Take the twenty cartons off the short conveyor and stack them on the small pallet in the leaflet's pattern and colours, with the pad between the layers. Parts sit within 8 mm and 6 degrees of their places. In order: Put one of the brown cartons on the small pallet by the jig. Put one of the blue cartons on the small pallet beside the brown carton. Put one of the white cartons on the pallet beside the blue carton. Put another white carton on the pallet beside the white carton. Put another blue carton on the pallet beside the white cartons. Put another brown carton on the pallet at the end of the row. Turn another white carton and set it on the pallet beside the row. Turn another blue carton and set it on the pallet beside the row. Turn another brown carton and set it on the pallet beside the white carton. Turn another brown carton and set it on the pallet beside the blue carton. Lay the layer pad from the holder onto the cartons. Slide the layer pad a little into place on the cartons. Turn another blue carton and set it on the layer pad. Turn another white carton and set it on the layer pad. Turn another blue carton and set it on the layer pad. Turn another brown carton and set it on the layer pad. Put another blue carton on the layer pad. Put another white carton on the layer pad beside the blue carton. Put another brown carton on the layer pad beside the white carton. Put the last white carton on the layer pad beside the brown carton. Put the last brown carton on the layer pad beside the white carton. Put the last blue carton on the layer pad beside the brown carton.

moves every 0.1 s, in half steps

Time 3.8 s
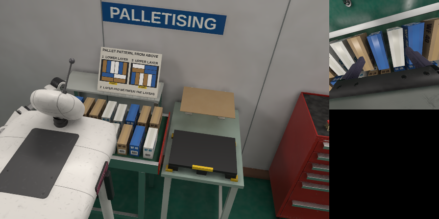C538 R376796587501600500401501513110e329768516

hold
B502497500
B509491500
B518482500
B525474500
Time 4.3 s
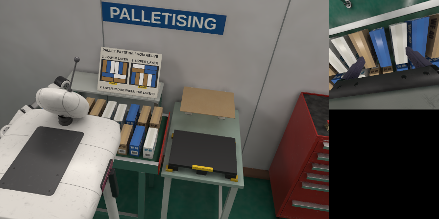C538 R382796592501600500401501513110e333768519

B530468500
B533465500
B534465500
B531468500
B526473500
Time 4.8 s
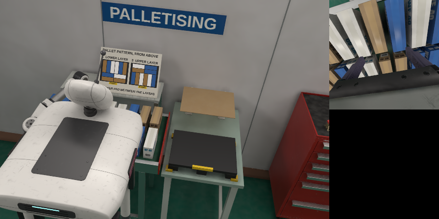C538 R402796607501600499401501513110e354768534

B519480500
B510489500
hold
hold
hold
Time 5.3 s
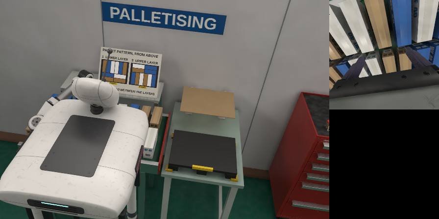C538 R406796610501600500401501513110e360768538

hold
hold
hold
R513502503500488500500e504476501
R529506506497474500500e510448503
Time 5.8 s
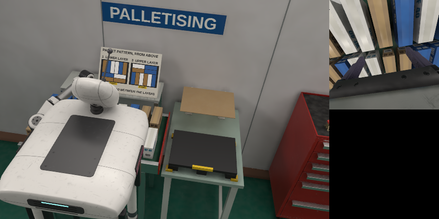C538 R409797610501600499400501506110e360766538

R554508510494452501500e523418513
R576512518494432498500e532426536
R590514522493420497500e531462556
R598516523492414494500e532482565
R600516522492412494500
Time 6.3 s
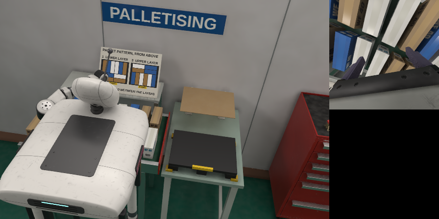C538 R432800615506600493419501441110e368752549

R602514524495412493500
R602514524496412492500e533500555
R601516525498412490500e530512555
R601516528499412489500
R601514528500414487500e536494545
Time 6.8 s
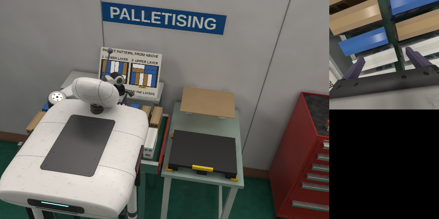C538 R459805622517599498489500401110e378749564

R601514528502414488500e536512550
R601516528503412487500e542506550
R600516529504412488500e548506552
R598512528508414491500e557506557
R598514531508414491500e569508561
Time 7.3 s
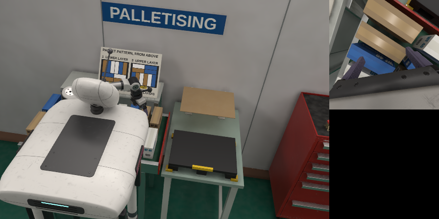C538 R487809630519597517566500425110e391751579

R596514531509414492460e583500560
R588516528511416493460e593508560
R578518525511424496460e592504552
R555518519508444496500
R532514511505464497460
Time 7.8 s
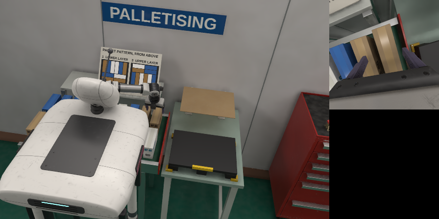C538 R507814636506594532598500481086e414751593

R513506506504482498500
R503502503
R500500500
hold
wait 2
R504508495
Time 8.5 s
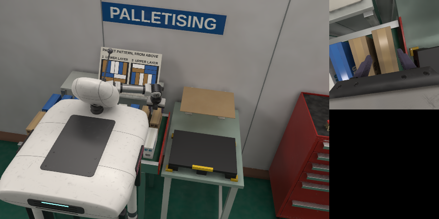C538 R508814636505594534599500486068e417751594

R506520492
R505534494
R501542498
R500538500498500499500
R500528500498500499478
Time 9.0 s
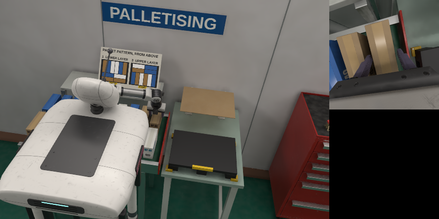C538 R509824635505594533599499486068e417755596

R500516500500500500500
hold
hold
hold
hold
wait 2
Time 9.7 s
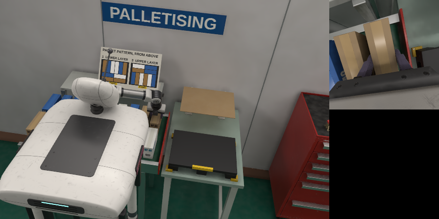C538 R509825635505594534599500486055e417756596

R500484500
R500462500
R500424500
R503392500e498482493
R508380499e504484495
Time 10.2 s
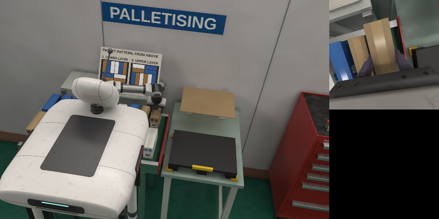C538 R509810635505594533599500486055e417751595

R518388494e517486501
R545418483500500497500e540498512
R574454472499500494500e560502518
R601484464501500493500e581494517
R618498456501500493500e595494516
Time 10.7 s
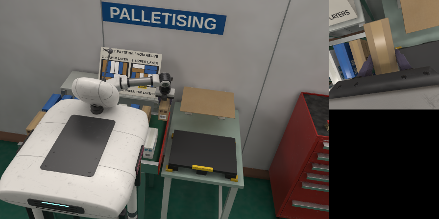C538 R524792630508594533599496486055e430750598

R625502454499500492500
R625500454499500492500
R623500453500500490500
R624500452500500490500
R625502454499500492500
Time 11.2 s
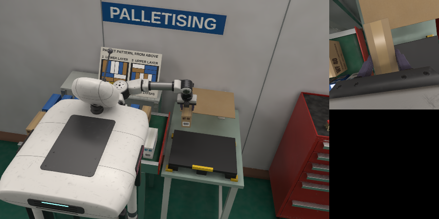C538 R558793617515594532599489487055e459750598

R625502454499500492500
R625502454500500490500
R625502454500500490500
R625502454500500490500
R625502454500500490500
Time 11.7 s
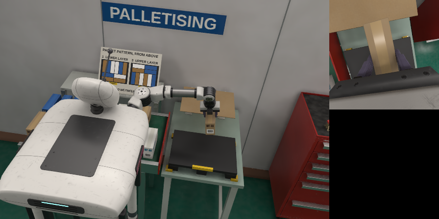C538 R592795604521593531598482487055e489753589

R618502456500500490500
R607500460502500491500
R578498473503500493500
R549498483
R522498495500500497500
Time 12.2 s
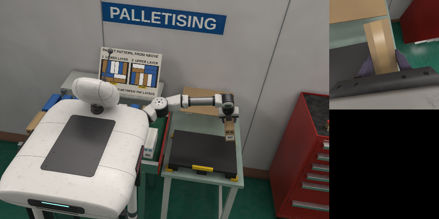C538 R616797594526591531596477488055e511757573

hold
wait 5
R500496500
hold
hold
hold
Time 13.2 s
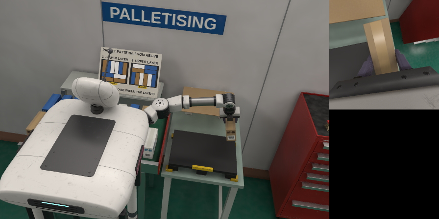C538 R617797594526591531596476488055e512757572

R502506488
R502520478501500498500
R502542481
R502562488
R501576496
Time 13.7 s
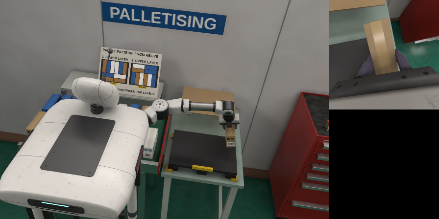C538 R618808591527591532596476488055e511760574

R500578497
R498564499
R500544500
R500528500
R498524499498500499515
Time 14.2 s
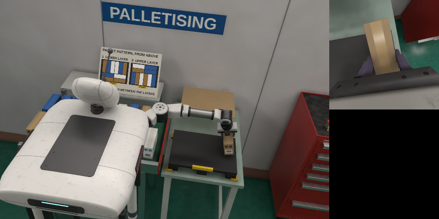C538 R618822590527591532596476488055e511768576

R500514500498500499513
hold
hold
hold
hold
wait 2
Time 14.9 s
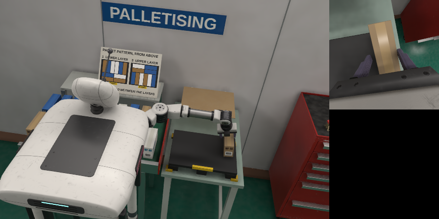C538 R618823591527591531596475488068e511769577

R498482499
R497462500
R490438500
R476426498499500502500
R441446496496500505500
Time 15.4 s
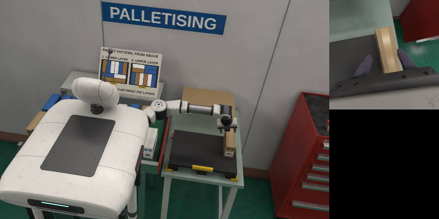C538 R615811590527591531596475488068e508762578

R406480496495502506500
R382502497494502508500
R367508495492500509500
R363510494491500511500e392496557
R363510494491500511500
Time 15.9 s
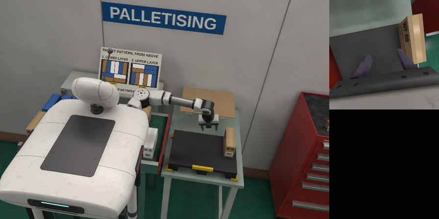C538 R584808589522594526597481488068e482757594

R364510493490500510500
R364510493491502511500
R363510494491502511500
R363508494492502509500
R363508494492500509500
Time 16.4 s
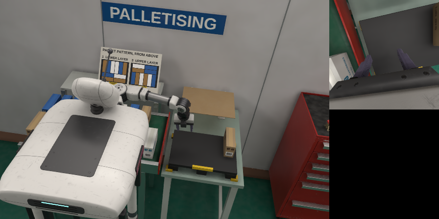C538 R547809588515597520598487487068e450756601

R364508493491500511500e379512500
R364508493490502510500
R363508494491502511500
R363506494492502509500
R366506494492502509500e376520459
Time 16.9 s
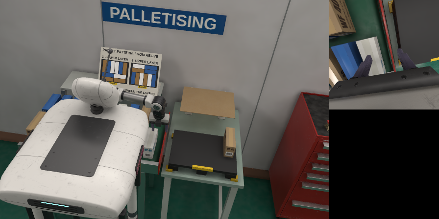C538 R510811587508599514599494486068e416759597

R371512493492502509500e383526451
R383516495492502509500e394528447
R416518496494502508500
R448518497
R476512498497500503500
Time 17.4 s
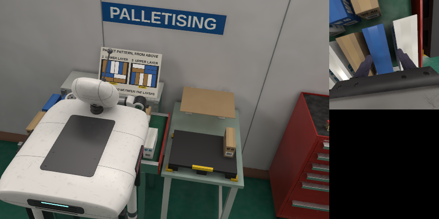C538 R483815586502600509599499485068e392765585

hold
hold
hold
R495506503
R489514507
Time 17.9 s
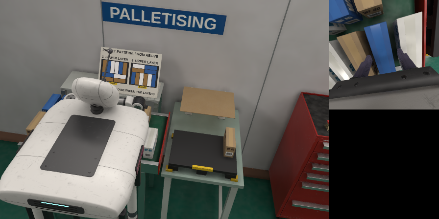C538 R482816586501600509599500485068e391766584

R492528504
R497540500
R500538500
R500526500500500500478
R500514500
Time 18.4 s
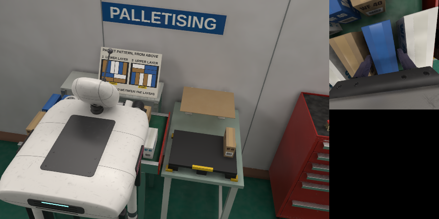C538 R481824587501600508599500485068e390770584

R500506500
hold
hold
hold
hold
R500484500
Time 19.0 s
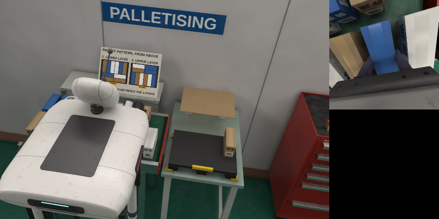C538 R481825587501600508599500485055e390770584

R500460500
R502424501
R503392500500498500500e508452496
R512380502
R523388503
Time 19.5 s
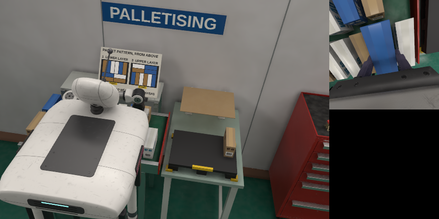C538 R482800587501600508599500486055e392760583

R557420505500500497500
R593456506501500493500
R617486508501500493500
R629500509499498492500e613484548
R635504509499498492500e617492543
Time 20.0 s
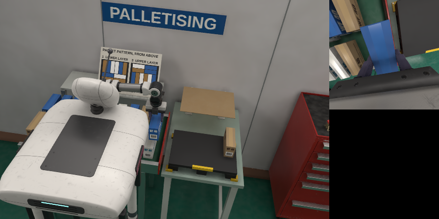C538 R511792589506600507599495486055e415749593

R636504510500500490500e617496533
R637504508500500490500
R636504510500500490500
R636504510500500490500
R635502509500500490500
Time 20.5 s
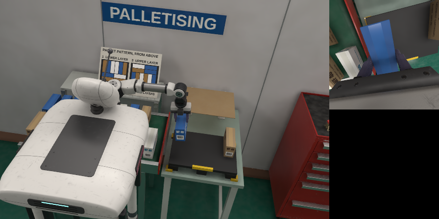C538 R548794591514599506598487486055e447748599

R635502509500500490500
R636502510500498490500
R635504512500498490500
R635502512500500490500
R630502511502500491500
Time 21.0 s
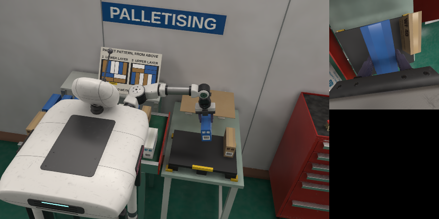C538 R584795593521598505597480487055e479752594

R619502509502500491500
R587500507502500491500
R553498504
R525498505
hold
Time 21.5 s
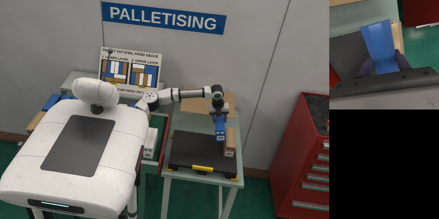C538 R602796594524597505596476487055e497755584

hold
hold
R497512503
R495530503
R496556505497500500500
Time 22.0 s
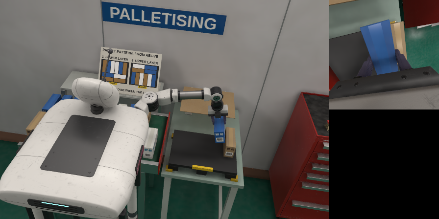C538 R601801594525597505596476487055e497756585

R500574503
R503582500
R503578500500502500500
R504560498
R503542500
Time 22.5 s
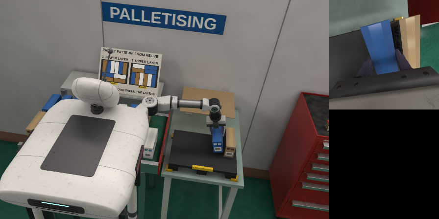C538 R602821594524597504596476487055e496766588

R503528500
R503522500500500500514
R501512498500500500513
hold
hold
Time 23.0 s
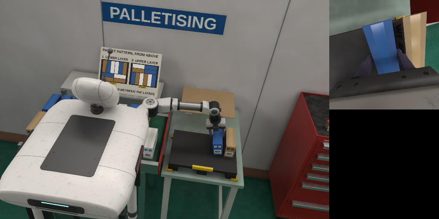C538 R602825594524597504596476487069e497769588

hold
hold
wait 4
R500484500
R499464502
R493438499
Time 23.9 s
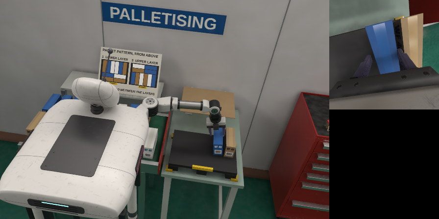C538 R602821594524597504596477487068e497767588

R480426496502500501500
R445444491502500504500e454468522
R410476487503500505500e424476539
R385496486505500507500e402478544
R372506483505500509500
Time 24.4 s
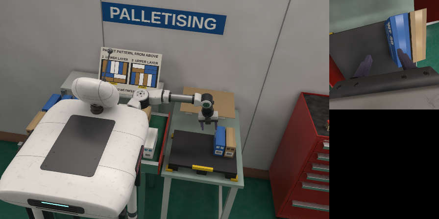C538 R584810592521597508597480486068e481759595

R367506482505498509500
R367508482505498509500
R367508482507500511500
R366508481504500511500
R366506481504500511500
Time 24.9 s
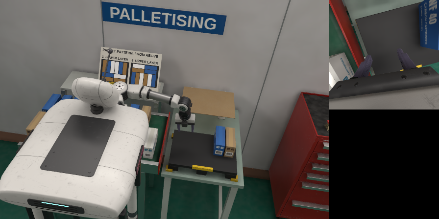C538 R549811588514598515598488486068e451752600

R366506481505498509500e394488494
R366506481505498509500
R369506481505498509500
R375508483505498509500
R386512485505500509500
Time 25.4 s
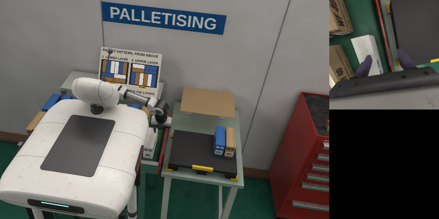C538 R513812583507597522599496487068e422748595

R418516487504500508500
R452518492
R478512498
hold
hold
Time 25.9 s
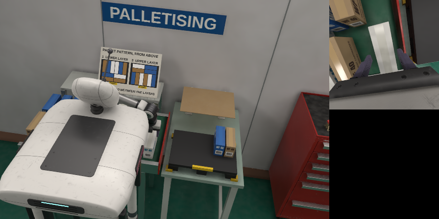C538 R501815582504597524599500487068e411748591

hold
hold
R500518500
R500538500
R501546498e508524512
R500540497500500500478
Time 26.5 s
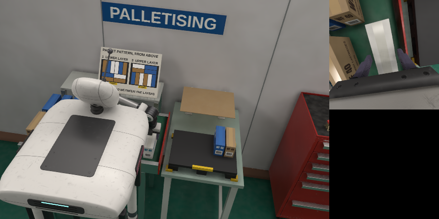C538 R501822582503597524599500487068e412751593

R498524499
R500510500
hold
hold
hold
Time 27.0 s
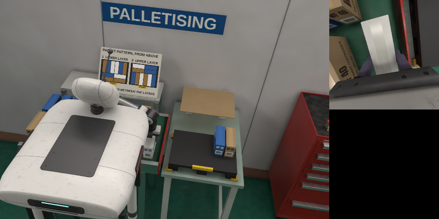C538 R501825582503597524599500487055e413753593

hold
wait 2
R500484500
R500464500
R502430501e492478488
R504402501e493496497
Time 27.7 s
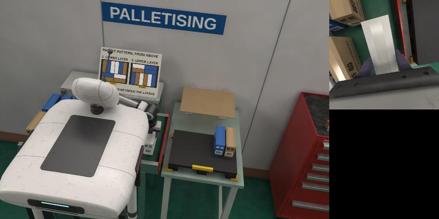C538 R501814582503597524599500487055e412750592

R512392502501500498500e504496501
R527400504
R559428509501500496500
R591460515501500493500
R611484518499500492500e594494524
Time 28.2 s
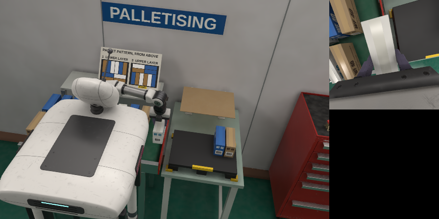C538 R516795584507597523599496487055e422745594

R623494520499500489500e608532536
R627500521499500489500e608540531
R627504521499500489500
R627502521500500487500
R627500521500500487500
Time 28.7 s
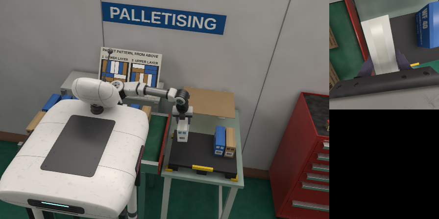C538 R550796589516596521598487487055e451750599

R627500521500500487500
R626500520500500487500
R619498519502500488500
R607500517500500490500
R580504513499500492500
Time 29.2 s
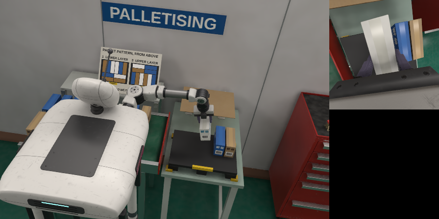C538 R582797594524595520597478488055e477754595

R546508509
R519504505501500496500
R504500501
hold
hold
hold
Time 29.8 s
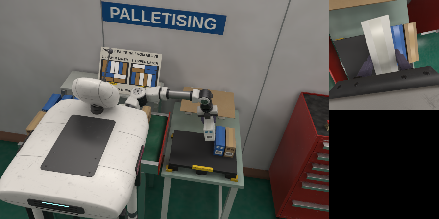C538 R586798595526595520596476488055e481755594

R502512501
R503528503
R504550501
R506568499
R504578498
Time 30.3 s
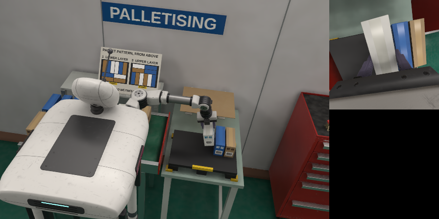C538 R587811595526595520596476488055e481760595

R504572498
R503556500500502500500
R503538500
R501524498
R501520498500500500514
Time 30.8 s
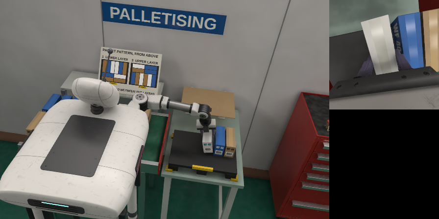C538 R588824595526595520596476487055e482767596

R500512500500500500513
hold
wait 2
R500500500
hold
hold
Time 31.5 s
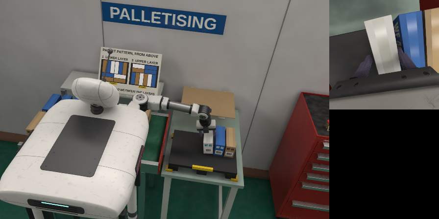C538 R588825595526595520596476487068e482768596

R500484500
R499464502
R493438499
R478426498e483470502
R446444497497498503500
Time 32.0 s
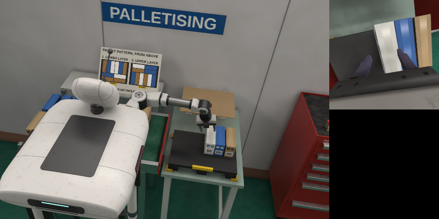C538 R586813595526594520596476487068e480762596

R412474498496498505500
R387494496495498506500
R373504495494498508500
R369506494494498508500
R369506494494498508500
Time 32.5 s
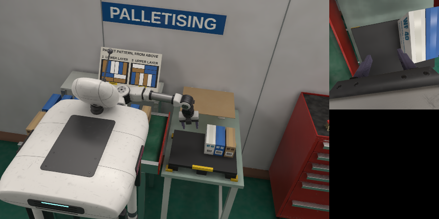C538 R556809594521596517598480490068e454759602

R367506495495498509500e387506503
R366508494494498511500
R367508492492500509500
R367506492494500508500
R366504494494498508500
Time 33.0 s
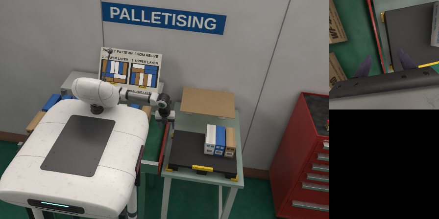C538 R520810593515598514599487491068e422761599

R367504495494498508500e380516457
R369506494494498508500e382524448
R369506494494498508500e384524437
R367504495494500508500e388524425
R367504495492500509500e393524416
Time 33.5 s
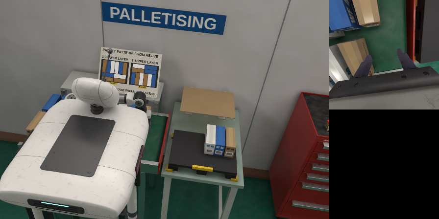C538 R484811592508599509599492493068e389766583

R369504494494500508500e402524405
R369504494494500508500e408530397
R374508496494498508500e422508390
R387512496497498507500e437486390
R417514497498500506500
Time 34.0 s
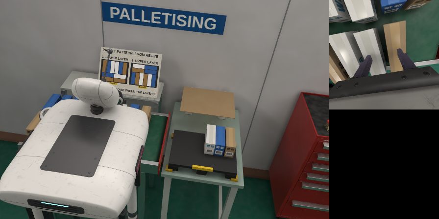C538 R450813590502600505600498494068e366770554

R450514498497500503500
R477512500
hold
hold
hold
hold
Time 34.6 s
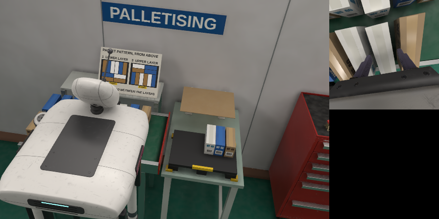C538 R443815590501600504600500494068e363771548

R497518503
R495536506
R496544505
R500542500500500500478
R500526497
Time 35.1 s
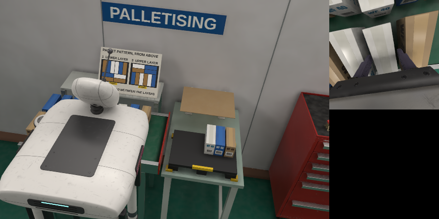C538 R443824591500600504600500494068e362776547

R500510500
hold
hold
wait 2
R499484502
R500462503
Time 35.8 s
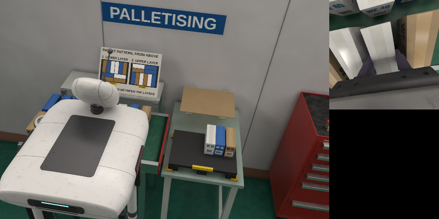C538 R443824591500600504600500494055e362776547

R502428501
R503398500
R507384501e515406497
R517388504e522402502
R550416505500500497500e534428531
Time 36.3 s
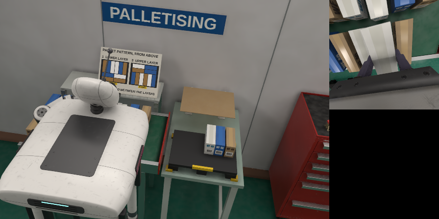C538 R445798591500600504600500494055e366757548

R583452506
R608480510499502494500e562468589
R623496510501502493500e573482600
R629504509499502492500e584482596
R630506511499502492500
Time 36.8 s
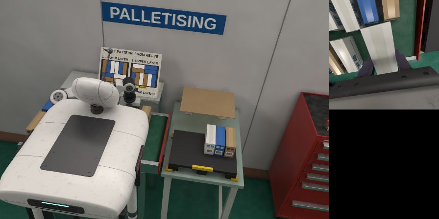C538 R474792593506600503600495492055e383748570

R632504509501502493500e598490585
R630504508501502493500e605506583
R630504511499502492500e611528582
R630504511499504492500e614524569
R630506511501502493500e613508551
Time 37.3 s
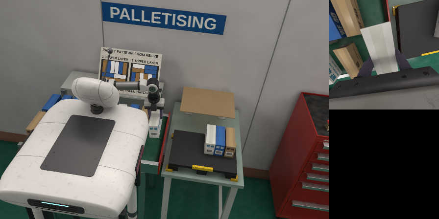C538 R510794595512599501599488490055e413749592

R630504511501502493500
R630504511500502490500
R630504511500502490500
R630502511499502492500
R630502511501502493500
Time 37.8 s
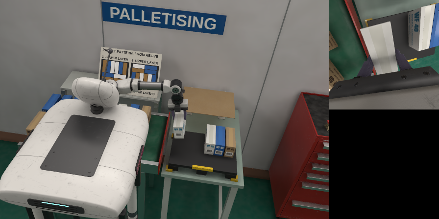C538 R545795598518598500598482489055e444750599

R624504513502502491500
R612506511501502493500
R581506509499502494500
R549504506501500496500
R522502505
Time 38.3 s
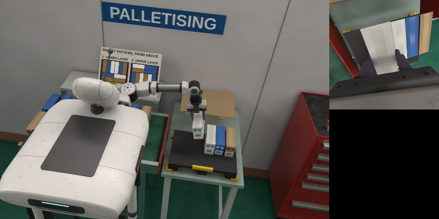C538 R571797599523597499597477487055e467752598

hold
hold
hold
R499510502
R499528502498500499500
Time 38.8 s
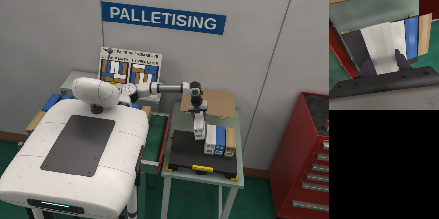C538 R572799599523597500597477488055e468753598

R502552501
R504568501
R504576498
R504572498
R503556500
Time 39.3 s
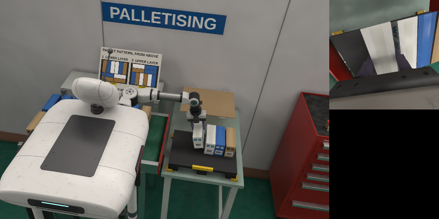C538 R573818600524597499596477488055e468761600

R503540500
R501526498
R501520498501502498514
R500510500501502498513
R500502500500500500500
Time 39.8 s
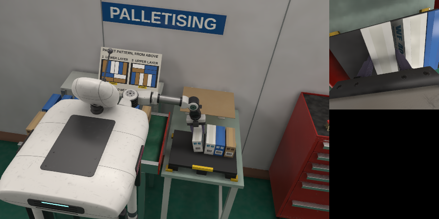C538 R574824599524597499596476487056e468765601

R500500500
hold
hold
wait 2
R499484502
R499464502
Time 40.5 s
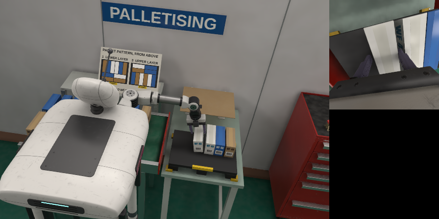C538 R574823599524597500596476487068e468764600

R493440502
R483428505e487472497
R455444517503500503500e462476503
R423472528505500507500
R400492537505498507500
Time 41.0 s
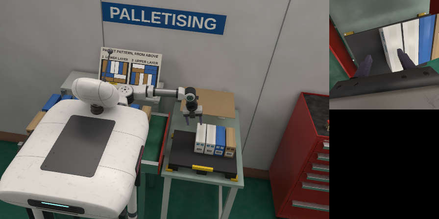C538 R564809603522597502597478487068e460758601

R386502542507498508500
R379506544507500508500
R379506544507500508500
R379506544507498508500
R379506544508498509500
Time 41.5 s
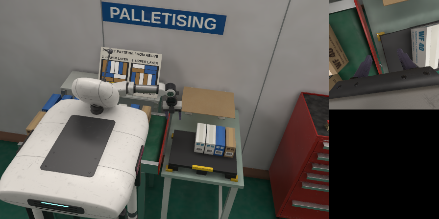C538 R532810615516598509598485487068e432755600

R379504544508500509500e402500477
R379504544507500508500
R379506544507498508500
R379506544508498509500
R379504544508498509500
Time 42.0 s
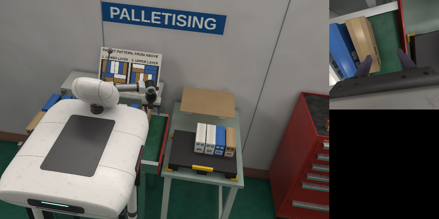C538 R499811628509598517599493487068e406754591

R379504544507498508500
R386508542508498506500
R400512537508498506500
R429514527
R457514514502500504500
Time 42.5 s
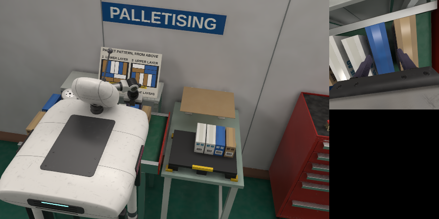C538 R471813638504597523599499488068e389756580

R481510508
hold
hold
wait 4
R501500498
hold
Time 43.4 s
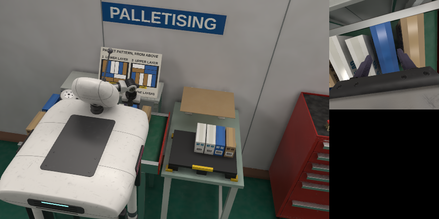C538 R469815639503597523599500488068e388756579

hold
hold
R504508498
R508518499501498498500
R508532499e499524507
R503540500e499526507
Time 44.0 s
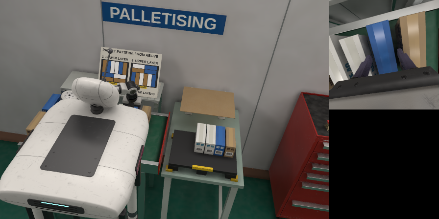C538 R470820638503597524599499489068e388758580

R500538500
R500528500500500500478
R501516498
hold
hold
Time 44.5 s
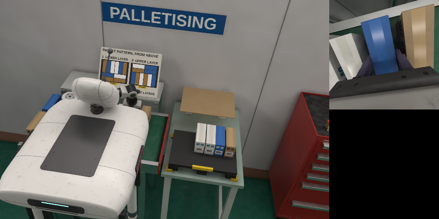C538 R470825638503597524599499489055e388762581

hold
hold
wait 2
R500484500
R500464500
R500430500
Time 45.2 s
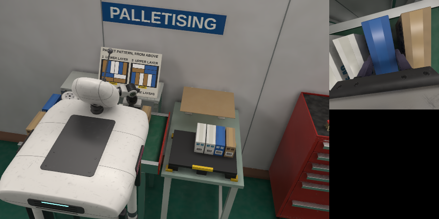C538 R470822639503597524599499489055e388760580

R500402500
R504386498
R514386496
R538412485500500497500e526480513
R567444472499500494500e534508531
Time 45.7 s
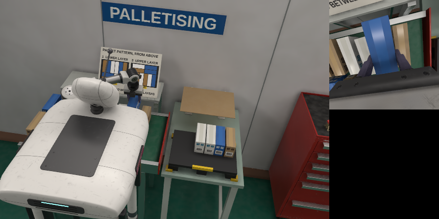C538 R474795637504597524599498489055e392749579

R591478461499500494500e547506538
R607498453499500492500
R616504450499502492500
R617506448498502490500
R617506448499500489500
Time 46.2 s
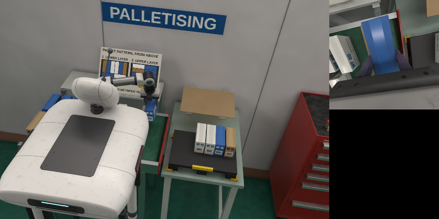C538 R502793624511597522599491488055e408748590

R616506450499500489500
R614504448499502492500
R615504447499502492500
R617504448499502489500e594526530
R616504450499502489500e595538528
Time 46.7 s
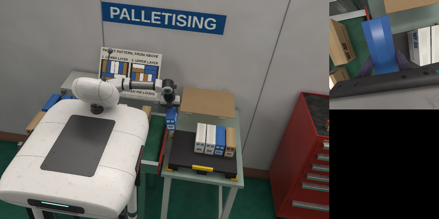C538 R534795610520596521598483488055e432749598

R609506452498500490500e593522516
R595504456499500492500
R569504469501502493500
R542504483
R519500492500500497500
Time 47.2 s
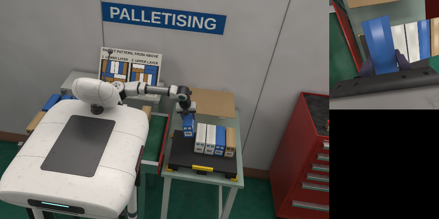C538 R556797600525595520596477487055e452752600

R504498498
hold
hold
R499510502
R499528502501500498500
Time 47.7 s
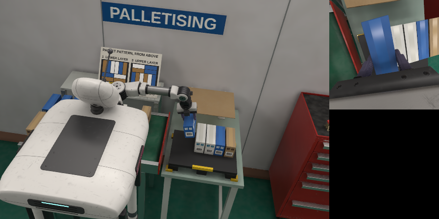C538 R557798600526595520596476488055e452753600

R500552500
R504568498
R504576498
R504572498
R503556500
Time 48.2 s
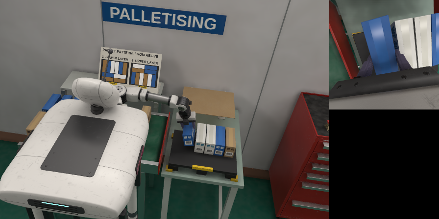C538 R558816600526594521596476488055e452761602

R503538500
R501526498
R501520498500500500514
R500512500500500500513
R500502500
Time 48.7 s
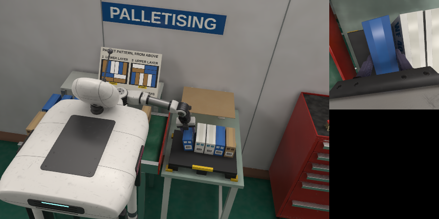C538 R559824600526594521596476488065e453764603

hold
hold
hold
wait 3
R500482500
R499462502
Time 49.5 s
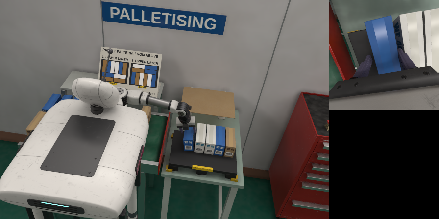C538 R559822600527594521596476488068e453763603

R491438505
R477424512500500503500
R446446528501500506500
R412480545501500508500
R391500555501500511500e410502497
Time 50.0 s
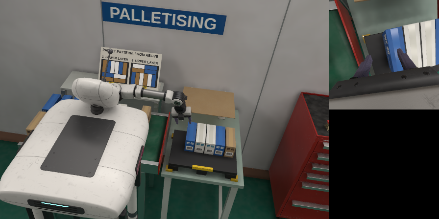C538 R547809606523595521597479487068e442757601

R381506561501500514500
R378508561500500513500
R377508563500500513500
R376508564501500514500
R377508563501500514500
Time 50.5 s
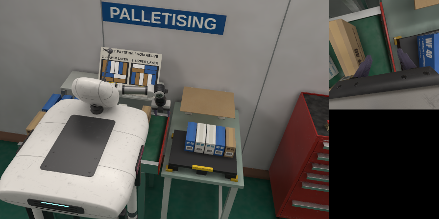C538 R514811623512597522599491487068e417757596

R382510559503500513500
R393514555503500513500
R423518541502500510500
R454518525501500506500e476514491
R480512509
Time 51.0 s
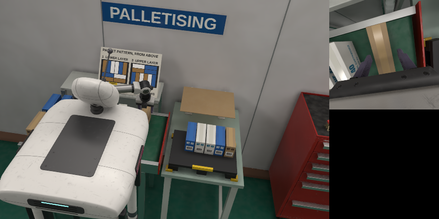C538 R490815635504597524599499486068e402759590

hold
hold
hold
R500518500
R500536500
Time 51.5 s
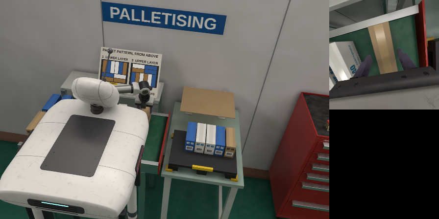C538 R489817636503597524599500486068e401760590

R501546498
R501542498500500500478
R500526500
R500510500
hold
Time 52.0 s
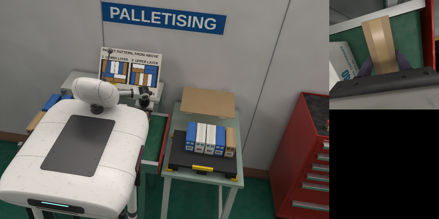C538 R489825636503597524599500486055e401764591

hold
hold
hold
R500484500
R500462500
R502424501
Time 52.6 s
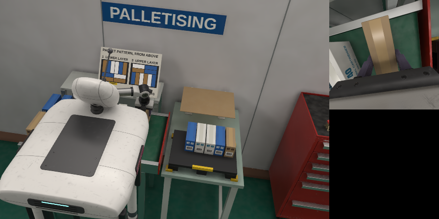C538 R489820635503597523599500486055e401762591

R503396500
R512386494501500498500
R528398484501500496500
R557434464501498493500
R587468447498498490500
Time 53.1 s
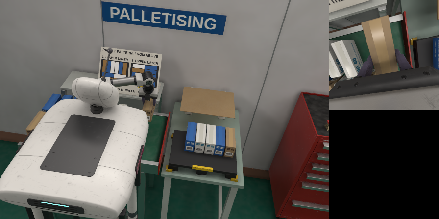C538 R498796630507597524599496487055e406750589

R604490435497500487500
R611500430497500485500
R614502430497500485500e568506527
R614502430497500485500
R607502432499500486500
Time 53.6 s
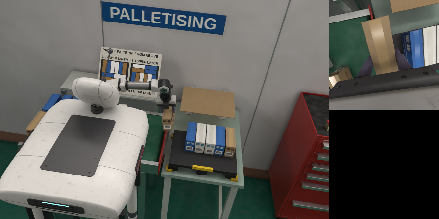C538 R529796611520596521598483488055e424750596

R594502438499500486500
R571500454499500489500
R544502474499500492500
R519500490
hold
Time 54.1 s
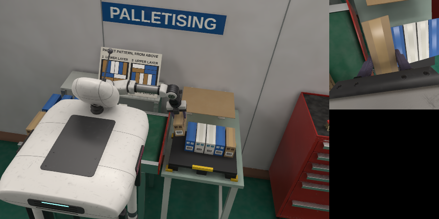C538 R542797602526594520596476488055e436749599

R501498498
hold
R500500500
R499510502
R499526502
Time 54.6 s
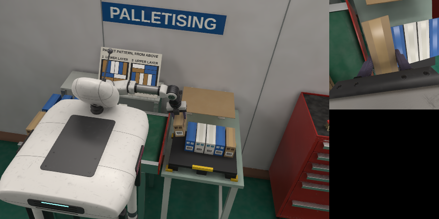C538 R542799602526594520596476488055e437750599

R500550500
R503570500
R504578498
R504574498
R503556497
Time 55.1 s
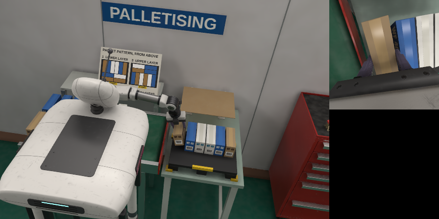C538 R544818602526594520596476488055e437758601

R501538498
R501526498500502500500
R503520500500502500514
R501512498500500500513
R500502500
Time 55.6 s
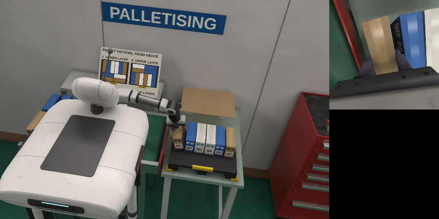C538 R544824602526594520596476488055e438761602

hold
hold
hold
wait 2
R500484500
R499464502
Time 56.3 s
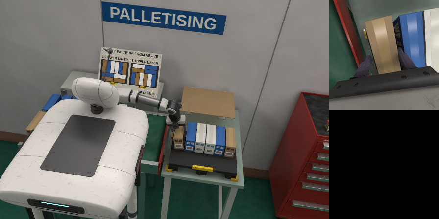C538 R544823602526594520596476488068e438761602

R493440502
R482426506
R452444518500498503500
R422474529501498506500
R397494538501500508500e414504482
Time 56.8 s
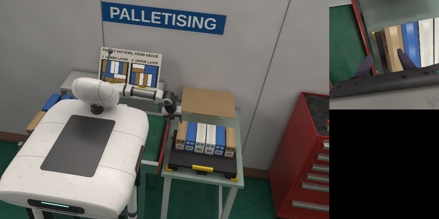C538 R534809606524595521597478489068e428754599

R384502542500500510500
R378506543500498510500
R378506543502498510500
R377506544501498511500
R377506544501498511500
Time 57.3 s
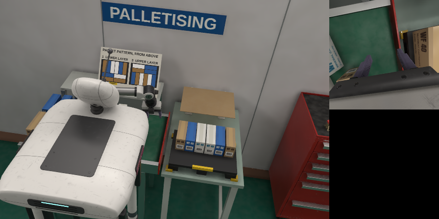C538 R501810618516596522598486489068e402756589

R378506545500498510500
R379506544500498510500e428514449
R379506544502498510500
R379506544502498510500
R384508542501498511500
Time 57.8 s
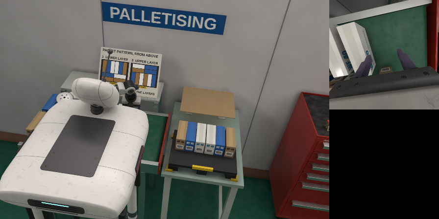C538 R468811630508597524599495491068e383759574

R396514536501498508500
R426516528501498506500
R456516516501498506500
R481510508
hold
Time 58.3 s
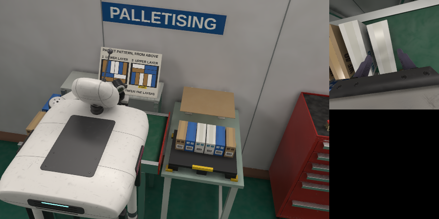C538 R450815636502597524600500492068e376760568

R500500500
hold
R502504501
R499518504
R498534506
R499544504
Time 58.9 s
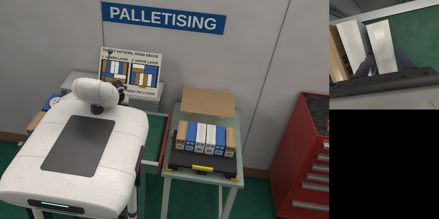C538 R450819637502597524600500492068e376762568

R502542501500500500478
R501528498
R500510500
hold
hold
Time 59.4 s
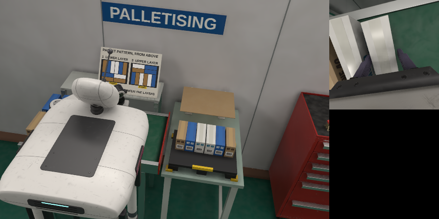C538 R450825637502597524600500492068e376765569

hold
hold
hold
hold
hold
R500484500
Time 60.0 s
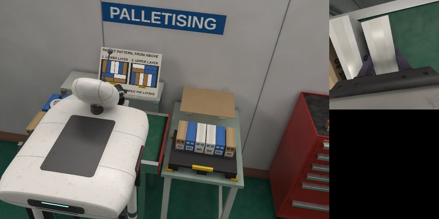C538 R450825637502597524600500492055e376765569

R500460500
R500424500
R502394501
R507382498e511452496
R518386491500504500500
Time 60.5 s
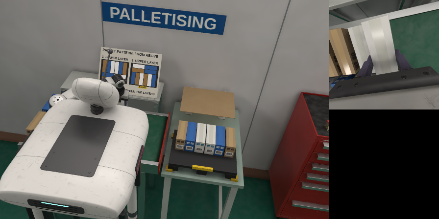C538 R451804637502597524600500492055e378756568

R545416477502514501500
R574450462502522504500
R598480449501530506500
R612498441499534504500
R616504440500534503500
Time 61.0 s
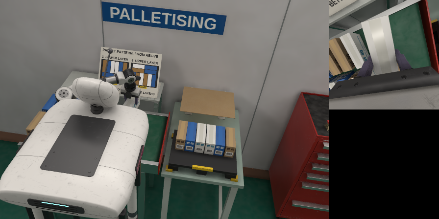C538 R471792626504597524595503470055e387747574

R617502438502534504500e563516562
R616502437502536504500e574522565
R616504437502536504500e581504556
R616502437503536503500
R616502437505536504500
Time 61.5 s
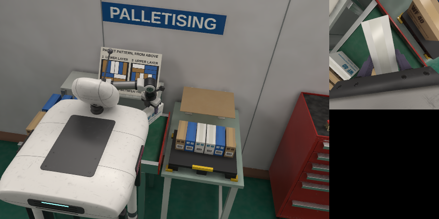C538 R503793609508597524580508440055e408748589

R616502440505534504500e605498542
R616502440503534503500e614520544
R616502440503536503500e616516532
R614502438503536503500e618500516
R616500437504536501500e617494505
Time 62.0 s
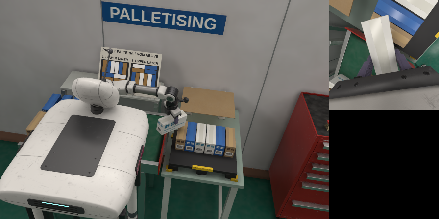C538 R535794592512596523555513418055e440749599

R617500438507534501500
R616502440506534502500
R614500438504536501500
R616500440506536499500
R616500440506536499500
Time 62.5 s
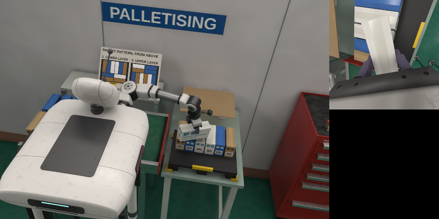C538 R567795575519596523525518405055e472748595

R617500438506534499500
R616498440507534498500
R611500443507534498500
R600500450504530498500
R573500464504522498500
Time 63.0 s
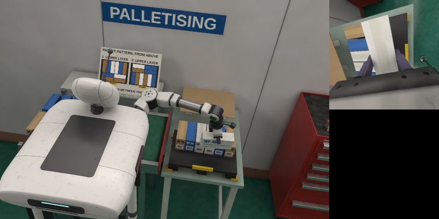C538 R597797558525595520494522403055e499751582

R545500480504514498500
R519498492501506498500
hold
hold
hold
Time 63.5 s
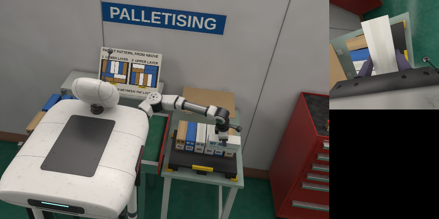C538 R603797555527594519488523404055e503752578

R500498500
R499506502
R496518505
R497538507
R498562506499502502500
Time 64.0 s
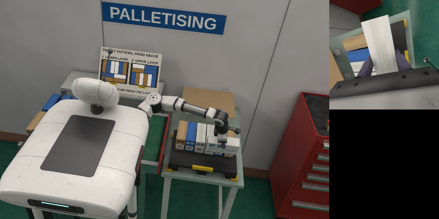C538 R603803556527594519488523403055e503754580

R499578507
R499582507
R498568506
R499548504
R500532503
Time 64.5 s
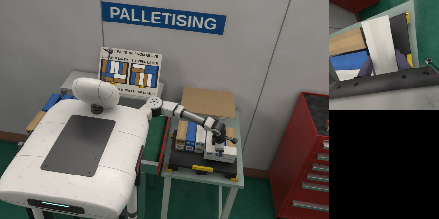C538 R603822558527595519487523403055e503763582

R499524502
R500518500500500500514
R500506500500500500513
hold
hold
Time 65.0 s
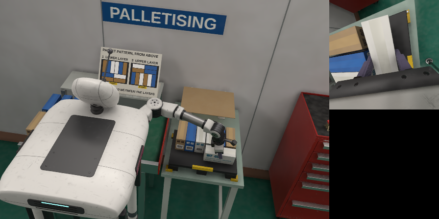C538 R603825558527595519487523403059e503765583

hold
hold
hold
hold
R500484500
R500466500
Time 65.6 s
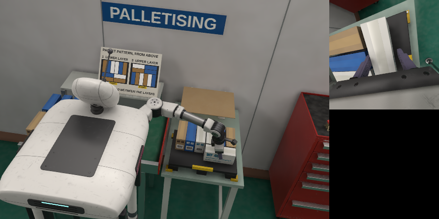C538 R603822558527595519487523403068e503764583

R493440502500498500500
R484428507500496500500
R457444522498490499500e460476524
R426474538497484500500
R403496550496478502500
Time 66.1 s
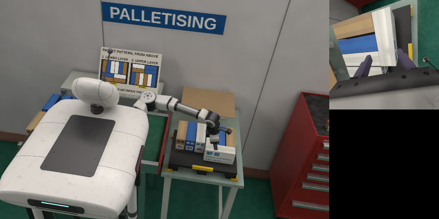C538 R591809564525595520496522402068e494757587

R391506555496474502500
R384508558494474501500
R382508556494474501500
R382508553494474501500
R380508549496474502500
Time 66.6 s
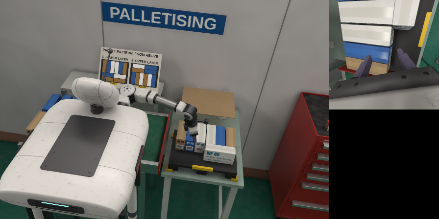C538 R559811579521595522520518404068e466755599

R378504545496474502500e382504518
R377504544494474501500
R378504543496472499500
R376502541497472500500
R376502536496474499500
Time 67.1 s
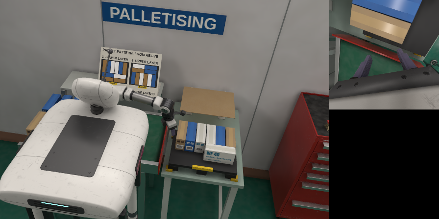C538 R526811591516596524543515411068e432756600

R375504533494474501500
R375502530494474501500e377516462
R372502527496474499500e374522449
R372502525497474497500e377522436
R373502523496474499500
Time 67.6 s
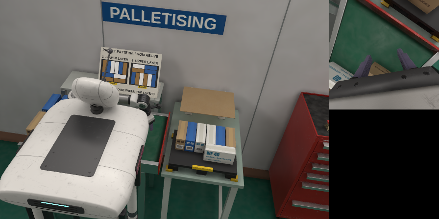C538 R492811598513596524564510424068e397760587

R374502519496474499500
R374502516498474499500
R373500513498474499500
R373500510497474497500e416532391
R373502508497474497500e427536387
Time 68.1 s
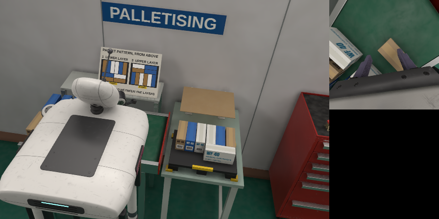C538 R457812602509597524581507441068e370768560

R373502505497474497500e441532385
R372500502498474499500e452528384
R373500500498474499500e463528387
R373500498498474499500e471528389
R373500495498474499500
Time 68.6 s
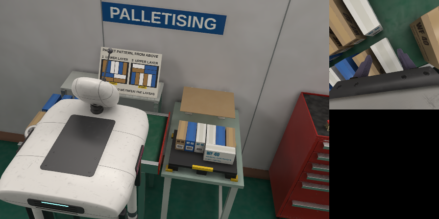C538 R422812602506597524593504463068e357776528

R373502492498474499500
R374502490500474497500
R381506488500474497500
R394512488498478499500
R424516492498484499500
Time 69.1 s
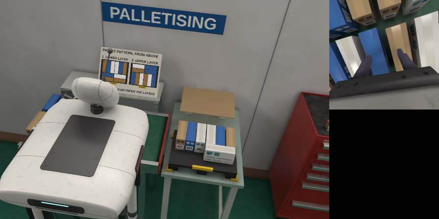C538 R391814599504597524599500484068e356782505

R455514495500490500500
R480508496
R493502499500498500500
hold
hold
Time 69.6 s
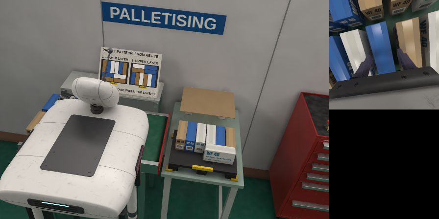C538 R386815599503597524599500488068e357783502

R496506502
R491514505
R492528504
R499540502
R501538498e502528494
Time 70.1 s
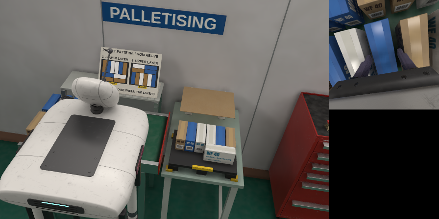C538 R385822600503597524599500488068e357786501

R500528500500500500478
R500516500
hold
hold
hold
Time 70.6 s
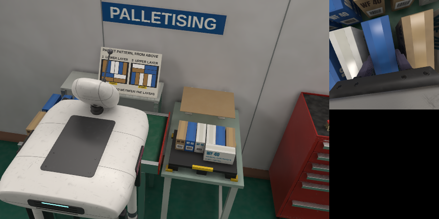C538 R385825599503597524599500488055e357790501

hold
R500500500
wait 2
R500482500
R500460500
R499424502
R502392501
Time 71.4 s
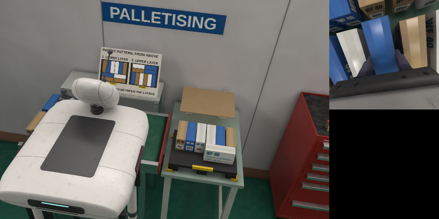C538 R385816600503597524599500488055e357785502

R507380501
R522390502500504500500
R554426503500514503500
R587464504502522504500
R611496503502528504500
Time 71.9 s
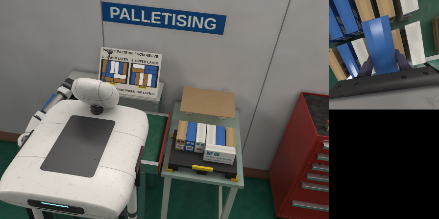C538 R396793600504597524598501478055e357770510

R627512500500532503500
R633514498500534503500
R635512496502536504500
R634506493502536504500
R634502488502534504500
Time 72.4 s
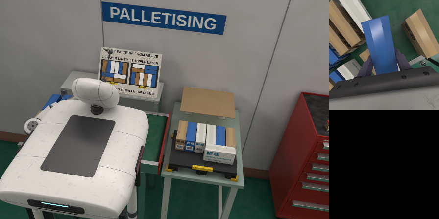C538 R432796599507597523586506449055e359764531

R635500486503534503500
R635500483503534503500
R634498480503534503500
R634498478503534503500e571462612
R632498473504534501500
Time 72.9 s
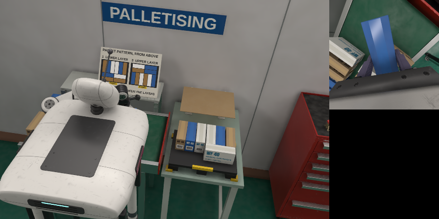C538 R468796594511597523565511425055e374752561

R631498472504536501500
R630498469506536502500e612490606
R633498466506534502500e625500604
R631498462504534501500e633500587
R629498458504534501500e637508575
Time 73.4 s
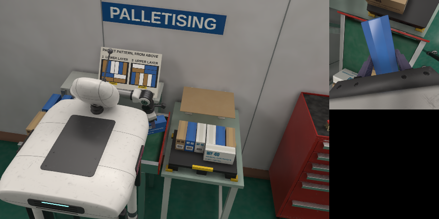C538 R504796585516596523537516408055e406748588

R629498455506534499500e640502557
R627498454506534499500e637490537
R626496450506534499500e643510531
R624496449506534499500e642522522
R618500449506534499500e629514507
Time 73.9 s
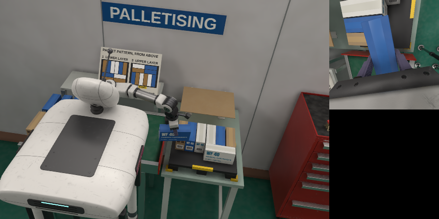C538 R539796571522595521506520402055e445750599

R607500453506530499500e609500493
R580500465504522498500
R549502481503514497500
R522500492
hold
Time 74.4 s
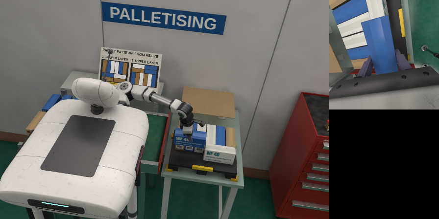C538 R557797563526595519488523403055e463750598

R500498500500500500500
R499498502
R499500502
R499510502
R499526502501502498500
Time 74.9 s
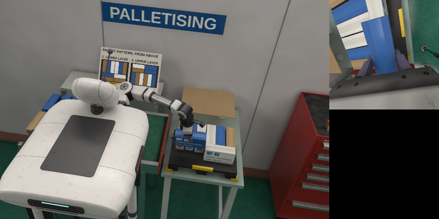C538 R557799563527595519488523403055e463751598

R500550503
R503570505
R506576505
R505574504
R503556503
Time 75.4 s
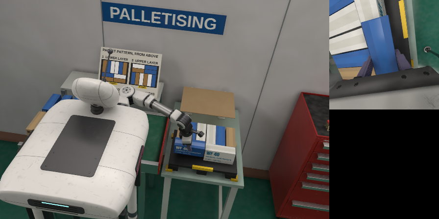C538 R558818564527594519488523403055e464759600

R503538503
R502526501
R502520501500500500514
R500510500500500500513
hold
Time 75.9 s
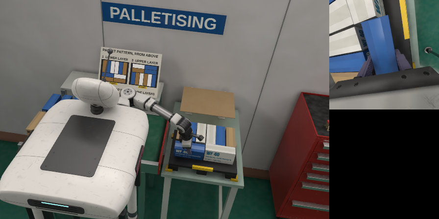C538 R559824565527594519488523403062e465762601

R500500500
hold
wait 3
R500482500
R499462502
R492438504500496500500
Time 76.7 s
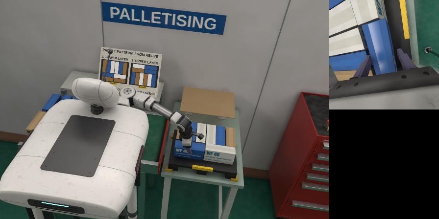C538 R559820565527594519488523404068e465760600

R478426505499488502500
R445446514496474505500
R411476523495460506500
R390496531492450507500e414494508
R377506534489444507500
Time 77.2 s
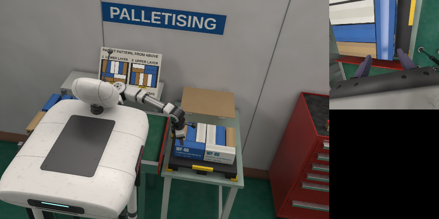C538 R541808570518596522515519403068e450753600

R373508533488442506500
R374508532488440506500
R374508532488440506500
R374508532489440504500
R374508532489442501500e371520459
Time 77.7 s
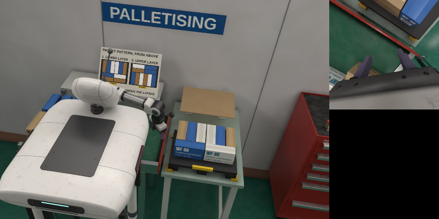C538 R507810579504598517563511423068e418754596

R375508530487442500500e369526448
R375506530487440500500e371522434
R378506530488440498500e375526422
R385510528490442497500
R396514526491448495500
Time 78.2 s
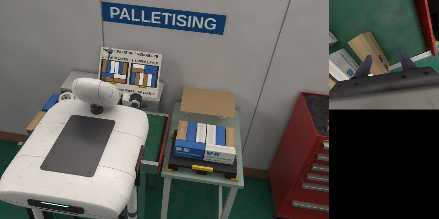C538 R474812587499600507594503467068e384761577

R424518518493460497500
R454518512497474497500
R479510506498488499500
hold
R500500500
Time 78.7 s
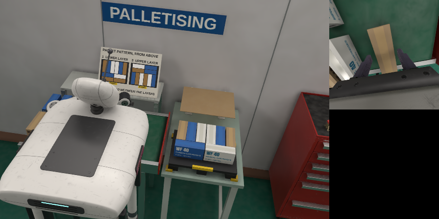C538 R462815590501600503599499488068e374765566

hold
R501504498
R501518498
R500534497
R500542497
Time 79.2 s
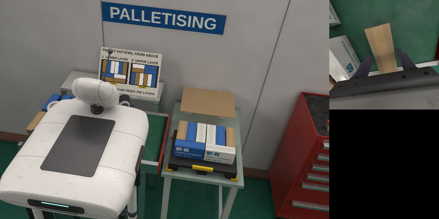C538 R462820590501600503599500488068e374767566

R501542498502500501478
R500526500
R500510500
hold
hold
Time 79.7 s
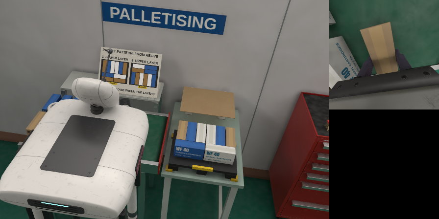C538 R462825590500600504599500488055e374769567

hold
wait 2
R500482500
R500460500
R502426501e506470499
R504396501
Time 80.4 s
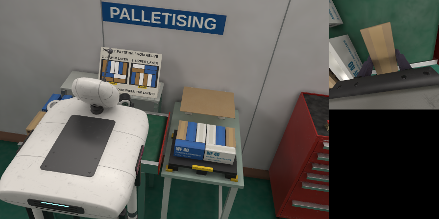C538 R463813589500600504599500488055e374765566

R514388496499504502500
R532400490499510502500
R563436479500520503500
R595470469502530504500
R614492461502536504500
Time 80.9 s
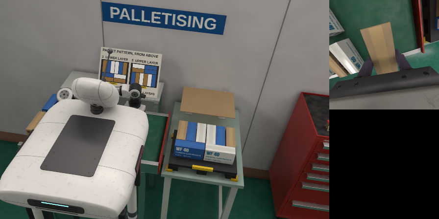C538 R479795584498600504595503470055e387751576

R619500458502538504500e623466577
R622504457502540504500e635474571
R624504459503540505500e646480562
R625502457503540505500e655506559
R625502457505540504500e655512544
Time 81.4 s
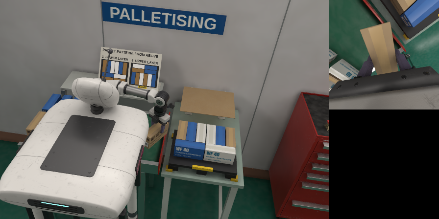C538 R512796572495600508577509437055e425745595

R624502459503540503500e649500520
R624498459503540503500e642492502
R625498460506540502500e640494490
R625498460506542502500
R625498460506542502500
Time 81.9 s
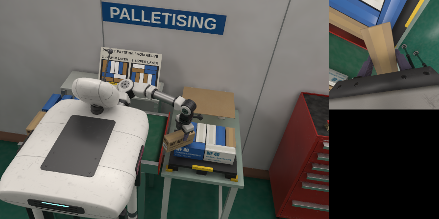C538 R546796560495599514547514413055e465744595

R627496461507540501500
R627496461507540501500
R627496461506540499500
R627498461506540499500
R627498461508540499500
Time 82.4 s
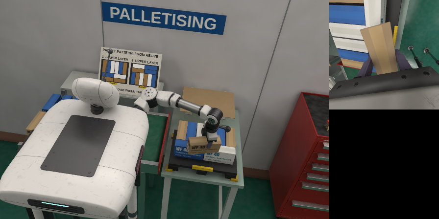C538 R581796549500598520512519403055e497746581

R623498463508538499500
R609498467507534498500
R580502477504526498500
R550504489504516498500
R523502498
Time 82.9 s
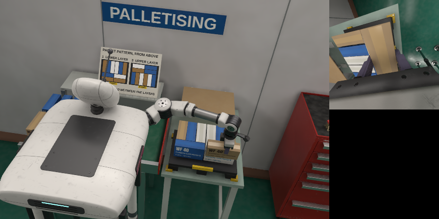C538 R603798541506597523488523403055e515750564

R506500502501502498500
R500498503
hold
hold
hold
R497512500
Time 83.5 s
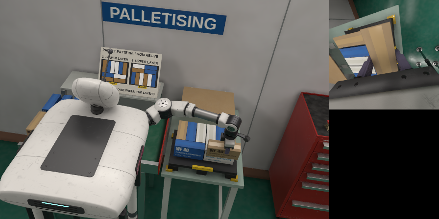C538 R603798541507597523488523404055e516750564

R496528499499500502500
R497552500
R500570503
R501580506
R499576507500502500500
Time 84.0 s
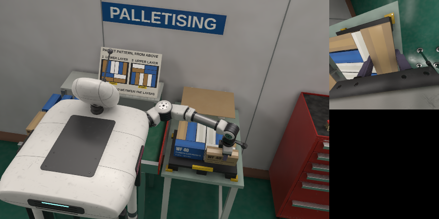C538 R603813542506597522488523403055e516757567

R499558504
R500540503
R500526500
R499522502500500500514
R499512502500500500513
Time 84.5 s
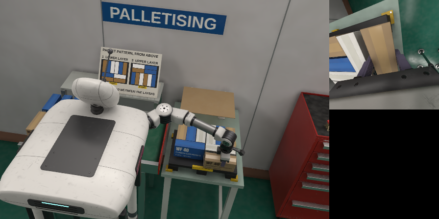C538 R603825543506597522487523403055e516763569

hold
hold
R500500500
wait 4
R500482500
R500462500
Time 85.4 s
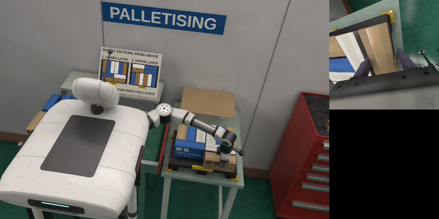C538 R602824543506597522487523403068e516762569

R493438505500498500500
R484428513500494500500
R459446534498488499500
R432476558496482499500
R413498576496476499500
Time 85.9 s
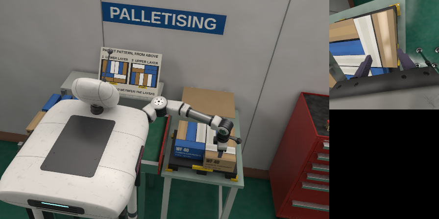C538 R594810550506598521496521402068e508754575

R403506581497474497500e406496578
R399508583495472496500e398502575
R396508583494472498500
R393508578496472499500
R390506573497472497500
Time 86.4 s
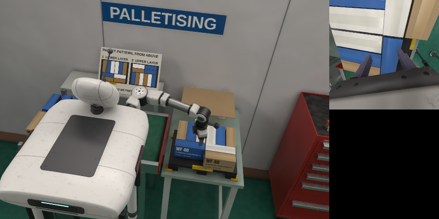C538 R567811572504598519521518404068e479753594

R386504567495472496500
R383504565495472496500
R381502561497472497500
R382502556498474496500e372506509
R379502551498474496500
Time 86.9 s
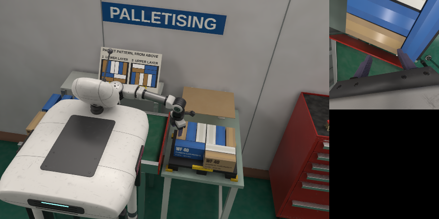C538 R536811590504598518546514412068e444753600

R375502546498472496500
R376502538498472496500
R374502532498472496500
R372502527498472496500e370516454
R372500525498474496500e375518442
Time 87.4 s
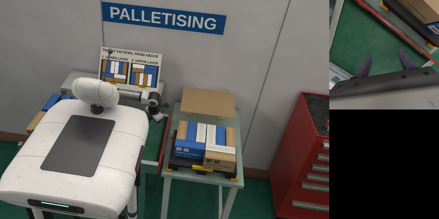C538 R501812600504598518568510427068e408756592

R371500519498474496500e377520429
R370502511500472497500e383520418
R370502505500472497500e392520407
R369500502501474496500e398524394
R370500498501474496500e406530385
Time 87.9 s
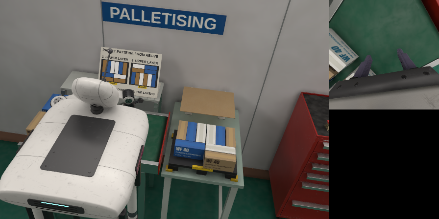C538 R465812603504598519584507447068e376762567

R371500493501474496500
R371500488501474496500
R372500483501472496500
R373500479501472496500
R374502475501474496500
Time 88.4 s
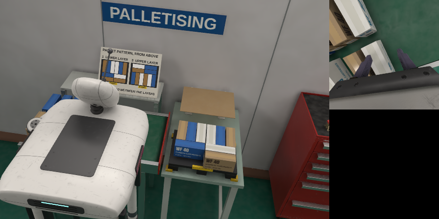C538 R430812600504598522595502470068e358771531

R379506474501476498500e483540378
R391512476501478498500
R421514483501482498500
R452512489501488498500
R478508495
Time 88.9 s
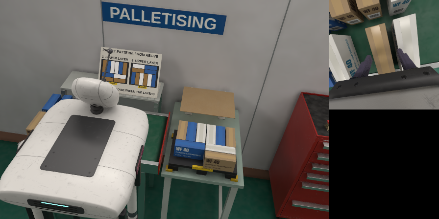C538 R405814594503597524599500488068e356780506

hold
hold
hold
hold
R499518502
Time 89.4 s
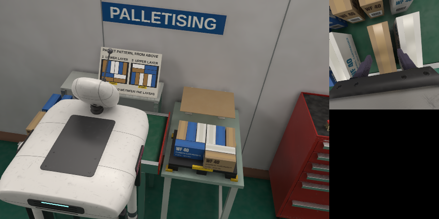C538 R404815594503597524599500488068e356780505

R497536500
R497544500
R500542500500500500478
R500526500
R500510500
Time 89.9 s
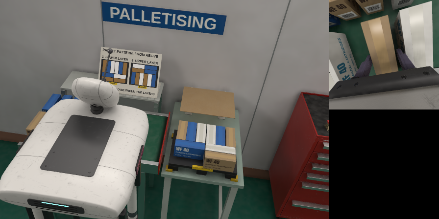C538 R404825594503597524599500488057e357785504

hold
hold
hold
hold
R500482500
R500460500
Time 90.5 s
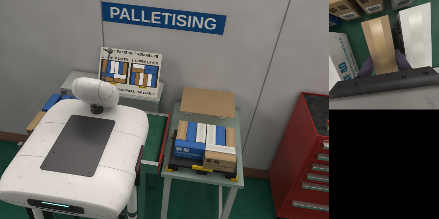C538 R404822594503597524599500488055e357784504

R499422502
R500392503
R509382502
R523392503502504501500
R553428507500516503500
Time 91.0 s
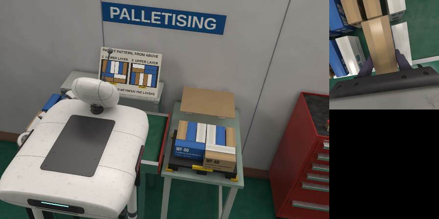C538 R408795594503597524599500485055e357769509

R588466509500526503500
R612496511502532504500
R626512510503534505500
R633514505502536504500
R634510500502538504500
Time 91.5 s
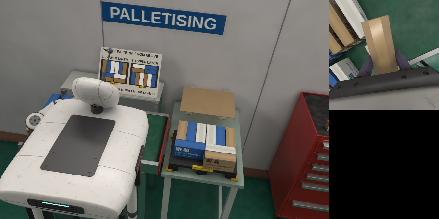C538 R440796597506597523589505455055e360760533

R634506493502538504500
R634502488502538504500
R635500483505538504500
R634498478505538504500
R632498471503538503500e595478611
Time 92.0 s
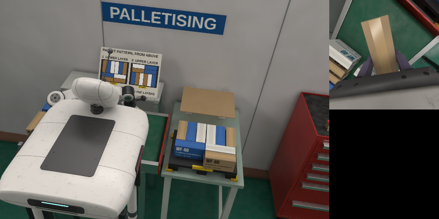C538 R476796592510597523567511427055e378747564

R630498464504538501500e606504614
R629498458504538501500e619510607
R627498454506538502500e631510596
R625498447506538502500e633496574
R620498441504536501500e639502561
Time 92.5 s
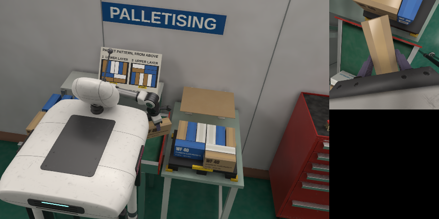C538 R511796579516596523537516409055e412748591

R617498435504536501500e643510549
R617498432506538499500e641500529
R615498426506538499500e638490511
R610496422506538499500e643514508
R601498423506536499500e634522500
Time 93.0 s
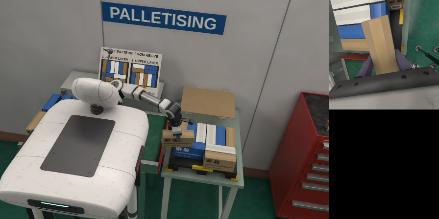C538 R542796559523595520503520402055e451749599

R591500429506532499500e614506487
R567500446504524498500
R541500466503514497500
R517500485501506498500
R505498497500502500500
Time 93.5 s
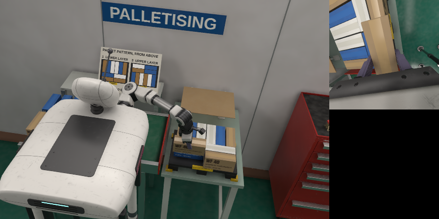C538 R555797549526595519488523403055e470750596

hold
hold
R497510500
R496526499501502498500
R499550502
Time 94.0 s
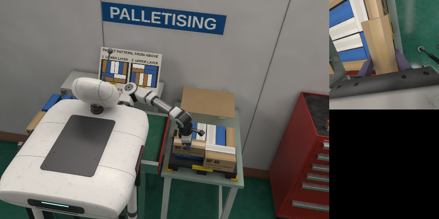C538 R555801549527594519487523404055e470751596

R502570504
R503576505
R505572504
R503554503
R503538503
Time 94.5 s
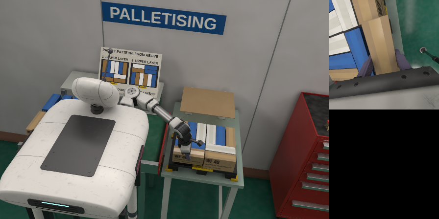C538 R556820550527594519488523404055e472759598

R503526503
R502520501500500500514
R500510500500500500513
hold
hold
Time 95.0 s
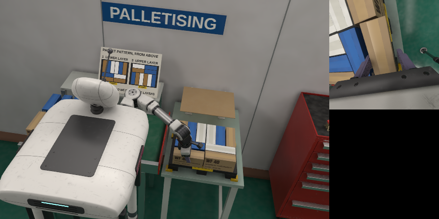C538 R557823550527594519487523404069e472761599

hold
hold
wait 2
R500484500
R502462501
R503432505
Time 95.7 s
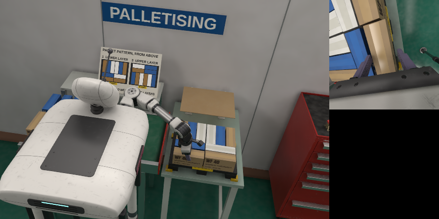C538 R557818550527594519487523404068e472759598

R503414515506500499500
R511426547514504499500e481464495
R521450582522506495500e474478500
R527472612529506493500e469484503
R530480628536508491500e466488504
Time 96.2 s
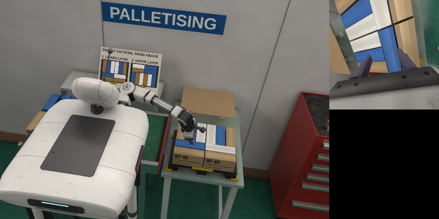C538 R562803570532588535485541410068e466751597

R532484635537510489500e465492505
R532484635537510486500
R534484633537510486500
R535484631538510485500
R539492630537510483500
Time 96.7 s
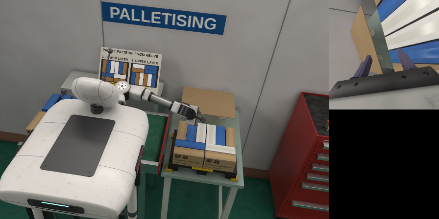C538 R571798607546567559485571431068e458751599

R544504623535510482500
R552520607534510481500
R557534585529510480500
R547534556521508486500
R529524531513504490500
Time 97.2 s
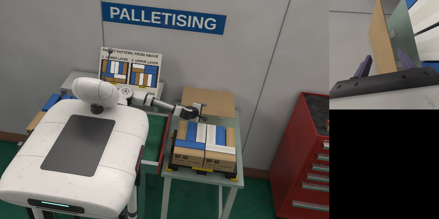C538 R584804630558543569493587452068e460762602

R514512511
R506506502503502497500
hold
hold
R512508510
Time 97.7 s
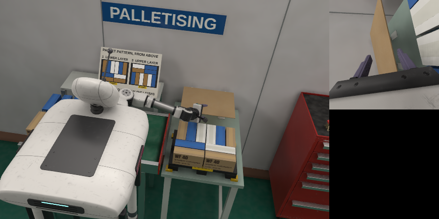C538 R585806632560540569494588454068e461765602

R526516521
R536522532
R541524538
R534522538
R524516530e528510494
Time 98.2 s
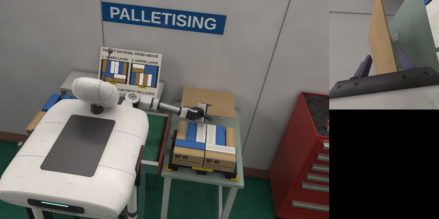C538 R595812641559541569494588453068e469771601

R513508516
hold
hold
R500502500500498500460
R502502501500498500460
R502500501500500500460
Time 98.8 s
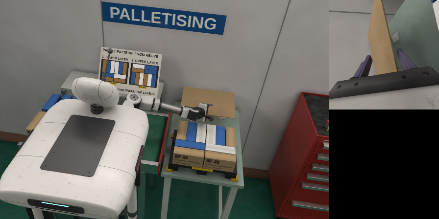C538 R596813642559541570494588453068e471771601

R500500500
R500500500500500500460
R500500500500500500460
R500500500500500500467
hold
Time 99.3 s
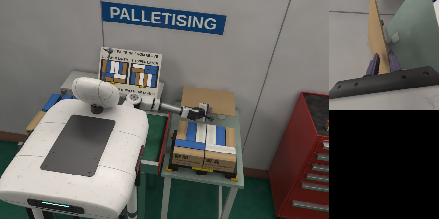C538 R596813642559541570494588453018e471771601

hold
hold
hold
hold
R499488492
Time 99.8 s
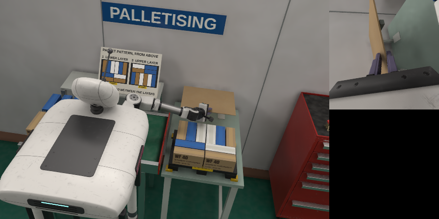C538 R596812642559539571495589455015e471772601

R498470480
R495442465
R494422454
R493412448
R493412445e496436486
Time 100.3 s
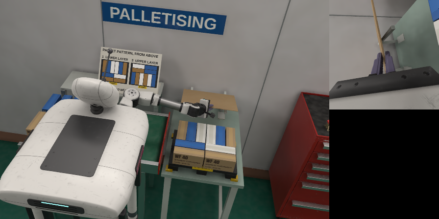C538 R594795632559539570495589455007e469761600

R493420432e495436483
R492434418
R488458400
R487480386
R486496381e524508496
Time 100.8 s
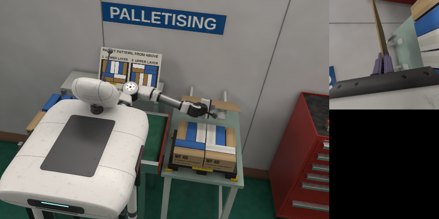C538 R591780608559541569494588453003e470748595

R485502379e532516495
R485504379
R486504378500500500500
R486504378
R486504381
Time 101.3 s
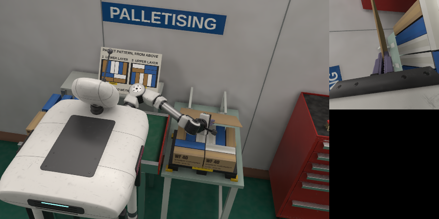C538 R586781575559541569493588453003e481748591

R486504383
R487504392
R492502418
R493502448
R496502476
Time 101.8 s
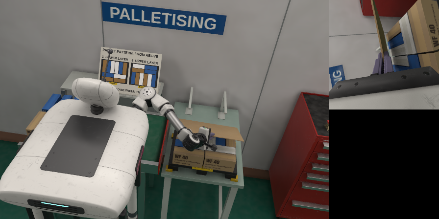C538 R583782550559541569493588453003e495747583

hold
hold
R497516495500500500540
R493534489500498500540
R493560484500498500540
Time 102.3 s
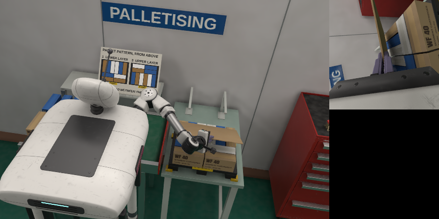C538 R582786548559541570494588453003e497748582

R495580478500498500540
R497584482500500500540
R499572489500500500540e523522490
R497562495500500500533e516500487
R498554496e514502489
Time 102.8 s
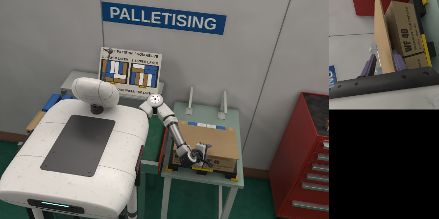C538 R581806544558541570494588453050e504754579

R497544495
R492532491499500502500
R482506475e511492486
R471484463e510464475
R469478462e509464476
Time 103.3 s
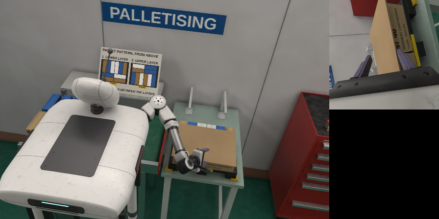C538 R577811539559541570494588453068e507753575

R476484470e508482484
R487492484
R495496496
hold
hold
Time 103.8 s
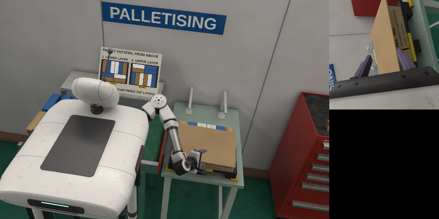C538 R574808535559541570494588453068e508751573

R512506502
R521512506
R519510515
R512506520
R508504525
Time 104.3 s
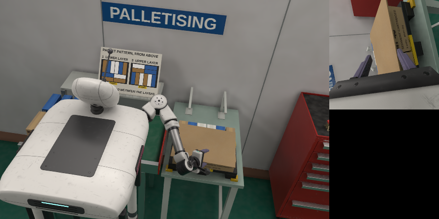C538 R577810537559541570494588453068e508752574

R506502528
R504500529
R503500528
R504500524
R504500521
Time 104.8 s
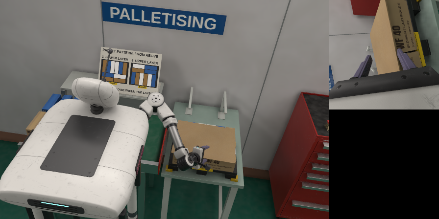C538 R579811545559541570494588453068e504751578

hold
hold
hold
R500500503
R501500508
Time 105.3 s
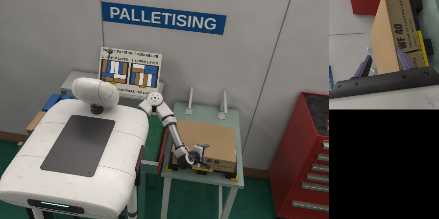C538 R579811547559541570494588453068e503751578

hold
hold
hold
R498488490
R497474482
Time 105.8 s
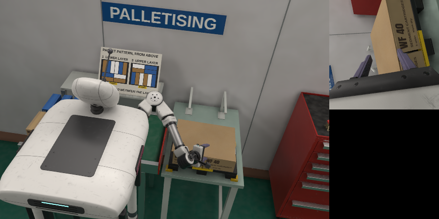C538 R579809546559541570494588453068e502750579

R496456486500498500500
R490448502497496500500
R468464536493490502500
R447488568489482504500
R431504591486478504500
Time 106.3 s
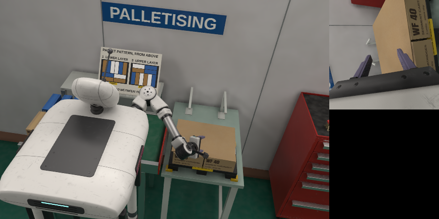C538 R570801555551547572497585447068e494745583

R421510603485474506500
R419512607483472505500
R419514607483472505500
R416512604483474502500
R412510599483474502500
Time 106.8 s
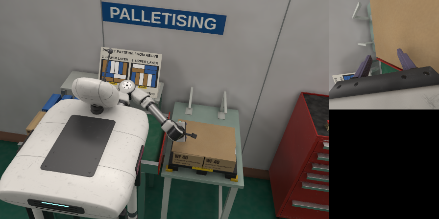C538 R548804584531560574509575435068e465747596

R406508594484472500500
R403508591483472499500
R401510587483474499500
R399508586484474497500
R398506582485474496500e379526487
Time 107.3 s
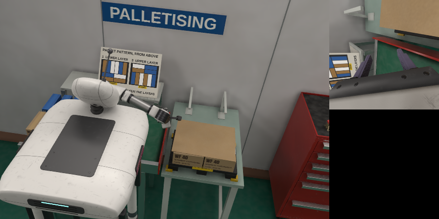C538 R521806608514571569528564428068e431750598

R396506580484474495500
R393506575484474495500
R389506570485474493500
R386506564488474493500
R384506560488474493500
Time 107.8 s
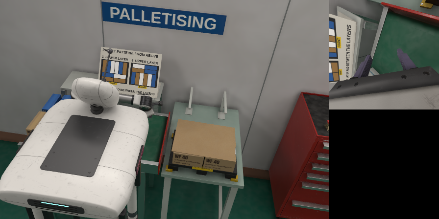C538 R490808628503580560549551429068e400757588

R384506558486474491500
R382504556486474491500
R380504552488474490500e429532445
R378506545489474488500
R376506538489474488500
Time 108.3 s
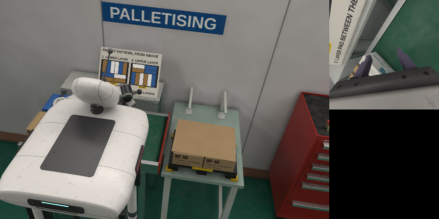C538 R458809642498587550570537438068e380765573

R374504534490474487500
R374504532492474488500
R372504530492474488500
R373504526493476487500
R373504520494476485500
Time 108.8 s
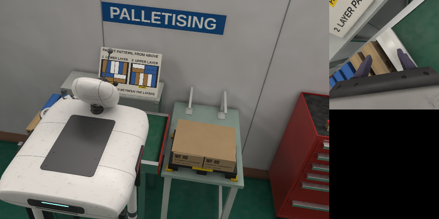C538 R423810650499591542586521454068e367771557

R371504516496474486500
R372502512496474486500e478524457
R372502509497476485500e482528462
R372504509497476485500
R377508506499476486500
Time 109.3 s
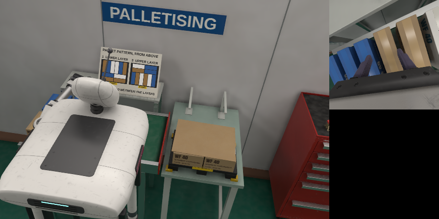C538 R388812653504592538597506475068e362777546

R391514504500478487500
R421514503499484492500
R452510499499490494500
R477506500
hold
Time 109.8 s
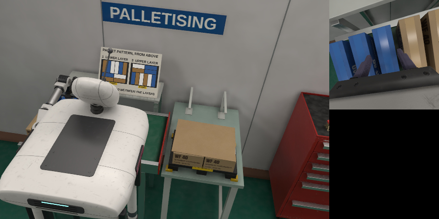C538 R372814653506592538599499486068e361780542

hold
hold
hold
R507506501
R512516502500498500500
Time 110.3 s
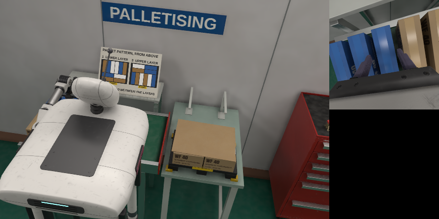C538 R373815653506592538599500486068e361781542

R509532502
R503542503
R500538500
R500528500500500500478
R500516500
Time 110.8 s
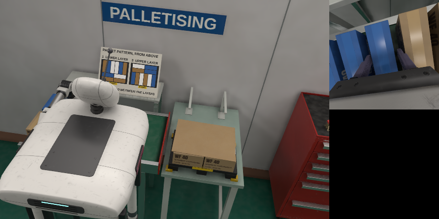C538 R374824654506592538599499487068e361785542

R498506499
hold
hold
hold
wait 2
R502484501
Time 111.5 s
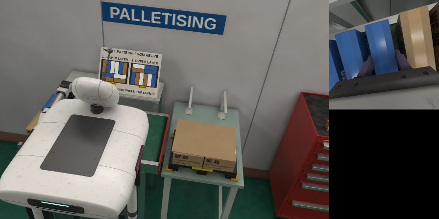C538 R374824654506592538599499487055e361785542

R502462501
R500426500
R501396498
R506380499502500501500
R517384498502502501500
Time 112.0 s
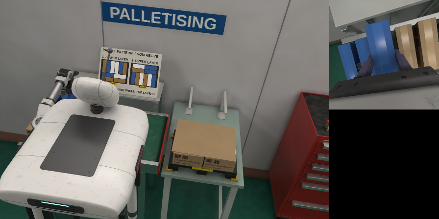C538 R375801654505592539599500486055e361774544

R546412491502508501500
R581444483500516503500
R607472479500520503500
R621488475500522503500e506498512
R626496471500524503500
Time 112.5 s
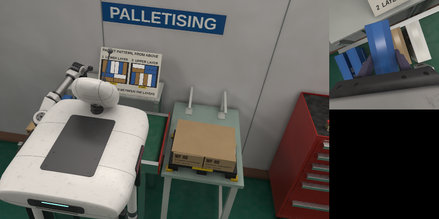C538 R400790648509592538595503470055e363767546

R628496473500526503500
R630496474502526501500
R628496473500524500500
R628496473500524503500
R628494473500524503500
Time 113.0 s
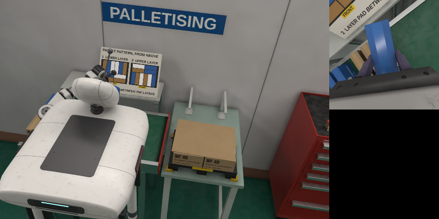C538 R435789641515592536586506449055e367764555

R629494471502524501500
R626494471502526501500
R625494473503526503500
R628494473503524503500
R628496473503524503500
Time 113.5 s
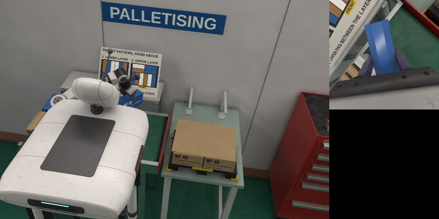C538 R470788633521592534572509431055e379758570

R625494473503524503500
R625494473502524501500e575486563
R626494471502524501500
R626494471504524501500
R626492471504524501500
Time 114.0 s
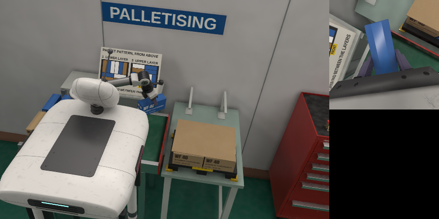C538 R505787625526591531554513417055e400753587

R625492473504524501500
R625494473504524501500
R625494473504524501500
R625492473504524501500
R625492473504524501500
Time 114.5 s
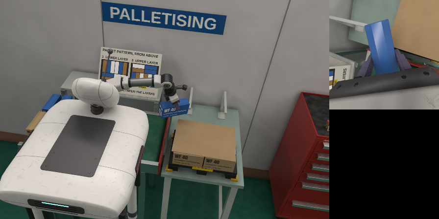C538 R540786617531591527533516407055e429749597

R627492474503524500500
R627492474504524498500
R625492473506524499500
R625492473506524499500
R627492474506524499500
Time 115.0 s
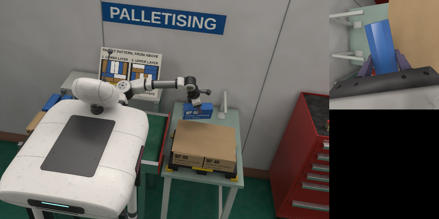C538 R575785609536591521511519402055e461749598

R627490474506524499500
R624490474504524498500
R618490475504522498500
R607492479504520498500
R578492486504516498500
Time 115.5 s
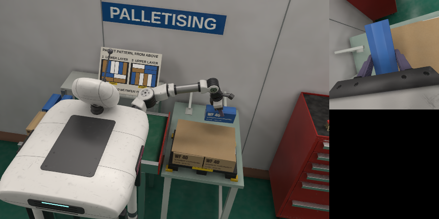C538 R606784602540590515490521403055e492752587

R546494494504510498500
R520496498
hold
hold
hold
hold
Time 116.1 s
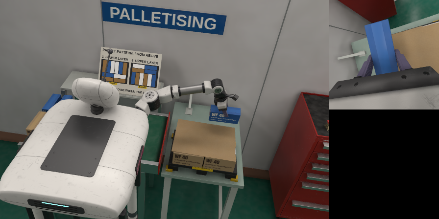C538 R610784601541590515488522403055e498753583

R497510500
R497526500
R497548500
R498560499
R498554499
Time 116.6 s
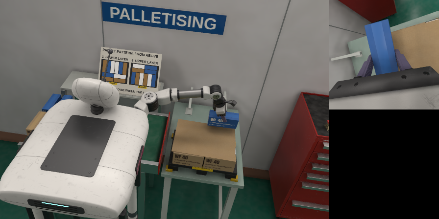C538 R610795601541590516488523403055e496757586

R500536500
R498524499
R498520499500502500514
R500512500500500500513
R500502500500500500500
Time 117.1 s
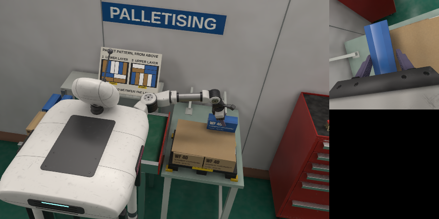C538 R610801601542590516488523403068e495760587

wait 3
R500502500
hold
hold
R500484500
R498464499
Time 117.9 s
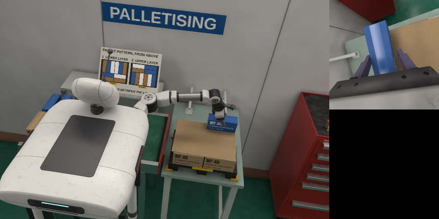C538 R610799601542590515487522403068e496760587

R493438499500498500500
R480426499500494500500
R448448497497488503500
R414480498496480505500
R389502500495472506500e409482542
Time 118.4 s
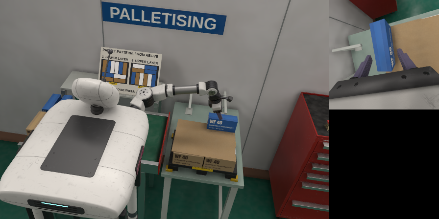C538 R599786601539590518496521402068e487751589

R373514498495470506500
R366518497494468508500
R364520496494468508500e396490526
R366524494492468507500e400518527
R369524494492466507500e403522521
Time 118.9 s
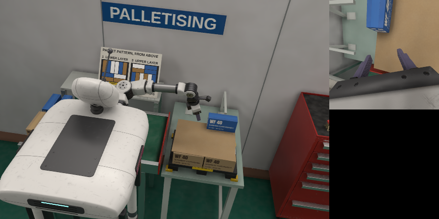C538 R564789600528593524524518404068e458749598

R369524497492466507500
R367524495492468507500
R367526492491468505500
R367526492491466505500
R367524492491466505500
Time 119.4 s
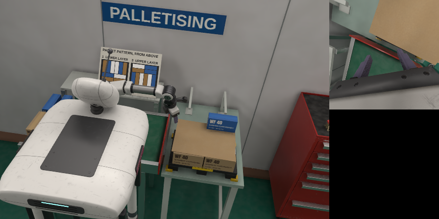C538 R528796599516595525551514415068e429751598

R369522494490466502500e388516473
R369524494490466502500e386524466
R369524494490468502500
R369524494490468502500e384508437
R367522492490466502500
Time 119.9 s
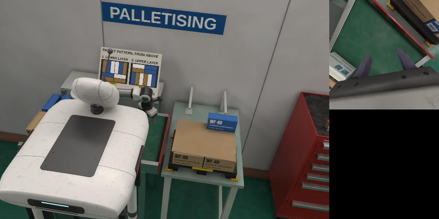C538 R492802598508597521574509434068e398755586

R368522491490466502500
R370522492490466500500
R371522493490466500500
R371522493491466498500
R371522493493466499500
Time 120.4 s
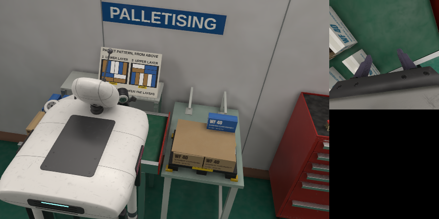C538 R457807596503599515592504460068e370763559

R373522492493468499500e437544384
R380524493491470498500
R393526495494472498500
R423524497496478499500
R453518498497486500500
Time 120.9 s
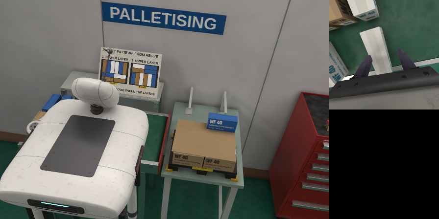C538 R428814594502600509599500486068e358774532

R479510501
hold
R500500500
hold
hold
R494506501
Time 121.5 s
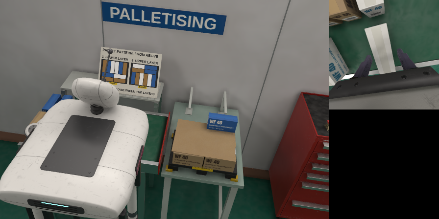C538 R425815594501600509599500488068e358774529

R490516500
R493530499
R498540499
R500536500
R500526500500500500478
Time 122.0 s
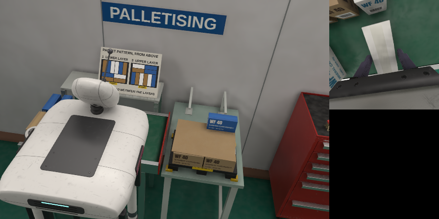C538 R423824594501600509599500488068e357778528

R500514500
R500506500
hold
hold
hold
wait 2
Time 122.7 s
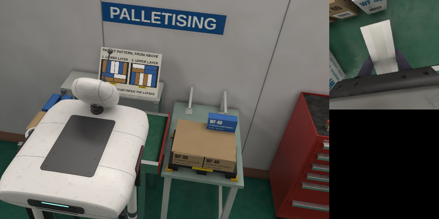C538 R423825594501600509599500488055e357779527

R500482500
R500460500
R500426500e502466507
R502396501e507446513
R510388503500502500500e514408509
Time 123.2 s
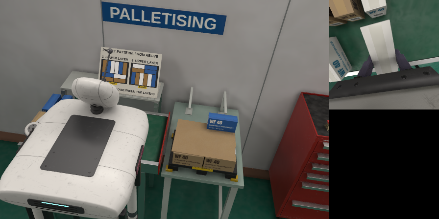C538 R424807594501600509599500488055e358772529

R525400505500506500500e519406515
R555436509500516500500e522438543
R582474513500526500500e526468575
R607488517500534500500
R623484517500538500500
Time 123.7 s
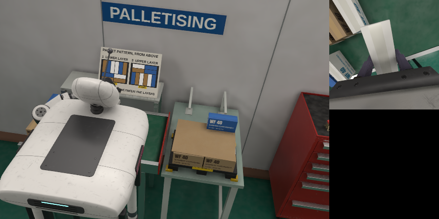C538 R444795597503600508594500466055e365756544

R628480517500540500500
R631476516498542499500e580476617
R630474518500542497500e590490614
R630474518501540498500e597486602
R628474517501540498500e605482590
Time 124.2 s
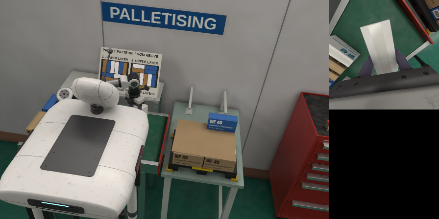C538 R480789601506600506574499433055e387749575

R629474519500540500500
R629474519500540500500
R629474519501542498500
R629474519501542498500
R629474519501540498500
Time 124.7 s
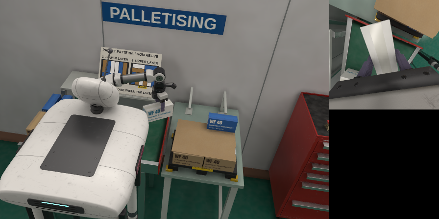C538 R515782606507600502543499410055e420745593

R629472519503540500500
R627472518503540500500
R627472518501540498500
R627474521501540498500
R622476521503538500500
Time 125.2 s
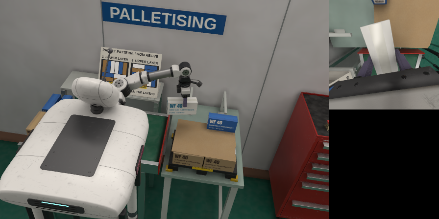C538 R550776610508600498506498400055e456744597

R609482519503536500500
R578492515503526500500
R546502509501516498500
R521502506501508498500
hold
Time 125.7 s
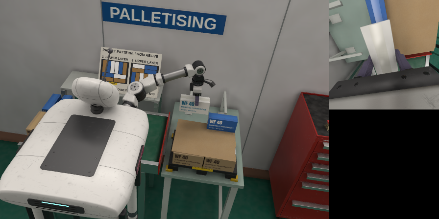C538 R566775612508600498487499401055e478745592

hold
hold
hold
R499498502
hold
R499498502
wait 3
R497510497
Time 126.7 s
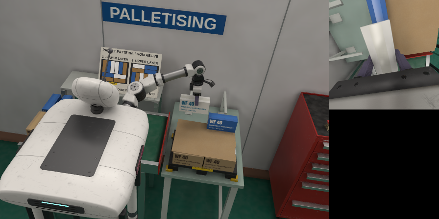C538 R566775613508600498488499401055e478745592

R497528497499500502500
R498552499
R503570500
R506576499
R506572499500502500500
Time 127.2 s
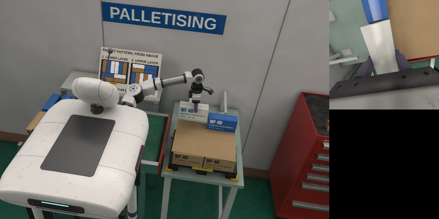C538 R566790612508600497488498401055e475752595

R503556500
R501538498
R501526498
R503522500500500500514
R503512500500500500513
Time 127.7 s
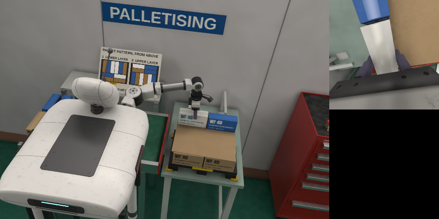C538 R567802612508600498487499401055e474758597

hold
hold
hold
hold
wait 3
R500482500
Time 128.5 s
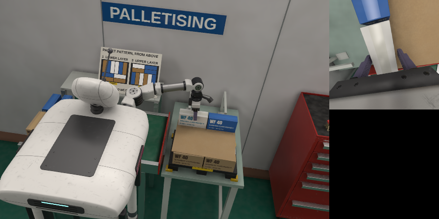C538 R567802612508600498487499401068e474758597

R498462499
R491438498500498500500
R477428500500494500500
R443448497498488499500
R409480495498482499500
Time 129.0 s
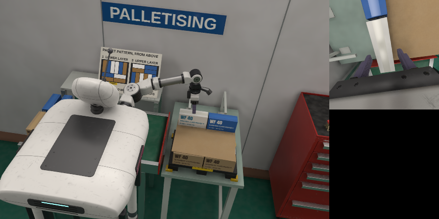C538 R561788612508600498492499400068e469751597

R383500495500476497500
R371510493500472497500e364506516
R367514492497472497500
R366516494497474497500
R366516494498472499500
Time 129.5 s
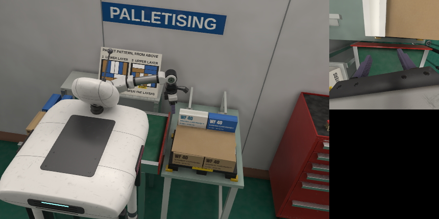C538 R527789611512599501516499401068e432751599

R367518492498472499500
R367520492498472499500
R366520494498472499500
R366520494500474497500
R367518492501474498500e383530428
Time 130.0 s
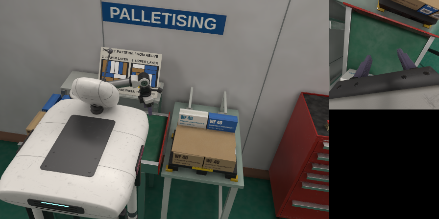C538 R491794609514599505541499409068e397756585

R369518494500472500500e389534420
R367518495498472499500
R366520494501472498500
R366518494501472498500
R367518495501472498500
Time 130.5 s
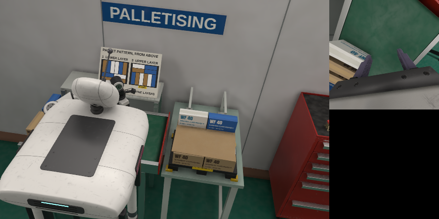C538 R454798608514599510564499423068e370765560

R369518497501474498500
R367518495501474498500
R367518495502472501500e462538397
R367518495502472501500e475536407
R366516497503472500500
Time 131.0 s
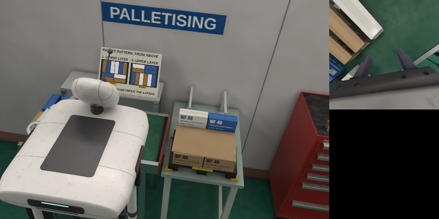C538 R418803607512598515581499442068e358776531

R364516496503472500500
R366518494502474501500
R367518495502474501500
R366518497503472500500
R366516497504472501500
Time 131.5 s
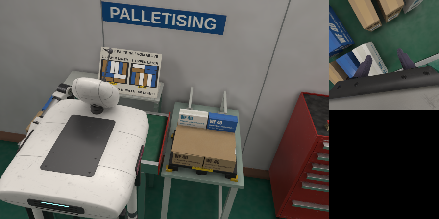C538 R381808605509598520594499465068e356782511

R367516495503472503500
R373520495502474501500
R384522496502476501500
R416518499503482503500e501514496
R449514500503488503500
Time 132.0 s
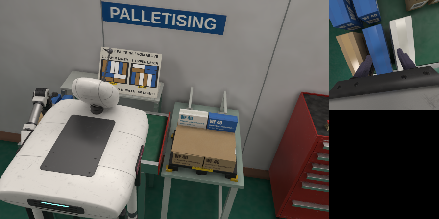C538 R350814604504597523599499487068e357785504

R477508502
hold
R502500501
hold
hold
hold
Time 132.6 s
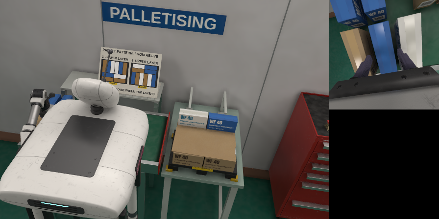C538 R347815604503597524599500489068e357786504

R500520503
R500538503
R500546503
R500542500500502500478
R500528500
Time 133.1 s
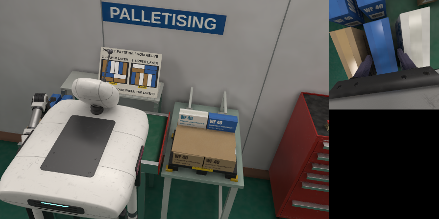C538 R347824605503597524599500488068e357791504

hold
hold
R500500500
hold
hold
hold
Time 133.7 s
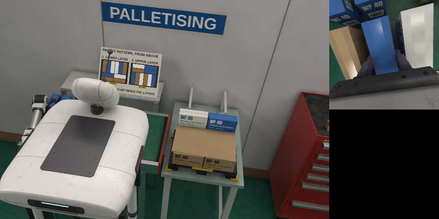C538 R347825605503597524599500488055e357791503

hold
R500484500
R500460500
R500424500500498500500
R500394500
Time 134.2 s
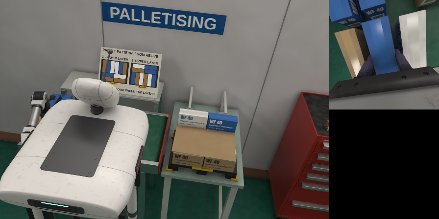C538 R347817605503597524599500489055e357787505

R507378501500502500500
R521382499500504500500
R554410497502508501500e504432498
R588442494500514503500e506442489
R613466491500520503500e504470495
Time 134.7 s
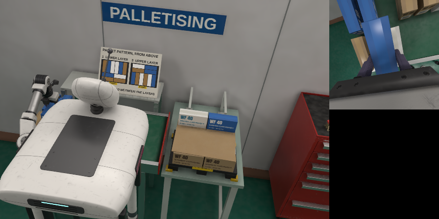C538 R358790604503597524598501482055e357769506

R626482491502522501500e502488504
R631488491500524500500e501486511
R633486492499524502500e501480521
R633486492500524503500
R633488492502524501500
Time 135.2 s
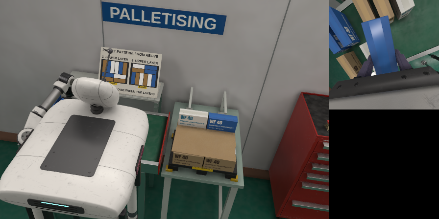C538 R393786601505597523592504462055e358764510

R633488489502524501500
R633486489502522501500
R633486492502522501500
R633486492502524501500
R634486490502524501500e527464591
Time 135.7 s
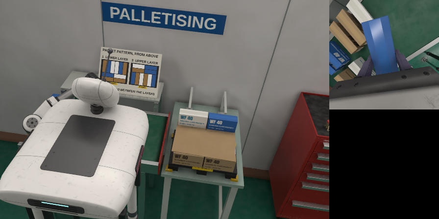C538 R429783599508597523582507443055e361754527

R634486490503524503500e536466601
R633486492503524503500
R633486492502524501500
R633484492503524500500e569474615
R634484490503524500500e582492628
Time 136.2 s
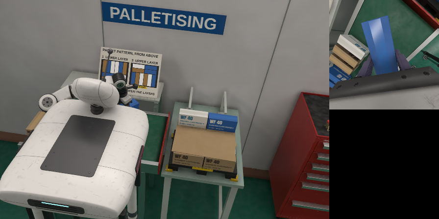C538 R465779596510597523567510426055e375743555

R634486490504522501500e597500628
R631486491504522501500e608490608
R631484491503524500500e618496599
R631484491503524500500e622494584
R633486492504524501500e628494568
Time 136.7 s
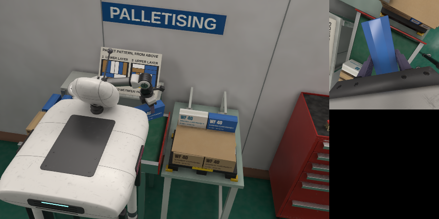C538 R501776593514596522549513414055e405742585

R631486491504522501500e633502559
R631486491504522501500e631496542
R633488492506522499500e625488524
R633490492506524499500e629510522
R631494491504524498500e630520515
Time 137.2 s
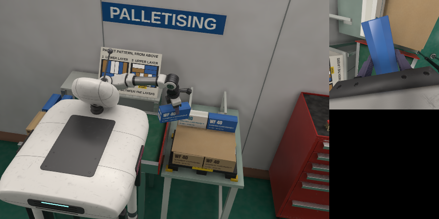C538 R537773591517596522529517406055e441741596

R632496493503522500500e624510500
R632496493506522499500e618502488
R632494493506524499500
R632496493504524498500
R632494493505522497500
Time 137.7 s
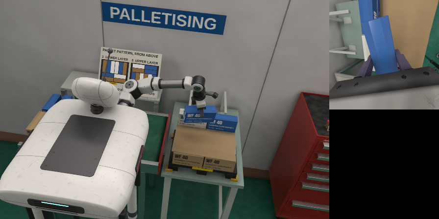C538 R573773588521596520508519402055e475743592

R630494495507522498500
R623496494507522498500
R612498495505520497500
R582500500504514498500
R550502502504510498500
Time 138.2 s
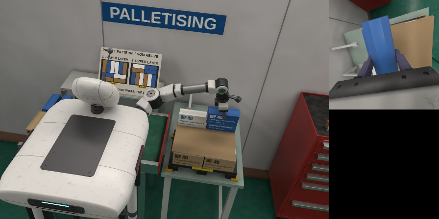C538 R604774585525595518490521403055e502746576

R523500503
hold
hold
hold
R499510502
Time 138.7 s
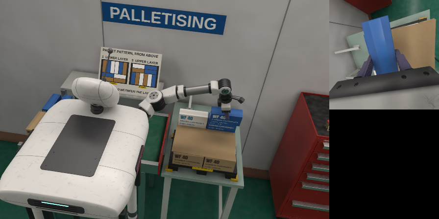C538 R607774585527595519488523403055e505746575

R497528500
R497554503499500502500
R499570504
R499578507
R501574506
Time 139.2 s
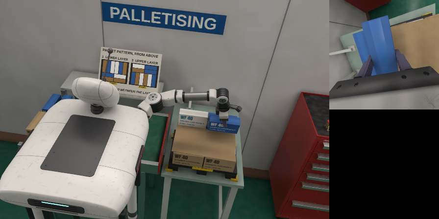C538 R607792586526595519488522403055e503753580

R499558504
R499540502
R499526502
R499522502500500500515
R499512502500500500513
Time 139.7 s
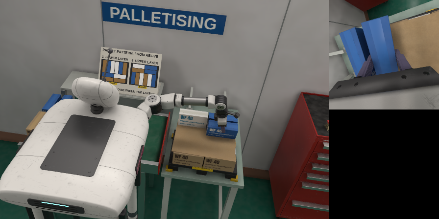C538 R607801587526595519488522403055e501759583

hold
hold
hold
hold
hold
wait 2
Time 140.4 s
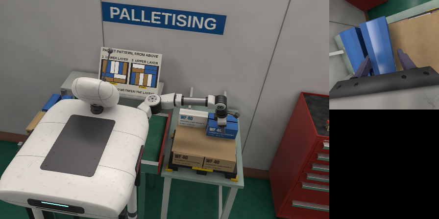C538 R607801587526595519488522403068e501759583

R501482498
R500460500
R490436502
R477426507500496500500
R445446517497486500500
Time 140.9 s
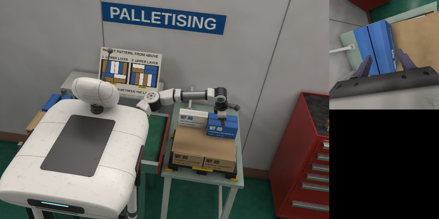C538 R603788588526595519490522403068e500753582

R412478529496480499500e425488548
R386500539494476501500
R375506540494472501500
R370508539494470501500
R370508539494470501500
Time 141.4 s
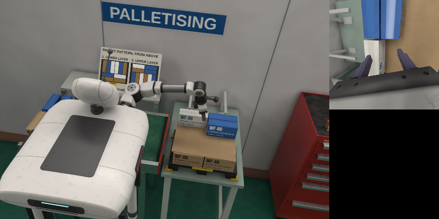C538 R571787598522595522515519403068e473750595

R369508541494470501500
R369508541494472501500e384506522
R369508541494472501500
R369510541494470501500
R369514541494470501500
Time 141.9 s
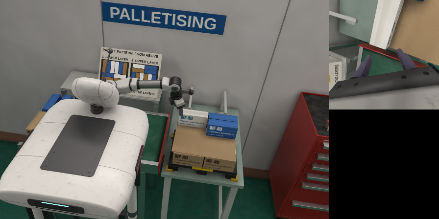C538 R536788610517596523541515410068e441751599

R372516540494470501500
R372520540496470499500e387526483
R372524540496472499500e388530476
R372526540494472498500
R373526539496470499500
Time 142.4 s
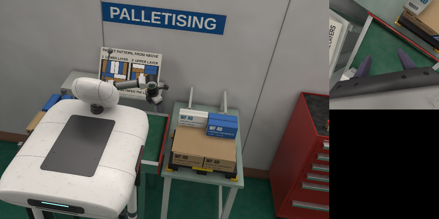C538 R501794621512597523564510424068e410757593

R374528537497470497500
R376528538497472497500
R375526540497472497500e419530447
R375526540497472497500e428532446
R375526540497472497500e434530444
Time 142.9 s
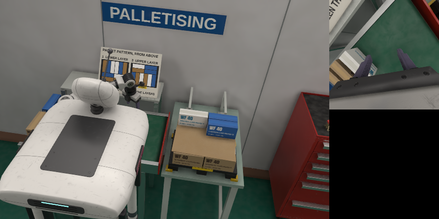C538 R467801632509597523582506444068e385765579

R373526539498470499500e440528444
R373526539498470499500
R375526540500472497500
R375526540500472497500
R376526538500472497500
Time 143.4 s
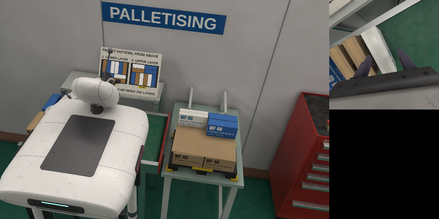C538 R433808642505597524595502468068e371772564

R382526538500472497500
R393528534500474497500
R421524524500482497500
R453518513500488500500
R479510506
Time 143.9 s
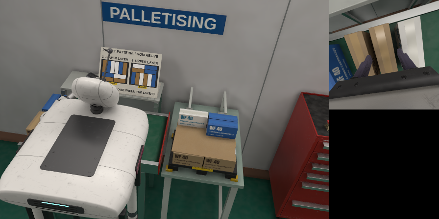C538 R411815649504597524599500486068e367776557

hold
hold
hold
hold
R505508497501500498500
R508516493
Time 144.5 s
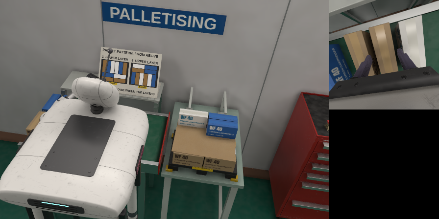C538 R412816649504597524599500486068e367777556

R505530494e497526497
R503540497e500528497
R501540498498500499500
R500528500498500499478
R500516500
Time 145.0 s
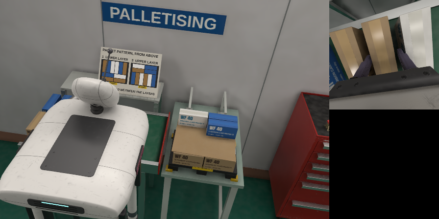C538 R412825648504597524599499486068e366782556

hold
hold
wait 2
R500500500
hold
hold
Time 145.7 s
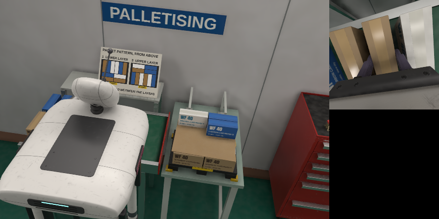C538 R412825648504597524599499486055e366783556

R500484500
R500460500
R500424500
R503394500
R507378498502502501500
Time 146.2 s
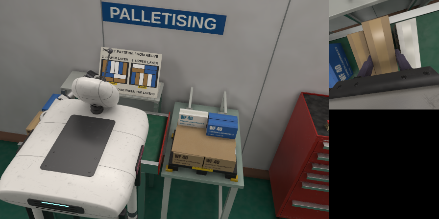C538 R412807648504597524599499485055e367775557

R518380494502506501500
R549406483500514503500
R582436472500524503500
R607460463502530504500
R618472456502534504500e525486533
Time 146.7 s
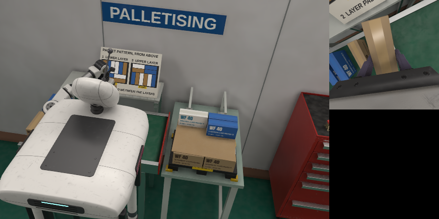C538 R432787641506597524594502466055e372762562

R623480453501538506500
R622480455501538506500
R625478454502536504500
R625478454503536503500
R622478455505538504500
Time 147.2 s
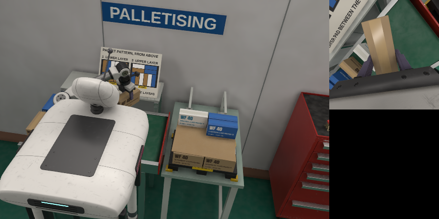C538 R465782628510597523576508436055e383756574

R622478455505538504500
R622478455503536503500
R622478455503536503500
R622478455505536504500e587478548
R623478456506536502500
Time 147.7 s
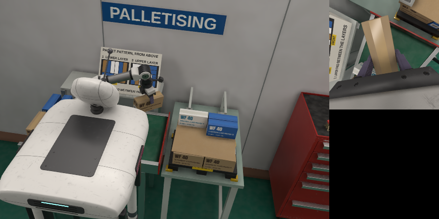C538 R499776616514596523549513414055e403749587

R623478456504536501500
R622480455504536501500
R623486453506538502500
R623490453507538501500
R625492454506536499500
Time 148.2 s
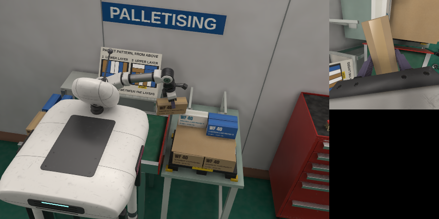C538 R533773603520596521516518403055e431743595

R622496455506536499500e609502511
R616498458506534499500e612526514
R606500462507530498500e602528508
R578500471504522498500
R546500481503514500500
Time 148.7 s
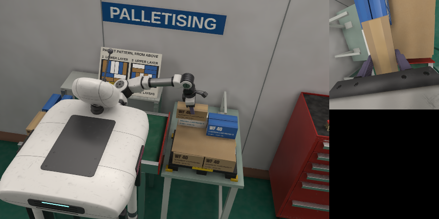C538 R560773593526595519490522403055e459746597

R521500494501508498500
hold
hold
hold
R496510499
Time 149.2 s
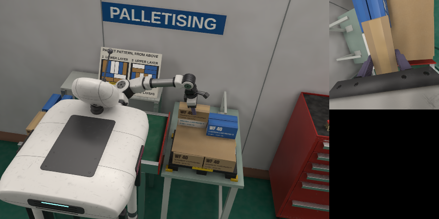C538 R561774592527595518487522403055e461746597

R496528499
R499552502
R504570501
R505576504
R505572504
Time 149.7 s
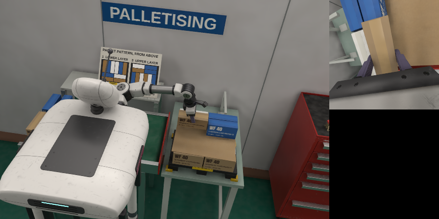C538 R562791593527594519488522403055e459753599

R503556503
R502538501
R502526501
R503520503500500500514
R502510501500500500513
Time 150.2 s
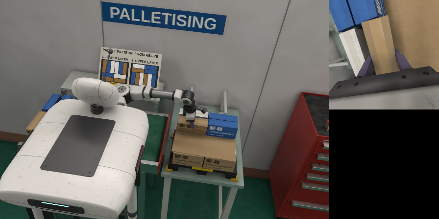C538 R563800594527595518488522403055e459758601

hold
hold
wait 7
R501502498
hold
hold
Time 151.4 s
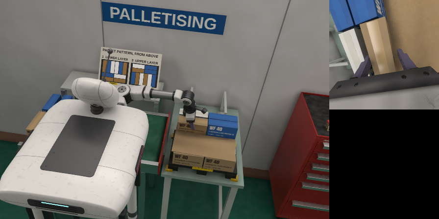C538 R563800594527594519488522403068e459758601

R500482500
R498462499
R493438502500498500500
R481428505500496500500
R449448515500488500500e462482500
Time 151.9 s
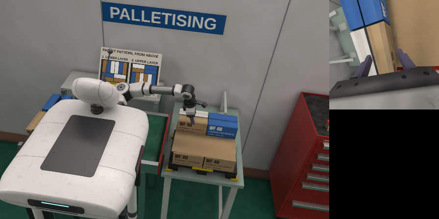C538 R561788594527595519489522403068e458753599

R416480524497482500500
R391504533496476502500
R379514535496474502500
R374516534494474501500
R373516536494472501500
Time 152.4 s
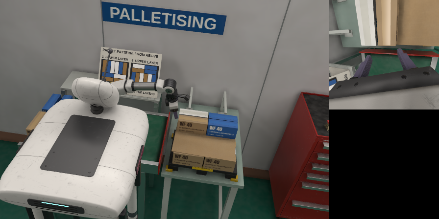C538 R532788602522595521510520402068e431754599

R373518536494472501500e387526478
R373520536496472499500e387534470
R373520536496472499500
R373518536494472501500
R374518537496474502500
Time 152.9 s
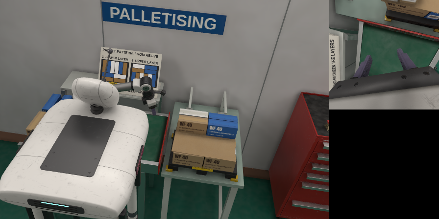C538 R497792612518596523536515408068e400762590

R374518537497474500500
R374518537496472499500e414534438
R374518534496472499500e425534437
R374518534496472499500e431532433
R374518537498472499500e439528432
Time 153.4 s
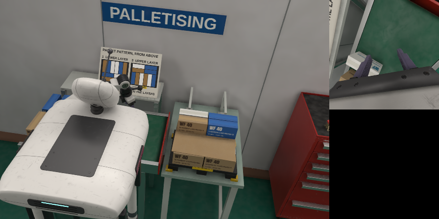C538 R463797622513596523559511420068e378771572

R374518537498474499500e448526434
R374518537497474497500e455526438
R374518537497472497500e463522441
R373518536498472499500e469518446
R373516536498472499500e475516454
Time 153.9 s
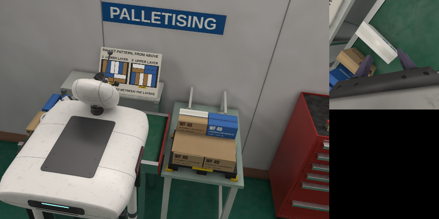C538 R428803633510597524577508437068e366778555

R373516536498472499500e480514461
R376518536498472499500
R374516537498472499500
R374516537498474499500
R373516536500474497500
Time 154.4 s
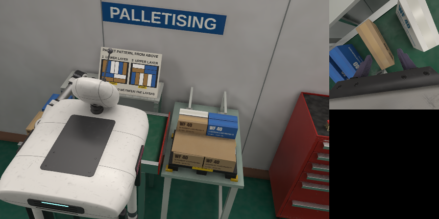C538 R394807642506597523591504459068e362780548

R373516536500472497500
R376516536501472498500
R383518536501474498500
R394522532501476498500
R424520524500482500500
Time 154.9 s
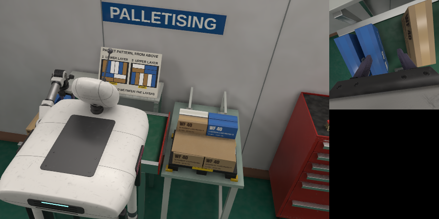C538 R361813652504597524598500483068e363780550

R455514515500488500500
R481506508
R495502503
hold
R502500501
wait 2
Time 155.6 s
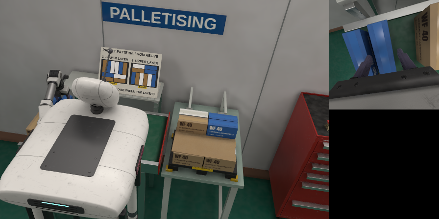C538 R355815654503597524599500488068e364780552

R502500501
hold
R502500501
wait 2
R499508504
R497518507
R498532506
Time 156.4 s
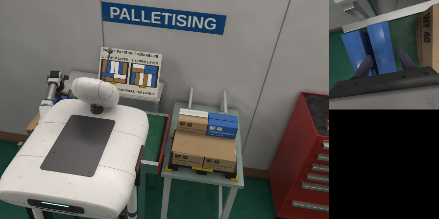C538 R355818655503597524599500488068e365781553

R499542502e500528497
R498538499e499528494
R497526500502502501478
R500512500
R500506500500500500500
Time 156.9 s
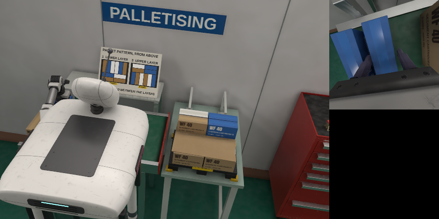C538 R355825655503597524599500487060e364786552

R500502500
hold
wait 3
R500484500
R502462501
R502424501
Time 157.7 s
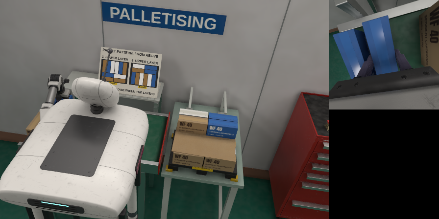C538 R355822655503597524599500487055e365784553

R501392498
R505376497
R518380494
R549408483
R582440472500500497500
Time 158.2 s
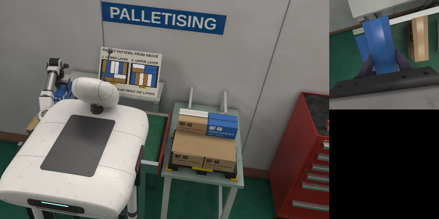C538 R360793653503597524599500487055e366768554

R606466462499500494500
R619480458
R625488454498500496500e492486475
R626490453498500493500e495480481
R626488453
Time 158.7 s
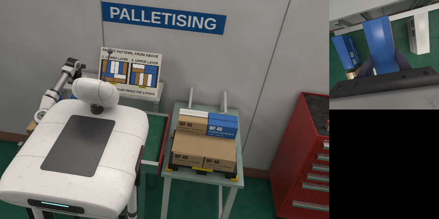C538 R391787641506597524599497487055e364765548

R625488454498500496500
R626488456499500494500
R626486456499500494500
R625486454497500495500
R625486454498500496500
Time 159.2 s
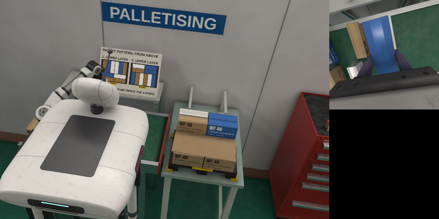C538 R425783629509597522599494488055e366761551

R626486456499500494500
R625486454499502494500
R625484454499502494500
R626484456499500494500
R625486454e556474564
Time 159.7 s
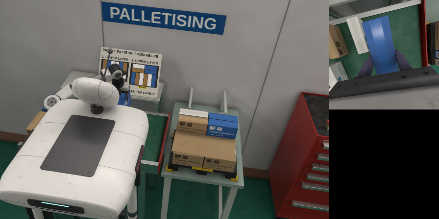C538 R458779617512597522599491488055e376751563

R626486453498500496500e567478570
R626484456499500494500
R623484456499500494500e581462556
R623484453e590472560
R625484454499500494500e603494570
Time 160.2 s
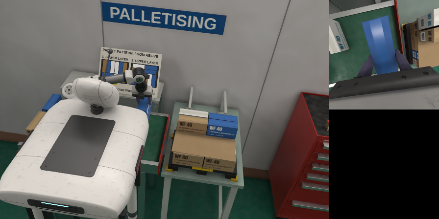C538 R492776604514597521599488488055e397743580

R625486457e609494563
R623488456499502494500e617500556
R625488454e618496545
R625492454501500496500e626500535
R622494455501500496500e628504527
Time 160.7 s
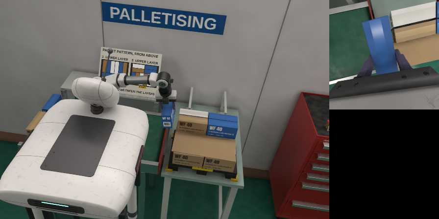C538 R526773592518596521598484488055e430742594

R622498455499500494500e622496512
R623498456499500494500e619488496
R623496456501500496500e626508494
R623496456501500496500e627516487
R625498457499500494500
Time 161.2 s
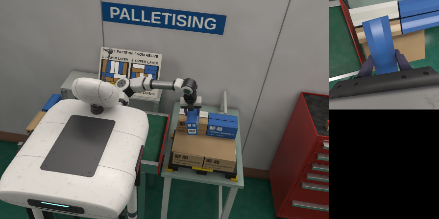C538 R560773579521596520598481488055e465743594

R622496457499502494500
R622494457502502494500
R624494459502500494500
R624496459501500493500
R617498461
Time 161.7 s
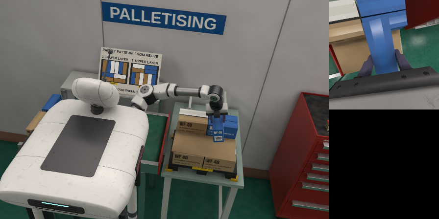C538 R594773567524595519597478488055e496742580

R606500465501500496500
R578500473501500496500
R548500485501500496500
R521498499
hold
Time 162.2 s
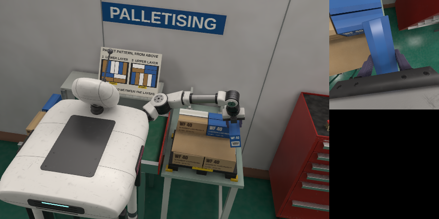C538 R612774560526595519596476488055e511744566

R500498503
hold
R500500500
R498510499
R496526499501500498500
R497550500
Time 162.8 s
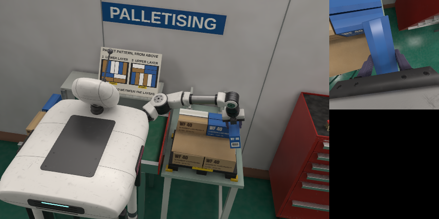C538 R612777560526594520596476488055e511746567

R499568504
R501578506
R499574504
R499556504
R499536504
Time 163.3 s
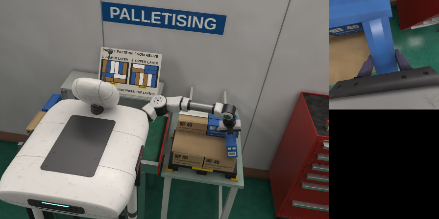C538 R612796561527594520596475488055e509754573

R500524503
R499520502500500500515
R500512500500500500513
hold
R500500500
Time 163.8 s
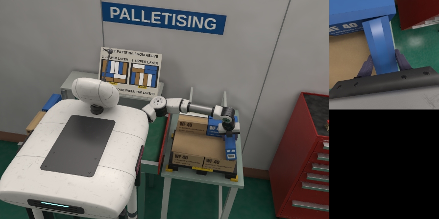C538 R612801562526594520596476488056e509756574

hold
hold
hold
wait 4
R497502500
hold
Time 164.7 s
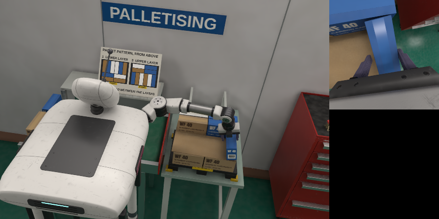C538 R612801562527594520596475488068e509756575

hold
hold
R500482500
R499462502
R493438502
R481426508
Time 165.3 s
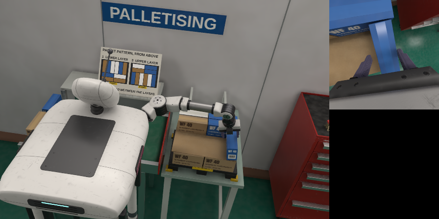C538 R611793562527594520596475488068e509752574

R451444522500500503500e464478525
R421474537499500504500
R400498547499500504500
R384506550501500506500
R379508551499500507500
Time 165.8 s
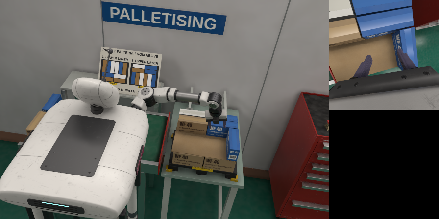C538 R589785572524595521597478488068e490748587

R379508554499500507500
R379510554499500507500
R379510554499498507500e389510539
R380508552499498507500
R379508554499500507500
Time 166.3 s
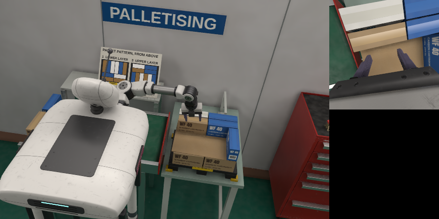C538 R557787587520596521598482489068e459749598

R379508554501500506500
R379510554501500506500
R380512552499500507500e388526499
R382516553499500507500e390532493
R382522553501500506500e389532485
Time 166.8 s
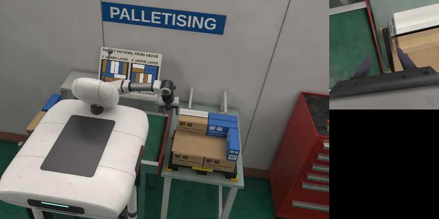C538 R524789602516596522598487488068e427754599

R382528553501500506500e391532476
R382530553499500507500e396536470
R383530552e405538464
R383530552501498506500
R383530552501498506500
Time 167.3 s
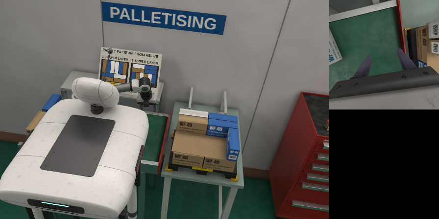C538 R492797617511597522599491489068e399764589

R385530553501500506500
R385530553501500506500
R385530553501500506500e435534447
R383530552501500506500e444536449
R383530552502498507500
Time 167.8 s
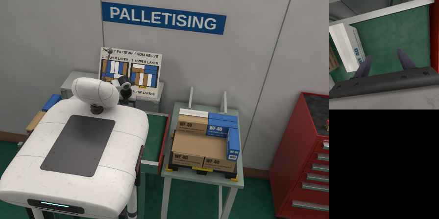C538 R460806631507597523599495488068e380774575

R386530552502498507500
R391532548501500506500
R402532544502500504500
R429528533
R458520520500500503500
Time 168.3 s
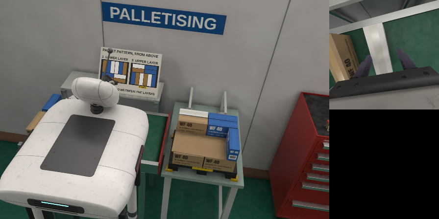C538 R434814643504597524599499489068e371779564

R482510509500500503500
hold
hold
R500498500
hold
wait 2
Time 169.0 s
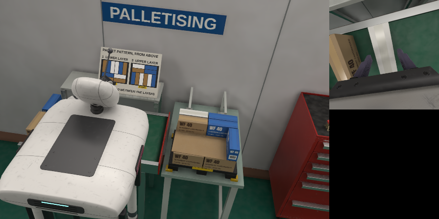C538 R431815644503597524599500489068e371779564

hold
R500518497
R498536496
R500544497
R498542499500500500478
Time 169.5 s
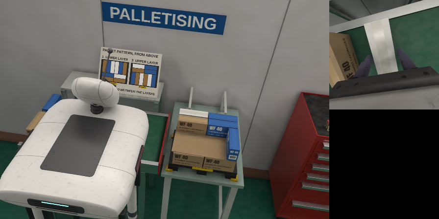C538 R431823644503597524599500489068e370782563

R500526500
R500510500
hold
hold
hold
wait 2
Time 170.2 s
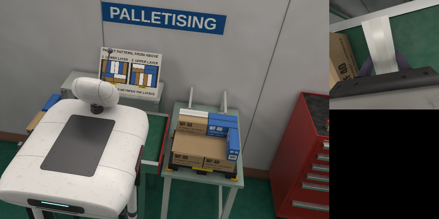C538 R431825644503597524599500489055e370784563

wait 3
R501502498
hold
hold
R500486500e500504500
R500466500e502488504
R502430501e502466507
R503398500
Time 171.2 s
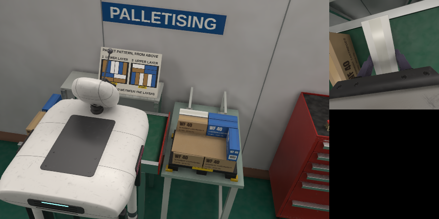C538 R431818644503597524599500489055e371781563

R509384495
R524388489501500498500
R557412474500500497500
R585440458500500497500
R604460451501500496500e528450523
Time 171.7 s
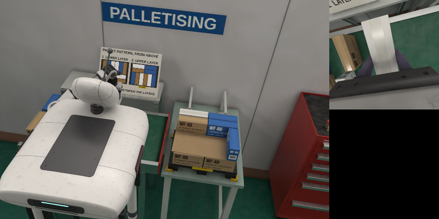C538 R443792638504597524599498489055e375766568

R610468447499500494500e532440521
R612470444498500493500e541448528
R612472444e548462536
R614472446499502494500
R614470446499502494500
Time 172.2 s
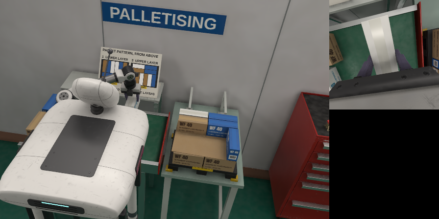C538 R473784623509597523599494488055e387753577

R612470444499500494500e569472545
R612472444498500493500e577478547
R614472446498500493500e582472541
R612470444499500494500
R612472444501500496500
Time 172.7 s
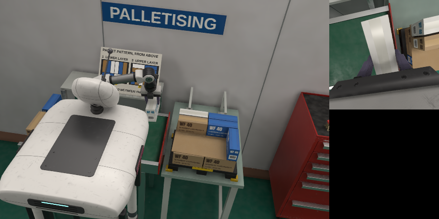C538 R504777608513597522599489489055e409744588

R612476444499502494500e598476528
R614484446499502494500e606500535
R614490446499500494500e614512534
R615494444499500494500e611502518
R615496444501500493500e607488502
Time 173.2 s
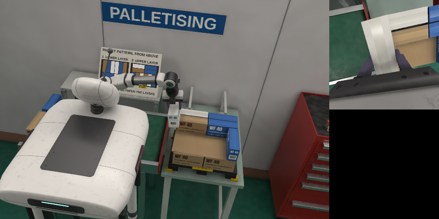C538 R535773593517596521598485488055e439742596

R613496443501500493500e615504501
R613496443501502493500e618514498
R615498444499502494500e614504484
R614496446499500494500e608496472
R614494446501500493500
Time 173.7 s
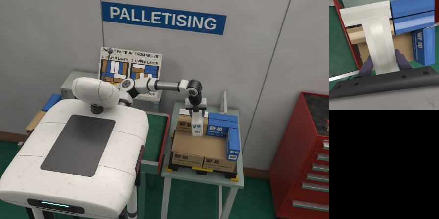C538 R566773577521596520597481488055e471742592

R614496446501500493500
R608498449501502493500
R596498454501502493500
R571500467
R544500481
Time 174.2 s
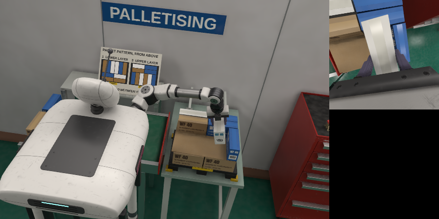C538 R593774563525595520596477488055e495742580

R518500494500500497500
hold
R499498502
hold
R500500500
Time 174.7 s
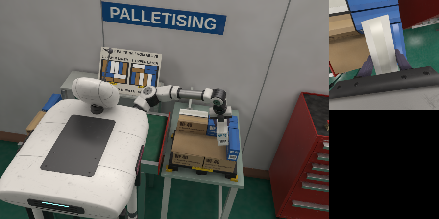C538 R596774562526594519596476488055e497742579

R498510499
R498526499
R500550503
R503570505
R503578505
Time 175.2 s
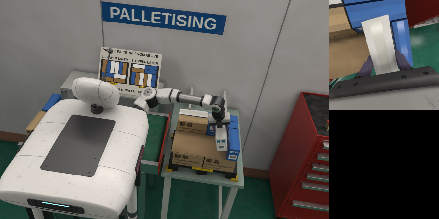C538 R596787563526594520596476488055e496747582

R505574504
R505556504
R503538503
R502524501
R502520501500500500514
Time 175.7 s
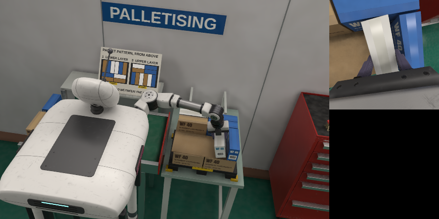C538 R597800564526594520596476488055e497753584

R502512501500500500513
hold
hold
hold
hold
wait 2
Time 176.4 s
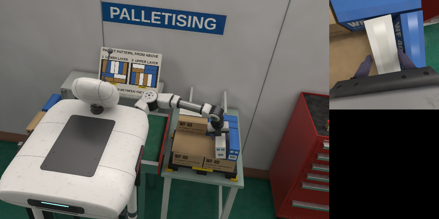C538 R597801564526594520596476488068e497754584

hold
hold
R499482502
R499460502
R492436504
R478426508500500503500
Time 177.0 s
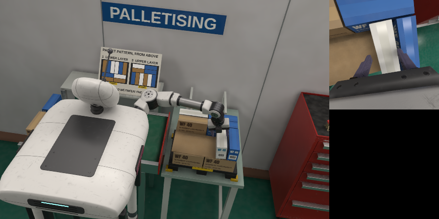C538 R597793564526594520596476488068e496750583

R445446523
R413478537500500503500e423492543
R390500547501500506500
R379508551499500507500
R376508551
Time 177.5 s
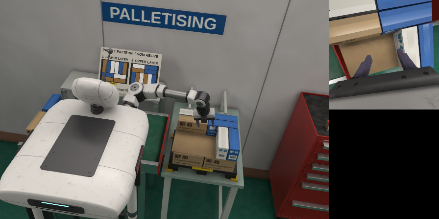C538 R573786575523595520597479488068e475747593

R373508552501500506500
R373510552499500507500e379516528
R374510550499500507500e380522521
R375510553499502507500
R375510553
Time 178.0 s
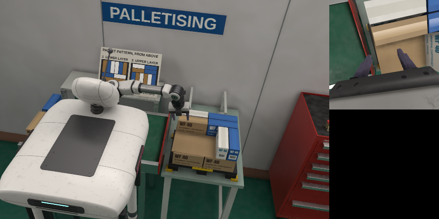C538 R539788589520596521598482487068e442751600

R375514553501500506500
R375518553501500506500e380534483
R376522551499500507500e385542476
R376522551e388542466
R376524551501500506500e390542457
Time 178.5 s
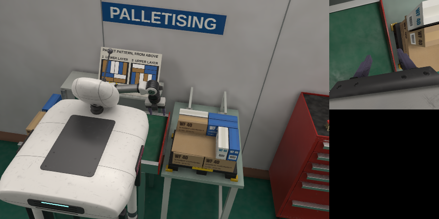C538 R505792603517596521598486487068e408760594

R376524551501500506500e398544451
R377522553501500506500
R377522553501500506500
R377524553501500506500
R377524553501500506500
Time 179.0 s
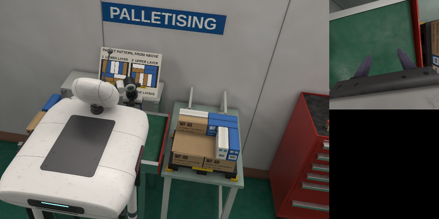C538 R472798618513597522599490486068e383771578

R377522553501500506500e441536439
R377522553501500506500e451532442
R377522553502500504500
R377522553502500504500
R377520553502498507500
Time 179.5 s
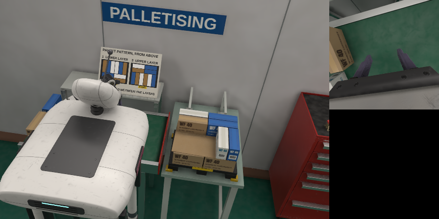C538 R438805632509597522599494486068e370780562

R377520553502498507500
R377522553501500506500
R379522551502500504500e489518478
R383524549503500505500
R394528545502500507500
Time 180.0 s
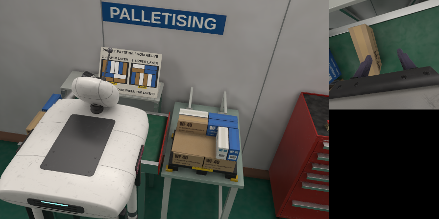C538 R405811646505597523599498486068e365783554

R424526533
R455518520
R480508509
R495502503502500501500
hold
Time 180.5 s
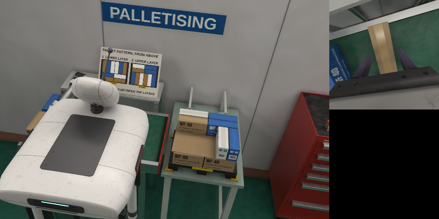C538 R393815651504597524599500486068e365784554

hold
R500518500
R500536500
R500544500
R500542500500500500478
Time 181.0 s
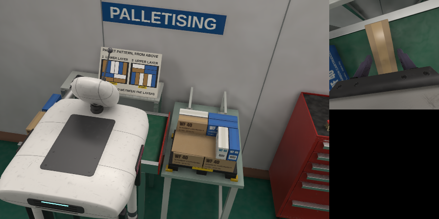C538 R393822651503597524599500486068e365787553

R500526500
R500510500
hold
hold
R500502500
hold
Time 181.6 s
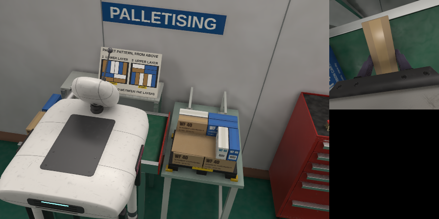C538 R393825651504597524599500486055e365789552

hold
hold
R500484500
R500462500
R502424501
R504392498
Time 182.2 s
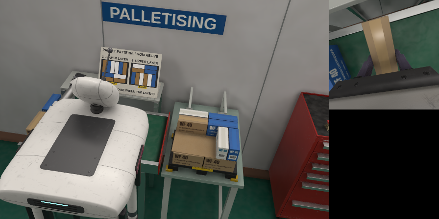C538 R393814651504597524599500486055e365785553

R513382493e507442516
R531390487
R565420473500500497500e506450505
R597448457501498496500e502448494
R611470449499498494500e504460498
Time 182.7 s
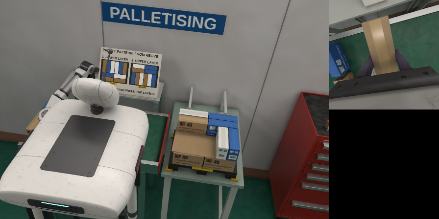C538 R410792643505597524599498486055e367770555

R617478445e508476509
R621480446498500496500e513480519
R621480446498500493500e518480525
R622478445498502493500e523478532
R621478446498500493500
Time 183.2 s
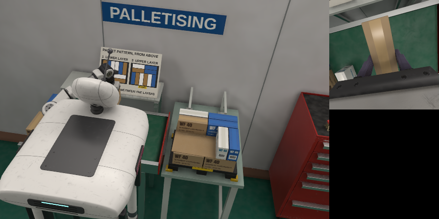C538 R442786629509597523599494486055e371763561

R621478446
R622478445499500494500
R621478443499500494500
R619478445499500494500
R621478446498500493500e566464551
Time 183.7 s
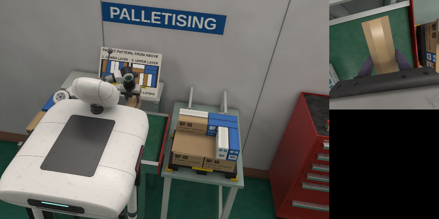C538 R475780614513597522599490487055e383752573

R621478446e577476560
R620478448499500494500e585472557
R621478446499500494500
R619478445499500494500e595464541
R619480445499500494500e606480544
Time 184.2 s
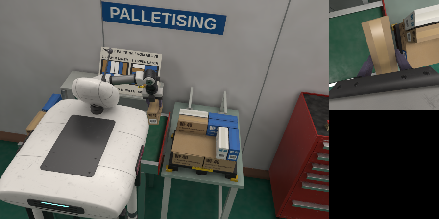C538 R507774599516596521598486487055e407743587

R620484448499500494500e616498548
R621488446499500494500e617494536
R621494443499500494500e625504530
R619496445501500493500e626506520
R621498446e620494505
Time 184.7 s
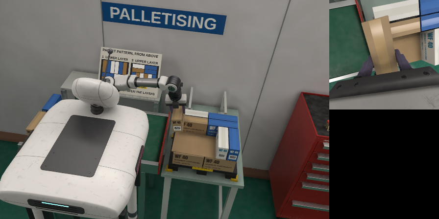C538 R540773584521596520598482488055e441742596

R621496446499500494500e623500497
R621496446501500493500e626514491
R620498448501500493500e617508479
R613498450499500494500
R602498454499500494500
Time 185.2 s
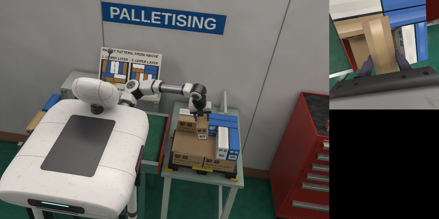C538 R572773569524595520597478488055e474742591

R576500467499500494500
R548502482
R521500494
R506498499
hold
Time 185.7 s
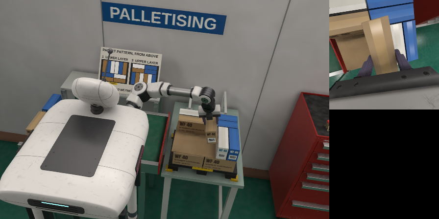C538 R581774565526595519596476488055e485742587

hold
hold
hold
R498510499
R497528497501502498500
R499552502
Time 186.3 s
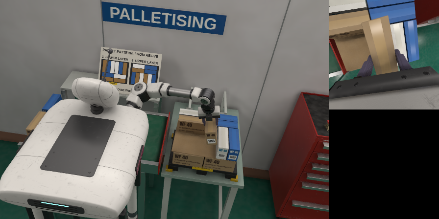C538 R581777565526595520596476488055e484743587

R502570504
R505576504
R505572504
R503556505
R502538504
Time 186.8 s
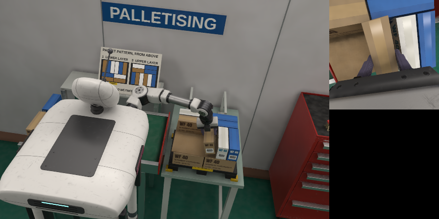C538 R582796566526594520596476488055e484751591

R503526503
R502520501500500500514
R500510500499500502513
R500502500
R500500500500500500500
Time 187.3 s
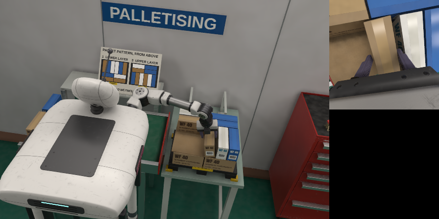C538 R583800567526595519596476488069e485754592

hold
hold
hold
hold
R500484500
R499462502
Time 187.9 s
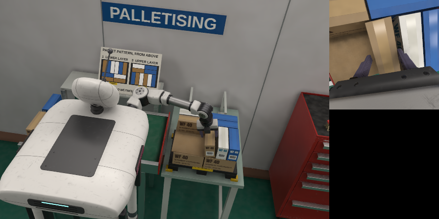C538 R583798567526595519596476488068e484753592

R492436501e495476493
R479426506e484472497
R446448518500500503500e454480512
R412480529502500504500e425490526
R389502539501500506500e399502536
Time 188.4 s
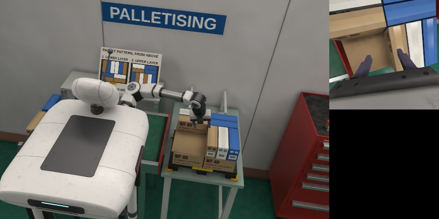C538 R568785572525595521597478487068e474748594

R376508541e384510535
R372512540499500504500e378516527
R372512540499500507500e377518518
R372514540499500507500e376522510
R370516539501500506500e373528500
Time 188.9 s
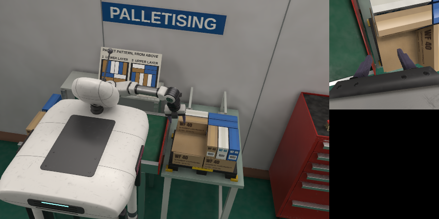C538 R534788583521595521597481487068e441752600

R370518536501500506500e371534491
R371518532498500506500e371538481
R370520531498500506500e370542469
R369522528501500506500e373548459
R369522528501500506500e370524435
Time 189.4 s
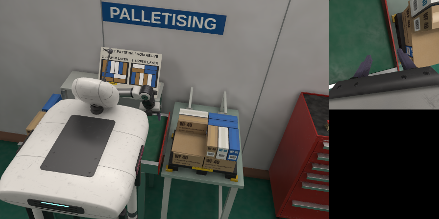C538 R498793592518596522598485487068e406763593

R369520525501500506500e368518418
R369520522501500506500e380534413
R370520521499500504500e389530399
R367520521501500506500e396522384
R367520518501500506500
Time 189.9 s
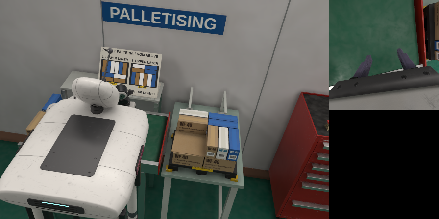C538 R462798598514596523598489486068e373770566

R369520515501500506500e427540384
R368520514501500506500e440518374
R367520511501500506500e453524380
R369518509501500506500
R369520509501500506500e475528395
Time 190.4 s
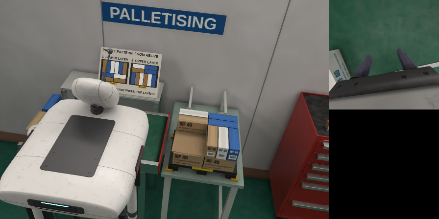C538 R426804601510597523599493486068e358780534

R366520507501500506500e483504394
R365518504501500506500
R367518502501500506500
R368522501501500506500
R369520499501500506500
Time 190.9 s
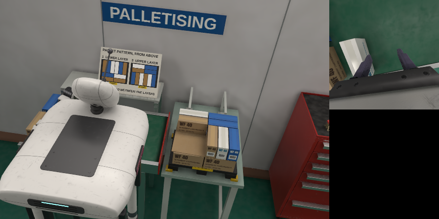C538 R390810602506597523599497486068e356785510

R375522499501500506500
R386526498502500504500
R417524497502500504500
R450518498
R479510501
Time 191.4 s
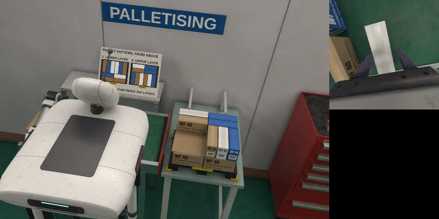C538 R367815601504597524599499485068e357789501

hold
hold
hold
hold
R496506505
R494514508500498500500
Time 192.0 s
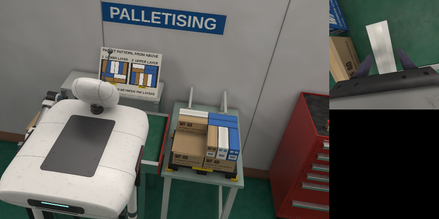C538 R366816601504597524599500486068e357789502

R495530506
R499540502
R500536500
R500526500500500500478
R500514500
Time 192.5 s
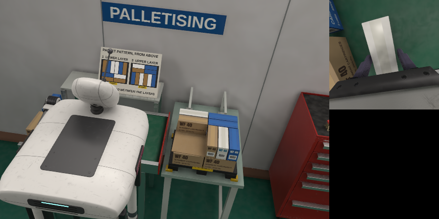C538 R366825602504597524599499486068e358793501

R500506500
hold
hold
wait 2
R500484500
R500462500
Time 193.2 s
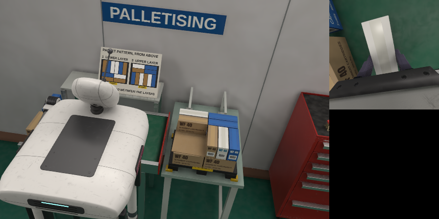C538 R366824602504597524599499486055e358793501

R500426500
R503396500
R513386500
R531398497
R566430492500500497500e502432501
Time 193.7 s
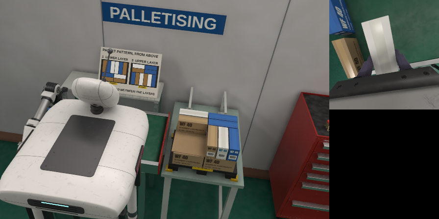C538 R369799601504597524599500486055e356779505

R600462488e503446500
R621482485498500496500e501470511
R629492484499500494500e501480521
R630492482499500494500
R632490481499500494500
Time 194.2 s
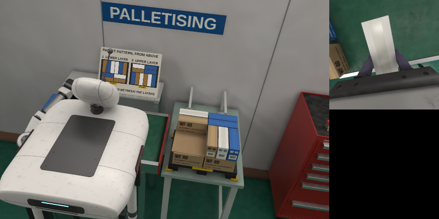C538 R400793597507597523599496487055e357768509

R632486481498500493500
R630484482
R629480481499500494500
R630480479499500494500e519450578
R630478479499500494500e528454592
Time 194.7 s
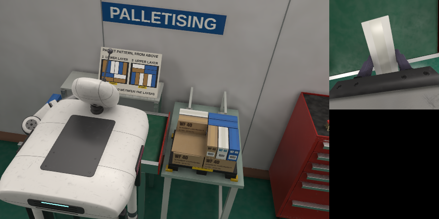C538 R436789592510597522599492487055e360755526

R630478479499500494500
R630478479499500494500e550442597
R630478479499500494500e560460616
R630478479498502493500e573490639
R630478479499502494500e589500644
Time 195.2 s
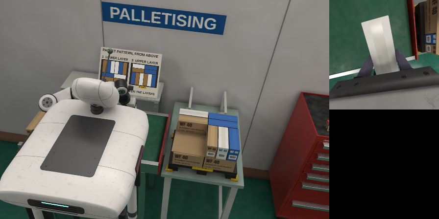C538 R470783586514597521598488487055e375744556

R630476479499500494500e607492631
R630476477499500494500e618490614
R628478475499500494500e629496602
R628478475501500493500e639504589
R628478475e641500571
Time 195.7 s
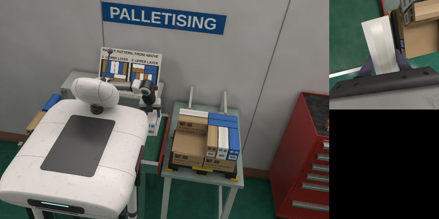C538 R506777580519596521598484488055e409742587

R627478474499500494500e642496551
R627480474501500493500e637496534
R628484475501500493500e638504524
R628488475499500494500e630496508
R627492477499500494500e628504498
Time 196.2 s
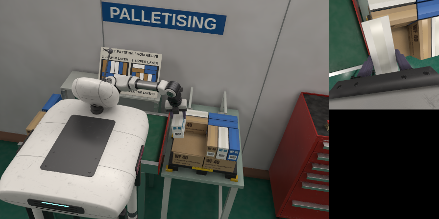C538 R541773573522596519597480488055e447741596

R621496477501500493500e622516493
R610500479e604512486
R579500485501500496500
R549500491
R523500498
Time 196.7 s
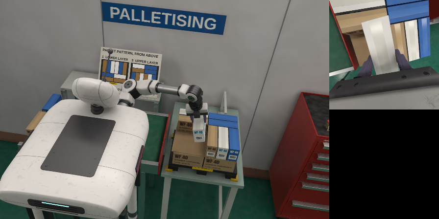C538 R566773567525595520597477488055e472743592

hold
hold
hold
hold
hold
R499510502
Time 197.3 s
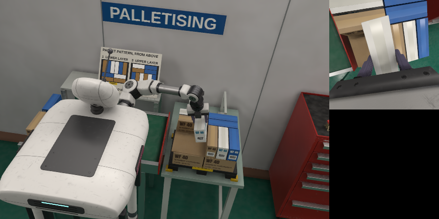C538 R567774567525595520597477488055e472743592

R499528502
R500552503
R503570503
R505578504
R505574507
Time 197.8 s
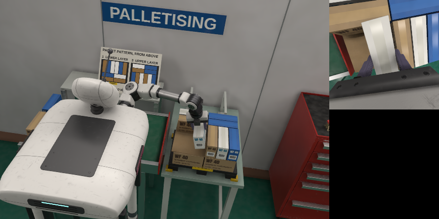C538 R567789568525595520597477488055e472749595

R503556505
R502538501e501526508
R502526501
R502522501500502500514
R502510501500500500513
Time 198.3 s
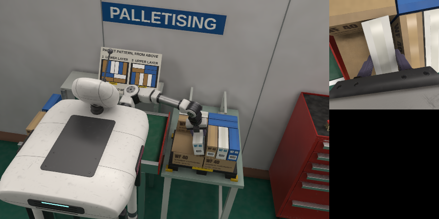C538 R568800569526595520596476488055e472755597

hold
hold
hold
hold
hold
hold
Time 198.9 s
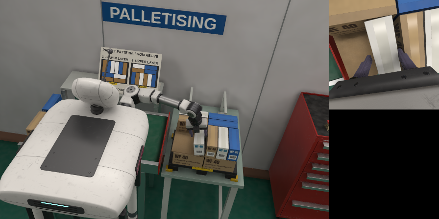C538 R568800569526595520596476488068e472755597

R499484502
R499464502
R493440502
R482430503
R452454515
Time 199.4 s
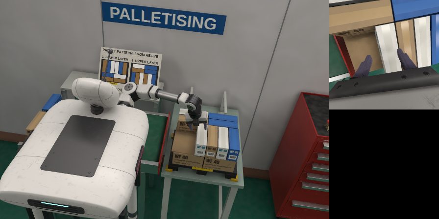C538 R565788570526595520596476488068e470750596

R420488525500500503500
R394508532e401516523
R380516534499500504500
R374520534499500504500
R371518535501500506500
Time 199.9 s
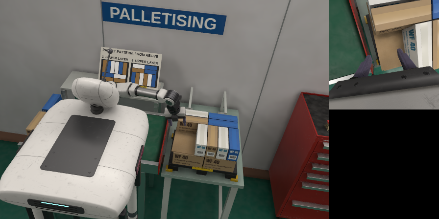C538 R535790579524595520597479488068e442753600

R371516532501500506500e371536493
R371516532498502506500e375544483
R372516530498502506500e372544471
R371514529501500506500e376546459
R371514529501500506500e367524436
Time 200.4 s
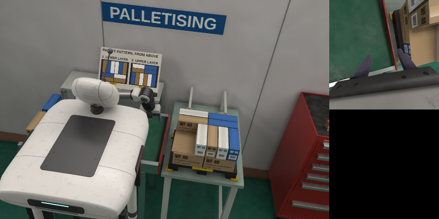C538 R499794588520596521598482487068e407765594

R371516529501500506500e365518419
R369516528e378532409
R370514526499500504500e387522395
R370514526499500504500e399524387
R371514522501500506500e413538388
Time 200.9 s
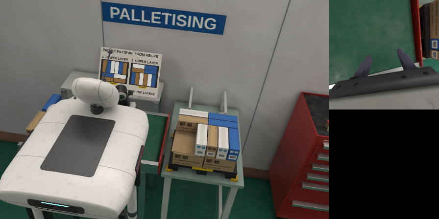C538 R464798595517596521598486487068e374771567

R370516521501500506500e428522380
R369514522501498506500e439520378
R370512521501498506500e454524388
R370514521e464512386
R368514519501500506500
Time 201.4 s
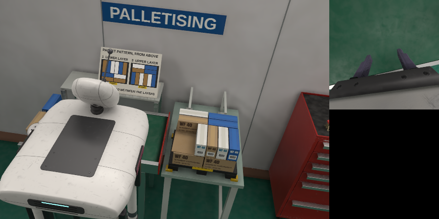C538 R428802601513597522599489488068e358778535

R368514517
R369514515502500504500
R368514514501500506500e494498425
R369514512501500506500e498486436
R367512511502500507500
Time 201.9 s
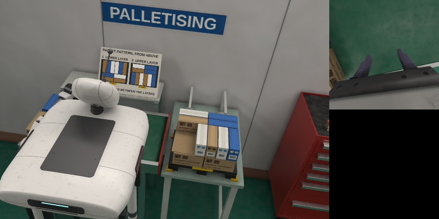C538 R392806604510597522599493487068e356781513

R367514511
R367512511501500506500
R369512509501498506500
R367514508501498506500
R368514507501500506500
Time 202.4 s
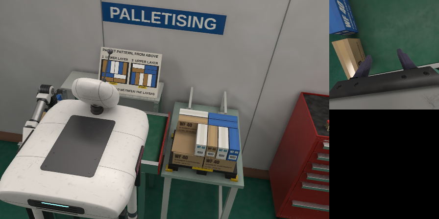C538 R356810606507597523599496487068e356783507

R368512507502500507500
R376516507502500507500
R388520505501500506500
R419518504
R451514504
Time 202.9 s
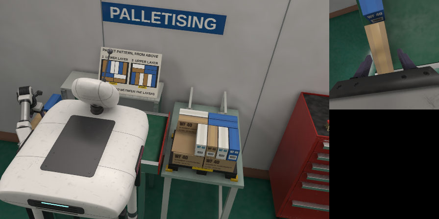C538 R328814607505597523599499487068e356783511

R478508505500500503500
hold
hold
R502500501
R502504501
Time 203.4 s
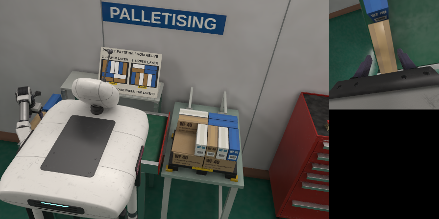C538 R326815607503597524599500487068e356783512

R502520504
R504536508502502501500
R503544505
R502542501500500500478
R500526500
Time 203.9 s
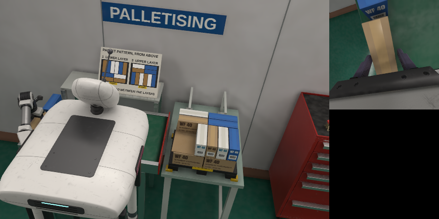C538 R327825608503597524599500486068e356787511

R500510500
hold
hold
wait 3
R500484500
R500462500
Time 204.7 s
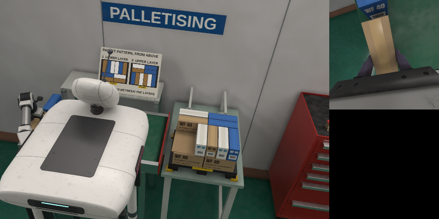C538 R327824608503597524599500486055e356788511

R499426502
R503398500
R514386499
R529394496e501452508
R563422492500500497500
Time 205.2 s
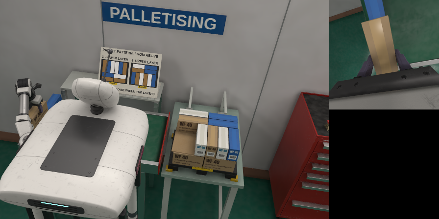C538 R330799607503597524599500486055e356775513

R594454486e503472471
R616476481501500496500e505470453
R626484478499500494500
R629488478498500493500
R629490478498500493500
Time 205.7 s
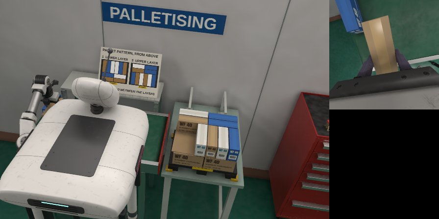C538 R360791603506597523599497487055e357769505

R629488478499500494500
R629486478499500494500
R629488478499500494500
R629488478499500494500
R629486478498500493500
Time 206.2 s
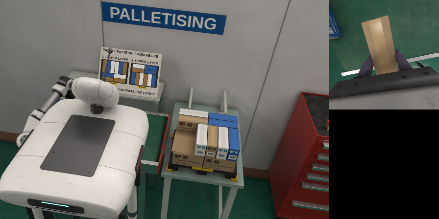C538 R395788596509597523599494487055e358765505

R629486478
R629486478499502494500
R630486479499502494500
R630486479499500494500e511462566
R629486478499500494500
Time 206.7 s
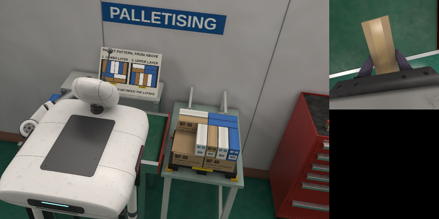C538 R429784590513597522599490487055e360754517

R627486480498500493500
R627486480499500494500e535440580
R630486479499500494500e540468615
R631486478499500494500e549494646
R630486479499500494500e567498652
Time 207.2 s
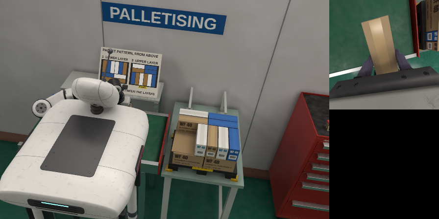C538 R464781585516596521598486487055e370743546

R630484479499500494500e589502654
R629484478499500494500e608504647
R629486478499500494500e621500627
R629486478499500494500e632498607
R627484477499502494500e642502592
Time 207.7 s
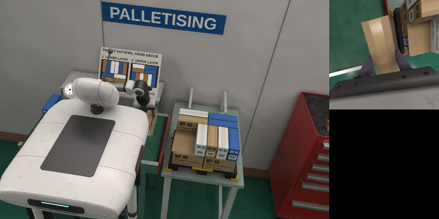C538 R499778579520596520598482488055e400743582

R626484478499502494500e641498571
R627486480499500494500e642504556
R627486480502500494500e639494535
R627486480502500494500e633496520
R620486479499500494500e626504512
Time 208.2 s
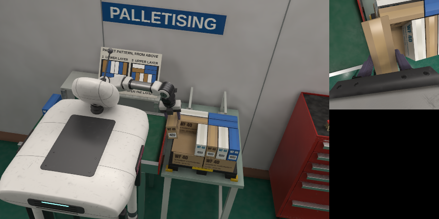C538 R533774573523595520597479488055e439742596

R608490482499500494500e608502500
R578494489
R548496495
R521496499500500497500
R507498501
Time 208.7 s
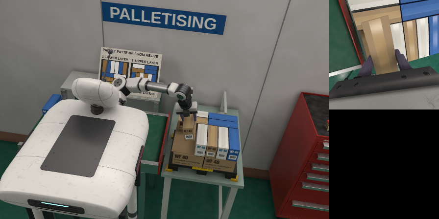C538 R552773569525595519596476488055e457741595

hold
hold
R497510500
R497528500
R499552502
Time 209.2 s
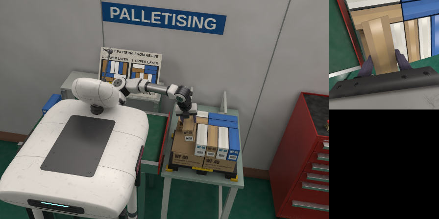C538 R552778570526595520596476488055e457742596

R503570503
R505576504
R505572504
R503556505
R502538504e502526510
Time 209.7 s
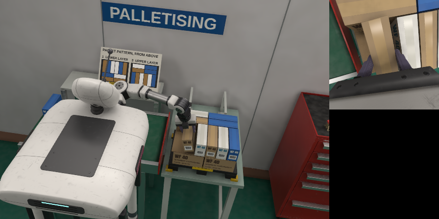C538 R553796571526595520596476488055e457750599

R502526501e502520507
R502522501500500500514
R500510500500502500513
R500500500
hold
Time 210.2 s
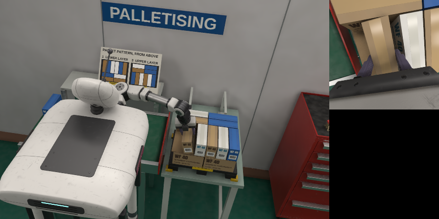C538 R554800571526595519596476488060e457753600

hold
hold
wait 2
R500482500
R499462502
R493438502
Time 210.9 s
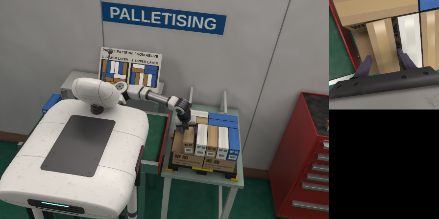C538 R553796571526595519596476488068e457751599

R481428508502498501500
R447450521
R414484533503500503500
R391506543e391526507
R381514545502500504500e379536503
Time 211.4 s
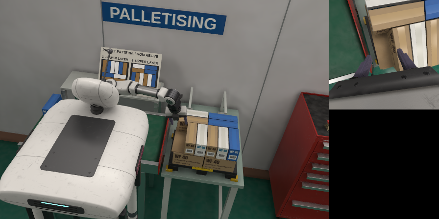C538 R536786578525594521597477488068e439749599

R376516548503500505500e374538490
R376516548503500505500
R376518548502500504500
R374518550502500507500
R374518550e381554447
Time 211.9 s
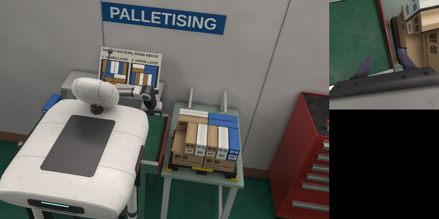C538 R502791592522595524597481487068e404761591

R376516548503500505500e389562440
R376516548503500505500e396546426
R374518550503498505500e396520406
R374516550503498505500e406524403
R374516550503500505500e425540411
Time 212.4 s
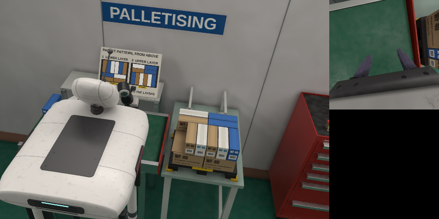C538 R468795605518594527598485487068e375772569

R376516551503500505500e442546419
R377516550e455546425
R376516548503498505500
R374516550
R376514551505500504500
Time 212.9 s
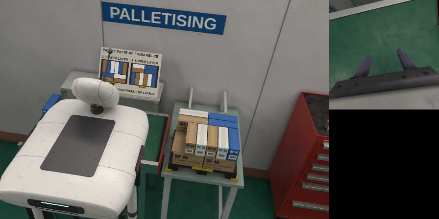C538 R434800618515594529598488487068e363784549

R376514551506500505500
R376514548505498507500
R376514548503498505500e491516470
R376514551503500505500e495514481
R375516553503500505500e497508487
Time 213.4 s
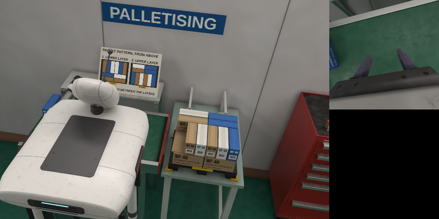C538 R400804632512594533599492486068e360789538

R376514551503498505500e500502497
R374514550505498507500
R376514551505498507500
R376512551503498505500
R376510551503498505500
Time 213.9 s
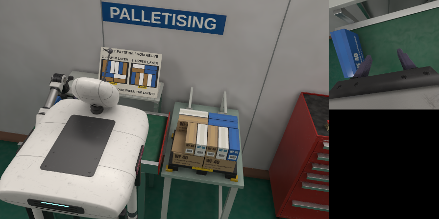C538 R366809645509593535599496487068e360788540

R376512551506498505500
R382516551506500505500
R393518547505500507500
R423516535503498505500
R454512522
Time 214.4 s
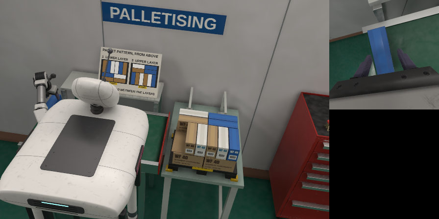C538 R336814656506592538599499487068e364783552

R480506512
hold
hold
hold
hold
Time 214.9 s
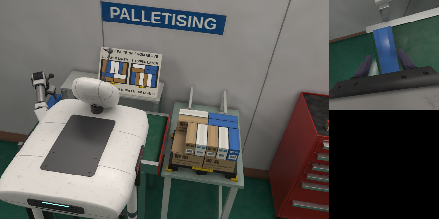C538 R334815658505592539599500488068e365783554

hold
R508494499
R515492497
R510494498
hold
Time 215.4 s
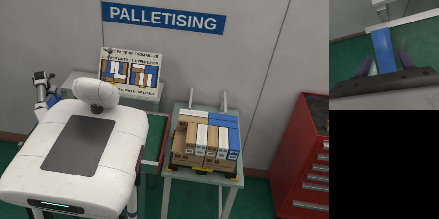C538 R336814658505592539599500488068e365783553

R500500500
hold
R500502500
R499512502
R499524502
R499538502
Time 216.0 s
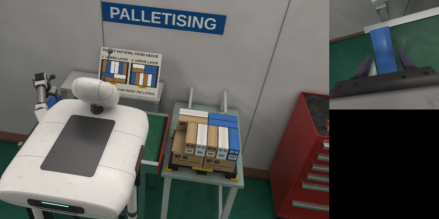C538 R336817658505592539599500488068e365784553

R500548500502502501500
R500544500
R500530500500500500478
R502516501
R500508500
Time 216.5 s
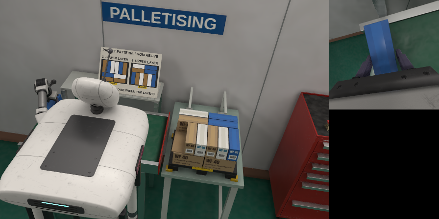C538 R336826658505592539599500487056e365789552

R500502500
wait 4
R500484500
R500462500
R500424500
R504394498
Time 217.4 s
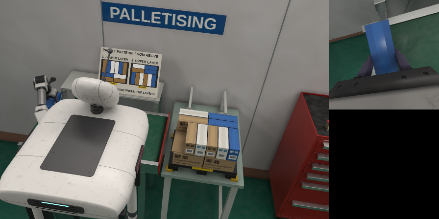C538 R336818658505592539599500487055e365785553

R514382496
R530392488e501458498
R564424475500500497500e489484476
R594456460498500496500e480504455
R612476454499500494500
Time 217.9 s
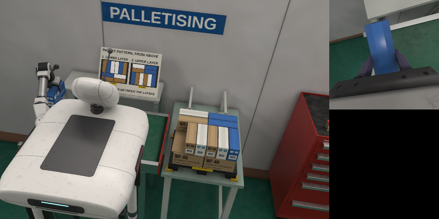C538 R349794652505592539599499488055e363776548

R620486451499500494500
R624490449498502493500
R624488449498502493500
R623488450498502493500
R623488450498500493500
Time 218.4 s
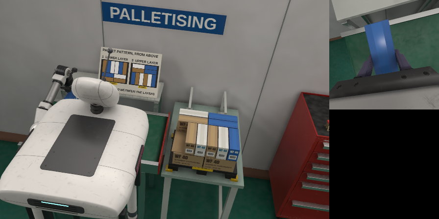C538 R381790639509592538599495487055e359780539

R624486449499500494500
R624486449499502494500e499502507
R624486449498502493500
R623486450
R623484450499500494500
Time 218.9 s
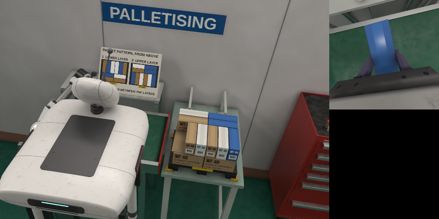C538 R414786625513592537599492488055e360779541

R624486449498500493500
R624486449498502493500
R624484449499502494500
R623484447499500494500
R621484449498500493500
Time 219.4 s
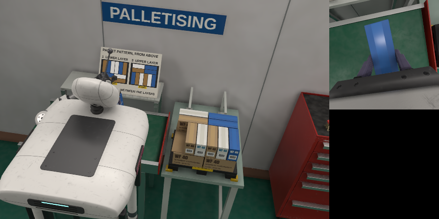C538 R447782611516592537598488488055e365769552

R623486450e549448570
R624486449499502494500
R624484449499502494500
R621482449498500493500
R621484449
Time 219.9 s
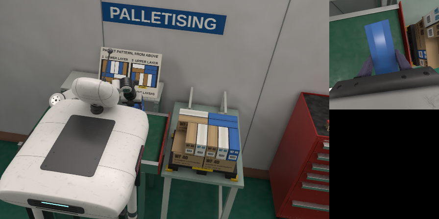C538 R480779597520591536598483488055e382752571

R623484450499500494500e600438564
R623482450499500494500e616466576
R623484450499502494500e634492583
R624484449499502494500e641494571
R621484449499500494500e640490552
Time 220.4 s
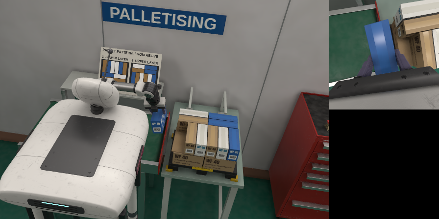C538 R513775584523591535597480488055e415742590

R614484451499500494500e631480529
R603486455499500494500e623496523
R576492467499500494500e592504513
R549496481e552500503
R522496492
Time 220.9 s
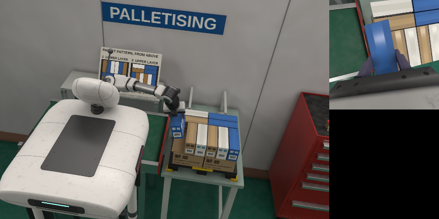C538 R537773573526590534596476488055e443740595

hold
hold
hold
hold
R498512499501500498500
R498528499
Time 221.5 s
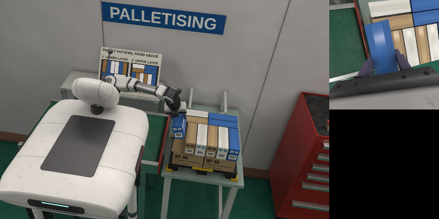C538 R537774573527590535596476488055e444740595

R499552502
R502570504
R505578504
R505574504e506534515
R503556503500502500500
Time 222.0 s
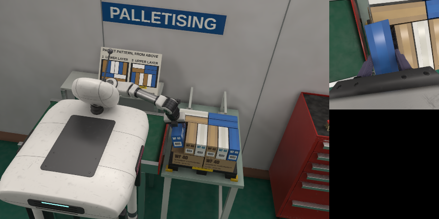C538 R538792574527590535596475488055e444747598

R502538501
R502526501
R502520501500500500514
R502512501500500500513
R500502500
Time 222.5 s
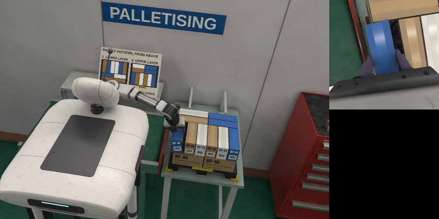C538 R539800575527590535596475488063e445751600

hold
hold
hold
R500488500
R500470500
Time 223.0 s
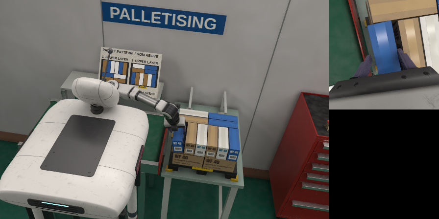C538 R539798575528590535596475488068e444750599

R500444500
R497422500500500500532
R480412502
R459416506
R438436509e445494491
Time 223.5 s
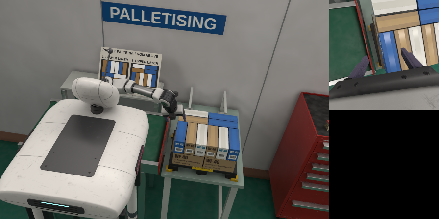C538 R533777575528589535596475487093e439743596

R430458510e437508495
R444478509e450510495
R463488504
R483496502
hold
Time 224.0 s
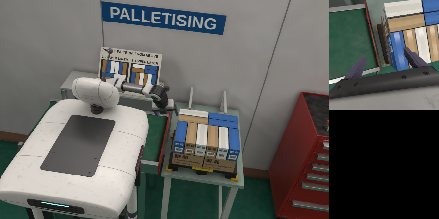C538 R522772577528589535596475487100e428745595

hold
hold
hold
hold
hold
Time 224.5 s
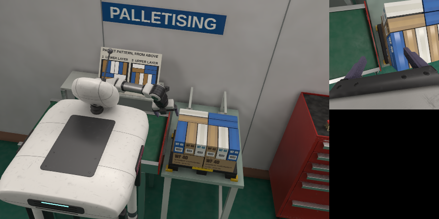C538 R522772577528590535596475487100e428745595

hold
hold
hold
hold
hold
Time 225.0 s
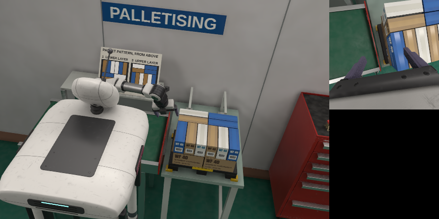C538 R522772577528590535596475487100e428745595

done
